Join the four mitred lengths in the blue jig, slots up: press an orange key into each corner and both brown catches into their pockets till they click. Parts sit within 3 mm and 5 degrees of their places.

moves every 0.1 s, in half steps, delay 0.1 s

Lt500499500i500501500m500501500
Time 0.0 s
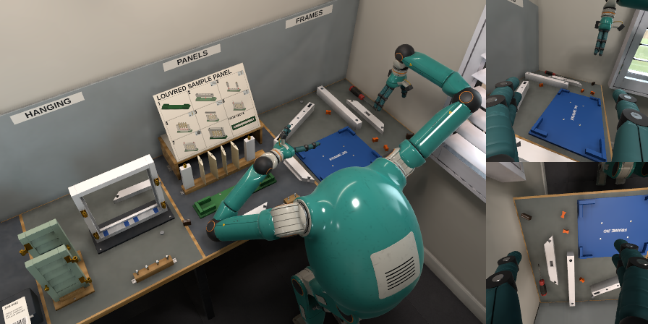C548 R650802601500600501413500450126t500425646i512574647m488574647e691753539 L551810558569506572572493432126t500575645i512426647m488426647e467849472

L488490505494494506500t500491500i500509500m500509500
L471474512484486517500t500488500i500512500m500512500
L457460518475478525500t500489500i500511500m500511500
L446454521471472530500t500491500i500511500m500511500
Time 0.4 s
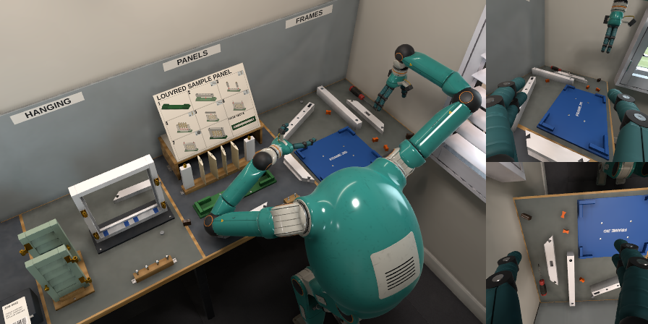C548 R650802601500600501413500450126t500425646i512574647m488574647e691753539 L547807560563518576578494437113t500566646i512436647m488436647e465844475

L435448524466468530500t500493500i500511500m500511500
L426442524462464529500t500494500i500511500m500511500
L419440520458460528500t500494500i500511500m500511500
L414438518460458524500t500494500i500511500m500511500
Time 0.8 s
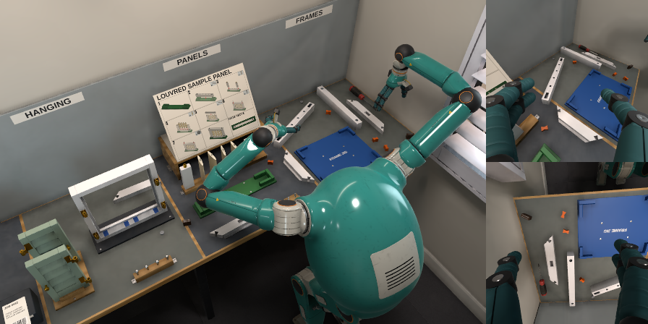C548 R650802601500600501413500450126t500425646i512574647m488574647e691753539 L532795565535550579592498460092t500557646i512448647m488448647e459816488

L410440516460458520500t500493500i500511500m500511500
L408442512460456515500t500492500i500511500m500511500
Re501500498 L404444506463454510500t500491500i500512500m500512500e513388498
L400448501468454505500t500491500i500512500m500512500e509380471
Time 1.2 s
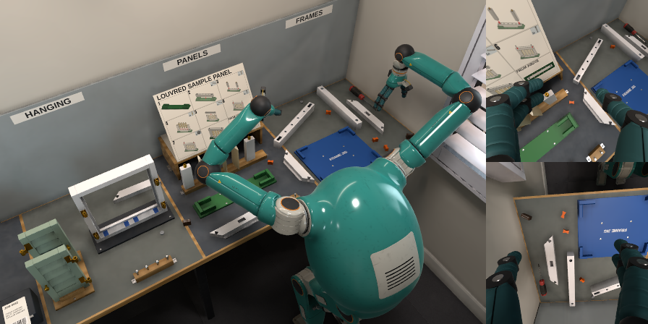C548 R650802601500600501413500450126t500425646i512574647m488574647e691753539 L511783568504575566600503492072t500549646i512460647m488460647e462790495

L393450493474454502500t500491500i500512500m500512500e505394453
L391454487480454499500t500491500i500512500m500512500e507410449
L394460482488456496500t500489500i500506500m500506500e504432450
L401468477496460495500t500488500i500506500m500506500e498464461
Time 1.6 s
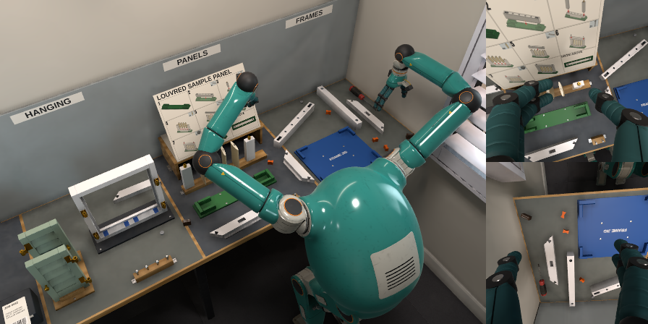C548 R650802601500600501413500450126t500425646i512574647m488574647e691753539 L487773565484586548596504526048t500539646i512474647m488474647e463767487

L416478476500466496500t500487500
L434484479502474496500t500496499i500504499m500504499
L460490486503482499500t500488496i500511497m500511497
Lt500496499i500502499m500502499
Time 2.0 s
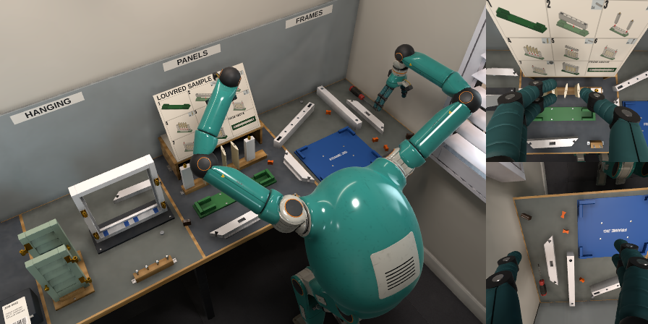C548 R649802601500600501413500450126t500425646i512574647m488574647e691753539 L470768560476587544588500548032t500527646i512478647m488478647e462762479

L498500499t500489497i500506498m500506498
Lt500501501i500495501m500495501
Lt500502501
Lt500504502 B501501502
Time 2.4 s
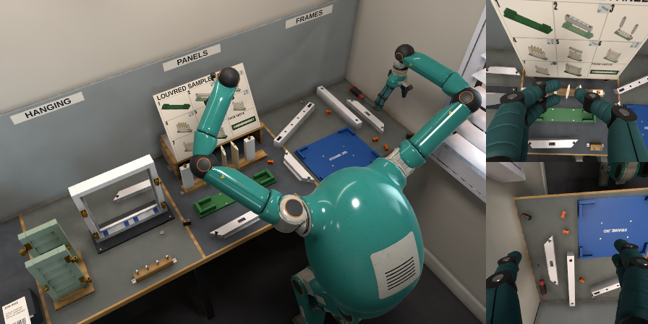C548 R650802601500600501413500450126t500425646i512574647m488574647e691753539 L469768560475586544587500549021t500520644i512482645m488482645e462762479

B503505508
B505509516
B508514525
B510518532
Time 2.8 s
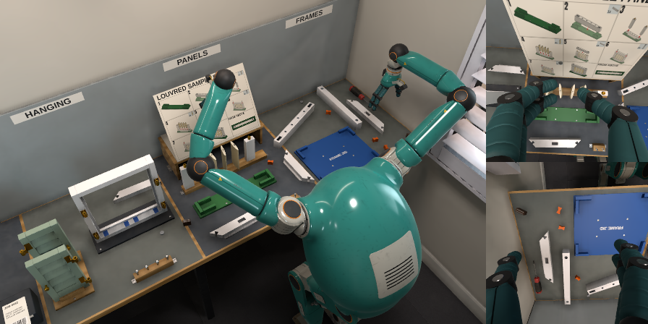C548 R642802603499600501415500447126t500425646i512574647m488574647e687753542 L463768556473586543585501552028t500523645i512479646m488479646e459762475

B512522539
B514526545
B516529551
B518532556
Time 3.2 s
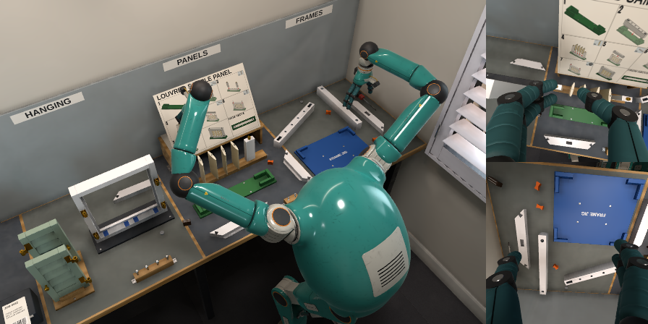C548 R612802608499600501422500437126t500425646i512574647m488574647e666753552 L440768538468586539578501562028t500523645i512479646m488479646e448762459

B519535560
B519536563
B519537565
B520538566
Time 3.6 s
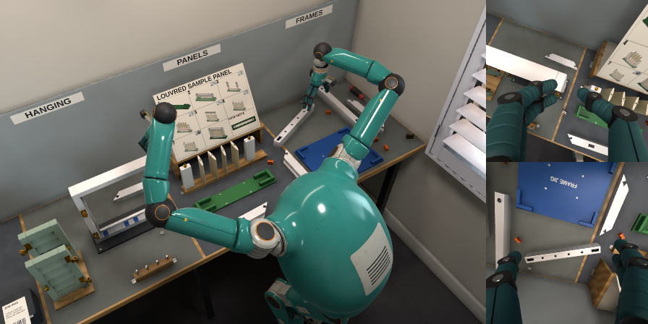C548 R566802608500600500435500424126t500425646i512574647m488574647e631753563 L410768507462586532565500576028t500523645i512479646m488479646e433762432

B520539567
B520538566
B519537563
B518535560
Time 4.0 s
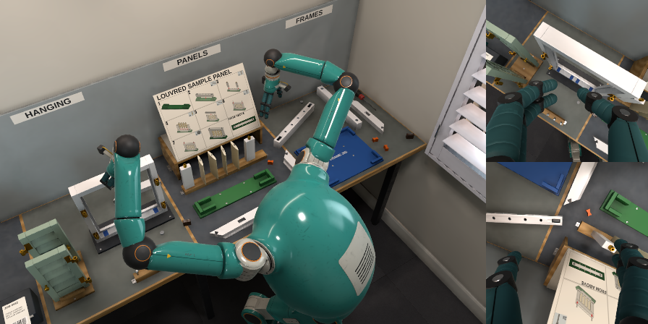C548 R517802598500600500452500412126t500425646i512574647m488574647e590753567 L385768467456586524548500588028t500523645i512478646m488478646e423762399

B517533558
L500500500 B516530553
B515526547
B513523541
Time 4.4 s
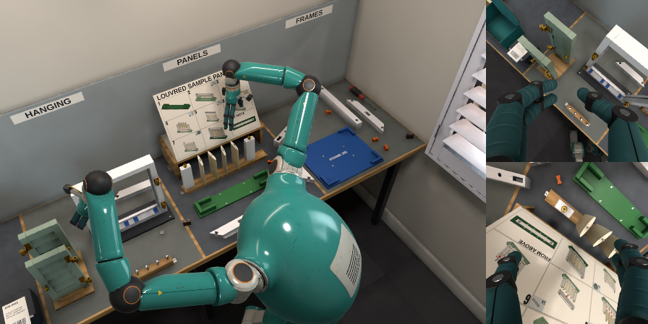C548 R479802582500600500468500405126t500425646i512574647m488574647e555753563 L371768431452586516533500595028t500523645i512478646m488478646e420762368

B511519535
B509515527
B506511519
B504507511
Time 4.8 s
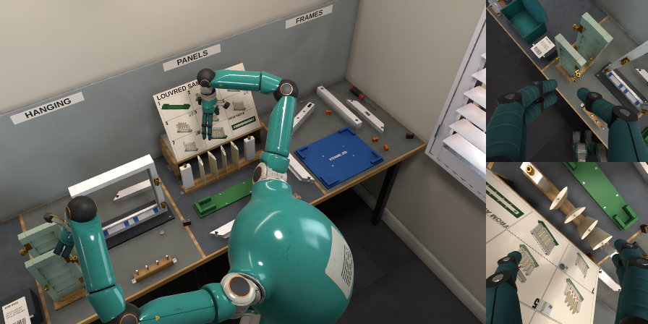C548 R458802570500600500478500403126t500425646i512574647m488574647e534753559 L366768409451586512523500597028t500523645i512478646m488478646e421762350

hold
hold
hold
hold
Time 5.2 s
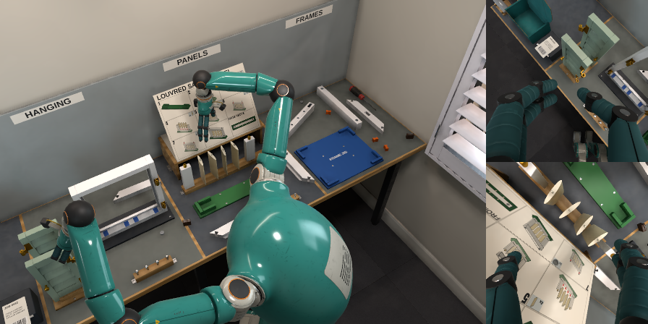C548 R456802568499600500479500402126t500425646i512574647m488574647e530753557 L366768407451586511522500598028t500523645i512478646m488478646e421762347

hold
hold
hold
hold
R500492500e502484491 L502492500e497498503
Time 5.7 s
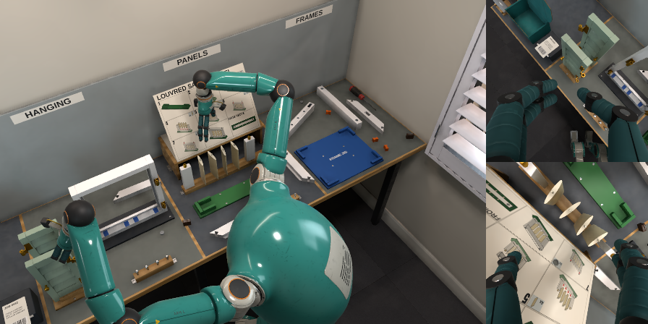C548 R456802568499600500479500402126t500425646i512574647m488574647e530753557 L366768407451586511522500598028t500523645i512478646m488478646e421762347

R502476500e503456481 L502474500e495490505
R502458500500500502500e504436474 L504456499500500502500e496474509
R502448500e502432475 L502446500e499466511
R502448501e499436480 L502448500e501462512
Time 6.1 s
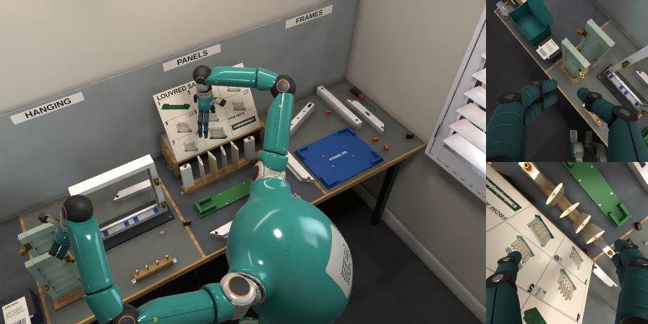C548 R456795568498600500479500402126t500425646i512574647m488574647e530745554 L367761406450586511522500598028t500523645i512478646m488478646e421760348

R500456502e499442486 L500456500e503462505
R498464500e498444490 L498464500e505462503
R498474500e497448495 L496476501e506468499
R498492500500500498500e494464493 L494498501500500498500
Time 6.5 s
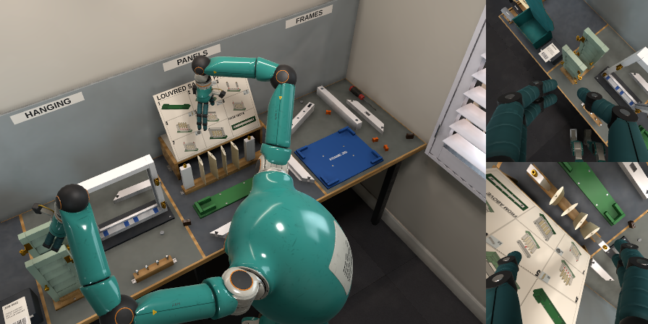C548 R456785568498600500479500402126t500425646i512574647m488574647e530731550 L366751406450586511522500598028t500523645i512478646m488478646e421751350

R498504500
hold
hold
L502496500
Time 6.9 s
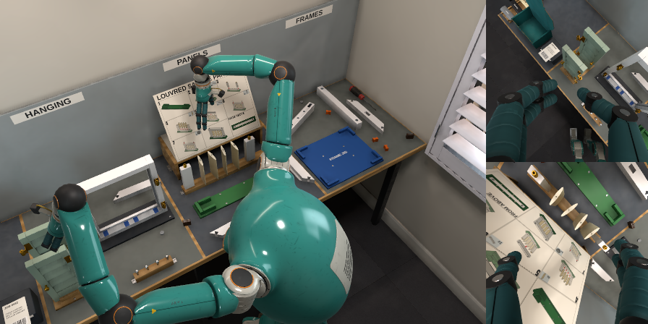C548 R456786568500600500479500402126t500425646i512574647m488574647e529727550 L366752406451587511522500598028t500523645i512478646m488478646e421749349

R500500498t500503500i500497500m500497500
R500510492502488501500t500512500i500489500m500489500e509510510
R504522484505472503500i500488500m500488500e520526524
R508534475505458503500t500510499i500489499m500489499e527542534
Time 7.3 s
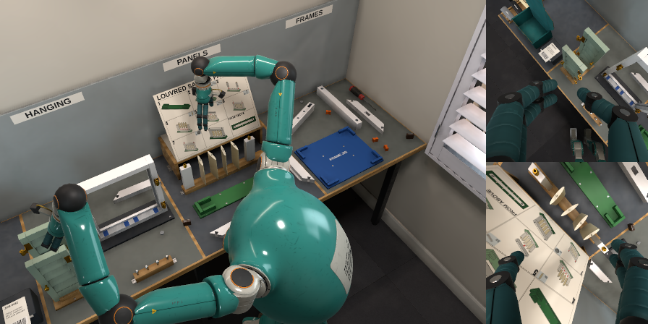C548 R456787567499600501485501401118t500432646i512567647m488567647e530728550 L366752406451586511522500598028t500523645i512478646m488478646e422749349

R508542467507446504500t500507499i500490499m500490499e528538528
R505546464508438506500t500506500i500489500m500489500
R503544464508436506500t500506500i500488500m500488500
R498542466505436505500t500506500i500487500m500487500
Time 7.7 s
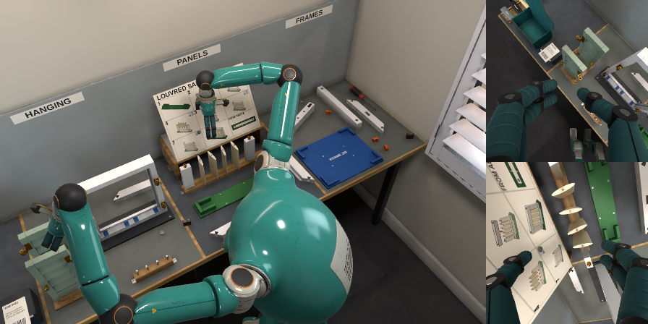C548 R458797560493600506527507404096t500441646i512554647m488554647e536735556 L366752406451586511522500598028t500523645i512478646m488478646e422749349

R492538469503434503500t500507500i500488500m500488500
R486532470502434500500t500508500i500488500m500488500
R479526474503434497500t500509500i500489500m500489500
R469520477505434495500t500509500i500495500m500495500
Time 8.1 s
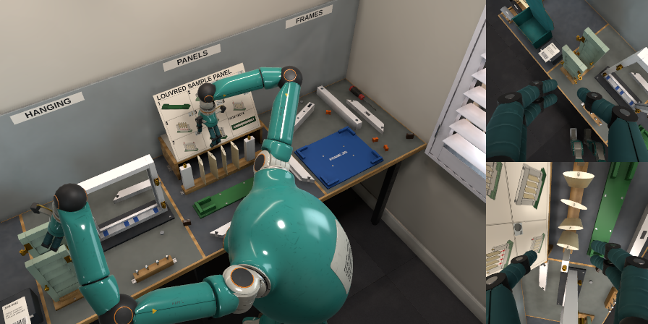C548 R455804553490599504570510429073t500449646i512540647m488540647e536739558 L366752406451586511522500598028t500523645i512478646m488478646e422749349

R462512479507436494500t500509500i500496500m500496500
R454506481508436492500t500509500
R449500484512438491500t500501500i500498500e398626555
R441498486514438490500t500510499i500490499m500490499e388622537
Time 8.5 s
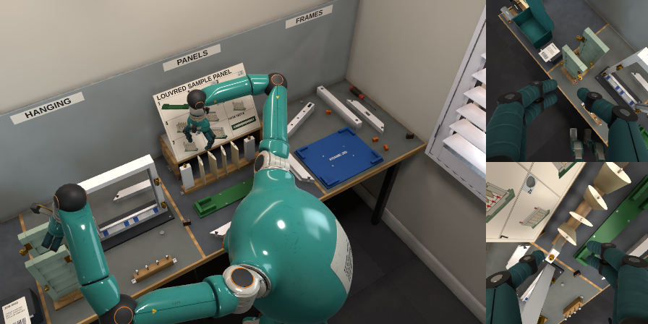C548 R447807549493600506596508472058t500460646i512535647m488535647e524753568 L366752406451586511522500598028t500523645i512478646m488478646e422749349

R436496485515438492500t500505500i500499500m500499500e389582509
R436498485515438492500t500510499i500494499m500494499e408538494 Le500500500
R433496488517438494500t500501500i500504500m500504500e422506487
R426494492517438496500t500499500e430490483
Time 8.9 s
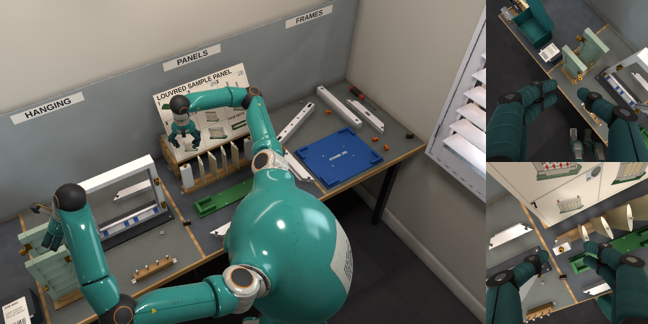C548 R433806547495599514598503519046t500467645i512530646m488530646e501772572 L366752406451586511522500598028t500523645i512478646m488478646e422749349

R417494496518440498500e433482478
R406492503518448499500e431482472
R393486510518454499500e425484465
R385488519518466498500e415492456
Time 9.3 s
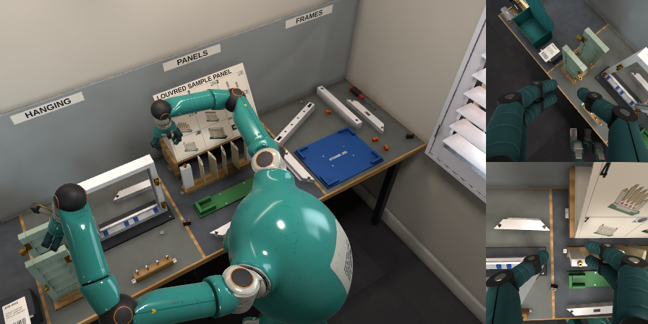C548 R413804547489596524582495558051t500465645i512534646m488534646e485769567 L366751406451586511522500598028t500523645i512478646m488478646e421749350

R380492524513476495500e408500445
R389506518506472490500e417504442
R406528505500460484500
R437550489495450479500
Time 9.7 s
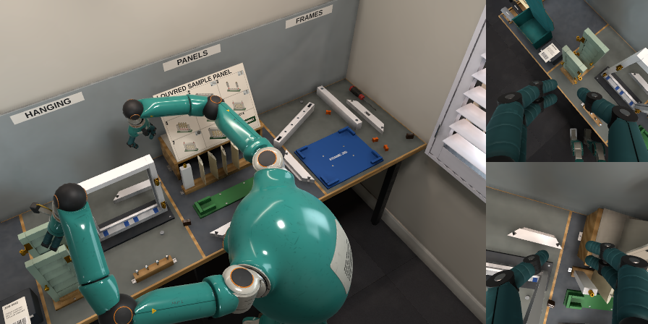C548 R389804550490595528565485575052t500465645i512534646m488534646e466768555 L366752406451586511522500598028t500523645i512478646m488478646e422749349

R463558476490444478500
R479564472490444478500
R484570471491444480500
R484576471492442484500
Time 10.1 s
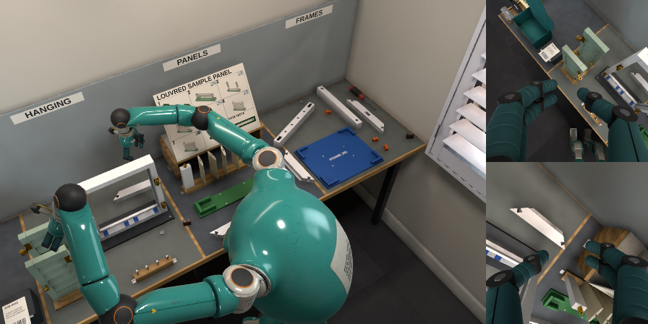C548 R381817545497598520526482595052t500465645i512534646m488534646e456772546 L366752406451586511522500598028t500523645i512478646m488478646e422749349

R483582473493440489500
R480588476490440501500
R477590481486444510500
R477588489479450516500
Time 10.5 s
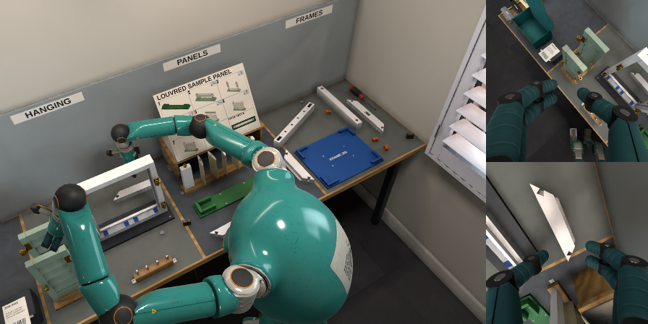C548 R376836539494599511481488597052t500465645i512534646m488534646e453781544 L366752406451586511522500598028t500523645i512478646m488478646e422749349

R476582494476458520500
R479564499478468520500
R484546502483478515500
R490524502490488509500
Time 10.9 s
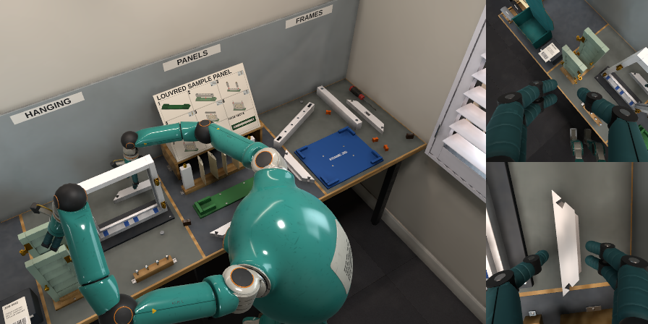C548 R371852538480598492454498589052t500465645i512534646m488534646e457791548 L366752406451586511522500598028t500523645i512478646m488478646e422749349

hold
R500500500
hold
R502502500
R507514504498502499500
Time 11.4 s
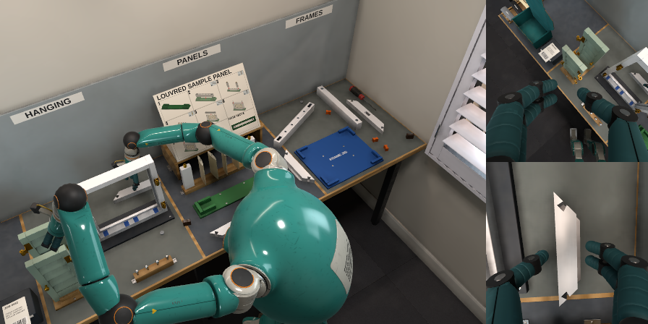C548 R370854538478597489451499587052t500465645i512534646m488534646e458794548 L366752406451586511522500598028t500523645i512478646m488478646e422749349

R515526509498504499500
R512534505
R504536501500502500500t500503500i500497500m500497500
R500534500t500511500i500489500m500489500
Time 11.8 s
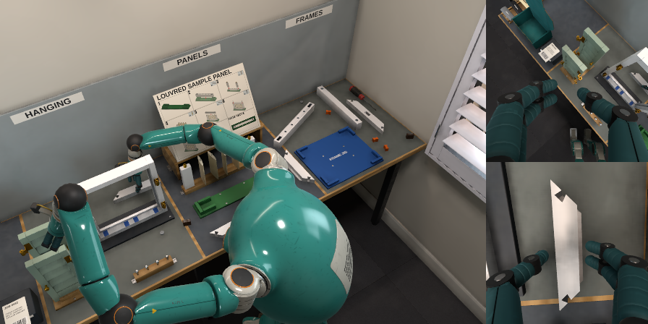C548 R372860539479597488453501588052t500465645i512534646m488534646e459796549 L366752406451586511522500598028t500523645i512478646m488478646e422749349

R500530500t500512500i500488500m500488500
R500518500t500501500i500499500m500499500
R500508500t500503499i500498500m500498500
Rt500507498i500496499m500496499
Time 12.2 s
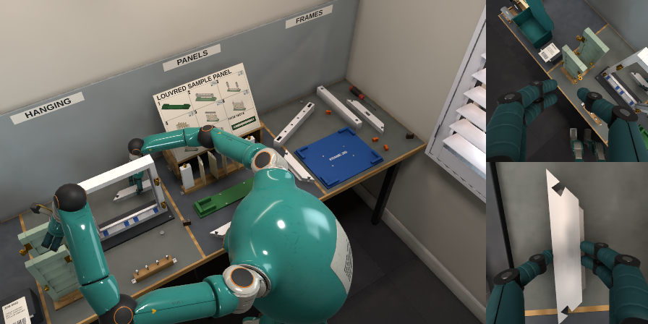C548 R372864539478597488453500589038t500472646i512527646m488527646e459799548 L366752406451586511522500598028t500523645i512478646m488478646e422749349

Rt500511497i500492498m500492498
Rt500508498i500494499m500494499
Ri500494499m500494499
R500496500t500508498
R500474500m500494499
R500442500i500493499m500493499
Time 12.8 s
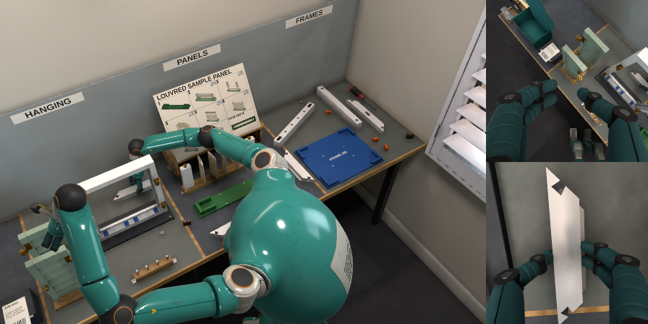C548 R372865539479597488453500589034t500474645i512525646m488525646e459799548 L366752406451586511522500598028t500523645i512478646m488478646e422749349

R500410502i500493498
R503390503t500509498i500492498
R507376504500502500500m500493498
R512372507i500493498
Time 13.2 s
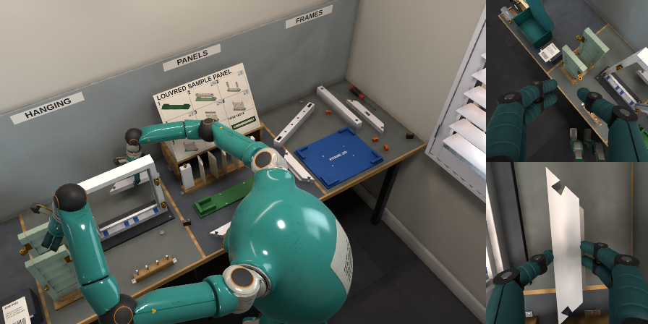C548 R373847539478597488453500588034t500474645i512525646m488525647e460791551 L366752406451586511522500598028t500523645i512478646m488478646e422749349

R522374515500504500500
R534380522500508500500
R560406534500512498500
R587438542498518499500
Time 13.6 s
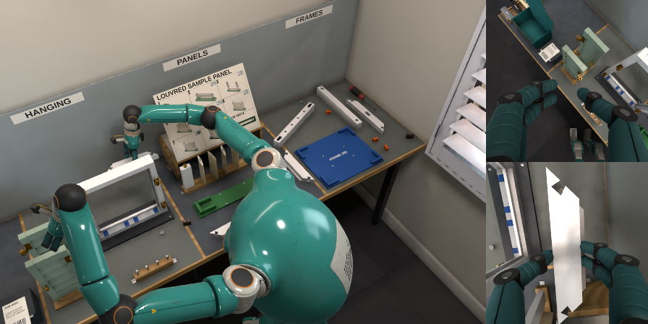C548 R378819542477597489457500590034t500474645i512525646m488525646e464778555 L366752406451586511522500598028t500523645i512478646m488478646e422749349

R609466522498522500500
R620480492500526500500
R612488461500524498500
R597492444500522498500
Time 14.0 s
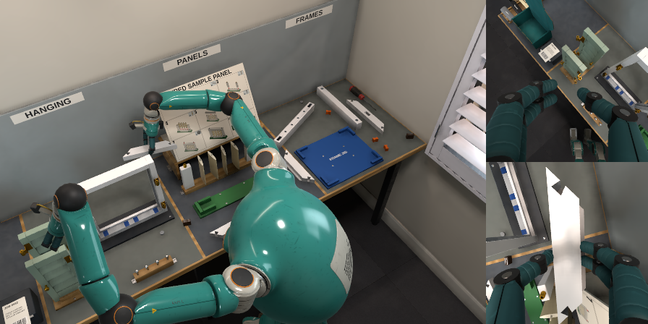C548 R400810547476597493472500596034t500474645i512525646m488525646e485772567 L366752407451586511522500598028t500523645i512478646m488478646e422749349

R575496446500518498500
R553496458498512499500
R527498475498506499500
hold
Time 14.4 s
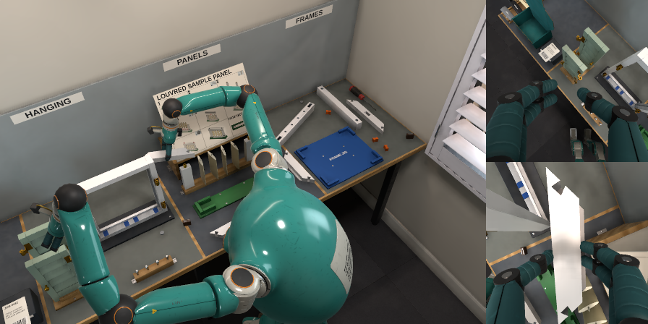C548 R417808536475597497485500599034t500474645i512525646m488525646e497768571 L366752406451586511522500598028t500523645i512478646m488478646e422749349

hold
hold
hold
B498499495
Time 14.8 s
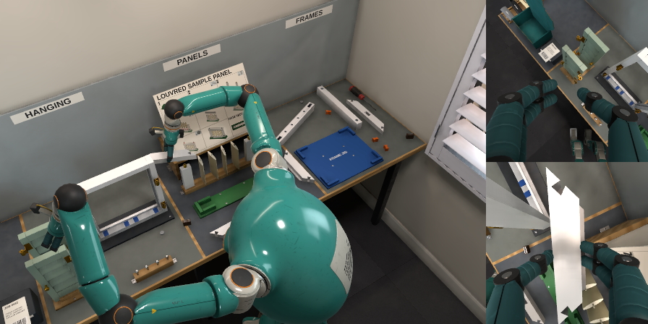C548 R418808535476597496486500599034t500474645i512525646m488525646e497767571 L366752406451586511522500598028t500523645i512478646m488478646e422749349

B495497485
B492495473
R504498501 B489493462
B486491453
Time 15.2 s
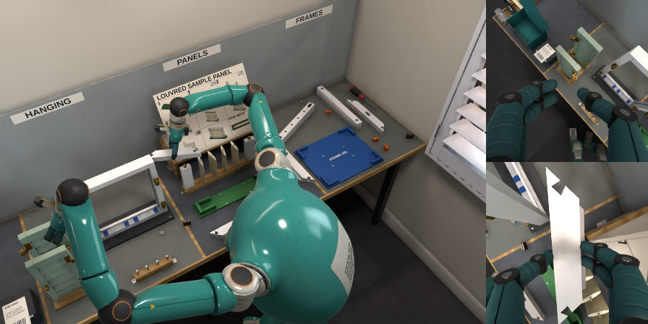C548 R425808540476597498490500600034t500474645i512525646m488525646e505767573 L367752414452587513526500597028t500523645i512478646m488478646e420749355

B483489444
B481488436
B479488430
B478487427
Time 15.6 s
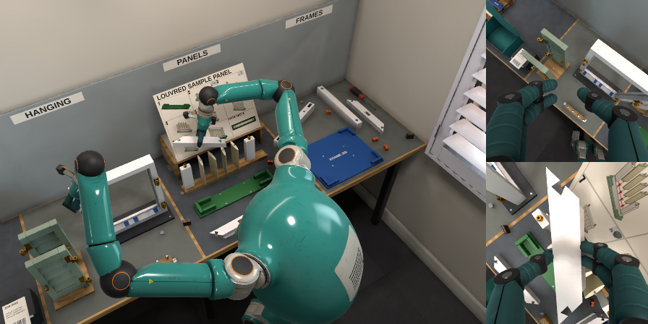C548 R453808558475597502507500600034t500474645i512525646m488525646e538767576 L374752443454587521542500591028t500523645i512478646m488478646e417749376

B477486424
B476486423
B477487425
B478487428
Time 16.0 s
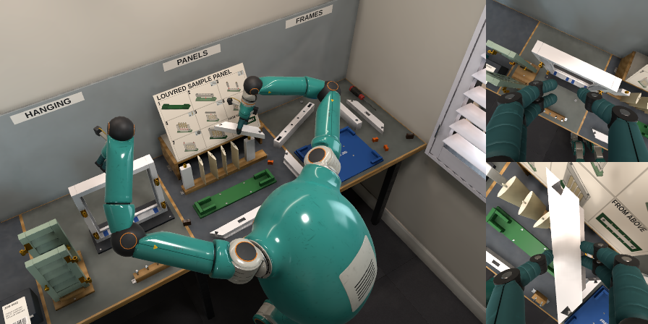C548 R495808574476597507530500595034t500474645i512525646m488525646e582767572 L392752480460587531562500579028t500523645i512478646m488478646e418749405

B480488432
B481489438
L500500500 B483490446
B486492455
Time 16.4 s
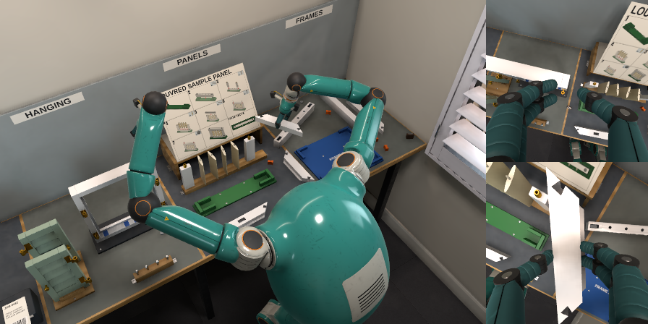C548 R536808579478597512549500587034t500474645i512525646m488525646e620767559 L416752509468587538577501564028t500523645i512478646m488478646e425749430

B490494465
B494496476
B497497488
hold
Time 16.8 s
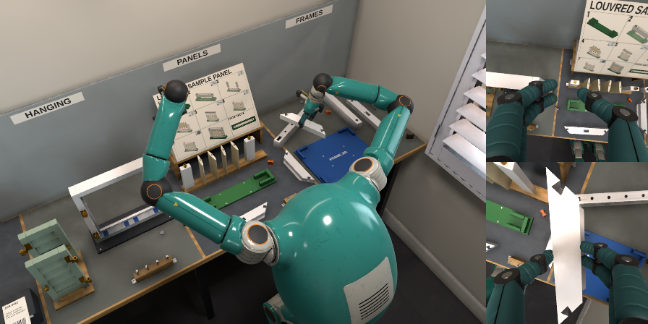C548 R558808578480597514559500581034t500474645i512525646m488525646e639767549 L431751522472586542584501555028t500523645i512478646m488478646e431749443

hold
hold
hold
hold
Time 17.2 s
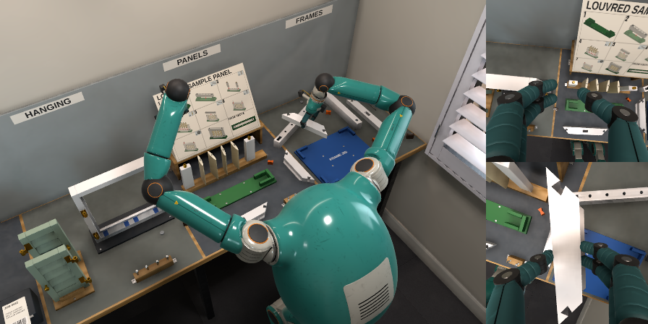C548 R559808578480597514559500581034t500474645i512525646m488525646e640767549 L431752523472586542584500555028t500523645i512478646m488478646e431749443

hold
R520500491500514500500
R542506481500528500500
R560530476498538499500
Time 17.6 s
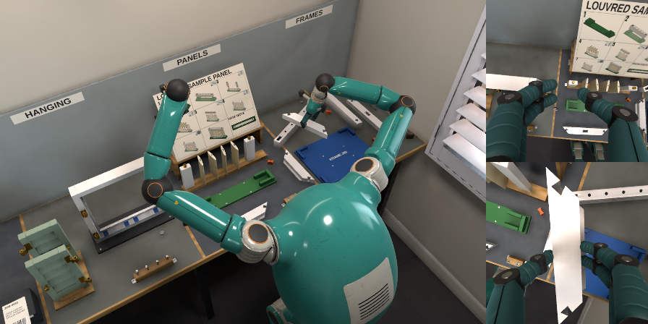C548 R560808578481597515562500578034t500474645i512525646m488525646e642767548 L431752523472587542584500554028t500523645i512478646m488478646e431749443

R566564472498542499500
R556598478498536499500
R538616484498526499500
R523620489498516499500
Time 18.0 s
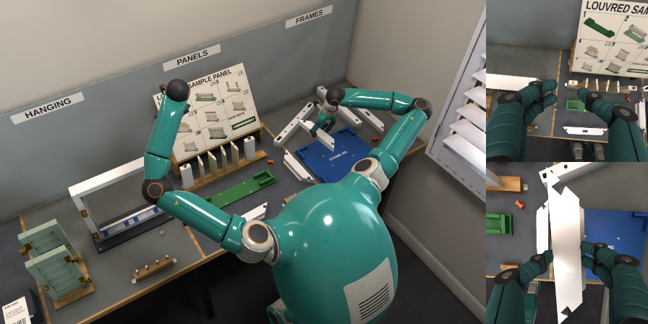C548 R573822573486597519582500557034t500474645i512525646m488525646e652763539 L431751523472586542584500554028t500523645i512478646m488478646e431749443

R514614492500508500500
R508592495500504500500
R502564497
R500532500
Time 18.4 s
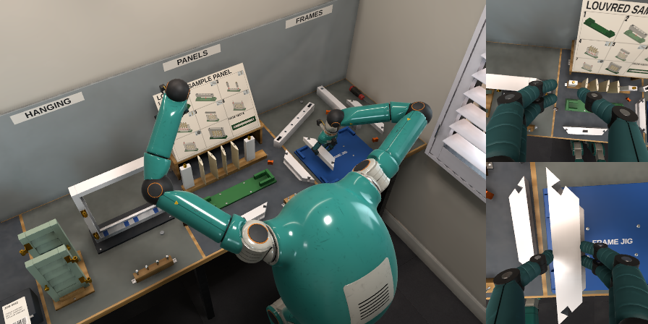C548 R577846571488597520587500550034t500474645i512525646m488525646e653768540 L431752523472586542584500554028t500523645i512478646m488478646e431749443

R500508500
hold
hold
R493520496502500501500
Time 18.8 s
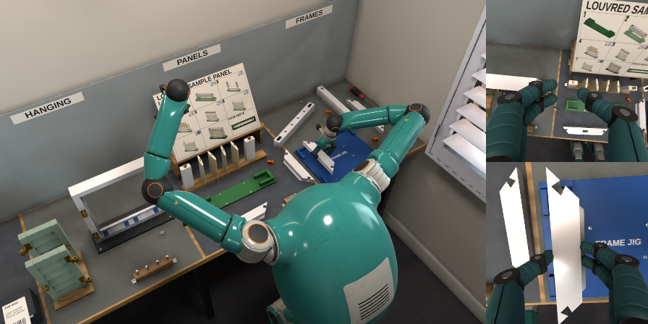C548 R577850571488597520587500550034t500474645i512525646m488525646e652770541 L431752523472586542584500554028t500523645i512478646m488478646e431749443

R485542493
R486546492502500501500e486526515
R493538496e491516511
R497528498
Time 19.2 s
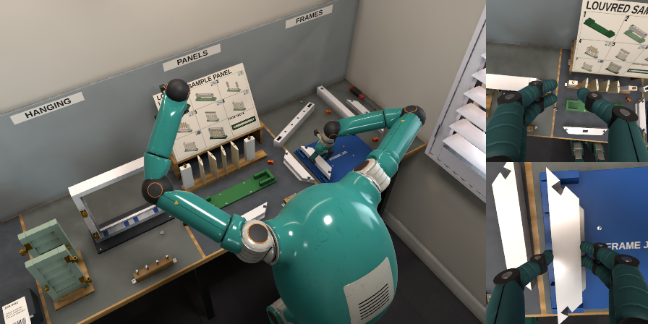C548 R574858570488597521587500550034t500474645i512525646m488525646e650775543 L431752523472586542584500554028t500523645i512478646m488478646e431749443

R498522499
R500510500
R500504500
hold
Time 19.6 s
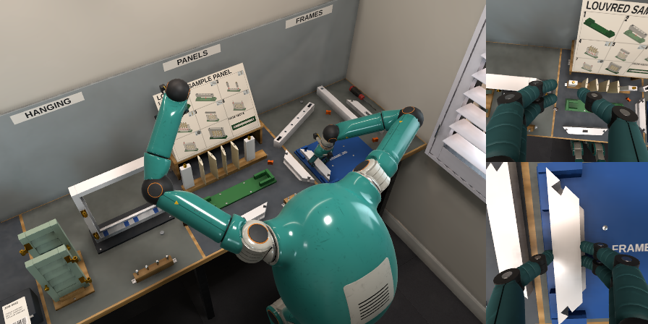C548 R574862570488597521587500550034t500474645i512525646m488525646e649777544 L431752523472586542584500554028t500523645i512478646m488478646e431749443

hold
Rt500507498i500495499m500495499
Rt500502500i500498500m500498500
Rt500499500i500501500m500501500
Rt500498500i500502500m500502500
Rt500497500i500503500m500503500
Rt500496500i500504500m500504500
Rt500493500i500507500m500507500
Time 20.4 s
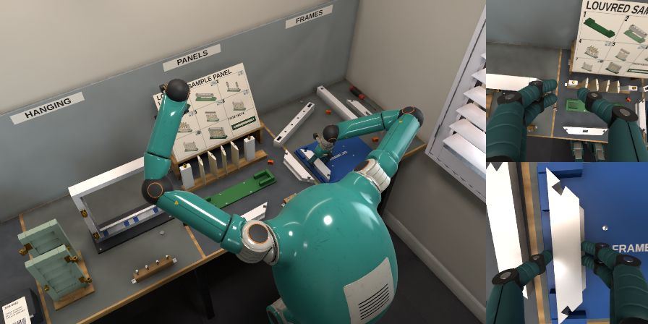C548 R574862570488597521587500550039t500472646i512528647m488528647e649778544 L431752523472586542584500554028t500523645i512478646m488478646e431749443

hold
hold
hold
R500496500
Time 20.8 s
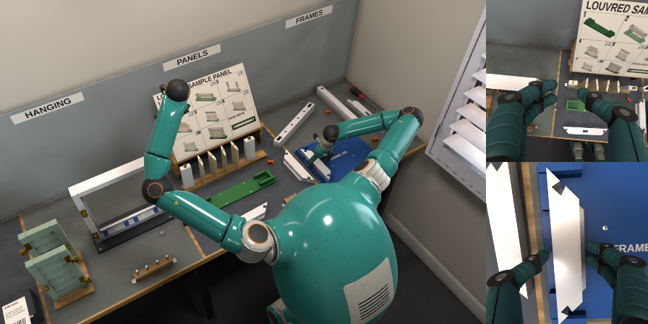C548 R574862570488597521587500550051t500466645i512533647m488533647e649777544 L431752523472586542584500554028t500523645i512478646m488478646e431749443

R500474500
R492450498502498501500
R463444484506484499500
R431454467511470497500
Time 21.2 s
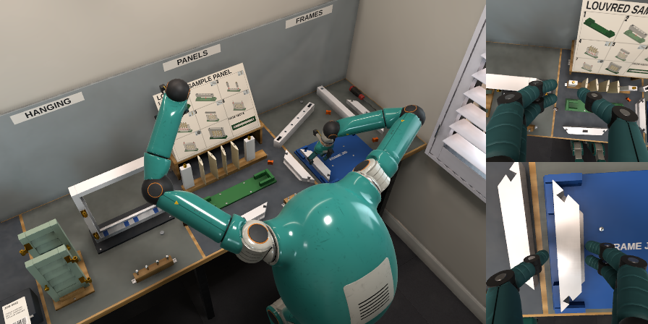C548 R573855569487597522586500552052t500465645i512534647m488534647e650775543 L431752523472586542584500554028t500523645i512478646m488478646e431749443

R408474458515462498500
R400492453517458499500
R399500447516454500500e420550542
R402500445513454501500
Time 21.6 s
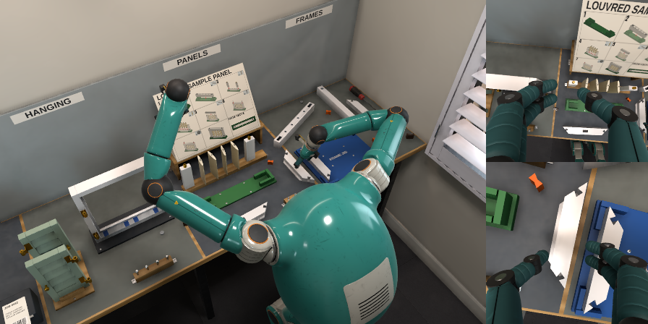C548 R552850559481594528567491574052t500465645i512534647m488534647e639783551 L431752523472587542584500554028t500523645i512478646m488478646e431749443

R404500439511454505500
R409502435509454505500
R411502431506452506500
R413500428502450504500e422524513
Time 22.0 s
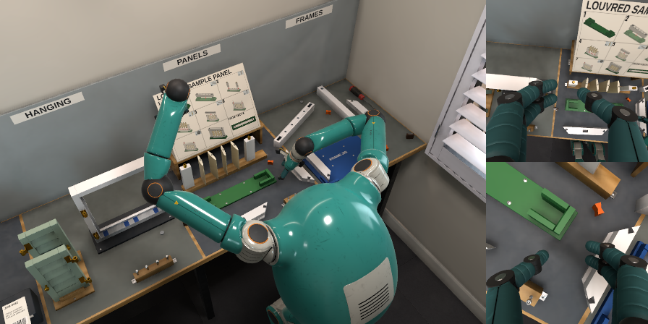C548 R531851546469591527537485592052t500465645i512534647m488534647e621793558 L431752523472586542584500554028t500523645i512478646m488478646e431749443

R418500424500452504500e422516509
R421500421497452505500
R425502419493452503500
R428500414493450500500
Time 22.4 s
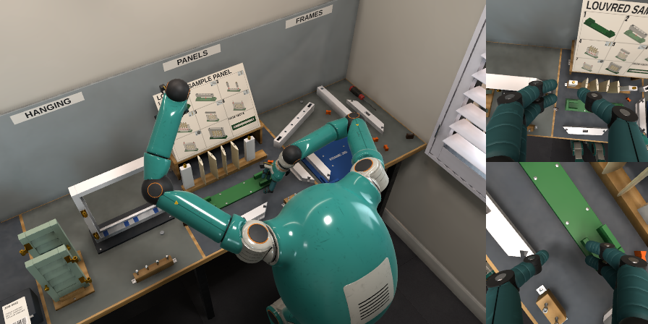C548 R512851528459590513501487599052t500465645i512534647m488534647e603797560 L431752523472586542584500554028t500523645i512478646m488478646e431749443

R432500412491450499500
R436502409489452495500
R441504412490454494500
R448506421490458494500
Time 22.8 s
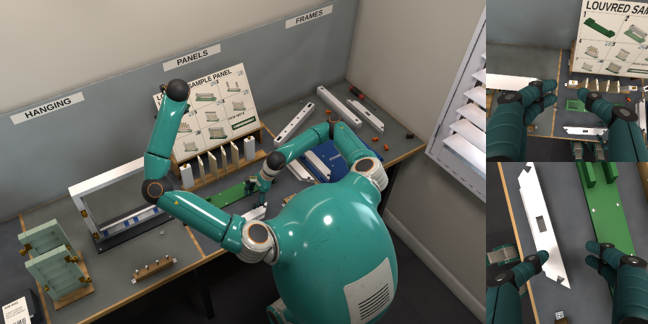C548 R497851508461591491464494593052t500465645i512534647m488534647e584800557 L431752523472586542584500554028t500523645i512478646m488478646e431749443

R463514442493470496500
R475520461495480497500
R489516479
hold
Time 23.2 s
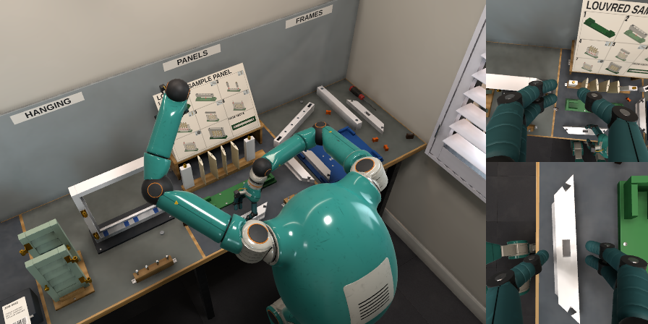C548 R490854496467592479445500584052t500465645i512534647m488534647e570802553 L431752523472586542584500554028t500523645i512478646m488478646e431749443

hold
hold
R496516500
R491530499502502501500
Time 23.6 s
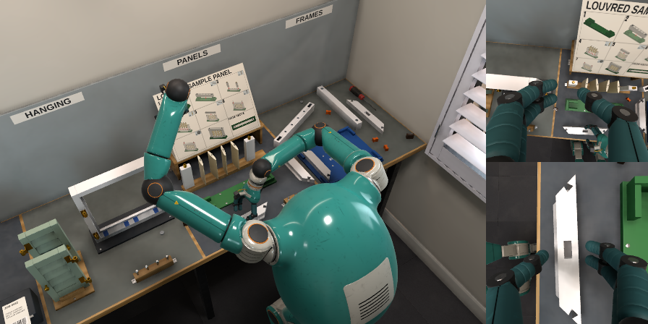C548 R490855496467592479446500584052t500465645i512534647m488534647e570803552 L431752523472586542584500554028t500523645i512478646m488478646e431749443

R494536499
R497534498t500504500i500496500m500496500
R500532500t500512500i500488500m500488500
R500528500t500509500i500492500m500492500
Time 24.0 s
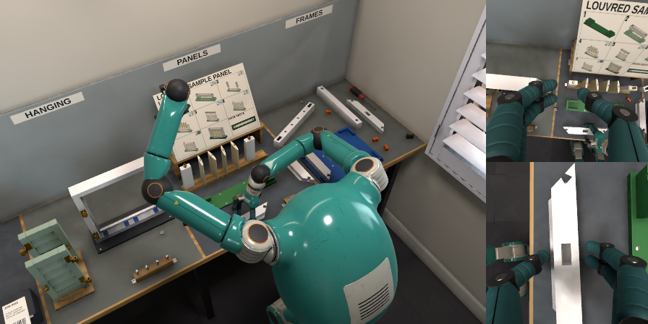C548 R489863495467592479446499584049t500467646i512532647m488533647e569807551 L431752523472586542584500554028t500523645i512478646m488478646e431749443

R500516500t500504499i500497499m500497499
Rt500505498i500497499m500497499
Rt500508497i500494498m500494498
hold
Rt500508498i500493498m500493498
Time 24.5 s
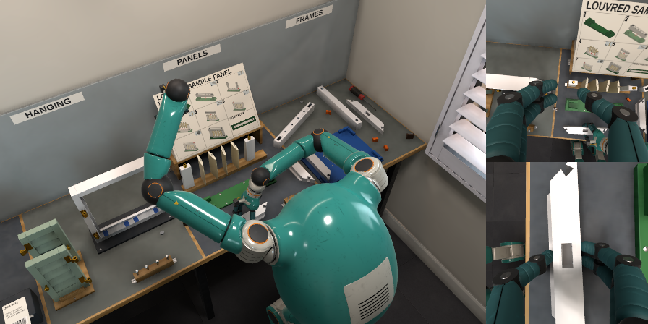C548 R489866496467592479446499584034t500474645i512526646m488526646e570809550 L431752523472586542584500554028t500523645i512478646m488478646e431749443

Ri500493499m500493499
R500496500
R500472500
R501444506499504502500
R514424523499516502500
R529420544500530500500
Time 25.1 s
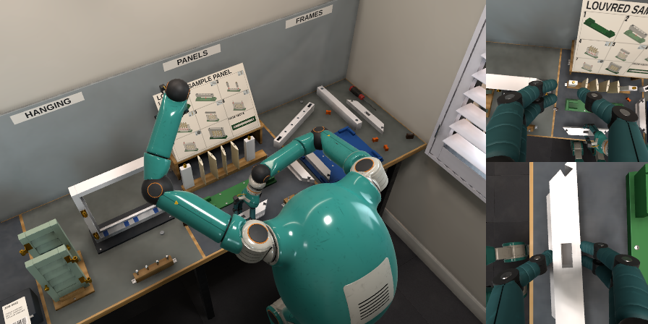C548 R489860496466592480447499585034t500474645i512525646m488525646e570806551 L431752523472586542584500554028t500523645i512478646m488478646e431749443

R541438563500542500500
R549464577500552500500
R555486583499558497500
R555496583499560497500e572486516
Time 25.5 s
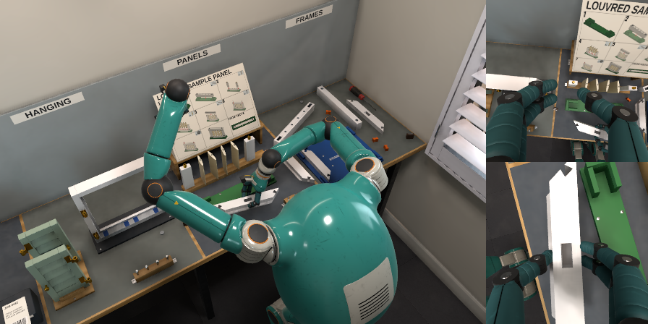C548 R497846509461592491476499597034t500474645i512525646m488525646e582799557 L431752523472586542584500554028t500523645i512478646m488478646e431749443

R557500579500560500500e573488512
R557500575500558500500e569492507
R562502571498560499500e566494503
R564502567500560500500e563492501
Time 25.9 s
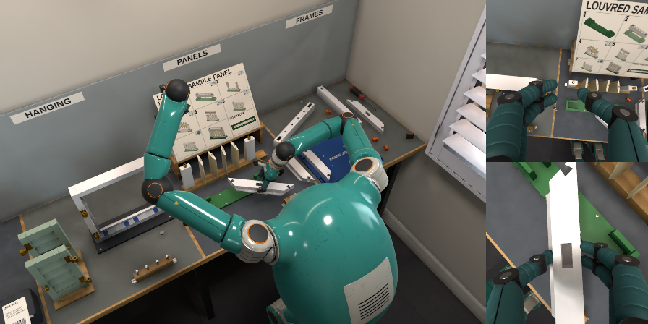C548 R510846527461592508521500598034t500474645i512525646m488525646e598797560 L431752523472586542584500554028t500523645i512478646m488478646e431749443

R568502565501560498500
R571500560499562497500
R573500557500562500500
R575502550500560500500
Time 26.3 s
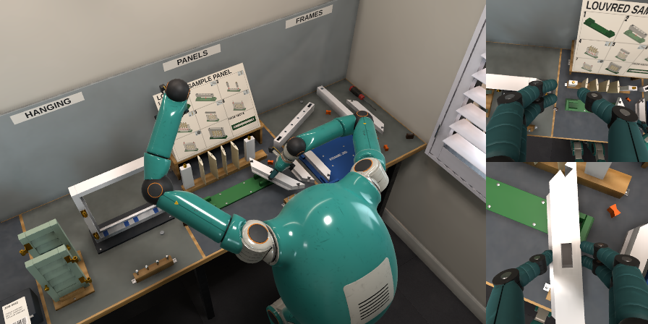C548 R526846542469592524563500578034t500474645i512525646m488525646e611795559 L431752523472586542584500554028t500523645i512478646m488478646e431749443

R577500547500560500500
R581500545501562498500
R583502541499562497500
R583502537498560499500e547476484
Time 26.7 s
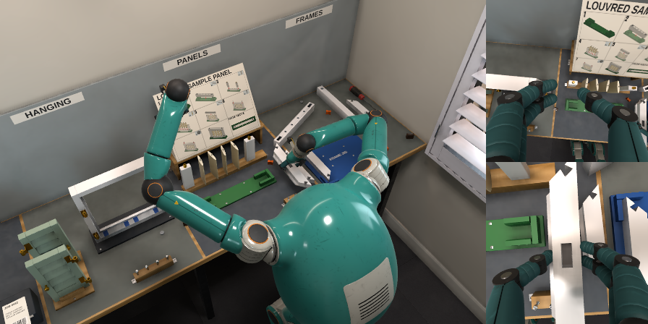C548 R543847553483592536591501541034t500474645i512525646m488525646e624792557 L431752523472586542584500554028t500523645i512478646m488478646e431749443

R586500532500562500500e553470483
R588500528501562498500
R589500527501560498500
R591500523498560499500
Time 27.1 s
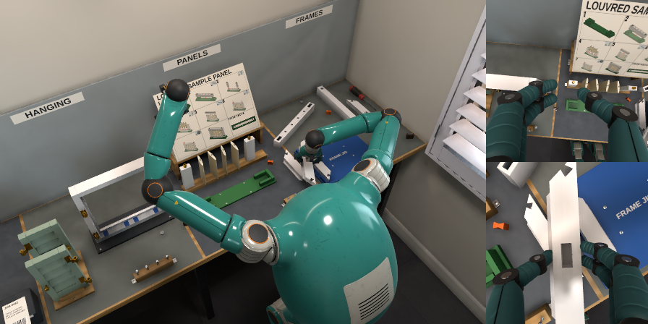C548 R563847561501592539600501495034t500474645i512525646m488525646e635787553 L431752523472586542584500554028t500523645i512478646m488478646e431749443

R596500519498560499500
R597500515500560500500
R596500512500558500500
R595502509499558497500
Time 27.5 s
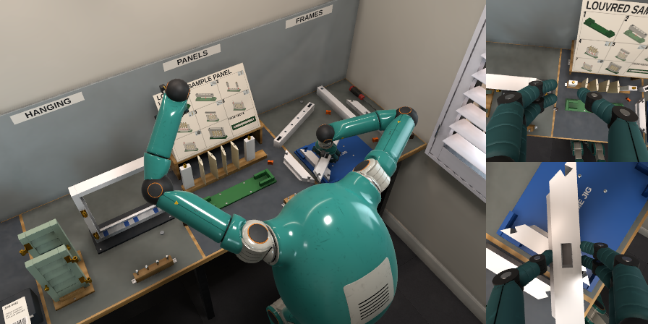C548 R584847565518592534587501452034t500474645i512525646m488525646e647778546 L431752523472586542584500554028t500523645i512478646m488478646e431749443

R592504507499556497500
R586508506500550500500
R566516503500538500500
R544520501500524500500
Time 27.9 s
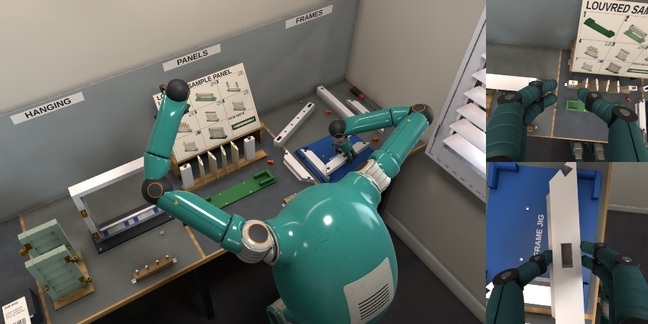C548 R605848566530592523560500420034t500474645i512525646m488525646e655768538 L431752523472586542584500554028t500523645i512478646m488478646e431749443

R521514501500512500500
hold
hold
hold
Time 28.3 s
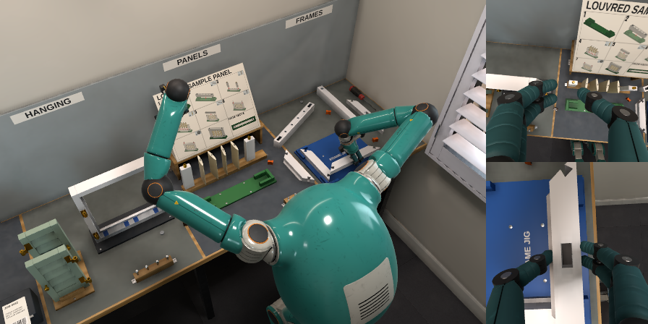C548 R611851566533593519550500413034t500474645i512525646m488525646e657766536 L431752523472586542584500554028t500523645i512478646m488478646e431749443

hold
hold
hold
R497498501
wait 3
R504516493499500497500
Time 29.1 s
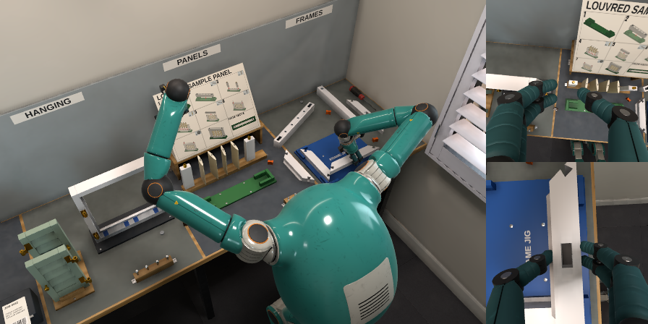C548 R610851567533592519550500414034t500474645i512525646m488525646e656766536 L431752523472586542584500554028t500523645i512478646m488478646e431749443

R506530490500500496500
R504532493
R502530497
R501526498
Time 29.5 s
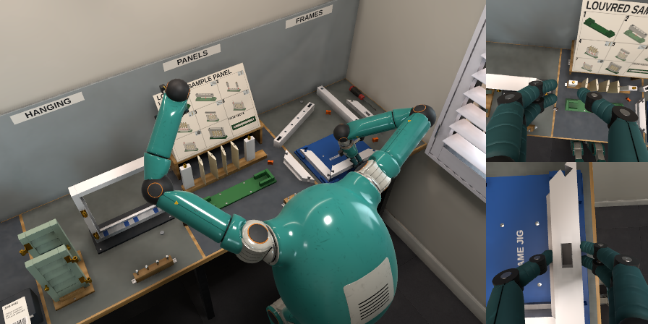C548 R611856565535592519550499414034t500474645i512525646m488525646e656770537 L431752523472586542584500554028t500523645i512478646m488478646e431749443

R500524500
R497522501
R499518502
hold
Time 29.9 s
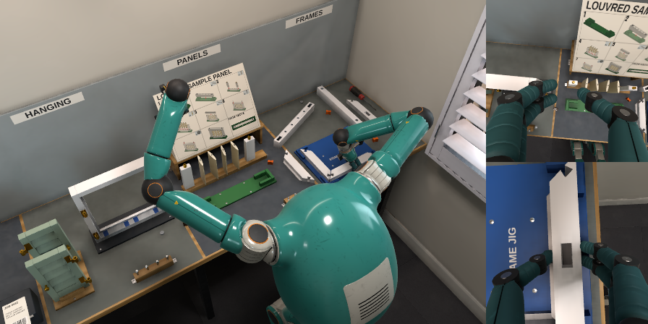C548 R611862565535592520550499414034t500474645i512525646m488525646e655774539 L431752523472586542584500554028t500523645i512478646m488478646e431749443

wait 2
R500500500t500505499i500495498m500495498
Rt500502500i500498500m500498500
Rt500499500i500501500m500501500
Rt500498500i500502500m500502500
Rt500497500i500504500m500504500
Rt500496500i500505500m500505500
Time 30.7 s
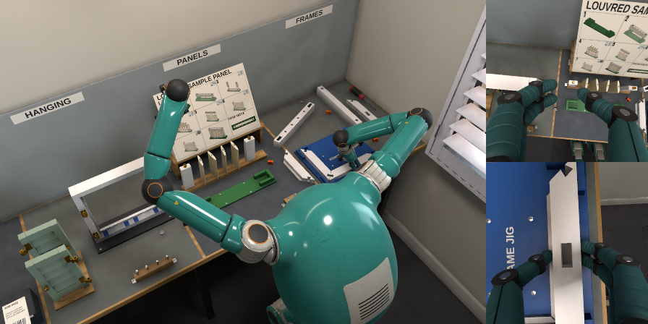C548 R611863565535592520550499414037t500472645i512527646m488526646e655774539 L431752523472586542584500554028t500523645i512478646m488478646e431749443

Rt500494500i500507500m500507500
hold
Rt500496500
hold
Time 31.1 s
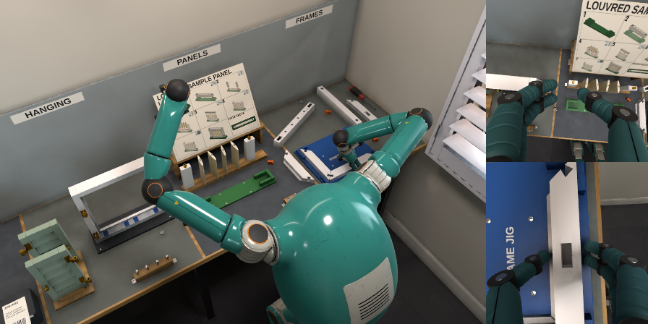C548 R611863565535592520550499414049t500467645i512533646m488533646e655774539 L431752523472586542584500554028t500523645i512478646m488478646e431749443

R500496500
R498472499
R493446503500498500500
R474430515503480502500
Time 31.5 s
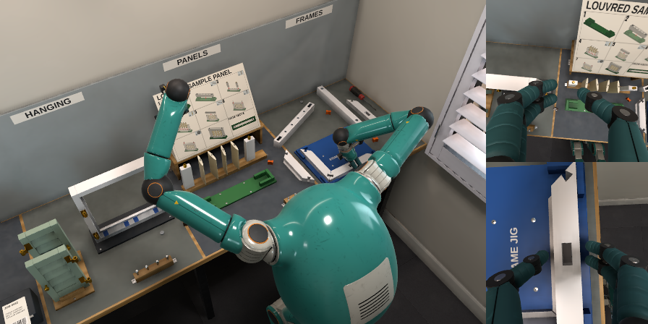C548 R611859565534592520551499414051t500465645i512534646m488534646e655773538 L431752523472586542584500554028t500523645i512478646m488478646e431749443

R452428529505460503500
R437440539507448504500
R426456541506440506500
R421466536504438505500
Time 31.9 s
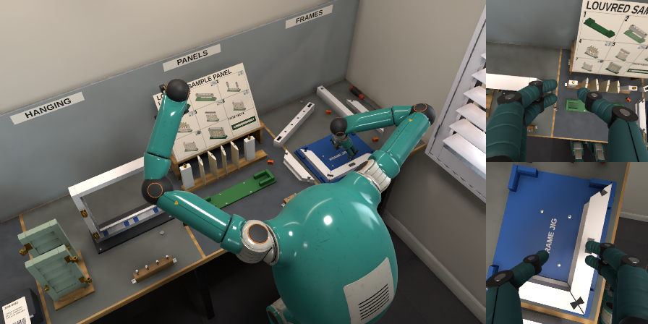C548 R600845572524591533575504434051t500465645i512534646m488534646e655768538 L431752523472586542584500554028t500523645i512478646m488478646e431749443

R421472529504436505500e484508514
R419480518502436504500e483504516
R418488508501436503500e481516519
R416496495500436500500e479526522
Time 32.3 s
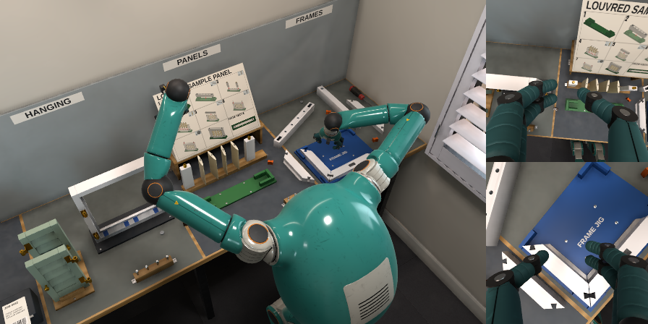C548 R581839578503591541597507477051t500465645i512534646m488534646e652770541 L431752523472587542584500554028t500523645i512478646m488478646e431749443

R418504485499436497500
R418514473499436494500
R419520467500440493500
R427540462500446493500
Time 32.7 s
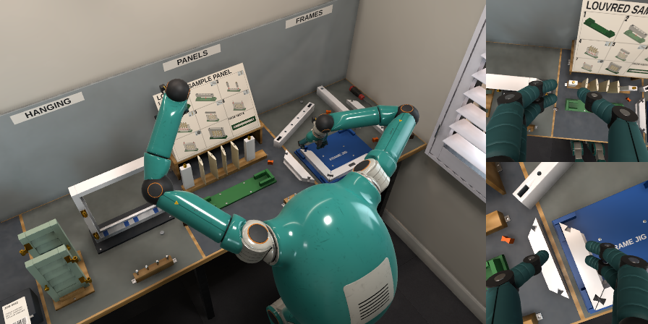C548 R563841574487592538597504524051t500465645i512534646m488534646e646777547 L431751523472586542584500554028t500523645i512478646m488478646e431749443

R438556467501456494500
R461560479502472497500
R483552490500486500500
R496532495
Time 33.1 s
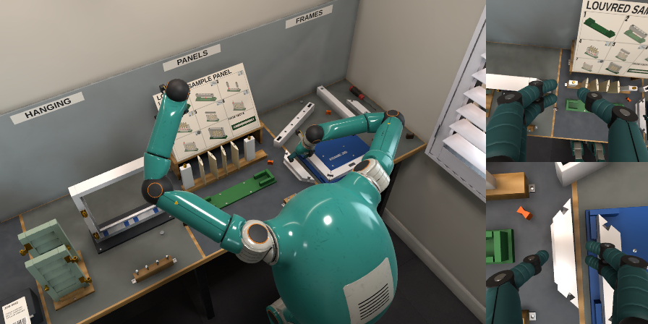C548 R551853568481592534586500550051t500465645i512534646m488534646e637788552 L431752523472586542584500554028t500523645i512478646m488478646e431749443

hold
R500502500
hold
R500504500
R501522498503500499500
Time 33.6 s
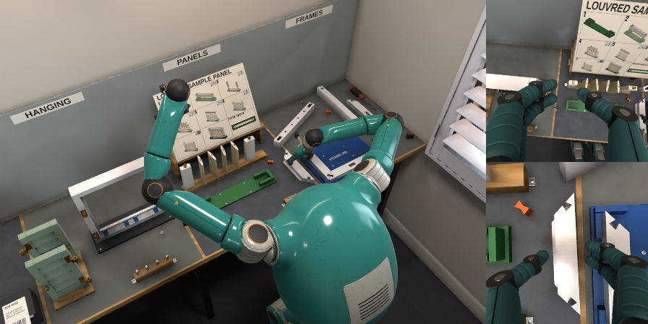C548 R551855567480592533586500551051t500465645i512534646m488534646e636791552 L431752523472586542584500554028t500523645i512478646m488478646e431749443

R500540496t500504500i500496500m500496500
R500546496t500511500i500488500m500488500
R501542498t500511500e497518498
R500526500t500502500i500498500m500498500e497506501
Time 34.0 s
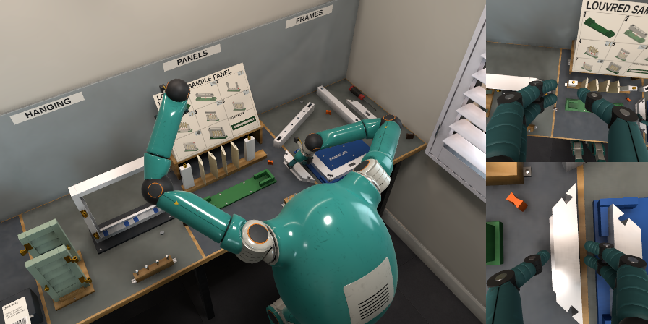C548 R551862567480592534586499551045t500469645i512531646m488530646e636795552 L431752523472586542584500554028t500523645i512478646m488478646e431749443

Rt500504499i500498499m500498499e500502500
Rt500507497i500495498m500495498
Rt500509497
Rt500509498i500493499m500493499
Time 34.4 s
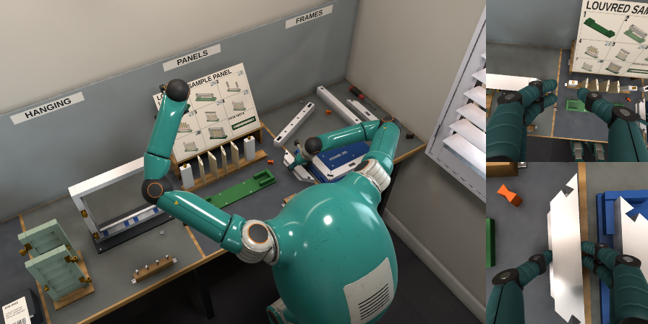C548 R551866567480592534586499551035t500474645i512526646m488526646e635796552 L431752523472586542584500554028t500523645i512478646m488478646e431749443

hold
R500494500
R502472501m500493498
R507444504i500493498
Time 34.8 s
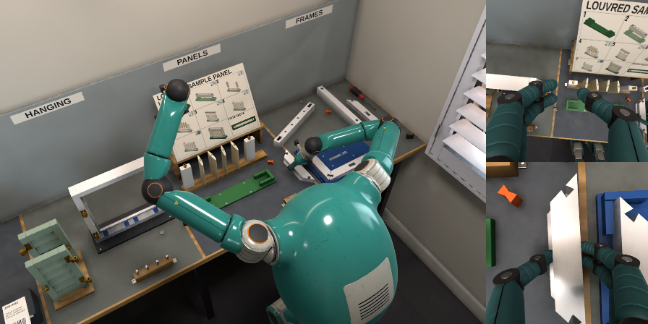C548 R551865567480592534586499551034t500475645i512525646m488525646e635796552 L431752523472586542584500554028t500523645i512478646m488478646e431749443

R534424514
R565418528
R593436540
R609456548
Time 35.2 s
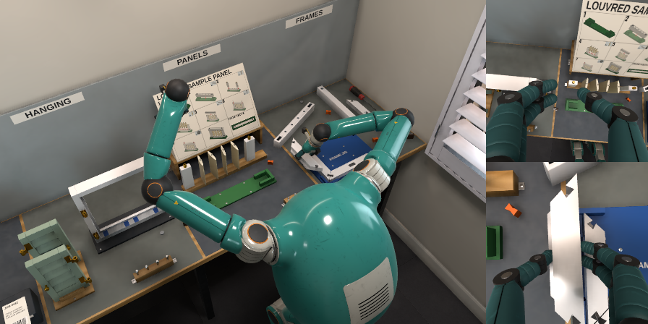C548 R561849571480592535586499551034t500474645i512525646m488525646e643783549 L431752523472586542584500554028t500523645i512478646m488478646e431749443

R616470552500502500500
R619480552
R620488553
R620490553
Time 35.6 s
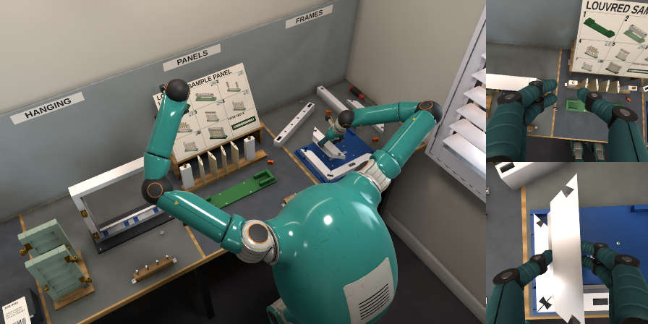C548 R587843582480592535586499551034t500474645i512525646m488525646e658761533 L431752523472586542584500554028t500523645i512478646m488478646e431749443

R622492554498502499500e515456453
R620498553
R611512549
R600528543
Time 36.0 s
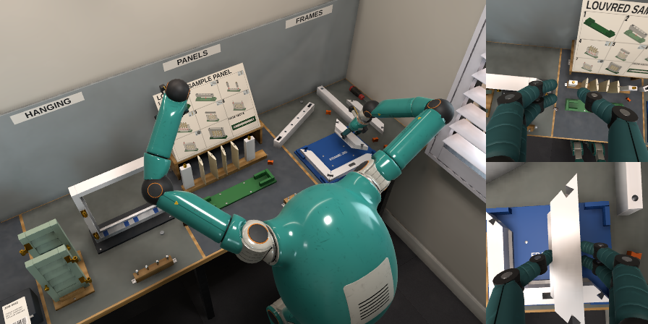C548 R613842594481592534587500550034t500474645i512525646m488525646e661750522 L431752523472586542584500554028t500523645i512478646m488478646e431749443

R565540528
R534544514
R514530504501500498500
hold
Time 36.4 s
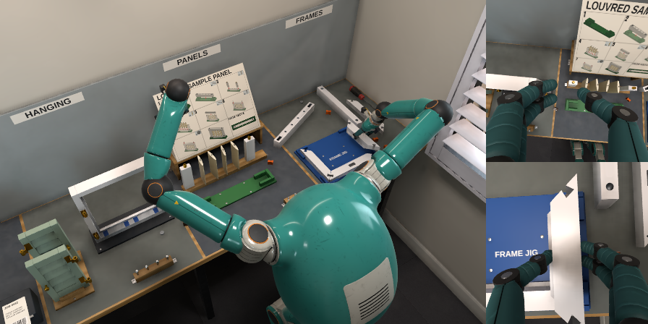C548 R626851599480592534586500550034t500474645i512525646m488525646e661753524 L431752523472586542584500554028t500523645i512478646m488478646e431749443

hold
hold
R502516504
R506532506501500503500
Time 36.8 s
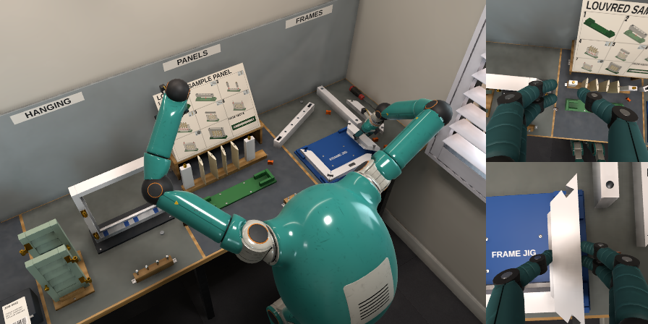C548 R626851600481592534587499550034t500474645i512525646m488525646e661753524 L431752523472586542584500554028t500523645i512478646m488478646e431749443

R504534505
R502528501
R501526498
R499526497
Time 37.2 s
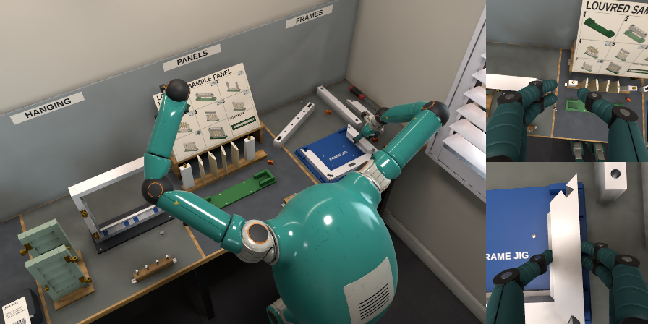C548 R627859600480592534586500550034t500474645i512525646m488525646e661757527 L431752523472586542584500554028t500523645i512478646m488478646e431749443

R500522500
R500518500
hold
R501502498
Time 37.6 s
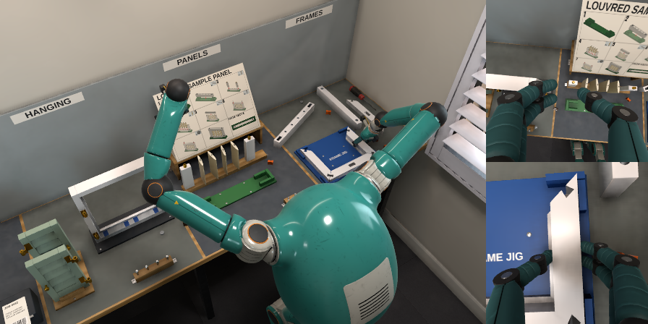C548 R627863600480592535587500550034t500474645i512525646m488525646e660759529 L431752523472586542584500554028t500523645i512478646m488478646e431749443

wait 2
Rt500507498i500495499m500495499
Rt500502500i500498500m500498500
Rt500499500i500501500m500501500
Rt500498500i500502500m500502500
Rt500497500i500504500m500504500
Rt500496500i500504500m500504500
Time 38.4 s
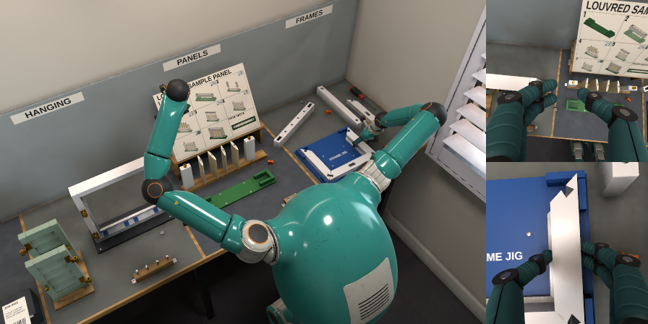C548 R627863600480592535587500550037t500472645i512527646m488527646e660759529 L431752523472586542584500554028t500523645i512478646m488478646e431749443

Rt500494500i500507500m500506500
Rt500494500m500505500
Rm500504500
hold
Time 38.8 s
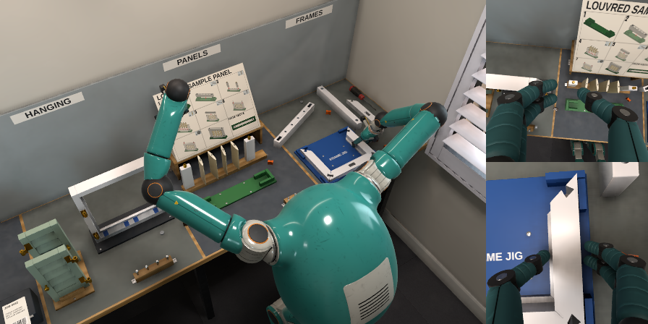C548 R627863600480592535587500550049t500466645i512533646m488532646e660759529 L431752523472586542584500554028t500523645i512478646m488478646e431749443

R500496500
R500476500
R500454504500498500500
R506442520497496498500
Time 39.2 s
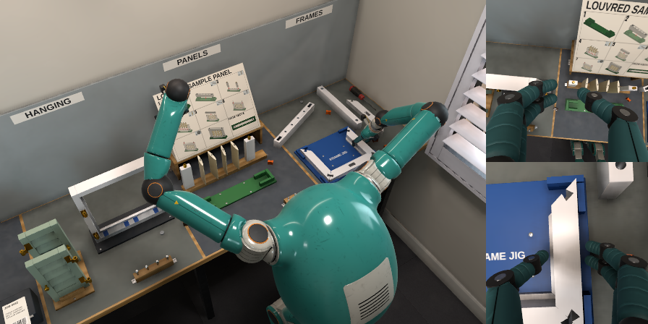C548 R627860600480592535586500550051t500465645i512534646m488533646e661758528 L431752523472586542584500554028t500523645i512478646m488478646e431749443

R514440539491494495500
R515456544490494494500
R513476541491494495500
R509490524495496497500
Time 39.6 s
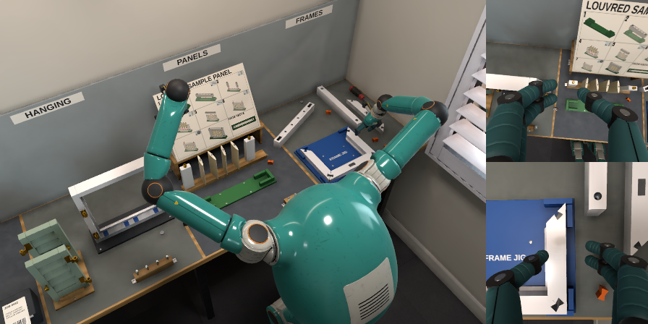C548 R629849608482594529584500554052t500465645i512534646m488533646e660757528 L431752523472586542584500554028t500523645i512478646m488478646e431749443

hold
hold
R500500500
B501500500
B508496499
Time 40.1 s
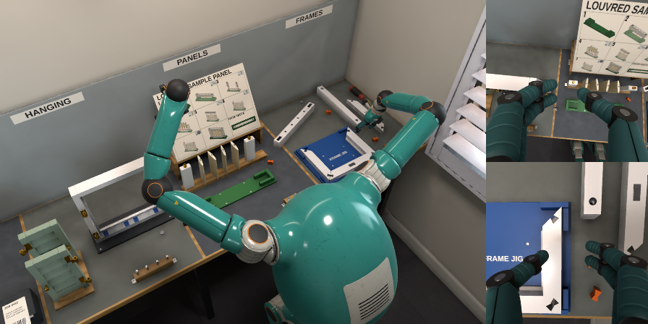C548 R630848610482595527584500555052t500465645i512534646m488533646e660759530 L431752523472586542584500554028t500523645i512478646m488478646e431749443

B520490496
B533484493
B543478491
B548475490
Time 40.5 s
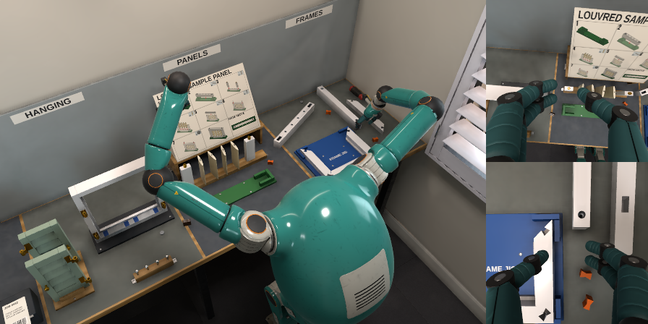C548 R631848620483595528584500554052t500465645i512534646m488533646e660759537 L431751536473586543585500553028t500523645i512478646m488478646e430749453

B550474490
B546477491
B539481492
B528486494
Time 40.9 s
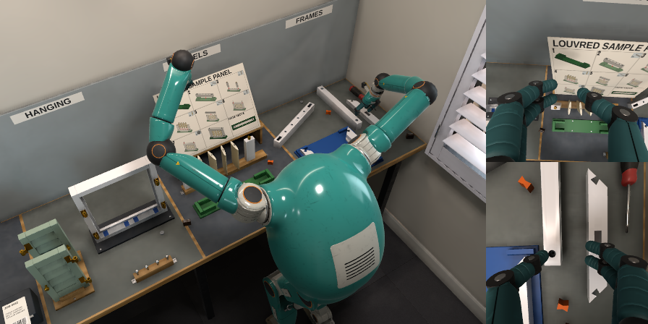C548 R635848642483595527586500551052t500465645i512534646m488533646e660759558 L432752565474587543586501551028t500523645i512478646m488478646e429749481

B514493497
hold
hold
hold
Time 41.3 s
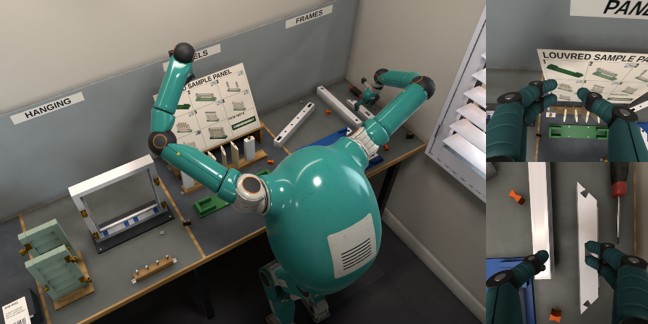C548 R636848647484595528586500550052t500465645i512534646m488533646e661759566 L433752571475587543587501550028t500523645i512478646m488478646e428749492

hold
hold
hold
hold
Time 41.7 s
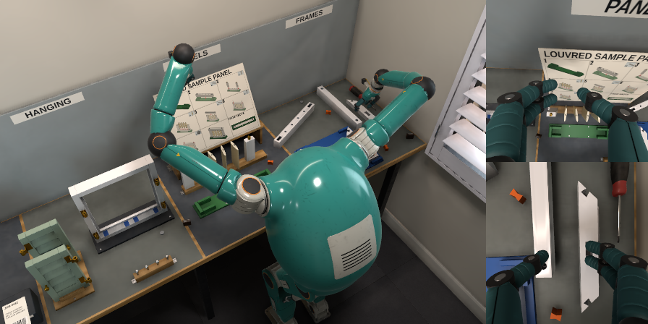C548 R636848647484595528586500550052t500465645i512534646m488533646e661759565 L432752571475587543587500550028t500523645i512478646m488478646e428749491

R525506513495502497500
R546516528489502494500
R546528528489502494500
R537532520494502494500
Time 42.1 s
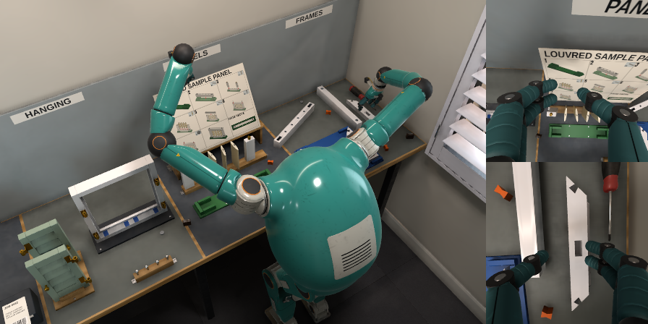C548 R642850650486596523587501550052t500465645i512534646m488533646e660763568 L432752571475586543587500550028t500523645i512478646m488478646e428749491

R521520511497502496500
hold
R500500500
hold
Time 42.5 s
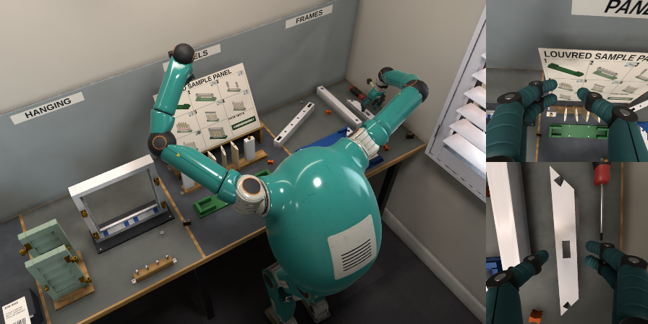C548 R646854652488597521587500549052t500465645i512534646m488533646e659768572 L432752571475586543587500550028t500523645i512478646m488478646e428749491

hold
hold
hold
R503500499
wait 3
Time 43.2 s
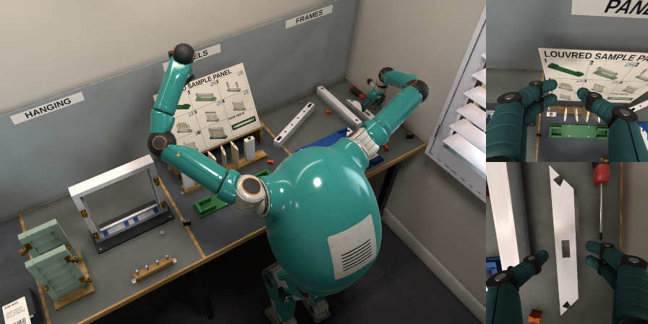C548 R646854652488597521587500549052t500465645i512534646m488533646e659767571 L432752571475586543587500550028t500523645i512478646m488478646e428749491

R498522499500498500500
R496544498t500504500i500496500m500496500
R498550499t500512500i500488500m500488500
R500542500502500501500
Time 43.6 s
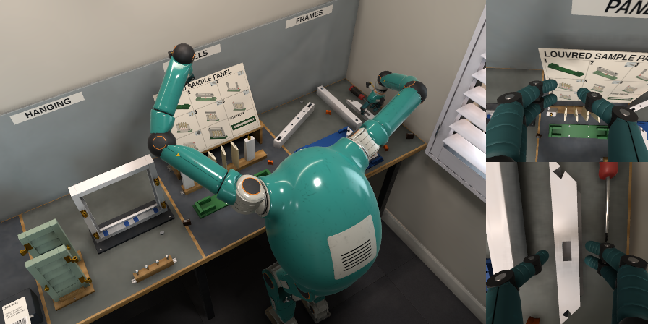C548 R646860652488597521587500549049t500466645i512532647m488532646e658770572 L432752571475586543587500550028t500523645i512478646m488478646e428749491

R500524500t500503500i500498500m500498500
R500508500t500505498i500497499m500497499
Rt500508497i500495498m500495498
Ri500493498m500493498
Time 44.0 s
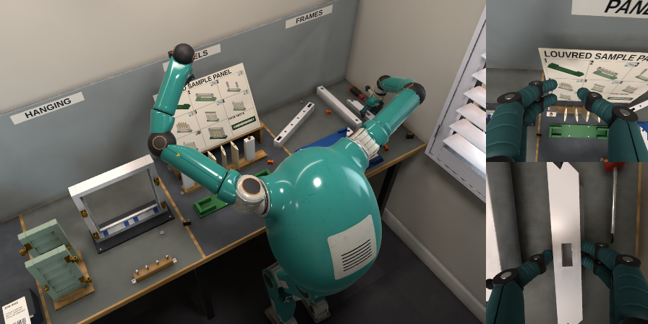C548 R646864652488597522587500549035t500474645i512526646m488526646e658772574 L432752571475586543587500550028t500523645i512478646m488478646e428749491

Rt500509498i500492498m500492498
Ri500493499m500493499
R500496500
R500472500
R495444497500504500500
R477422483500518500500
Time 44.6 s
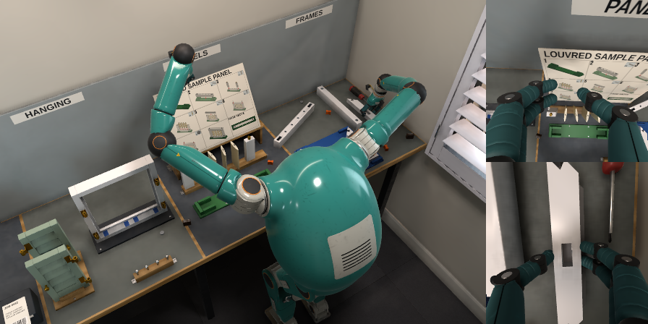C548 R646861652488597522587500549034t500474645i512525646m488525646e658771573 L432752571475586543587500550028t500523645i512478646m488478646e428749491

R456416464500534500500
R439432449500546500500
R430456441500554500500
R425474437497558501500
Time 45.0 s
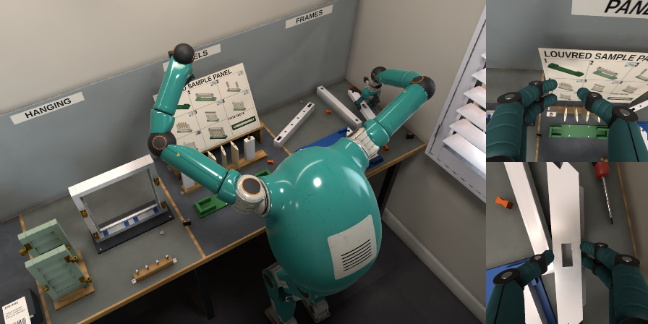C548 R635845643495597525597499523034t500474645i512525646m488525646e661759566 L432752571475586543587500550028t500523645i512478646m488478646e428749491

R423482436497560501500
R422486435499562502500
R420490434499564502500
R421492436498562499500
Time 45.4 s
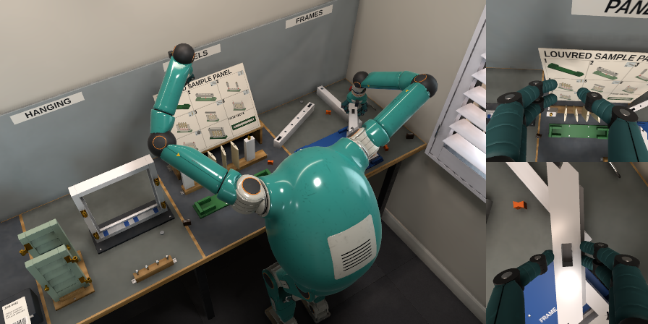C548 R619841629505597524598500479034t500474645i512525646m488525646e661755563 L432752571475586543587500550028t500523645i512478646m488478646e428749491

R421492436498562499500
R423494436499562502500
R423498436499562502500e473548549
R426512439500560500500
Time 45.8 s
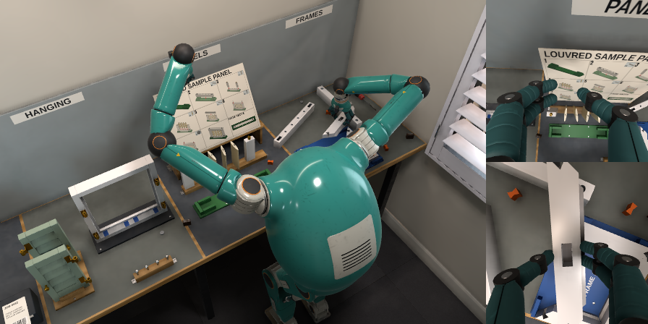C548 R602840614515597518578500437034t500474645i512525646m488525646e658762570 L432752571475586543587500550028t500523645i512478646m488478646e428749491

R433526448500552500500
R455540462498536499500
R476544478498520499500
R491530491499510502500
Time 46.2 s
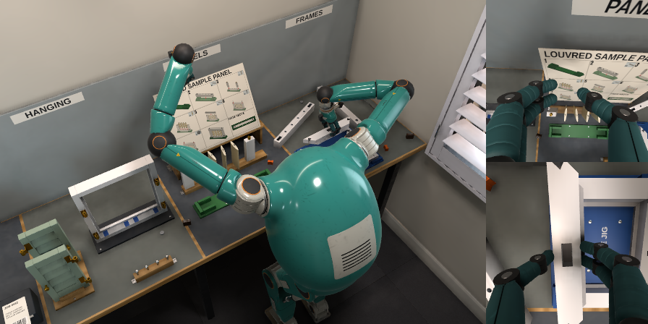C548 R589847604521597512553499415034t500474645i512525646m488525646e650775581 L432752571475587543587500550028t500523645i512478646m488478646e428749491

R497512496
R500502500500500500500
hold
hold
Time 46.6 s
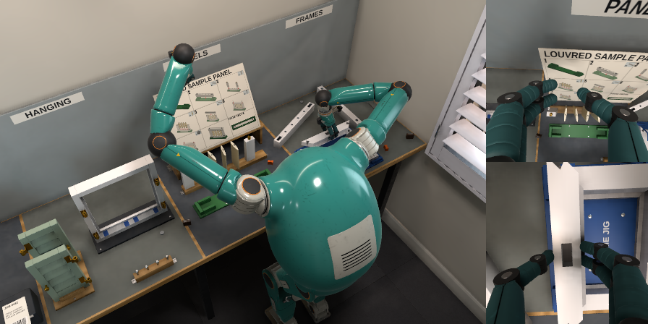C548 R589850604521597511551499414034t500474645i512525646m488525646e648778583 L432752571475586543587500550028t500523645i512478646m488478646e428749491

R500514504
R497532510503500499500
R496536507
R496530503
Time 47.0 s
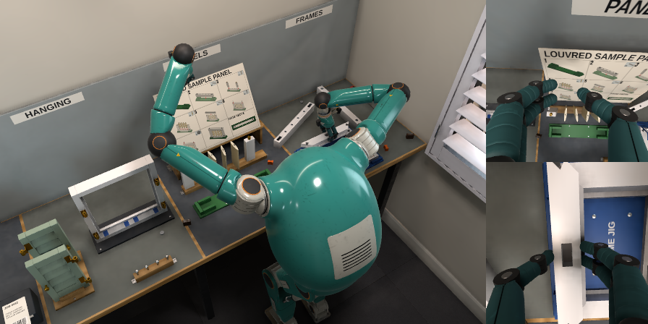C548 R588854605521597512551500414034t500474645i512525646m488525646e648780584 L432752571475586543587500550028t500523645i512478646m488478646e428749491

R500528500
R502526496
R501522498
R501518498
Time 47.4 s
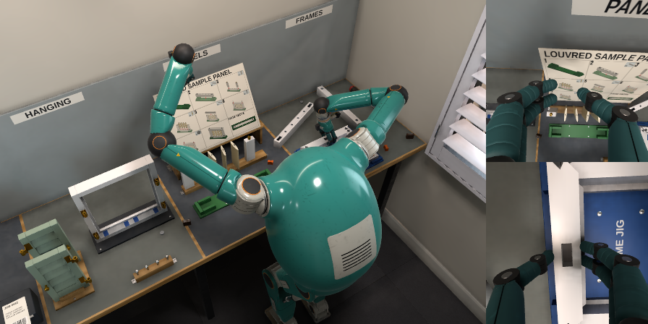C548 R588860605521597512551500414034t500474645i512525646m488525646e647784584 L432752571475586543587500550028t500523645i512478646m488478646e428749491

R500512500
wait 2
Rt500506498i500494498m500494498
Rt500502499i500498499m500498499
Rt500499500i500501500m500501500
Rt500498500i500502500m500502500
Rt500497500i500503500m500503500
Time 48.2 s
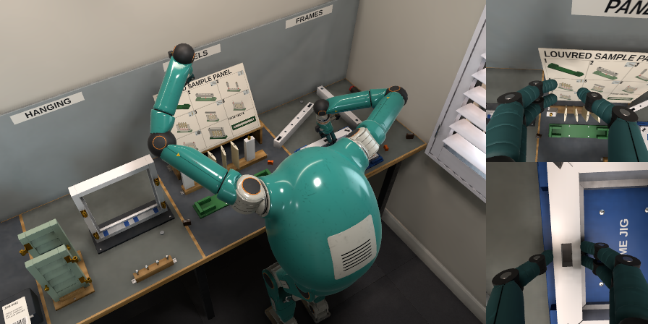C548 R588862605521597512551500414037t500473645i512527646m488526646e647785584 L432752571475586543587500550028t500523645i512478646m488478646e428749491

Rt500496500i500504500m500505500
Rt500493500i500507500m500507500
hold
hold
hold
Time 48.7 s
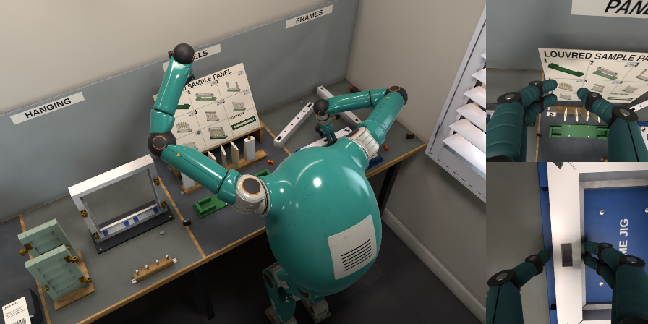C548 R588862605521597513551500414048t500467645i512532646m488532646e647785584 L432752571475586543587500550028t500523645i512478646m488478646e428749491

R500498500
R500474500
R501448507500504500500t500503500i500497500m500497500
R507446545498516504500i500498500m500498500
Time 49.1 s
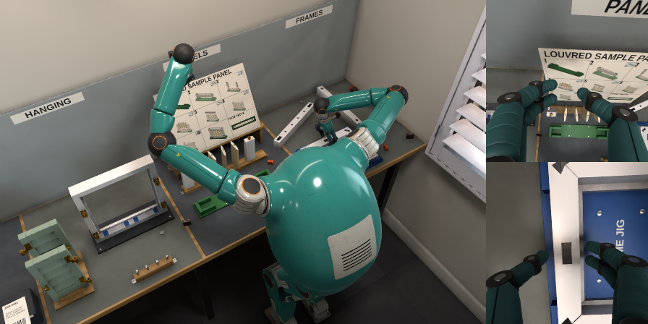C548 R588858605521597512550500414051t500465645i512534646m488534646e647784584 L432752571475586543587500550028t500523645i512478646m488478646e428749491

R515458586495532509500t500502500
R520476611495542513500t500502500i500498500m500498500
R522494619495544513500t500501500
R522500623497546514500t500503500i500498500m500498500
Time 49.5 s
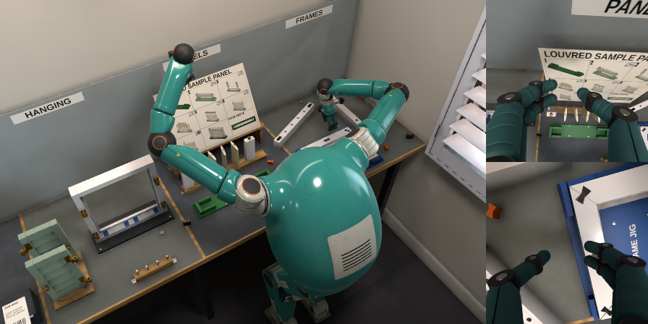C548 R592851624516599504527500404047t500468645i512532646m488531646e647780584 L432752571475586543587500550028t500523645i512478646m488478646e428749491

R523504622500546516500t500500501i500499500m500499500
R523508617501544514500e457522524
R520510609502540513500t500499500
R514516583504532509500
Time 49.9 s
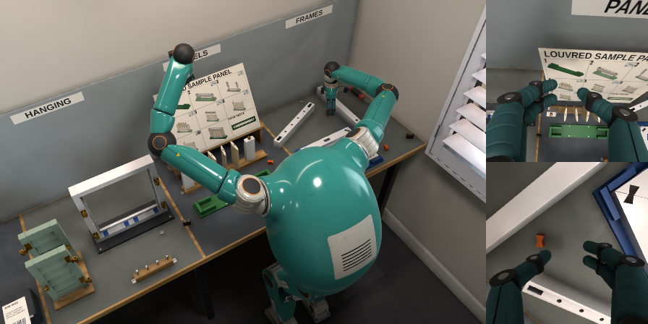C548 R596852650504600498494499400045t500468646i512530646m488530646e639786589 L432751571475586543587500550028t500523645i512478646m488478646e428749491

R509524555504522505500
R505516528504510502500
R501506510
hold
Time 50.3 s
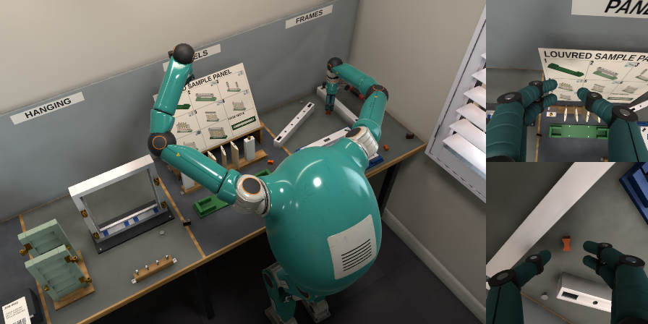C548 R598855660500600499480499402045t500468645i512530646m488530646e631790593 L432752571475586543587500550028t500523645i512478646m488478646e428749491

hold
R499522497t500503500i500497500m500497500
R498542495502500501500t500505500i500495500m500495500
R500548496
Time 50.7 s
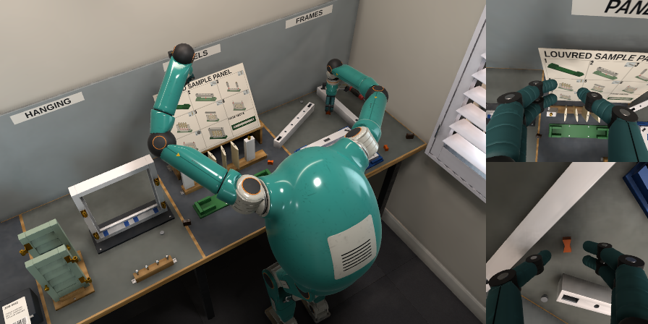C548 R598858659500600500480500402043t500470645i512529646m488529646e631791593 L432752571475586543587500550028t500523645i512478646m488478646e428749491

R501542498t500505500i500495500m500496500
R500526500t500504500i500495500m500496500
Rt500504500m500496500
Rt500504500i500495500m500496500
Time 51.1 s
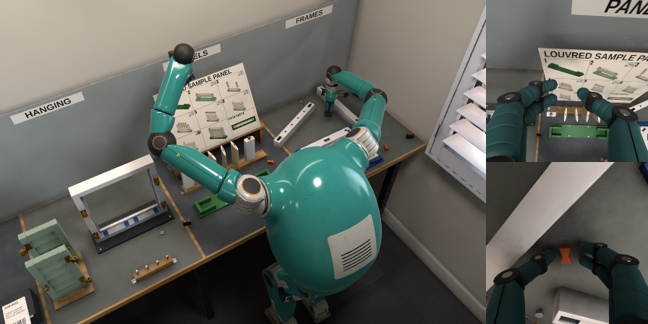C548 R598866659500600501480500402032t500475645i512524646m488524646e630795593 L432752571475586543587500550028t500523645i512478646m488478646e428749491

Rt500504500i500496500m500496500
Rt500504500i500496500m500496500
Rt500504500i500496500m500496500
Rt500504500i500496500m500496500
Rt500504500i500496500m500496500
Rt500504500i500496500m500496500
Rt500504500i500496500m500496500
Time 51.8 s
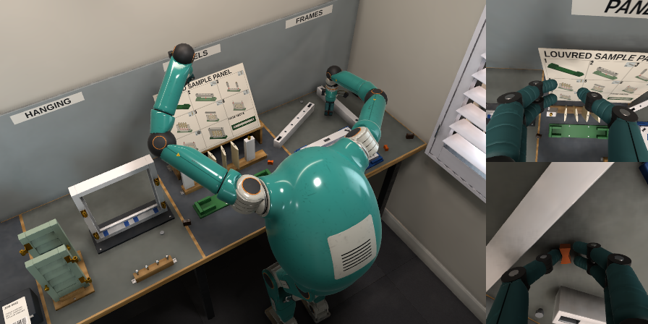C548 R598866659500600501480501402016t500483645i512516646m488516646e630795593 L432752571475586543587500550028t500523645i512478646m488478646e428749491

Rt500504500i500496500m500496500
Rt500504500i500496500m500496500
Rt500501500i500499500m500499500
Rt500504498i500497499m500497499
Rt500508496i500494497m500495497
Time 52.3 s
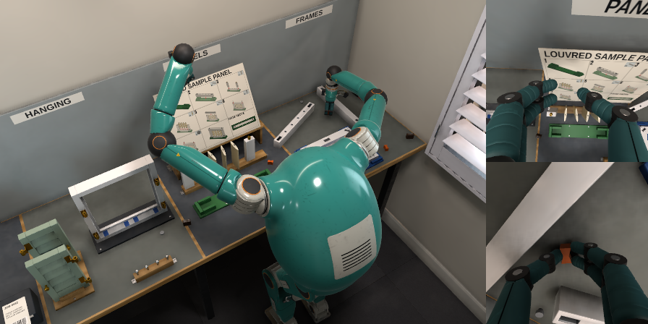C548 R598866659500600501480501402010t500486646i512513647m488513647e630795593 L432752571475586543587500550028t500523645i512478646m488478646e428749491

R500480500t500509496i500493497m500494497
R501450498t500509496i500492497m500493497
R507424479502502501500m500493498
R518412450504504500500
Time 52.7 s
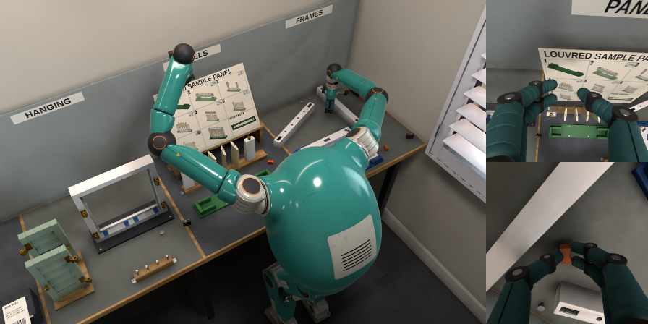C548 R598860659500600501480501402008t500488645i512512646m488513646e631792592 L432752571475586543587500550028t500523645i512478646m488478646e428749491

R531432419504504500500t500508497
R539468394504504500500
R544490381500504500500
R542494381493506501500
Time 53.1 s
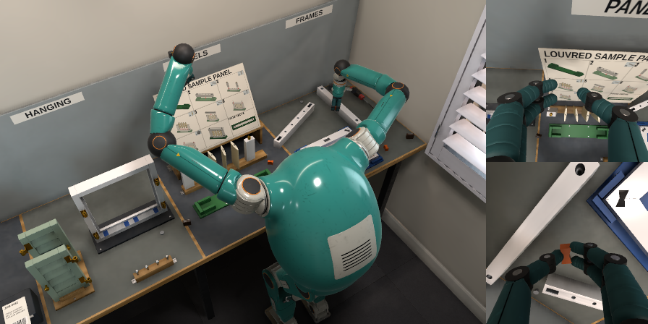C548 R604847643500600505478505403008t500488645i512512646m488512646e650778582 L432752571475586543587500550028t500523645i512478646m488478646e428749491

R535506403490506501500
R523520433
R513520464495502502500
R505510487
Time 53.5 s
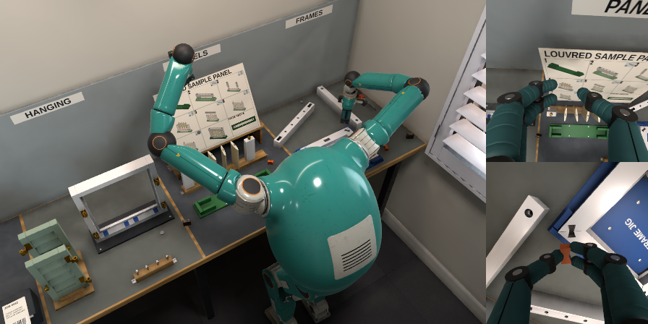C548 R611848622500600502475502403008t500487645i512512646m488512646e659763570 L432752571475586543587500550028t500523645i512478646m488478646e428749491

hold
hold
R502502501
R510518499497500501500
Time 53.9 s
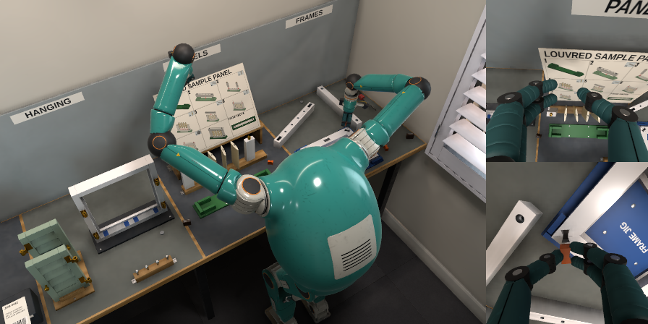C548 R612849621500600500474500403008t500487645i512512646m488512646e659763569 L432752571475586543587500550028t500523645i512478646m488478646e428749491

R518534496495502502500
R515536497496502500500
R508528498
R503522499
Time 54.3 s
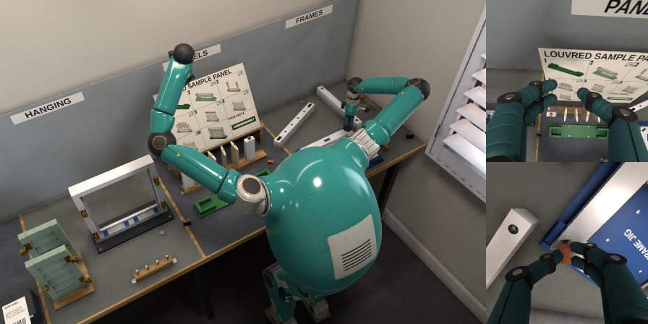C548 R615855620500600497473497404008t500487645i512512646m488512646e659765570 L432752571475586543587500550028t500523645i512478646m488478646e428749491

R502516501
hold
R500504500
hold
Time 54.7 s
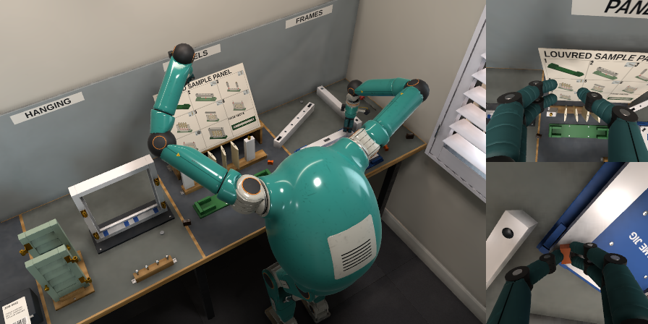C548 R615858620500600498473498404008t500487645i512512646m488512646e659767571 L432752571475586543587500550028t500523645i512478646m488478646e428749491

R500500500
Rt500506497i500495498m500495498
Rt500502499i500498499m500498499
Rt500499500i500501500m500501500
Rt500498500i500502500m500502500
Rt500497500i500503500m500504500
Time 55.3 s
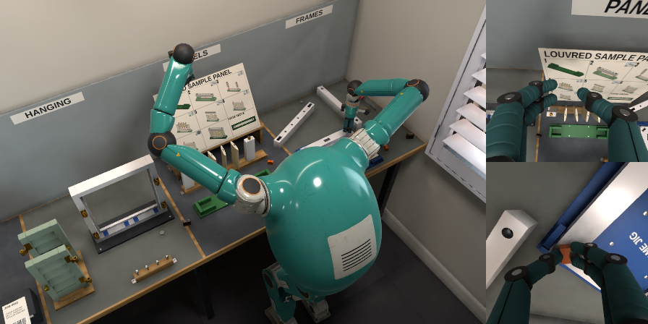C548 R615858620500600498473498404009t500486645i512512646m488513646e659767571 L432752571475586543587500550028t500523645i512478646m488478646e428749491

Ri500503500
Rt500498500i500503500m500502500
Rt500498500m500501500
R500496500i500502500m500501500
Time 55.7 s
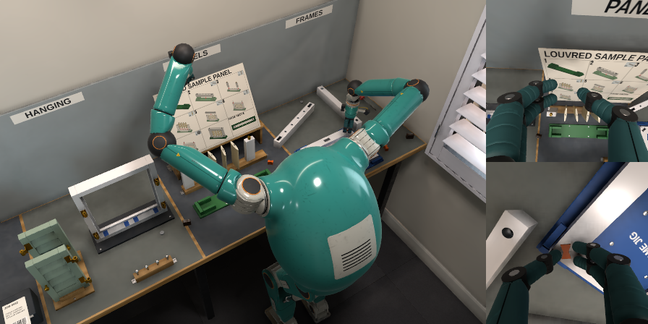C548 R615858620500600498473498404016t500483645i512516646m488516646e659767571 L432752571475586543587500550028t500523645i512478646m488478646e428749491

R502478501499500497500
R503460504498500495500
R505468507501498485500t500499500
R509488512505496473500
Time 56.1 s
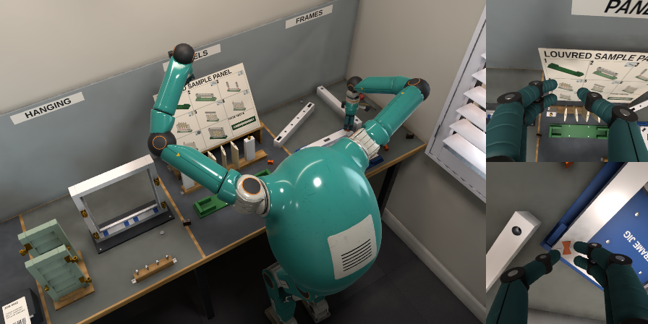C548 R616853621503600497473498404018t500482645i512517646m488517646e659765570 L432752571475586543587500550028t500523645i512478646m488478646e428749491

R508502514506496469500
R508508514504498472500
R505518507502498483500
R503528504
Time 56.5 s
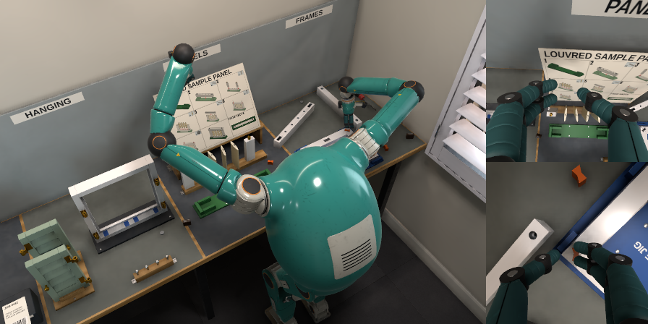C548 R618853623523597501476506403019t500481645i512517646m488517646e656771575 L432752571475586543587500550028t500523645i512478646m488478646e428749491

R500528500501500498500
R500524500
R500520500
R500524500
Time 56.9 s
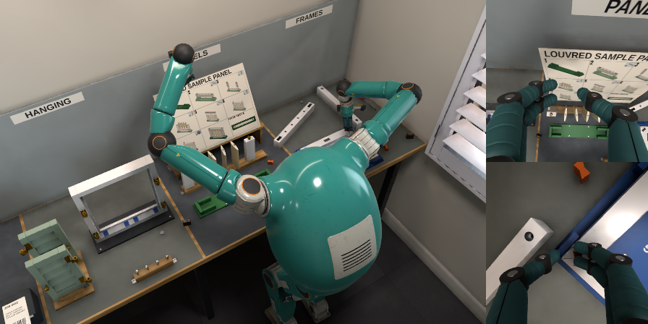C548 R618858623525597501476507403018t500481645i512517646m488516645e656775576 L432751571475586543587500550028t500523645i512478646m488478646e428749491

R502524501m500502502
Rm500503504
Rm500504505
Rm500505506
R501514503t500495500i500505500m500510506
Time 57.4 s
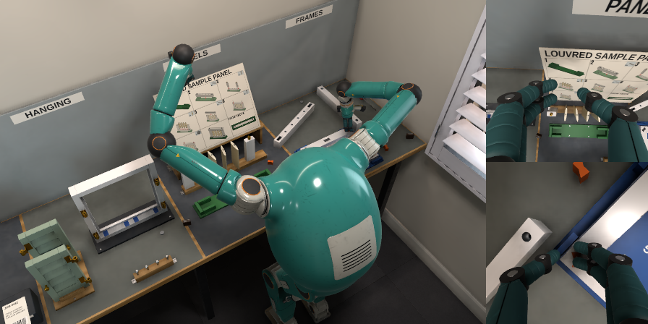C548 R618858623524597501476507403018t500481645i512517646m488515643e656775576 L432752570475586543587500550028t500523645i512478646m488478646e428749491

R502488501m500512506
R500458500500500500500i500504500m500513505
R502446501
R504454502501500498500m500499498
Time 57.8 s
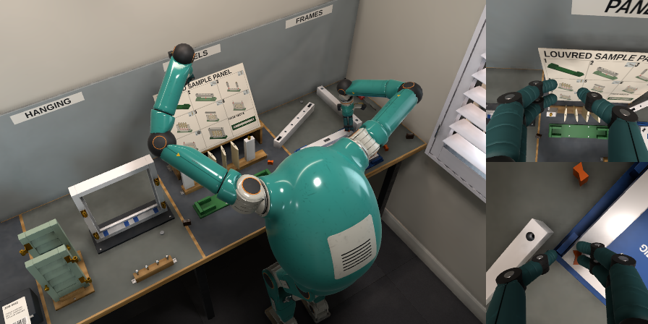C548 R618854623524597501476507403029t500477645i512522646m488524649e656773575 L432752571475587543587500550028t500523645i512478646m488478646e428749491

R503476504m500496497
hold
Rm500498499
Rm500499500
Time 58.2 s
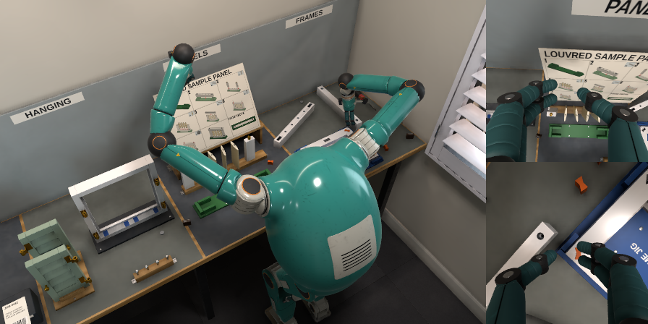C548 R619848624525597501476507403029t500477645i512522646m488523647e657770574 L432751571475586543587500550028t500523645i512478646m488478646e428749491

B499500499
B493499490
B482498473
R504498497500500500500 B470498456
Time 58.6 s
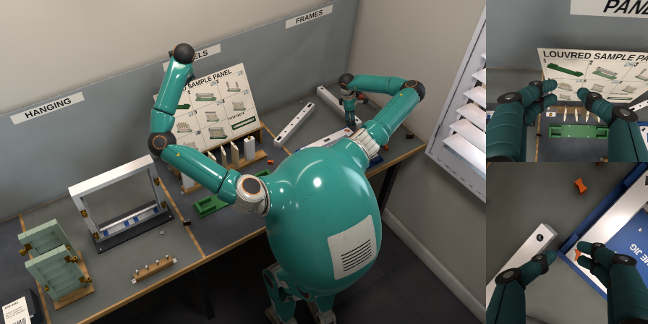C548 R620848623525597501475507403028t500477645i512522646m488522647e658770572 L433752572475587543587500549028t500523645i512478646m488478646e429749492

B462498445
B459498441
B461498443
B468498452
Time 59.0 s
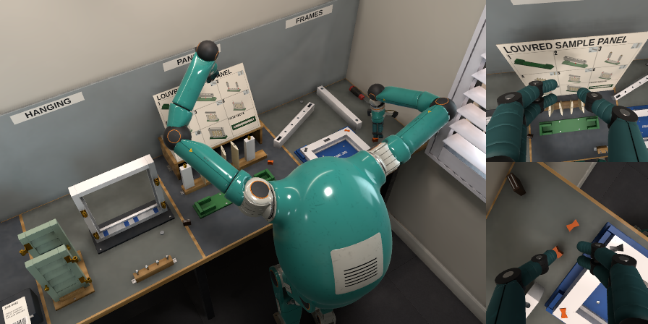C548 R652848597525597497461507408028t500477645i512522646m488522647e681770543 L459751576482586547594500535028t500523645i512478646m488478646e442749498

B478498467
B490499486
R497502503
hold
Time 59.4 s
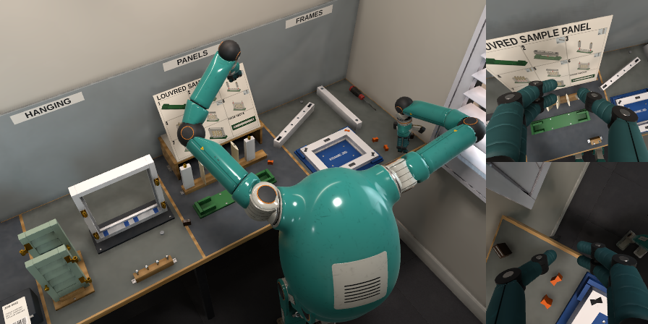C548 R670848577524597495451507413028t500477645i512522646m488522647e693770520 L477751576487586549597501525028t500523645i512478646m488478646e451749502

hold
hold
hold
hold
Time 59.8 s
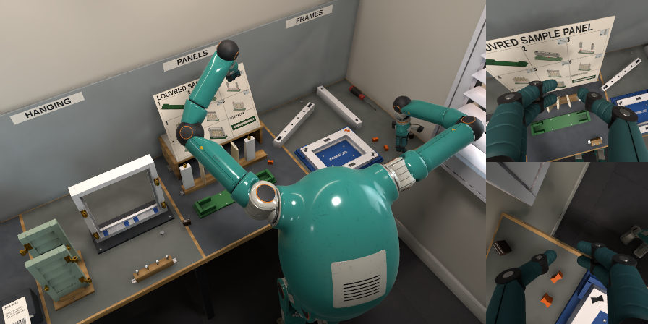C548 R669848579524597494451507413028t500477645i512522646m488522647e693770521 L476752577487586549597500525028t500523645i512478646m488478646e450749502

hold
R476502507501488504500
R448504513502474509500
R427506524503462513500
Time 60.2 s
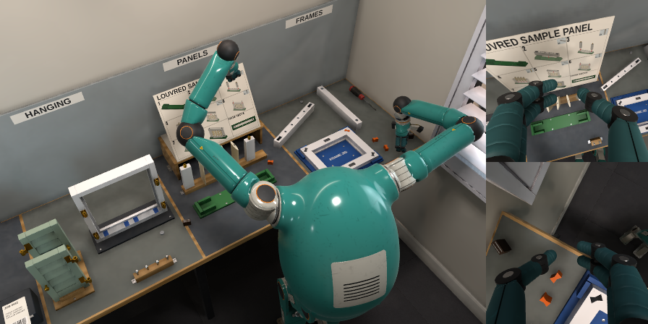C548 R667848579523597495454507411028t500477645i512522646m488522647e693771522 L476752577487586549597500525028t500523645i512478646m488478646e451749502

R420506537503452515500
R428508555500446516500
R444510573496444518500
R471512588494446517500
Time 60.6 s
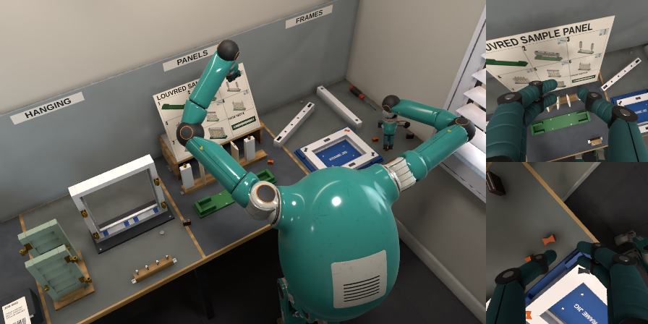C548 R651849588513599503487505401028t500477645i512522646m488522647e689779528 L476752577487586549597500525028t500523645i512478646m488478646e451749501

R497514594494452515500
R508520574495466511500
R508526547497478505500
R505518522
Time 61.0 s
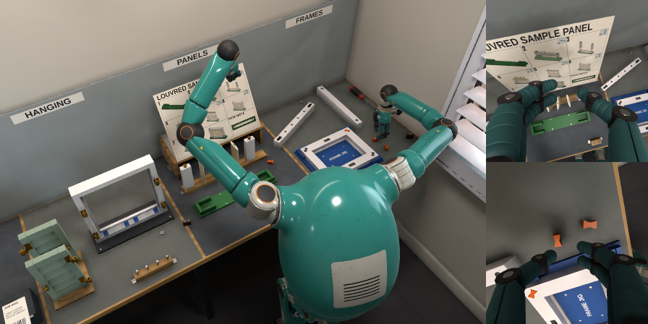C548 R648853606501600500521500402028t500477645i512522646m488522647e681789539 L476752577487586549597500525028t500523645i512478646m488478646e451749502

hold
R502500500
hold
R500504500500500500500
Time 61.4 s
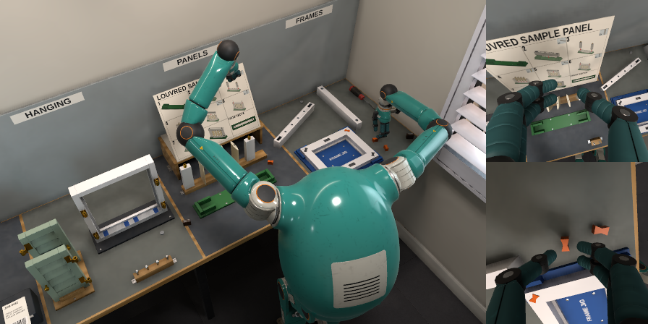C548 R648855609500600500525500403028t500477645i512522646m488522647e679791541 L476752577487586549597500525028t500523645i512478646m488478646e451749501

R498522501
R498542501502498500500t500503500i500496500m500496500
R498548500t500504500i500495500m500495500
R500540500m500495500
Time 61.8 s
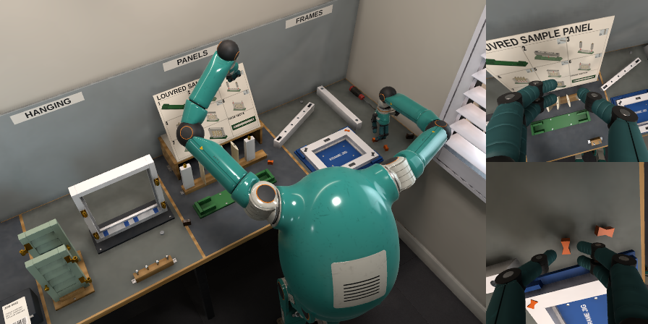C548 R648860609500600500526500403028t500477645i512521646m488522647e678793541 L476752577487586549597500525028t500523645i512478646m488478646e451749501

R498524500t500504501i500495500m500495500
R500510500t500504501i500495500m500495500
Rt500504500i500495500m500495500
Rt500505500i500495500m500495500
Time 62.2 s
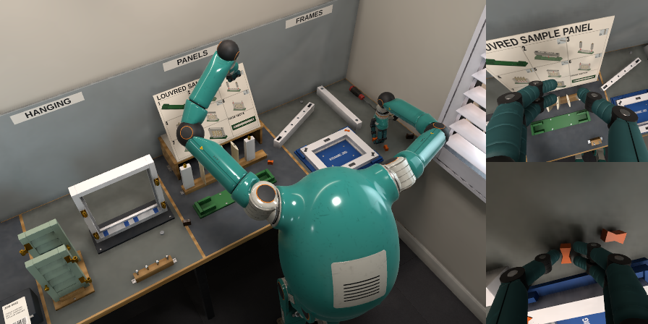C548 R648866609500600501526501403017t500482646i512516647m488516647e678796541 L476752577487586549597500525028t500523645i512478646m488478646e451749502

Rt500506500i500496500m500496500
Rt500503499i500498499m500498499
R500494500t500506497i500496498m500496498
R497472497t500509496i500493497m500493497
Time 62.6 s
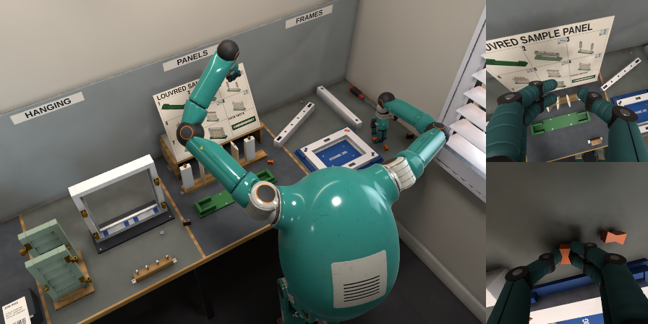C548 R648866609500600501526501403010t500486646i512512647m488512647e678796541 L476752577487586549597500525028t500523645i512478646m488478646e451749501

R490446491503502503500t500509496
R471426473513508505500i500493497m500493497
R454416452523512507500
R438418438529514509500
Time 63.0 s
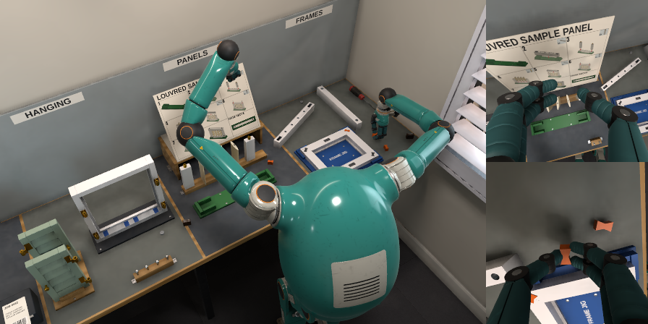C548 R645855606498600505523506403008t500487645i512512646m488511646e682790538 L476752577487587548597500525028t500523645i512478646m488478646e451749502

R428424432528516511500
R419434426525518508500
R413442422521520507500
R408456419515520506500e488496516
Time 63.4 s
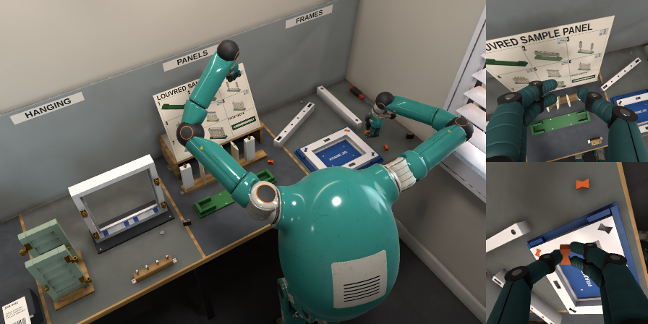C548 R630838592495596527511528404007t500487645i512512646m488511646e689777528 L476752577487586549597500525028t500523645i512478646m488478646e451749501

R406472417506520501500e466524548
R404490418494522501500e444550573
R406506421485522501500e423562583
R409528421476522498500e407566581
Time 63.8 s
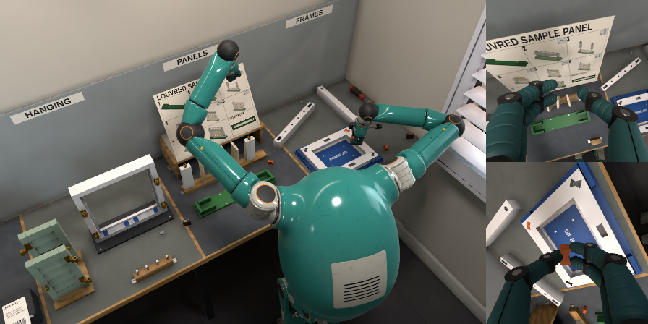C548 R609831574498594533495533406007t500487645i512512646m488511646e682781537 L476751577487586549597500525028t500523645i512478646m488478646e451749502

R412540426469522499500e404564570
R421550434467518503500e419546549
R432554441468516505500e437532531
R452550458476512505500e460530515
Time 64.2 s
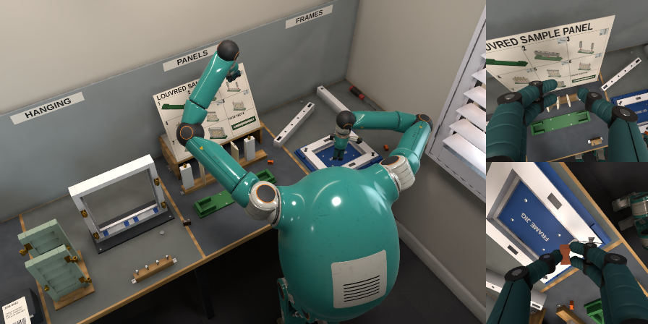C548 R590840558502599513481513403007t500487645i512512646m488511646e663794552 L476752577487587548597500525028t500523645i512478646m488478646e451749502

R471544473485506503500e476530505
R489526487491504502500
hold
R500502500500500500500
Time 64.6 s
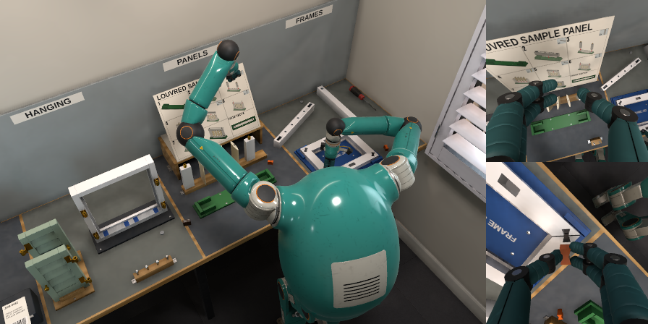C548 R583849551500600500474500403007t500487645i512512646m488511646e656800554 L476751577487586549597500525028t500523645i512478646m488478646e451749501

hold
R500502500500498500500
R509518498498496500500
R517536496496496499500
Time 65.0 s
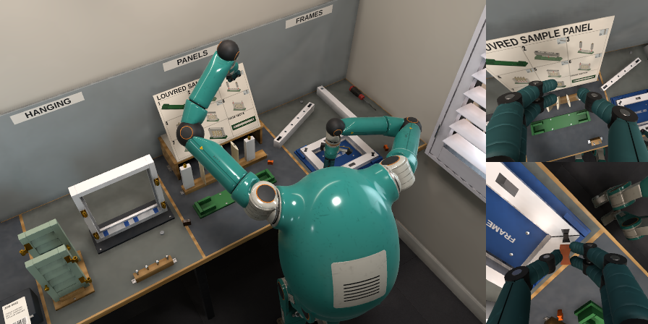C548 R582849551500600500474500403007t500487645i512512646m488511646e656800554 L476752577487586549597500525028t500523645i512478646m488478646e451749501

R515538495
R509532498500498500500
R504524499
R502516499
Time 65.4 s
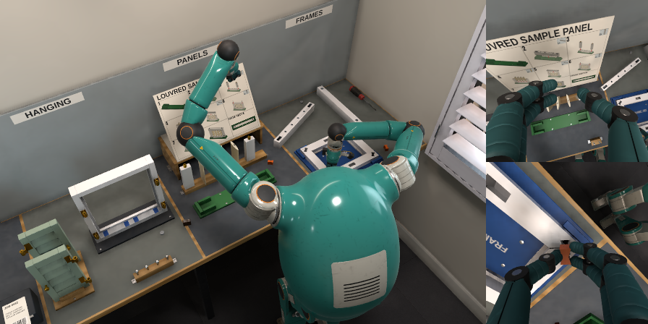C548 R585857550501600498477499403007t500487645i512512646m488511646e659803552 L476752577487586549597500525028t500523645i512478646m488478646e451749501

R500508500
hold
hold
hold
hold
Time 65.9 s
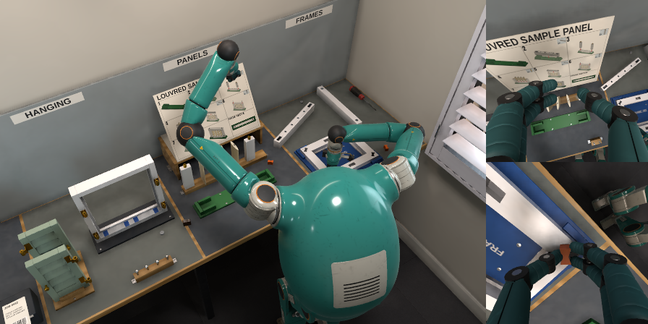C548 R586859550501600498477499403007t500487645i512512646m488511646e660804551 L476752577487586549597500525028t500523645i512478646m488478646e451749501

hold
R498500501
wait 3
Rt500504499i500496499m500497499
Rt500501500i500499500m500499500
Rt500498500i500502500m500502500
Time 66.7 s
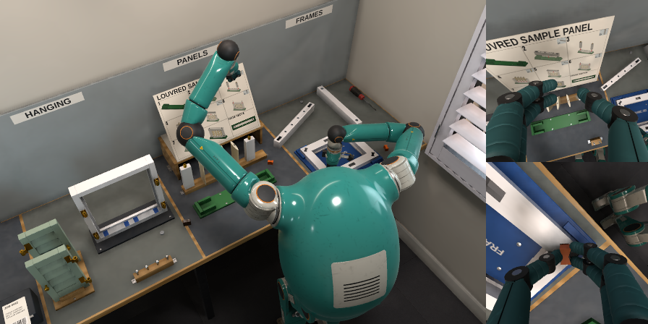C548 R585859550501600498477499403008t500487645i512512646m488511646e660804551 L476752577487586549597500525028t500523645i512478646m488478646e451749501

Rt500497500i500503500m500503500
Rt500497500i500503500m500503500
hold
Rt500498500
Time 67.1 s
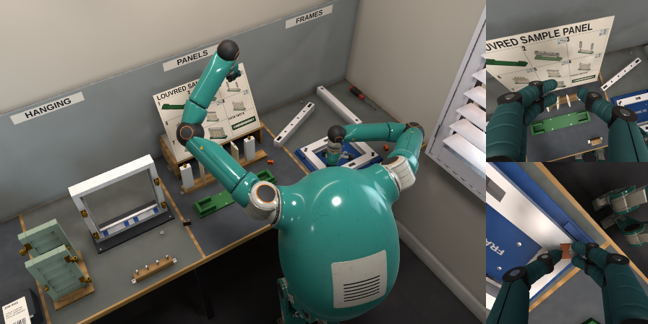C548 R585859550501600499477499403013t500484645i512515646m488514646e660804551 L476752577487586549597500525028t500523645i512478646m488478646e451749501

hold
R502488500t500498500
R501468502500500498500
R505462505501500488500i500501500m500502500
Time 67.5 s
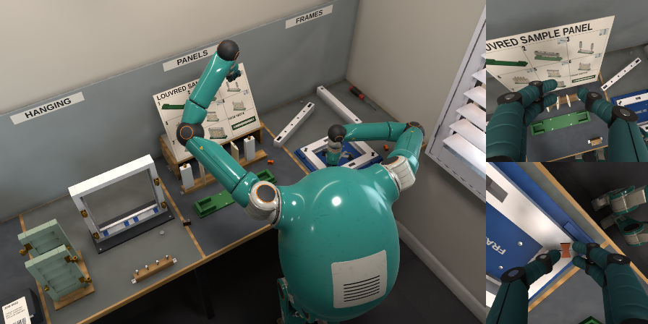C548 R586857550501600499477499403016t500482645i512515647m488515646e660804552 L476752577487586549597500525028t500523645i512478646m488478646e451749501

R510478511502502476500i500502500e464476524
R511494515504502472500m500502500e457472527
R511504515504502472500e457470525
R510514511503502478500m500501500e467476517
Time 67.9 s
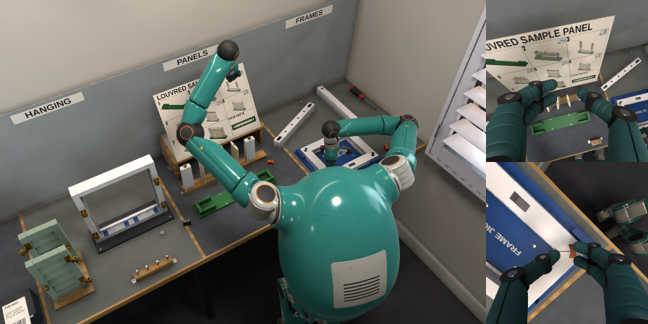C548 R588853553517598500476505403018t500482645i512517647m488517646e653799556 L476752577487587548597500525028t500523645i512478646m488478646e451749502

R505524505503500488500e481482510
R502528500e493488504
R500524498e497492503
R500520500e498496501
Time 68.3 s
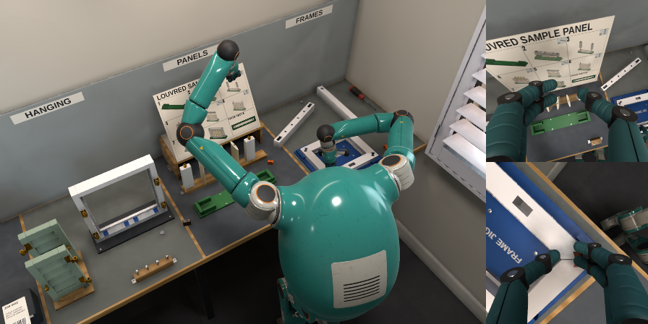C548 R589857554525597502476508403018t500482645i512517647m488517646e648794559 L476752577487586549597500525028t500523645i512478646m488478646e451749502

R501524502
R501524504m500503503
Rm500504504
Rm500505506
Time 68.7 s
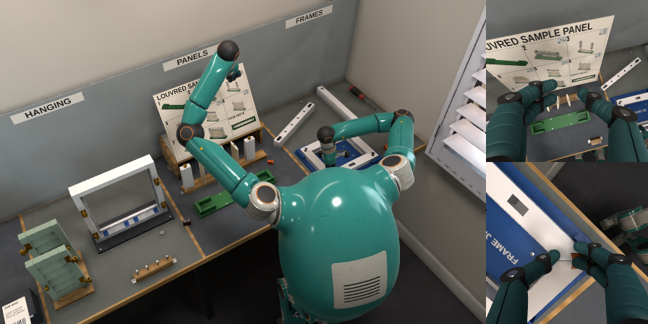C548 R589859553525597501477507403017t500482645i512517647m488514642e648793559 L476751577487586549597500525028t500523645i512478646m488478646e451749502

Rm500507506
R500520508500502498500m500508507
Rm500509507
Rm500509508
R501500506t500495500i500505500m500516508
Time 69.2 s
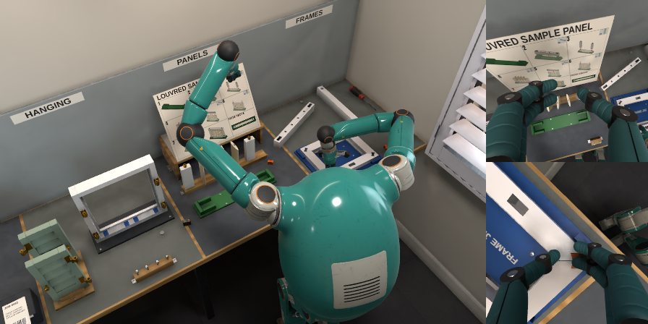C548 R589859553524597501477506403017t500482645i512517647m488514643e648793559 L476751577487586549597500525028t500523645i512478646m488478646e451749502

R499464504500500500500m500517508
R478444505506498510500i500504500m500518505
R441446517516496526500m500502499
R410472526522494536500m500494496
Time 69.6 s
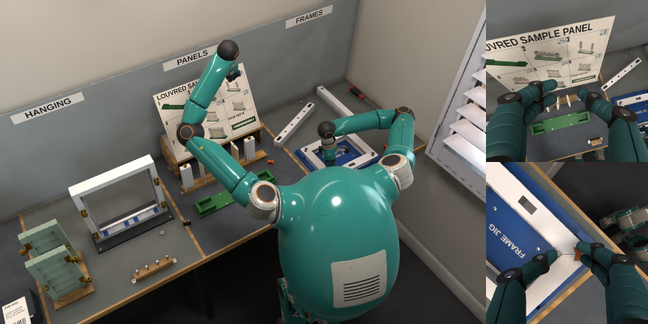C548 R587852554521598503477507403031t500477645i512521647m488529651e649790559 L476752578487587548597500525028t500523645i512478646m488478646e451749502

R393494535524494538500m500492496
R386506541519494535500m500495497
R381508542512494527500e436520512
R377508543503494515500e413512513
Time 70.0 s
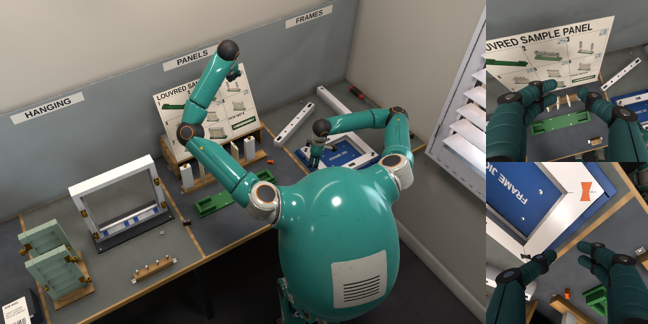C548 R564849562494598518478517404029t500477645i512522647m488523647e641793561 L476752577487586549597500525028t500523645i512478646m488478646e451749502

R374508547493494504500
R383510543485496494500
R401512537480498487500
R414510533481498485500
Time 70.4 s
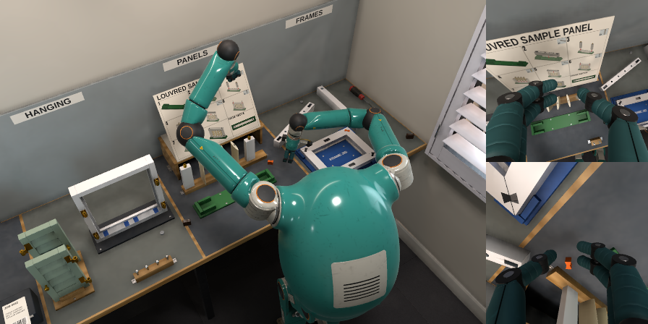C548 R537850571489599514481511402028t500477645i512522647m488522647e618795563 L476752577487586548597500525028t500523645i512478646m488478646e451749501

R433518525484498488500
R453524518488498491500
R475518511495498495500
hold
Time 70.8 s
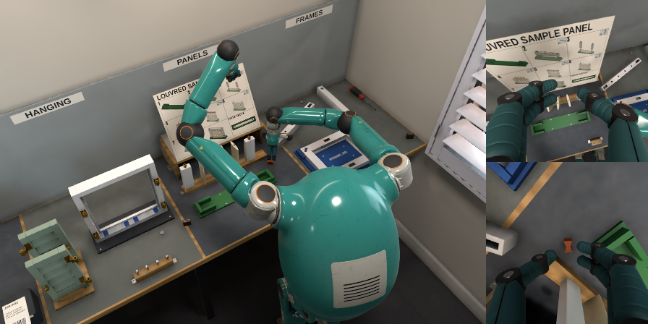C548 R522854576499600500483500401028t500477645i512522647m488522647e596794559 L476752577487586548597500525028t500523645i512478646m488478646e451749501

R500502500500500500500
hold
hold
R499522496502500500500
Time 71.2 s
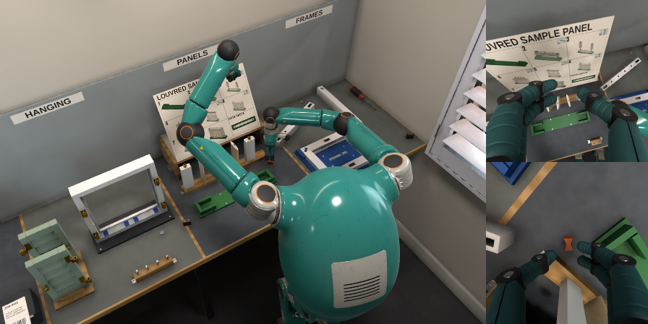C548 R521855577500600499484499401028t500477645i512522647m488522647e594795558 L476751577487586549597500525028t500523645i512478646m488478646e451749501

R498542491t500503500i500496500m500496500
R499548494t500504500i500495500m500495500
R500542498i500495500m500495500
R500526500t500504500i500495500m500495500
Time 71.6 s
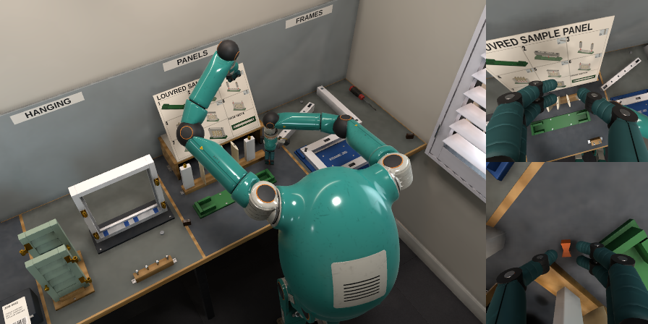C548 R521862576500600500484500401024t500479645i512519647m488520647e593798557 L476752577487586549597500525028t500523645i512478646m488478646e451749501

R500510500t500504500i500495500m500495500
Rt500504500i500495500m500495500
Rt500504500i500495500m500495500
Rt500504500i500496500m500496500
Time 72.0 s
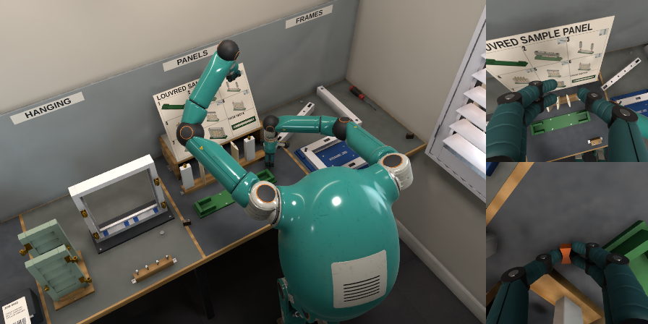C548 R521866576500600500484500401015t500483645i512515647m488515647e593800556 L476752577487586549597500525028t500523645i512478646m488478646e451749501

Rt500504500
R500494500t500502499i500498499m500498499
R504474501502496500500t500505498i500495498m500495498
R510450502502490500500t500508496i500492496m500493496
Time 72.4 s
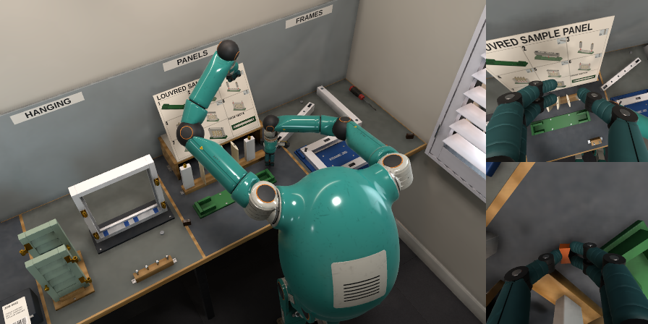C548 R521865576500600500484500401010t500485645i512512647m488512647e593800557 L476752577487586549597500525028t500523645i512478646m488478646e451749501

R527444506502472500500i500493497m500493497
R547450511504452501500t500509496i500492497m500493497
R558460516506442501500m500493498
R562470516504438501500
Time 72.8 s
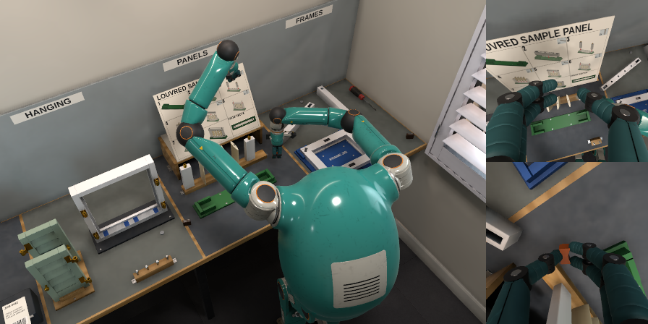C548 R529853577498600504510504401008t500486645i512511646m488511646e601794560 L476752577487586549597500525028t500523645i512478646m488478646e451749501

R564474517502436500500
R562472516502436500500
R562472516500436498500
R562474516499434498500
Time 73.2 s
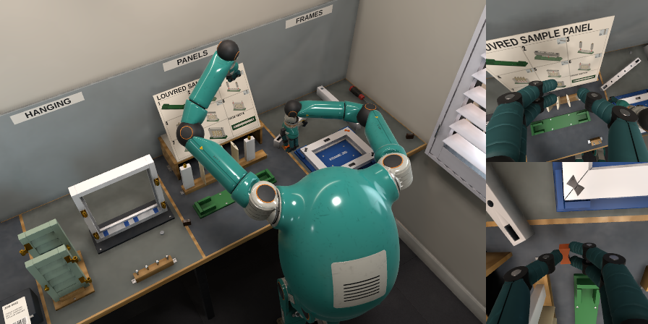C548 R542847581496600505556507417008t500486645i512511646m488511646e617790564 L476752577487586549597500525028t500523645i512478646m488478646e451749501

R561474518497436497500
R559476518497436495500
R556494515497440493500
R550514514499446494500
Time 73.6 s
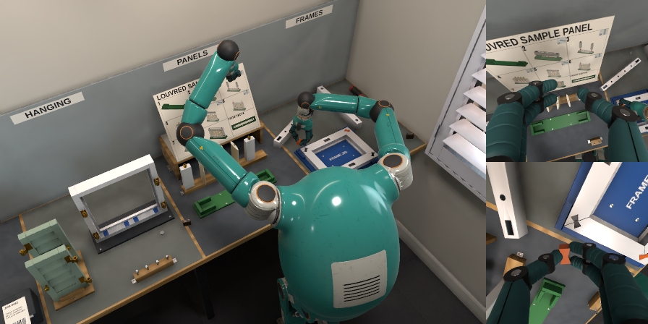C548 R556841585497600502588504453008t500486645i512511646m488511646e629786564 L476752577487586549597500525028t500523645i512478646m488478646e451749501

R535536510499464496500
R515544506499484498500
R504530501
R500510500500498500500
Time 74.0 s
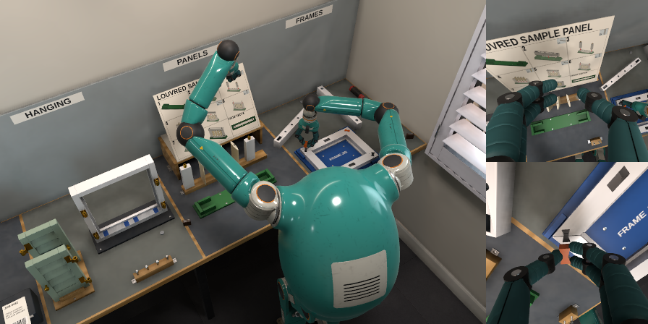C548 R562849587499600500596501474008t500486645i512511646m488511646e634788563 L476752577487586549597500525028t500523645i512478646m488478646e451749501

hold
hold
R504518509501502496500
R506534518499500494500
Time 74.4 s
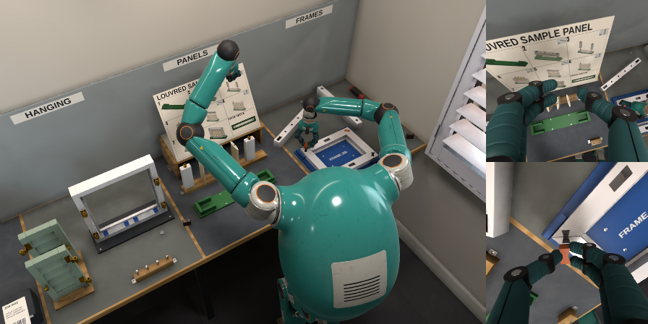C548 R562850587499600500597501474008t500486645i512511646m488511646e634789563 L476752577487586549597500525028t500523645i512478646m488478646e451749501

R505536513497500495500
R503528507
R501522502
R500516500
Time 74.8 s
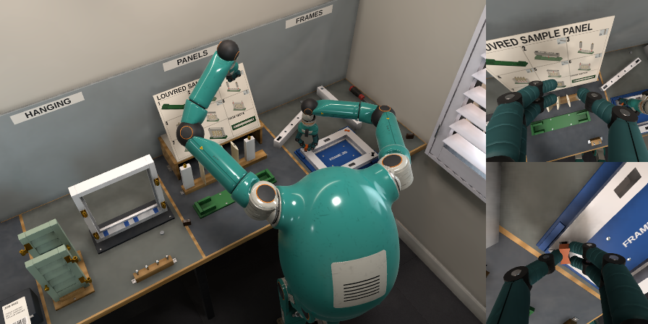C548 R563857589503600499596497474008t500486645i512511646m488511646e631792563 L476752577487586549597500525028t500523645i512478646m488478646e451749501

R498508500
hold
R500500500
hold
Rt500506498i500495498m500495498
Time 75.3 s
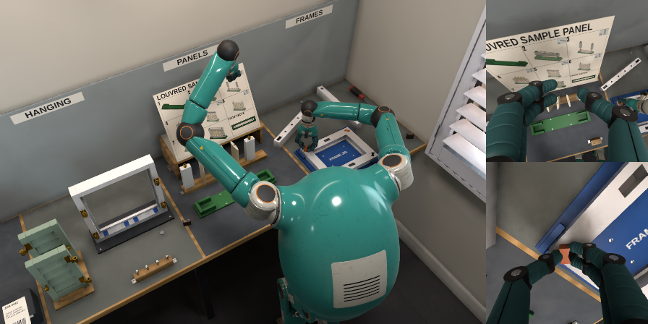C548 R563858589502600499596497474007t500486645i512511646m488511646e631793563 L476752577487586549597500525028t500523645i512478646m488478646e451749501

Rt500502499i500498499m500498499
Rt500499500i500501500m500501500
Rt500498500i500502500m500502500
Rt500497500i500503500m500504500
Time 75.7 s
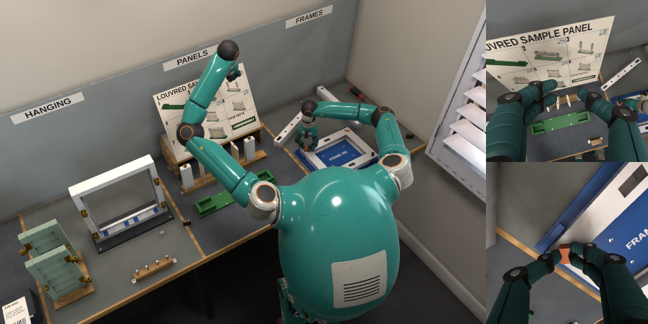C548 R563858589502600499596497474010t500485645i512512647m488512647e631793563 L476752577487586549597500525028t500523645i512478646m488478646e451749501

Rt500497500i500503500
Ri500503500m500503500
Rt500499500i500504500m500503500
R500496500
R500478502504500499500m500502500
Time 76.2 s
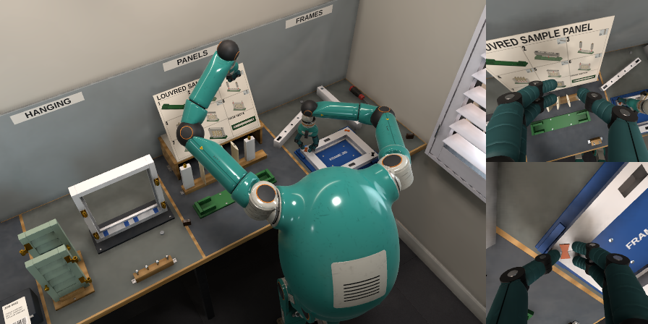C548 R563858589502600499596497474017t500482645i512515646m488515647e631793563 L476752577487586549597500525028t500523645i512478646m488478646e451749501

R498460501509500498500
R493468503519498498500
R491488504529498500500
R489498504535498500500
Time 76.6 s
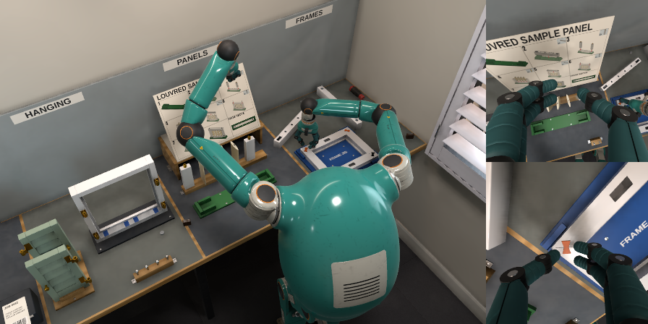C548 R563852590503600507597498474019t500482645i512517646m488517647e632789563 L476752577487586549597500525028t500523645i512478646m488478646e451749501

R489500504535498500500
R489500504533496499500
R489504504531496501500
R491518502520498501500
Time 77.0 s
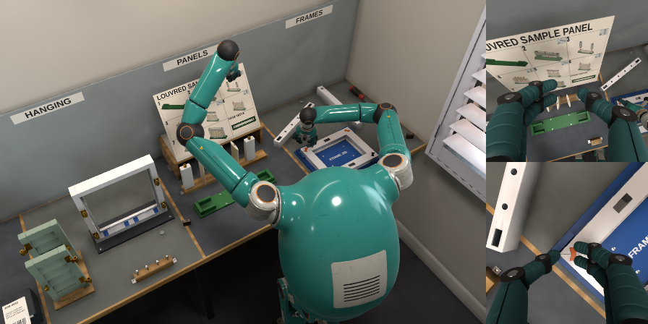C548 R560852592503595532597505476019t500482645i512517646m488517647e632789563 L476752577487586549597500525028t500523645i512478646m488478646e451749501

R496530501510500500500
R500530500
R500524500
R500522500
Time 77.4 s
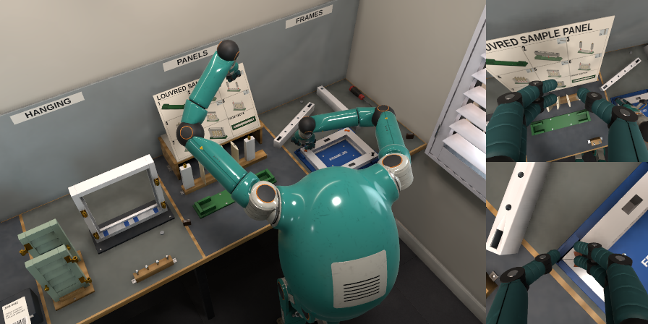C548 R559857592503591542597507477018t500482645i512517646m488517646e631792563 L476752577487586548597500525028t500523645i512478646m488478646e451749501

R500528500
Rm500502502
R499524498
R499524498m500503504
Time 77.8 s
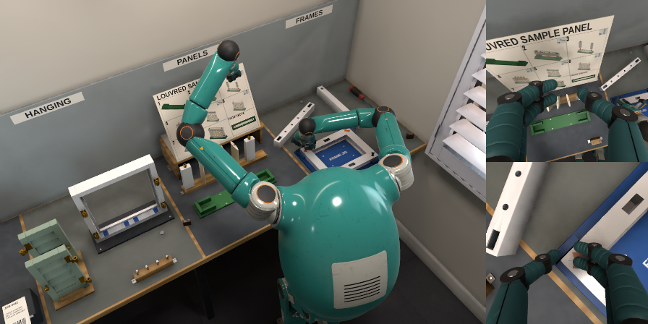C548 R560858592503590543597507477018t500482645i512517646m488516644e631792563 L476751577487586549597500525028t500523645i512478646m488478646e451749501

Rm500504505
R498518500t500495500i500505500m500509505
R500484500500500500500m500511506
R508444502i500504500m500512505e512460503
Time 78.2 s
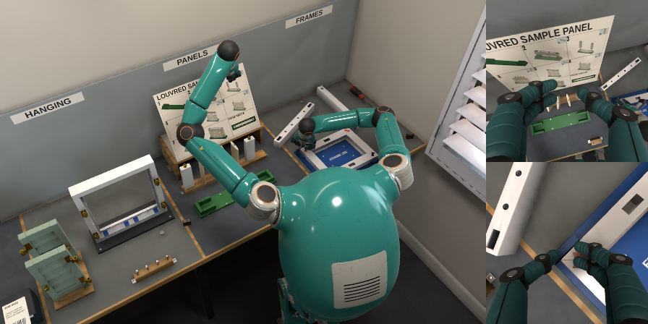C548 R559857592503591542597507478021t500480645i512519646m488517645e631792563 L476752577487586549597500525028t500523645i512478646m488478646e451749501

R534412504504496501500m500507502
R567412501506494501500m500499498
R602450501504490501500m500496498
R622486504504486501500m500496498
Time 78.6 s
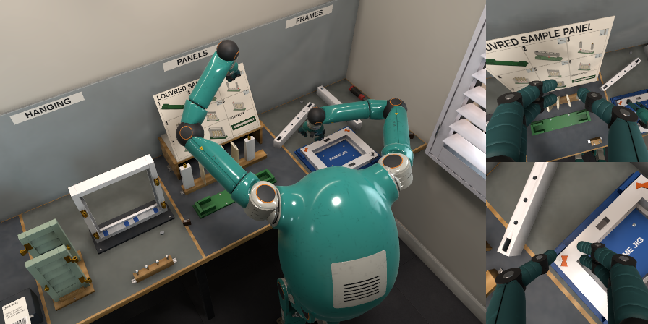C548 R570841593502589545598508481030t500477645i512522647m488525648e640782562 L476751577487586549597500525028t500523645i512478646m488478646e450749501

R633510504502486500500
R633516502498486501500
R633518502492486500500
R631518504486486499500
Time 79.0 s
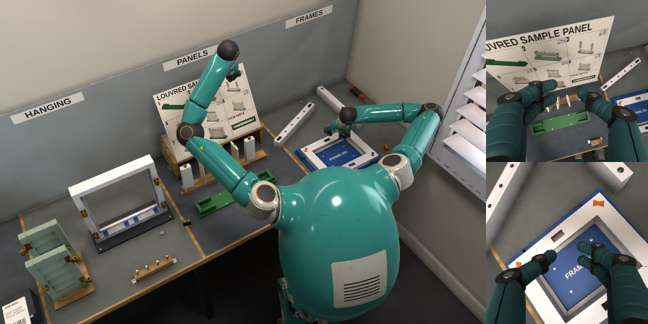C548 R599843593496589545599508492028t500477645i512522647m488522647e669777549 L476752577487586549597500525028t500523645i512478646m488478646e451749501

R630518508480486497500e571460426
R632518508476488497500e550460434
R630518508471488493500
R628518507467486492500
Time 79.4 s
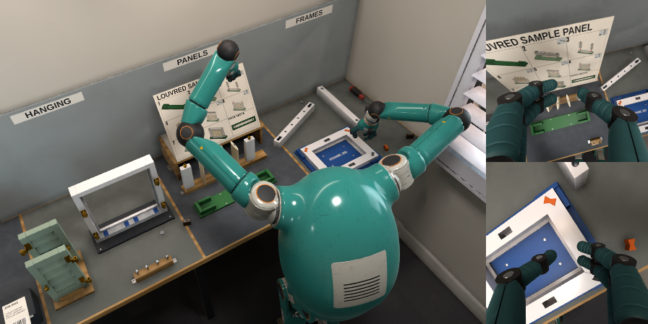C548 R628847594494595530600506501028t500477645i512522647m488522647e685769533 L476752577487587548597500525028t500523645i512478646m488478646e451749501

R619518509467486490500
R610524505467488490500
R579528504475490492500
R553530502483494494500
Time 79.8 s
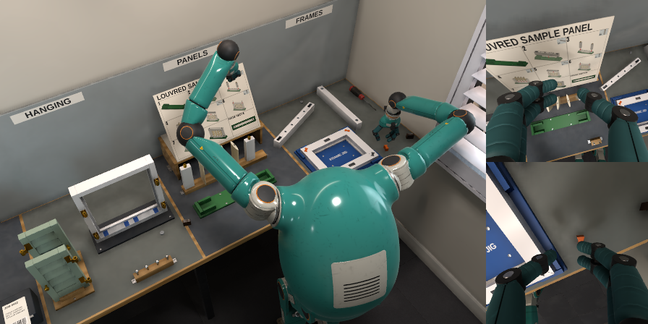C548 R653851595498600506600502509028t500477645i512522647m488522647e688769529 L476751577487586549597500525028t500523645i512478646m488478646e451749502

R525518500
R506506499499498498500
hold
hold
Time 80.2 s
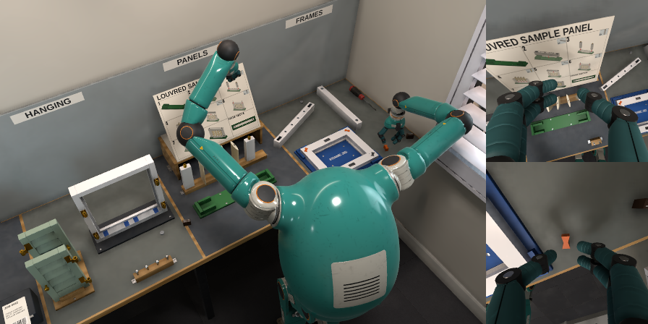C548 R658855595500600500599500512028t500477645i512522647m488522647e687771531 L476752577487586549597500525028t500523645i512478646m488478646e451749502

R499522504
R499544506t500503500i500496500m500495500
R500550502t500504500i500495500
R500544500m500495500
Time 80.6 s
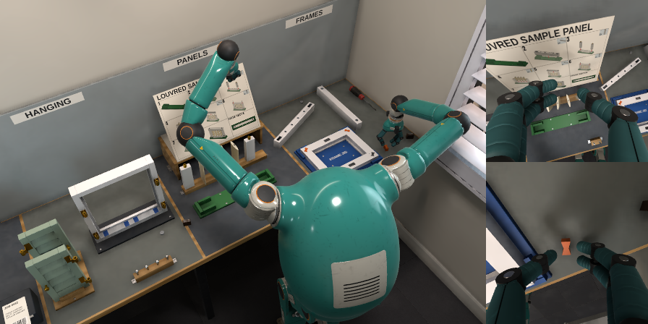C548 R658861596500600500599500512026t500478645i512521647m488520647e686773532 L476752577487586549597500525028t500523645i512478646m488478646e451749502

R500526500t500504501i500495500m500495500
R500510500t500504501i500495500m500495500
Rt500504500i500495500m500495500
Rt500506500i500495500m500495500
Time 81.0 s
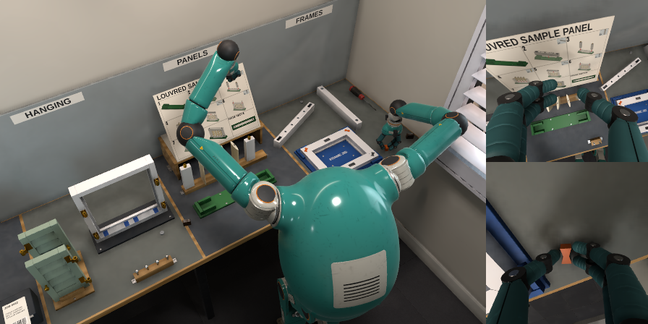C548 R658866596500600500599500512015t500483646i512515647m488515647e685776534 L476752577487586549597500525028t500523645i512478646m488478646e451749502

Rt500501500i500499500m500499500
Rt500504499i500497499m500497499
R500496500t500507497i500495498m500495498
R497474495500502500500t500510496i500493497m500493497
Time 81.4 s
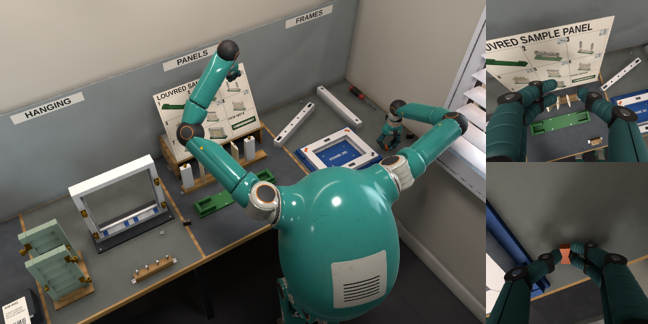C548 R658866596500600500599500512010t500485646i512512647m488512647e685776534 L476752577487586549597500525028t500523645i512478646m488478646e451749502

R488448489500506500500
R464436469500520500500i500492497m500493497
R442438448500532500500
R431450437500538500500
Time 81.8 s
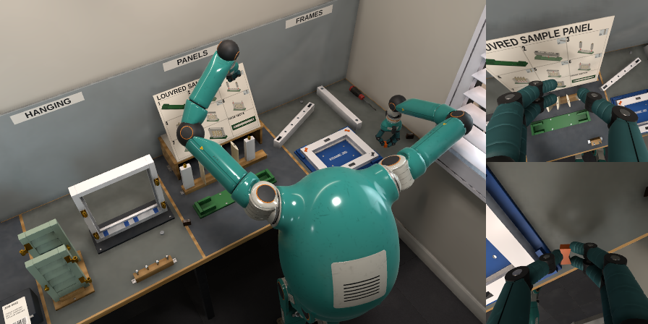C548 R652854591500600501600500501008t500487645i512512646m488511646e687771530 L476752577487586549597500525028t500523645i512478646m488478646e451749502

R431464437498538500500
R446486450498530500500
R463502467498520501500
R480506481498512501500
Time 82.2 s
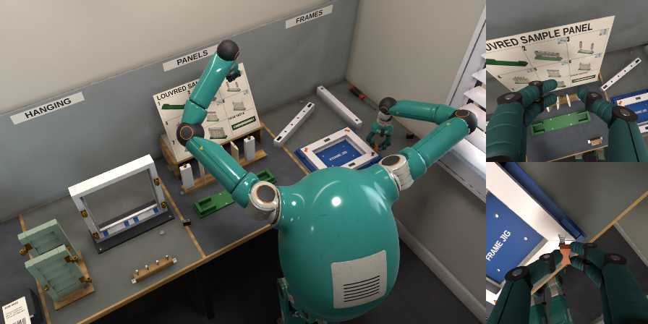C548 R639848579501600501597499477008t500487645i512512646m488511646e688767527 L476752577487586549597500525028t500523645i512478646m488478646e451749502

hold
hold
hold
R503520513500496498500e493502511
R507538522500494498500
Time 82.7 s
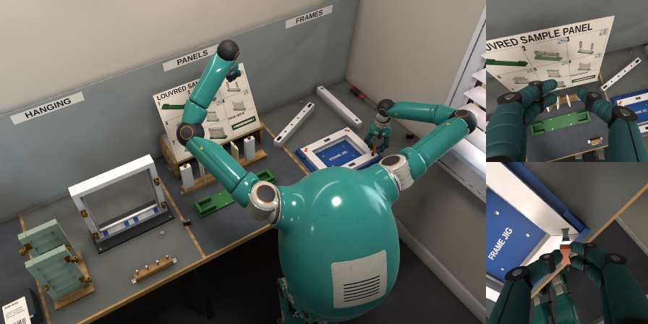C548 R637849577500600500596500474008t500487645i512512646m488511646e688768528 L476752577487586549597500525028t500523645i512478646m488478646e451749502

R506538520502496499500
R504530509502498499500
R501522504
R500516500
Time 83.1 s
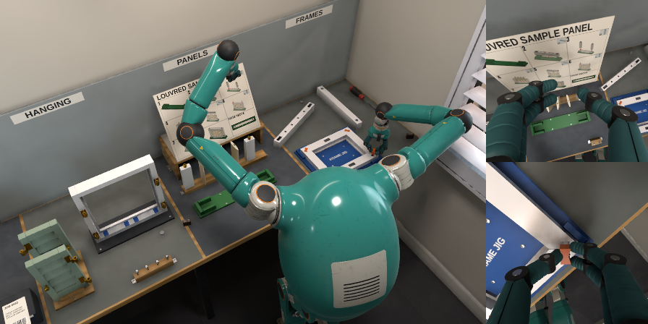C548 R638856581502600501597498477008t500487645i512512646m488511646e686770531 L476752577487586548597500525028t500523645i512478646m488478646e451749502

R500510500
hold
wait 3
Rt500504498i500496499m500497499
Rt500499500i500499500m500499500
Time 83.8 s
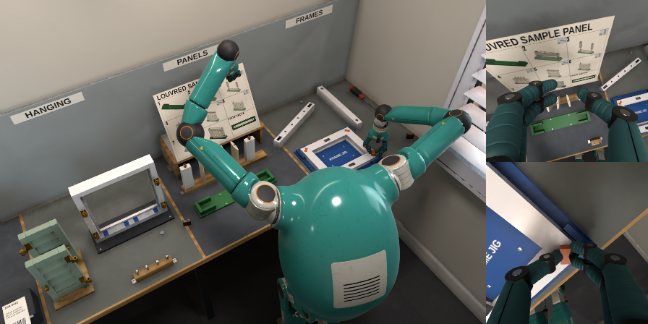C548 R638859581502600501597498477008t500487645i512512646m488511646e686771532 L476752577487586549597500525028t500523645i512478646m488478646e451749502

Rt500498500i500502500m500502500
Rt500497500i500503500m500503500
Rt500497500i500504500m500504500
Rt500497500
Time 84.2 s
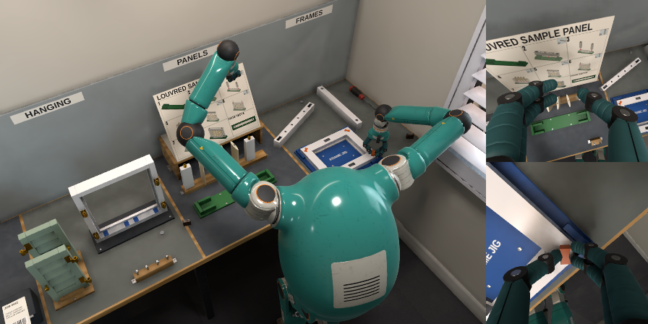C548 R639859581502600501597498477011t500485645i512513646m488513646e686771532 L476752577487586549597500525028t500523645i512478646m488478646e451749502

hold
Rt500497501
R498488500
R498466501504500499500
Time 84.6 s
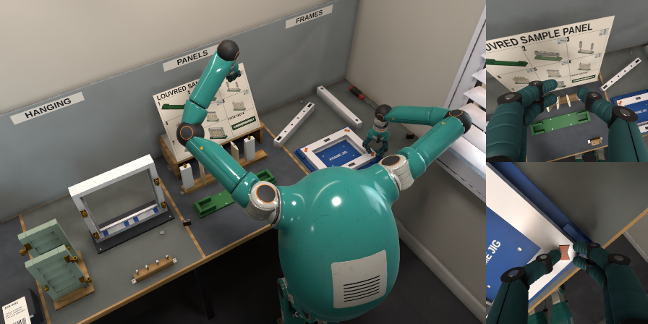C548 R639859581502600501597498477016t500483645i512516647m488516646e686771532 L476752577487586549597500525028t500523645i512478646m488478646e451749502

R495460503513500499500t500499500m500501500
R493476503525500500500t500501500i500501500
R489492502531500501500t500501500
R489498504533500499500m500501500
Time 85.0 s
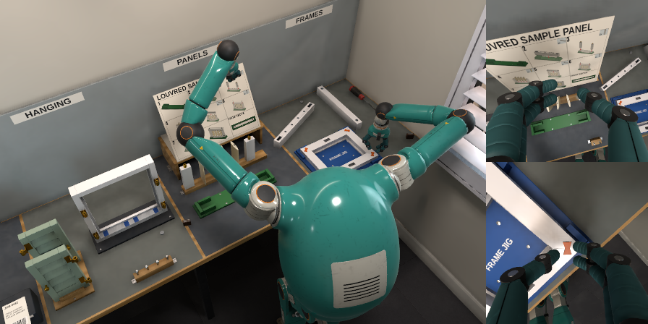C548 R638852582503599511597500477018t500481645i512516647m488516646e688768528 L476752577487586549597500525028t500523645i512478646m488478646e451749502

R489500504533500499500
R489502504533500499500t500499500
R491512502527500500500
R496526501514500501500
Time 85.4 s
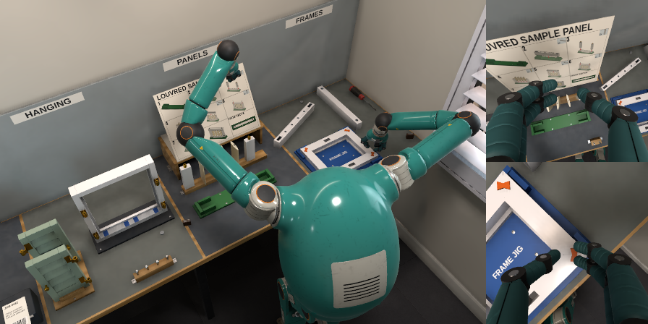C548 R635852583503593536597505477018t500482646i512517647m488517647e690767525 L476752577487586549597500525028t500523645i512478646m488478646e451749502

R498530500
R500526500
R500522500
R498524500m500502501
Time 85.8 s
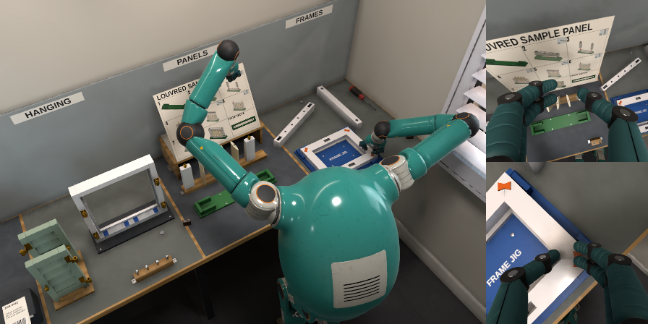C548 R635857584503591542597507477019t500481646i512517647m488516645e690769525 L476752577487586549597500525028t500523645i512478646m488478646e451749502

R498526500
Rm500503504
Rm500504505
Rm500505506
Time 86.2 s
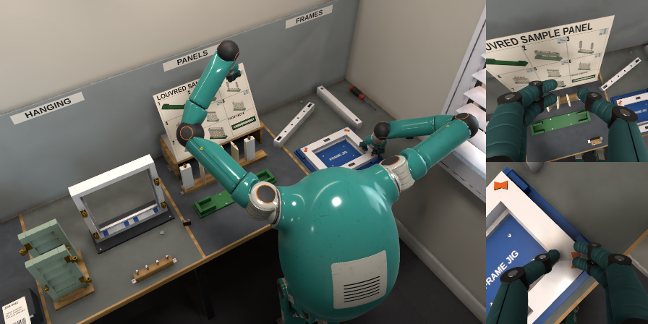C548 R635858584504591542597506478018t500481646i512517647m488515643e690770526 L476752577487586549597500525028t500523645i512478646m488478646e451749502

Rm500506506
R496502499t500496500i500505500m500512507
R500464500500500500500m500514507
R514430509500508500500m500514505
R532410520501522502500m500503499
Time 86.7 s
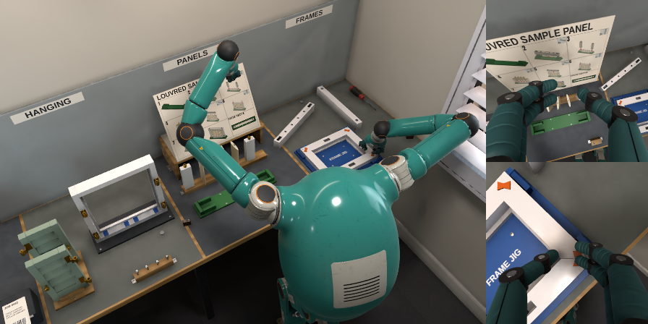C548 R635855584504591541597506478026t500479646i512520647m488522649e690769525 L476752577487587548597500525028t500523645i512478646m488478646e451749502

R551430528503536507500m500496497
R569468541502548509500
R581500548500556508500
R585516549501558504500m500498499
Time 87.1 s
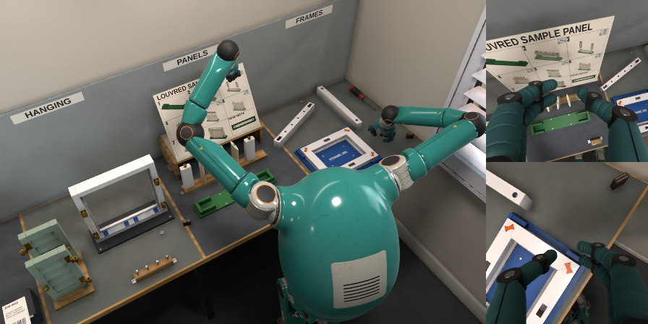C548 R646841590511591541588510454029t500477646i512522647m488524648e692763519 L476751577487586549597500525028t500523645i512478646m488478646e451749502

R584520546500560502500
R581520548498560500500e484516535
R583520550495562497500
R582520552491562496500
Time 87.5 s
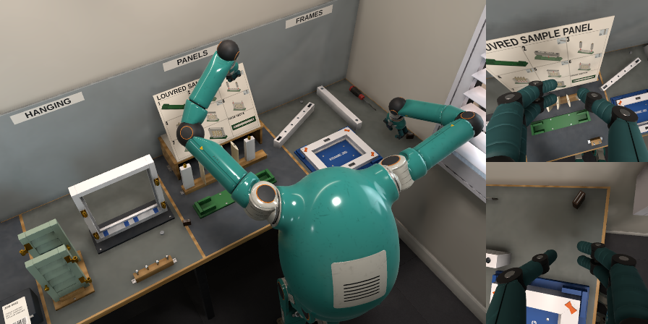C548 R665845600525592531558512420028t500477646i512522647m488522647e690766524 L476751577487586549597500525028t500523645i512478646m488478646e451749501

R581524548488560497500
R575522546488556497500
R563524537490546498500
R543528526494532499500
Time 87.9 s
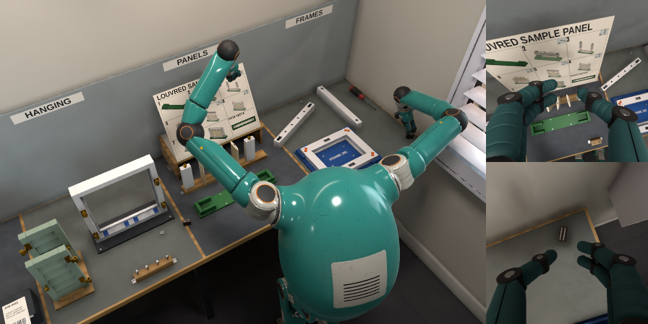C548 R683849610535593509517503401028t500477646i512522647m488522647e683774536 L476752577487586549597500525028t500523645i512478646m488478646e451749501

R525524514496518499500
hold
hold
hold
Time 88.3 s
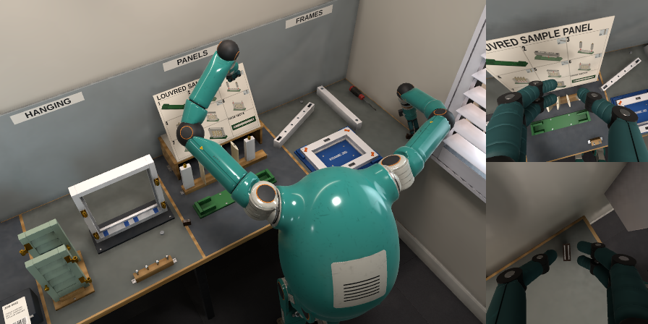C548 R689854613536593499501499400028t500477646i512522647m488522647e678779542 L476752577487586549597500525028t500523645i512478646m488478646e451749501

hold
R502524500
R500544500502500500500t500504500i500495500m500496500
R500550502t500505500m500495500
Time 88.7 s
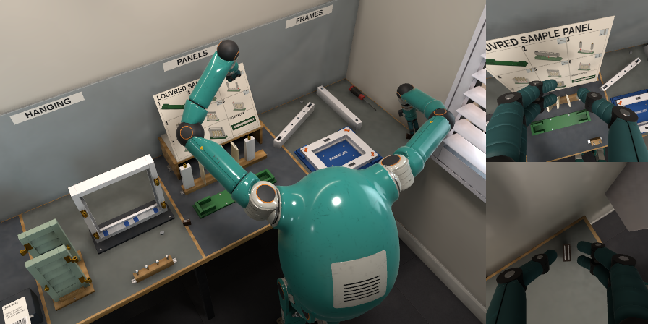C548 R689856613536593500501499400028t500477646i512522647m488522647e677780542 L476751577487586549597500525028t500523645i512478646m488478646e451749501

R500540502t500505500i500495500m500495500
R500526500t500505500i500495500m500495500
Rt500505500i500495500m500495500
Rt500505500i500495500m500495500
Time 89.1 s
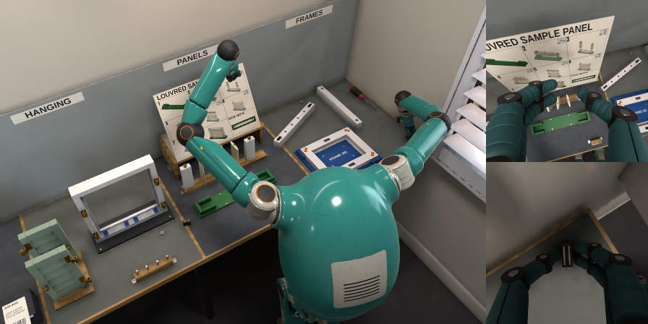C548 R689864613536593500501500400018t500482646i512517647m488517647e676784543 L476752577487586549597500525028t500523645i512478646m488478646e451749501

Rt500505500i500494500m500495500
Rt500502499i500498499m500499499
Rt500505497i500496498m500496498
R498496500t500509496i500494497m500494497
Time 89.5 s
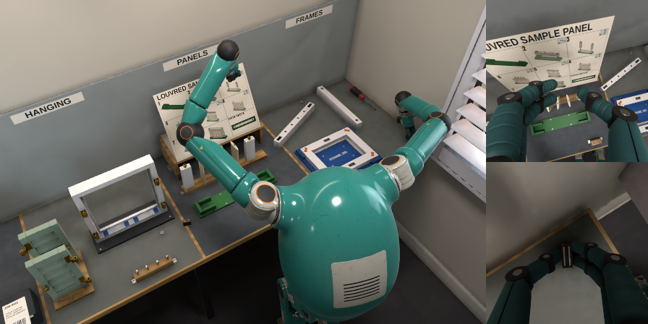C548 R689865613536593501501500400011t500485646i512513647m488514647e676784543 L476752577487586549597500525028t500523645i512478646m488478646e451749501

R494476499502498500500t500510496i500493497m500493497
R484456498503496503500i500493497
R452452493513492507500
R417460487522486511500
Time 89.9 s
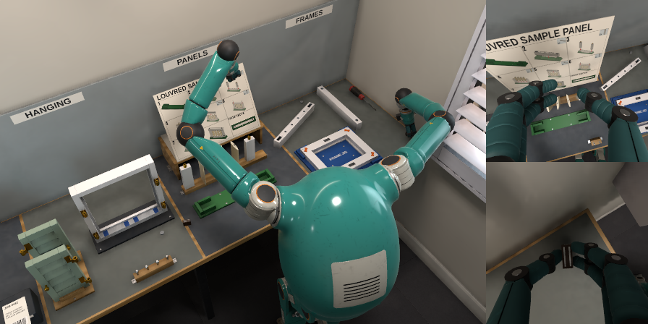C548 R686858613535594504503503400010t500487645i512513646m488513646e678781542 L476752577487586549597500525028t500523645i512478646m488478646e451749501

R397472482525480514500m500493498
R387482482527478517500e523468472
R383490483523480516500
R381490483517480514500
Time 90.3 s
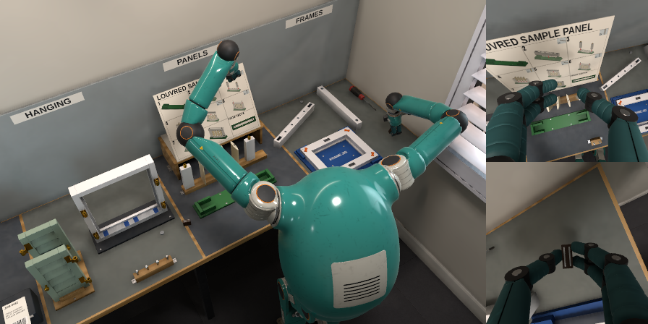C548 R663852610523593527516524404010t500487645i512513646m488513646e685773534 L476752577487586548597500525028t500523645i512478646m488478646e451749501

R381490483510480511500
R380488485507480506500
R380488487501482502500
R378486486496484499500e449514554
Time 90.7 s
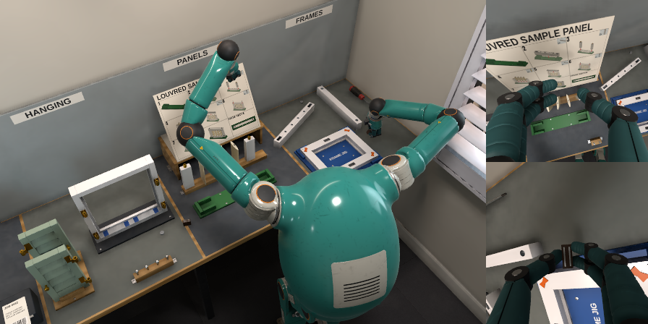C548 R636850607513592537528532410010t500487645i512513646m488513646e683774536 L476752577487586548597500525028t500523645i512478646m488478646e451749502

R380486487493484494500
R381486489490486489500
R379486488485488484500
R381488489480488479500
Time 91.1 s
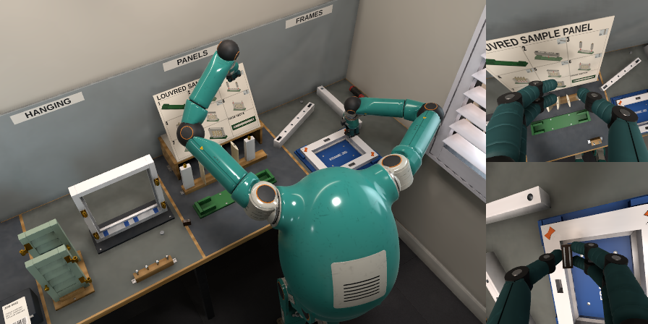C548 R610847604514594532540525412010t500487645i512513646m488513646e669778549 L476751577487586549597500525028t500523645i512478646m488478646e451749502

R387492490481490477500e370508558
R399498491483492477500
R426508493488494483500
R452518495493494488500
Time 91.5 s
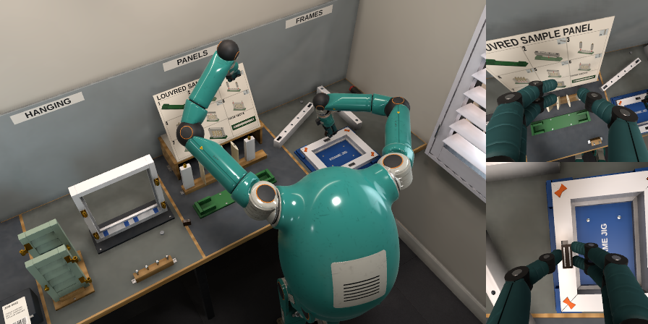C548 R586846601528594520549505413010t500487645i512513646m488513646e642780562 L476752577487586549597500525028t500523645i512478646m488478646e451749501

R478512499
hold
R500500500500500500500
hold
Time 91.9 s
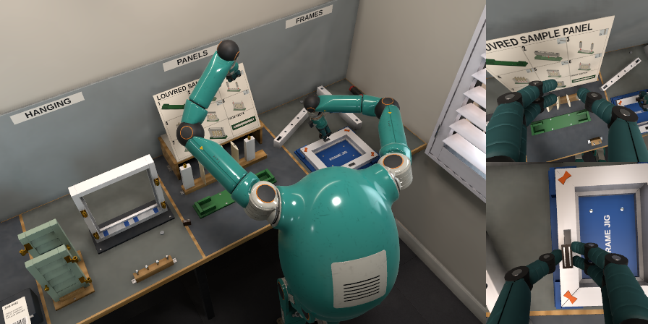C548 R582848601531593519550501414010t500487645i512513646m488513646e633782563 L476752577487586549597500525028t500523645i512478646m488478646e451749502

R500500500
R504502501
R515514508500502502500
R527526515498502501500
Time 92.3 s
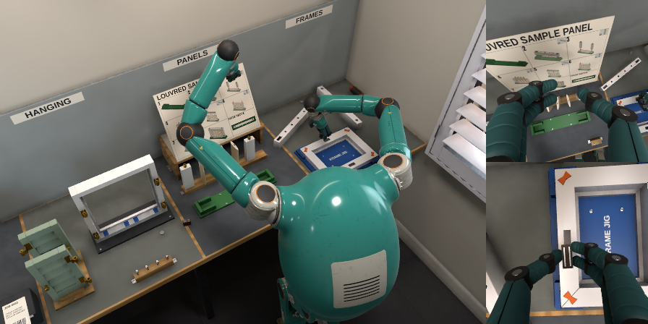C548 R583848601531593519550501414010t500487645i512513646m488513646e633782563 L476752577487586549597500525028t500523645i512478646m488478646e451749501

R529528517498502501500
R524526514500502502500
R513524507500502500500
R503520503
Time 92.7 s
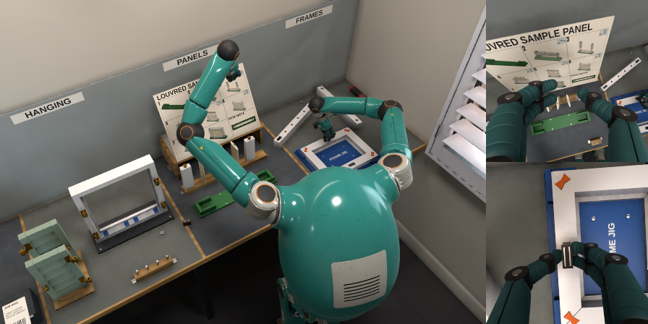C548 R588854604530594517549500413010t500487645i512513646m488513646e637785563 L476752577487586549597500525028t500523645i512478646m488478646e451749501

R500516500
R500514500
hold
hold
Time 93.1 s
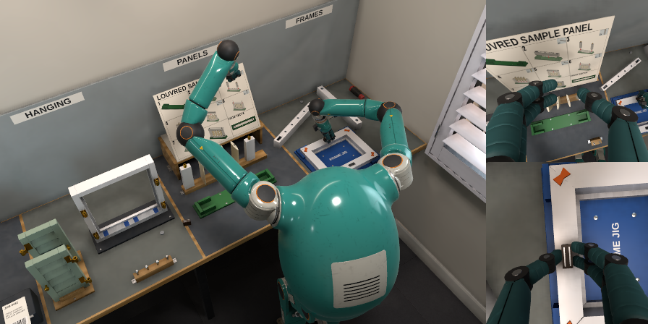C548 R588858605531594517548500412010t500487645i512513646m488513646e636787563 L476752577487586549597500525028t500523645i512478646m488478646e451749501

R500502500
hold
Rt500507497i500495498m500494498
Rt500502499i500498499m500498499
Rt500499500i500501500m500501500
Rt500498500i500502500m500502500
Rt500497500i500504500m500504500
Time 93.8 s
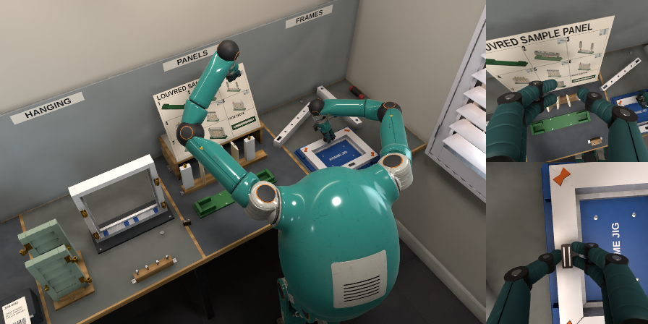C548 R588858605530594517548500412011t500485645i512514646m488513646e636787563 L476752577487586549597500525028t500523645i512478646m488478646e451749502

Rt500496500i500504500m500505501
Rm500505501
Rt500498500m500505501
R500496500m500505501
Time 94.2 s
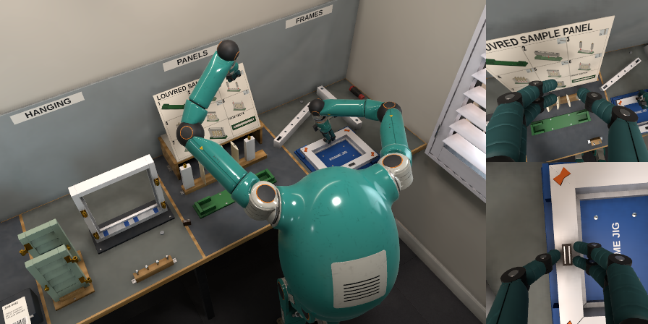C548 R588858605530594517548500412018t500482645i512517646m488515646e636787563 L476752577487586549597500525028t500523645i512478646m488478646e451749502

R500478502502500500500m500505501
R501460506504498499500m500502500
R498466516511494498500
R496486526517492498500t500499500i500501500m500499500
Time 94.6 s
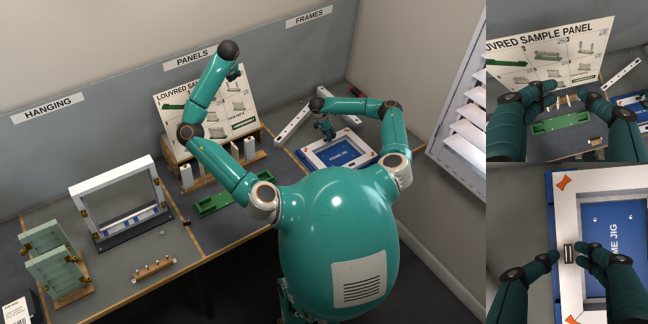C548 R588853605530593519549501413021t500481645i512518646m488520647e637785563 L476752577487586549597500525028t500523645i512478646m488478646e451749501

R497510520513494499500
R500526508
R500528502
R500522500
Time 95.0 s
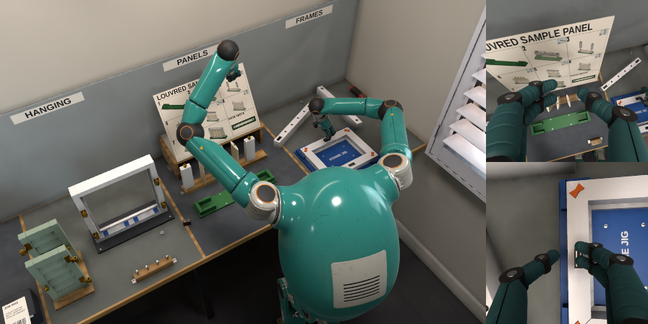C548 R588854609530591527552508415022t500480645i512519647m488519647e637785563 L476752577487586549597500525028t500523645i512478646m488478646e451749502

R500522498
R500528500
hold
Rm500501503
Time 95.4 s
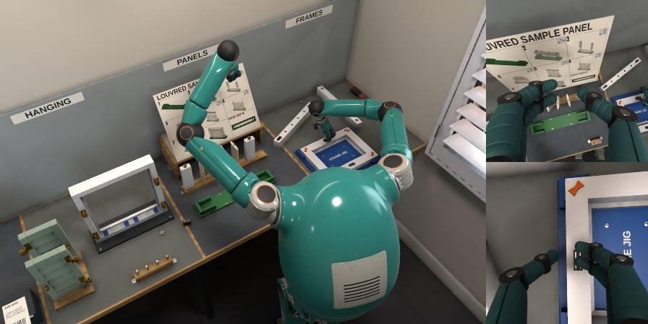C548 R588856609531591527552508415022t500480645i512519647m488518644e636786563 L476751577487586549597500525028t500523645i512478646m488478646e451749501

hold
Rm500502504
R498518501t500495500i500505500m500508505 L498502501500498500500
R498486501t500486500i500514500m500519505 L488512483499488496500e484492474
R500450502503498503500t500478500i500522500m500531503 L477524460500478492500e465492447
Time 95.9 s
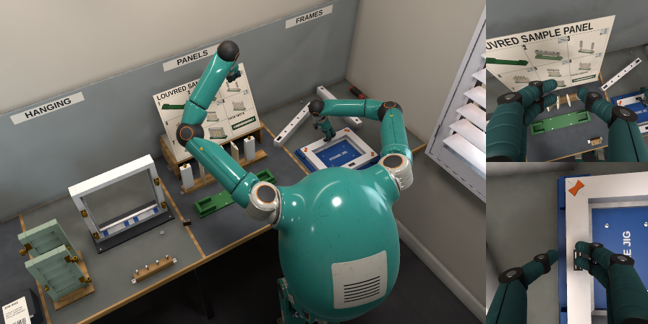C548 R588855609531591527553507415025t500478645i512521647m488519645e636786563 L476752576487587548596500527028t500523645i512478646m488478646e450749501

R501420515511488515500t500474500i500527500m500537499 L465532437500470490500e457494430
R498412528518476527500t500477500i500523500m500523498 L461542421501462488500
R496428536521468534500m500510498 L458550414501456488500
R495444540520466536500 L456556414501454488500
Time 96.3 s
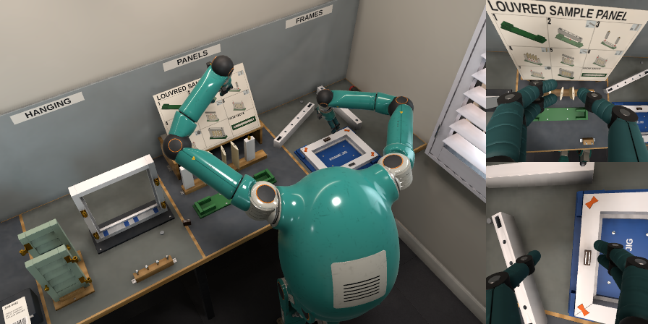C548 R587839614514591538561523424084t500451646i512548647m488554647e645779561 L468760562482587545586492550028t500523645i512478646m488478646e441749487

R496460534516472530500m500499500 L452560413501454488500
R497470524512480521500m500499500 L453564411500454490500
R497484514506490512500 L453566411500452492500
L454568413499452494500
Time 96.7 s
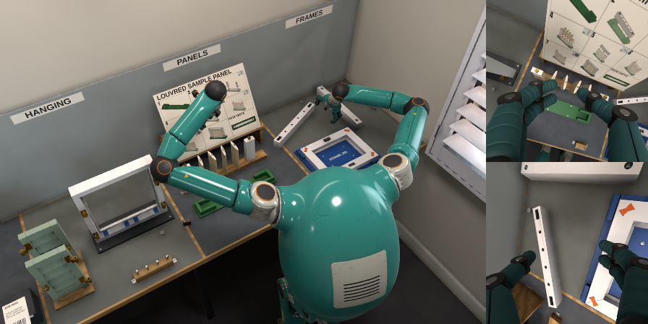C548 R586831620488587549567543440090t500446646i512552647m488553647e658776556 L457774542474589539563485577028t500523645i512478646m488478646e433753467

Ri500501500 L456570416497452495500
R500502500500500500500 L456574416495454495500
L457578418493454496500
L459584421490454498500
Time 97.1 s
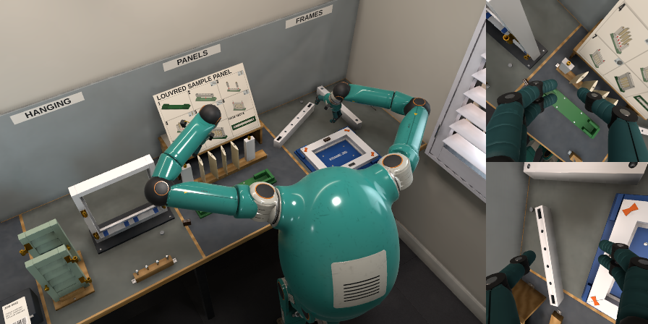C548 R586831621487586548567544440090t500446646i512553647m488553647e658776555 L447790523466590526531484594028t500523645i512478646m488478646e432755447

L461590427488456497500
L464594432486458497500
L467602439486462497500
L469608446488468497500
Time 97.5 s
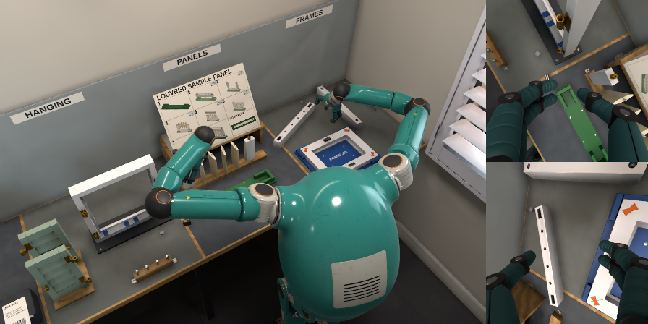C548 R586831621487586548567544440090t500446646i512553647m488553647e658776555 L439811507462592506498493600028t500523645i512478646m488478646e434754434

L474614453492474498500
L480618462495478497500
L486616472497484497500
L492608482496490499500
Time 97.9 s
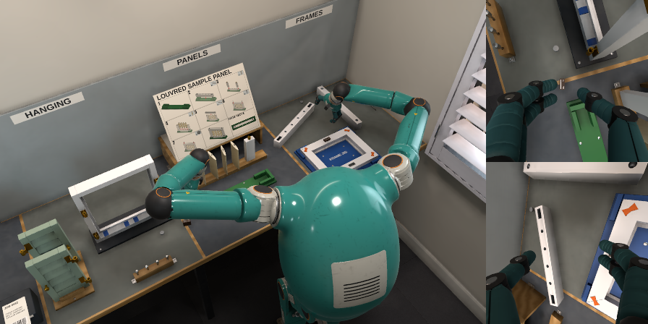C548 R586831621487587548567544440090t500446646i512553647m488553647e658776555 L433836497465593493479499598028t500523645i512478646m488478646e434754434

L496588491498494500500
L499562498
L500532500
hold
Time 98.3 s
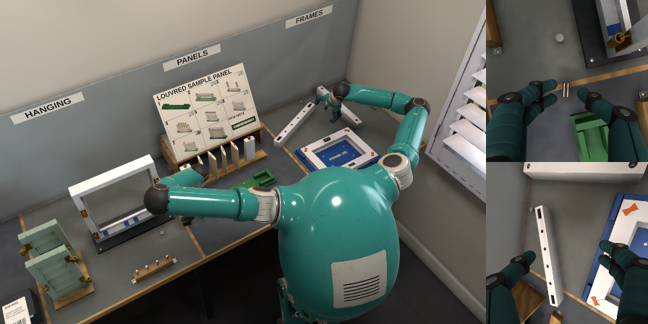C548 R586831621487587548567544440090t500446646i512553647m488553647e658776556 L432854495465593491475500597028t500523645i512478646m488478646e431759441

L500500500
hold
L500502500
L502514499
L507528496
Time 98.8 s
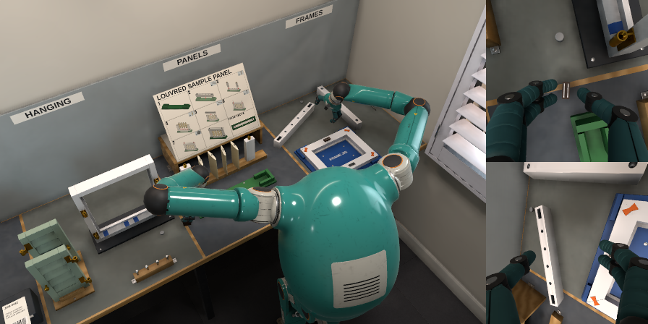C548 R586831621487587549567544440090t500446646i512553647m488553647e658776556 L432855495465593491475500597028t500523645i512478646m488478646e431759442

L505534497
L502534499t500496500i500503500m500503500
L500532500t500495500i500504500m500504500
L500526500
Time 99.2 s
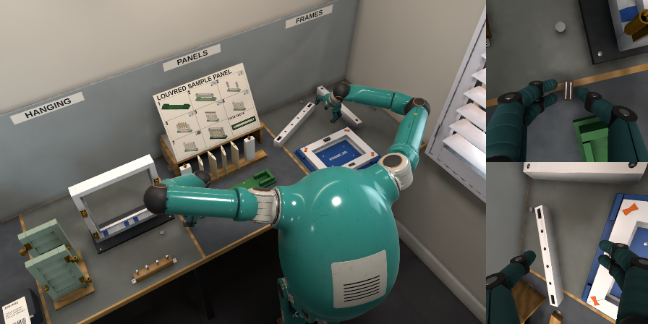C548 R586831621487587548567544440090t500446646i512553647m488553647e658777556 L433862495465593491475500597025t500522645i512479646m488479646e430762445

L500516500t500495500i500504500m500504500
Lt500495500i500504500m500504500
Lt500495500
Lt500495500i500504500m500504500
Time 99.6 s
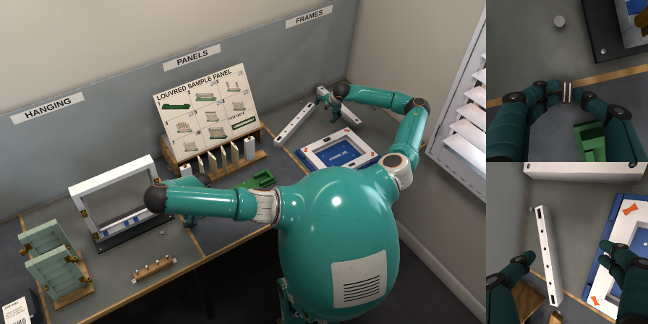C548 R586831621487587548567544440090t500446646i512553647m488553647e658777556 L433865495465593491475500597015t500516645i512484646m488484646e429764446

Lt500496500i500504500m500504500
Lt500499500i500499500m500499500
L500496500t500496498i500502499m500502499
L500470500t500492496i500504498m500504498
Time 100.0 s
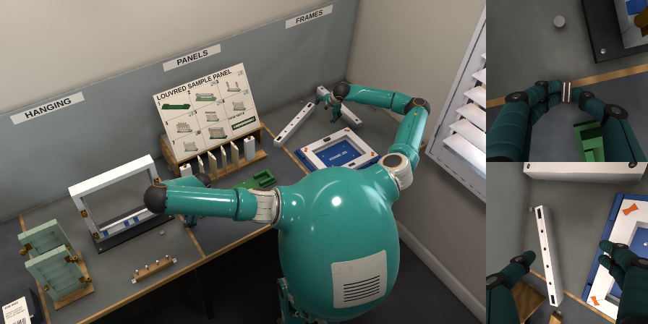C548 R586831621487587548567544440090t500446646i512553647m488553647e658777556 L433865495465593491475500597012t500514646i512485647m488485647e429764446

L501438502t500490495i500508497m500507497
L503412503m500507497
L505396505500502500500t500492497m500508498e517468453
L508384508500506500500
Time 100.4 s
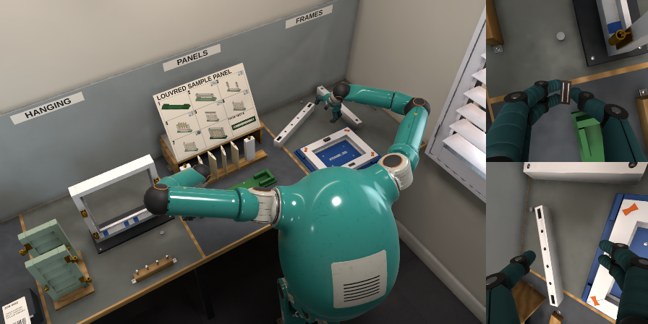C548 R586831621487587548567544440090t500446646i512553647m488553647e658777556 L434849495465593491475500597010t500512645i512485646m488485646e431758441

L515380514500508500500m500507498
L522380521500512502500
L530382530501518502500
L542390541503526503500
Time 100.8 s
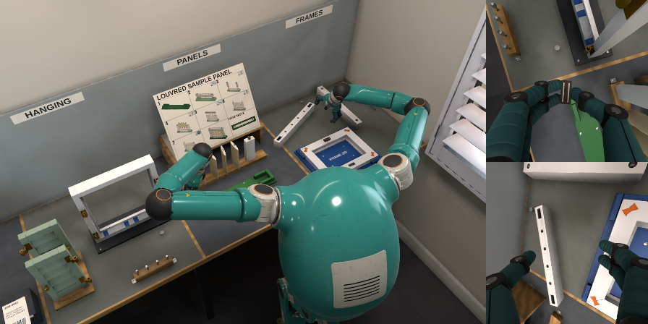C548 R586831621487587548567544440090t500446646i512553647m488553647e658776555 L438823499464593495483499599010t500512645i512486646m488486646e434754433

L552402551503532503500
L564424562503538503500
L574444571505544503500
L579470576506546501500
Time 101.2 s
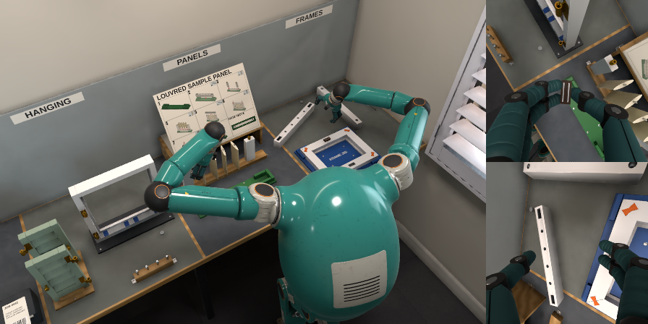C548 R586831621487587548567543440090t500446646i512553647m488553647e658776555 L450803511462592508509495599010t500512645i512486646m488486646e432755441

L582490579506548501500e496506598
Re500492498 L584508579508550500500e505508594
L583520577508550500500
L584530573506550499500
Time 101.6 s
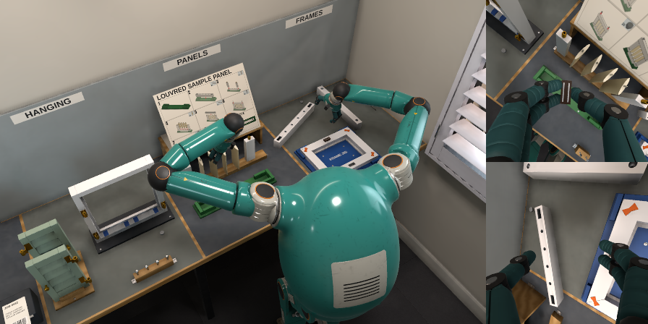C548 R586831621487586549567544440090t500446646i512553647m488553647e658776556 L469802528467591526545491589010t500512645i512486646m488486646e431757462

L587534569507550497500
L588534562505550497500
L592534554502550499500
L595534549502550499500e528522574
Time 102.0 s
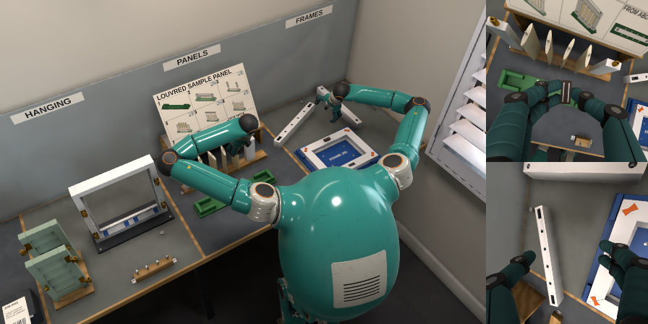C548 R586831621487587548567543440090t500446646i512553647m488553647e658775556 L489809543480590539575488565010t500512645i512486646m488486646e434762482

L598536545502550499500e531524571
L602534540500550498500e539526573
L602534536500548500500
L603534532500548500500
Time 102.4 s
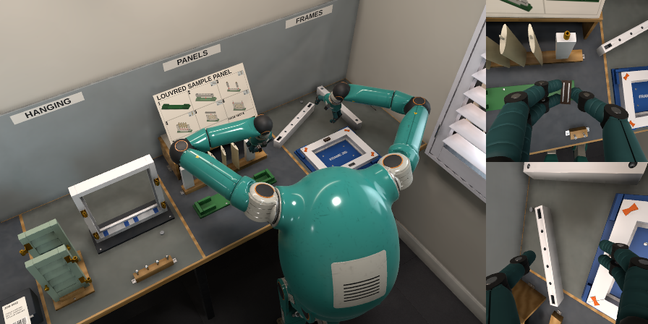C548 R586831621487587548567543440090t500446646i512553647m488553647e658775555 L511817553497590544594488533010t500512645i512486646m488486646e442768499

L605534526498550500500
L606534522498550501500
L608534521500548502500e566522560
L609534517500548502500
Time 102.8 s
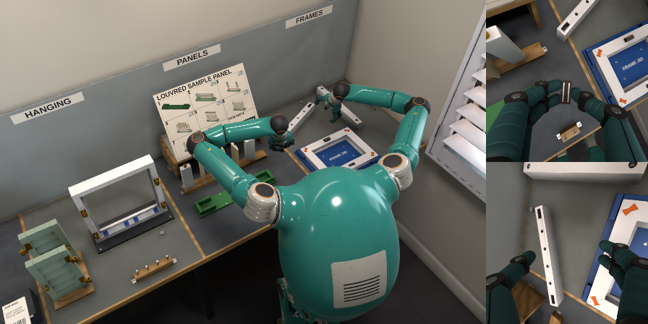C548 R586831621487587549567543440090t500446646i512553647m488553647e658775556 L535824559511591541599489496010t500512645i512486646m488486646e454775514

L607532515500548502500
L610532511499548504500
L611532509499548504500
L611532507499546504500
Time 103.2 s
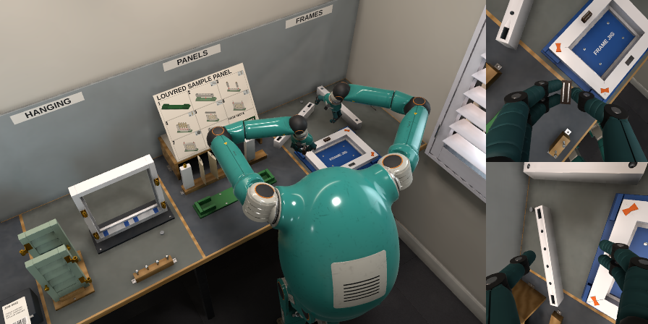C548 R586831621487587548567544440090t500446646i512553647m488553647e658776556 L560832561522592534591492460010t500512645i512486646m488486646e471780526

L610532505501546504500
L610532503503546507500
L611532501503546507500
L605534500503544505500
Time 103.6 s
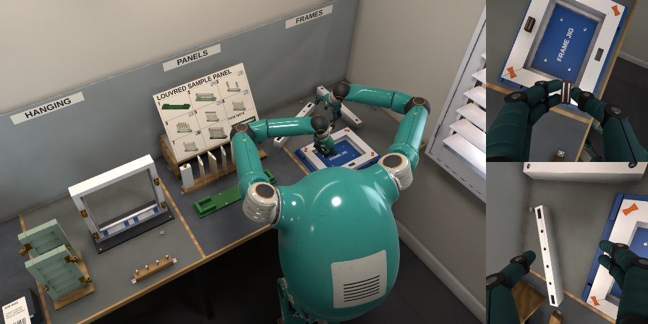C548 R586831621487587548567543440090t500446646i512553647m488553647e658776556 L585839562528593525572497431010t500512645i512486646m488486646e492784533

L595534499503540503500
L570534500501528502500
L545532500501518502500
L520520501
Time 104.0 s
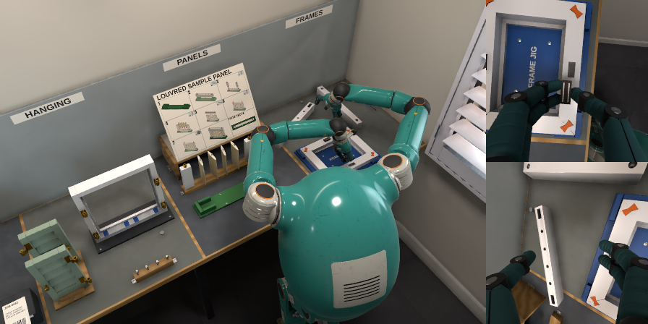C548 R586831621487587548567544440090t500446646i512553647m488553647e658776556 L603847562530594518552500415010t500512645i512486646m488486646e511788534

hold
L500500500
hold
L502502500
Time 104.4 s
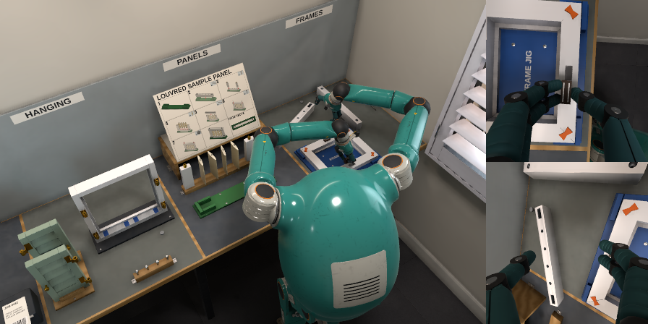C548 R586831621487587548567544440090t500446646i512553647m488553647e658776556 L605849562530593518551500414010t500512645i512486646m488486646e514790534

L515512506502500499500
L530522511502498499500t500492497m500508497
L532524512502496499500
L524522510
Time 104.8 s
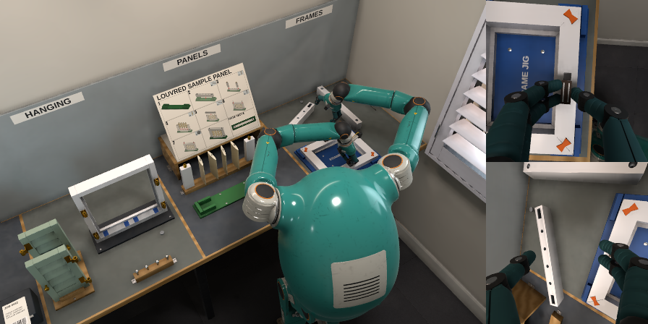C548 R586831621487587548567544440090t500446646i512553647m488553647e658776556 L609852564531593519551501414010t500513645i512486646m488486646e518791533

L513520505502498499500
R500500500 L503518503
L500516500
L500514500
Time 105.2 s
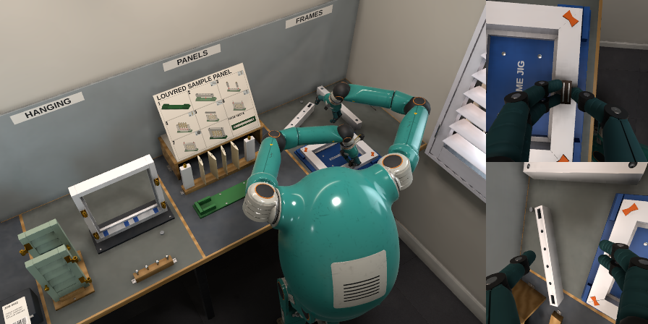C548 R586831621487587548567544440090t500446646i512553647m488553647e658776556 L612856565531593521553501415010t500513645i512486646m488486646e522794533

hold
hold
hold
Lt500496499i500503499m500504499
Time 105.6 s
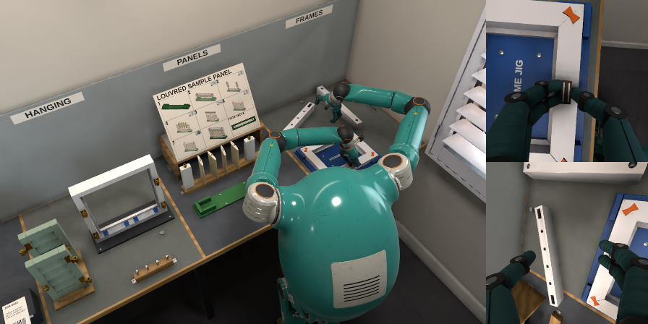C548 R586831621487587548567544440090t500446646i512553647m488553647e658776555 L612857565531593521552502415010t500513645i512486646m488486646e522795532

Lt500499500i500500501m500501500
Lt500501500i500498500m500498500
Lt500503500i500497500m500497500
Lt500504499i500496499m500496499
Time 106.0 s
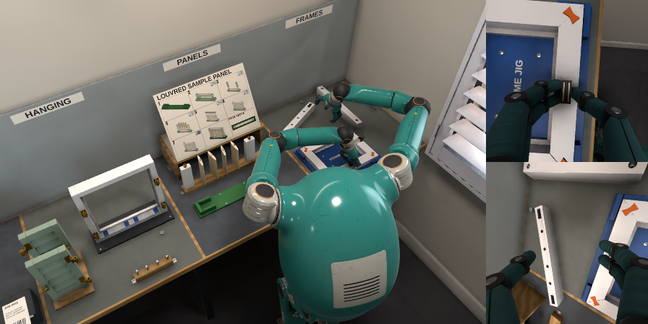C548 R586831621487587548567544440090t500446646i512553647m488553647e658776556 L612857565531593521552502415013t500514646i512484647m488484647e522795532

Lm500497500
Lt500504500i500499500m500498500
hold
L500490500i500500501
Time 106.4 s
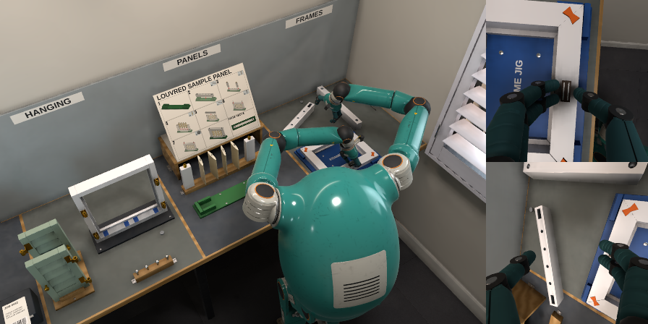C548 R586831621487587548567544440090t500446646i512553647m488553647e658776555 L612857565531593521552502415020t500518645i512481646m488482646e522795532

L502468499499502498500
L511460496495504495500t500501500
L521476490493508488500
L523500489493508488500
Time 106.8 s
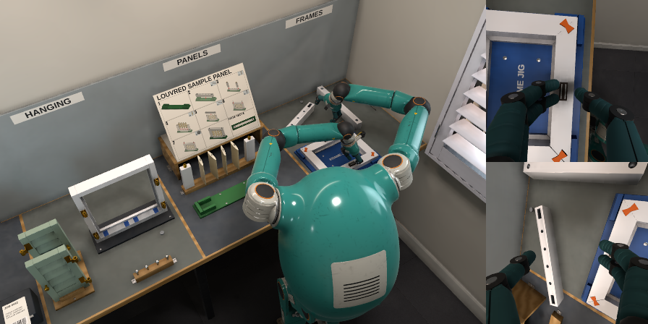C548 R586831621487586549567544440090t500446646i512553647m488553647e658776556 L613851564535592518551498414021t500520645i512481647m488482646e521792533

L512520493496504493500
L505526497
L500524500
L500520500
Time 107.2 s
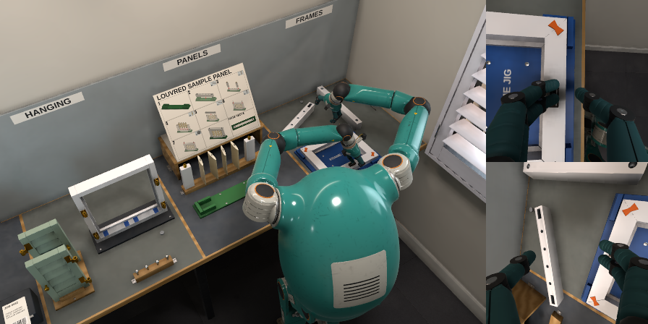C548 R586831621487587548567544440090t500446646i512553647m488553647e658776555 L616855562540591514548493412022t500520645i512481647m488482646e521796532

L500522500
L500522498m500498502
L501520496m500496503
Lm500495504
Lm500494505
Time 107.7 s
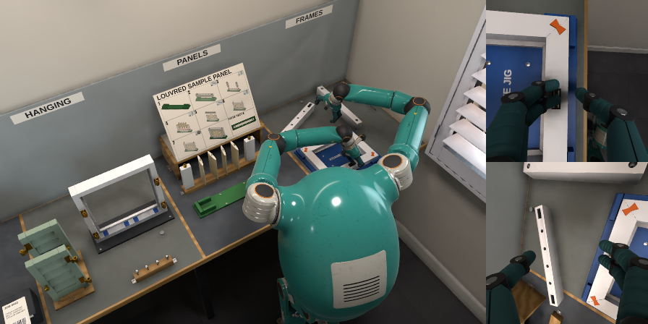C548 R586831621487587549567544440090t500446646i512553647m488553647e658776556 L616856563540590516548494412020t500520645i512481647m488484644e522797532

hold
L501502496t500509500i500491500m500483505
L500472498498500500500t500517500i500482500m500471504
L493438496504500501500t500525500i500475500m500459501
L481414483508498502500t500527500i500472500m500467498
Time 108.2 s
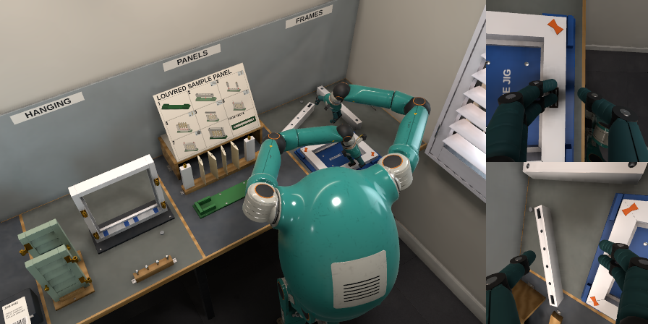C548 R586831621487587548567543440090t500446646i512553647m488553647e658776555 L616854563539591515548494412036t500527646i512475647m488473648e522795532

L468410468510498502500m500485498
L459410456513496505500m500498498
L456414451515496506500
L456424453515496506500m500502500
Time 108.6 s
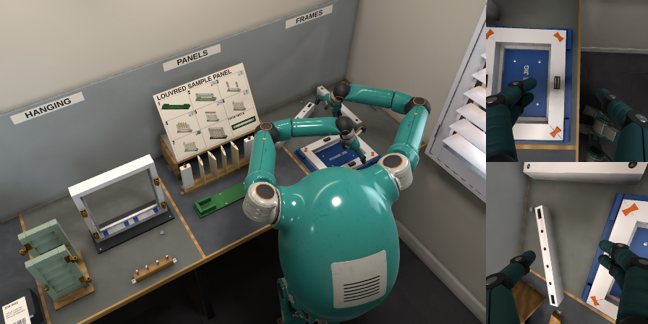C548 R586831621487587548567544440090t500446646i512553647m488553647e658776555 L610834556537590523550502413089t500552646i512449647m488445647e514782535

L462438460513498507500t500501500
L472454471509498506500
L484472482505498503500
L494488492
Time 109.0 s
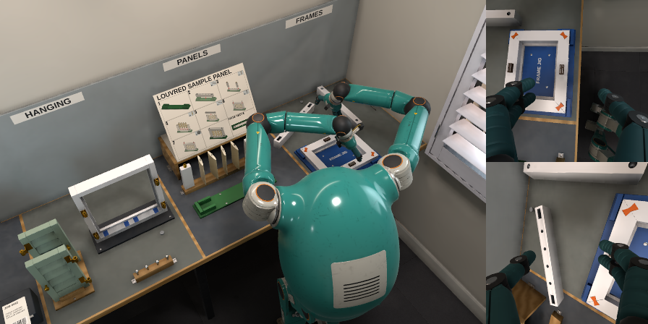C548 R586831621487586549567544440090t500446646i512553647m488553647e658776555 L601820548533588533551513415090t500554646i512447647m488447647e507771534

hold
hold
hold
hold
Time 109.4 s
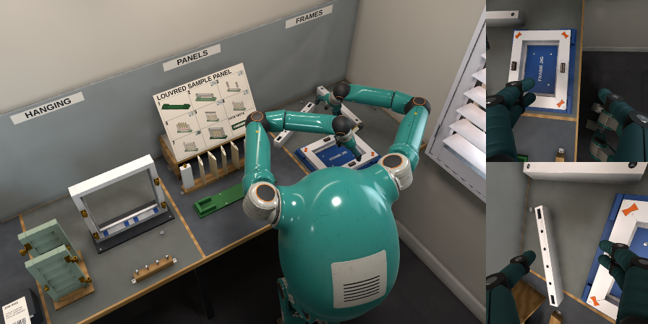C548 R586831621487587548567544440090t500446646i512553647m488553647e658776555 L600819547532588534552514415090t500554646i512447647m488447647e507770534

hold
hold
hold
hold
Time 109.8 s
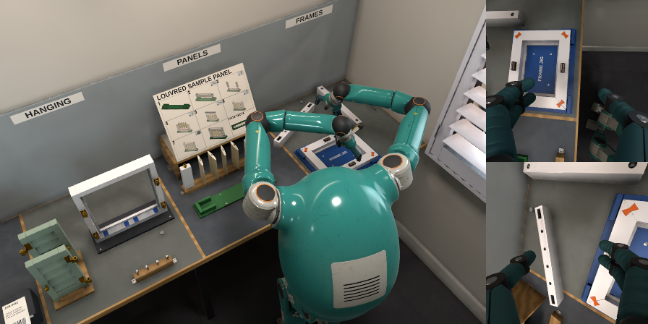C548 R586831621487587548567544440090t500446646i512553647m488553647e658776555 L600819547532588534551514415090t500554646i512447647m488447647e507770534

hold
hold
hold
hold
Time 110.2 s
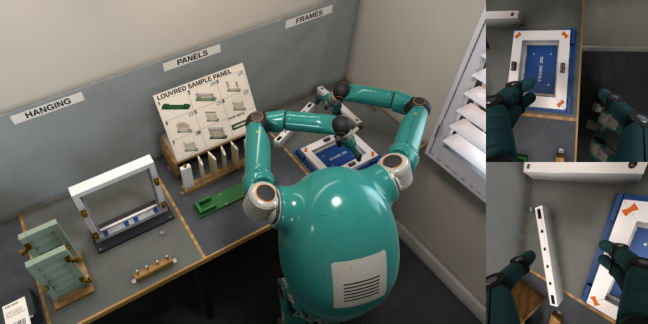C548 R586831621487587548567544440090t500446646i512553647m488553647e658776555 L600819547532588534551514415090t500554646i512447647m488447647e507770534

done
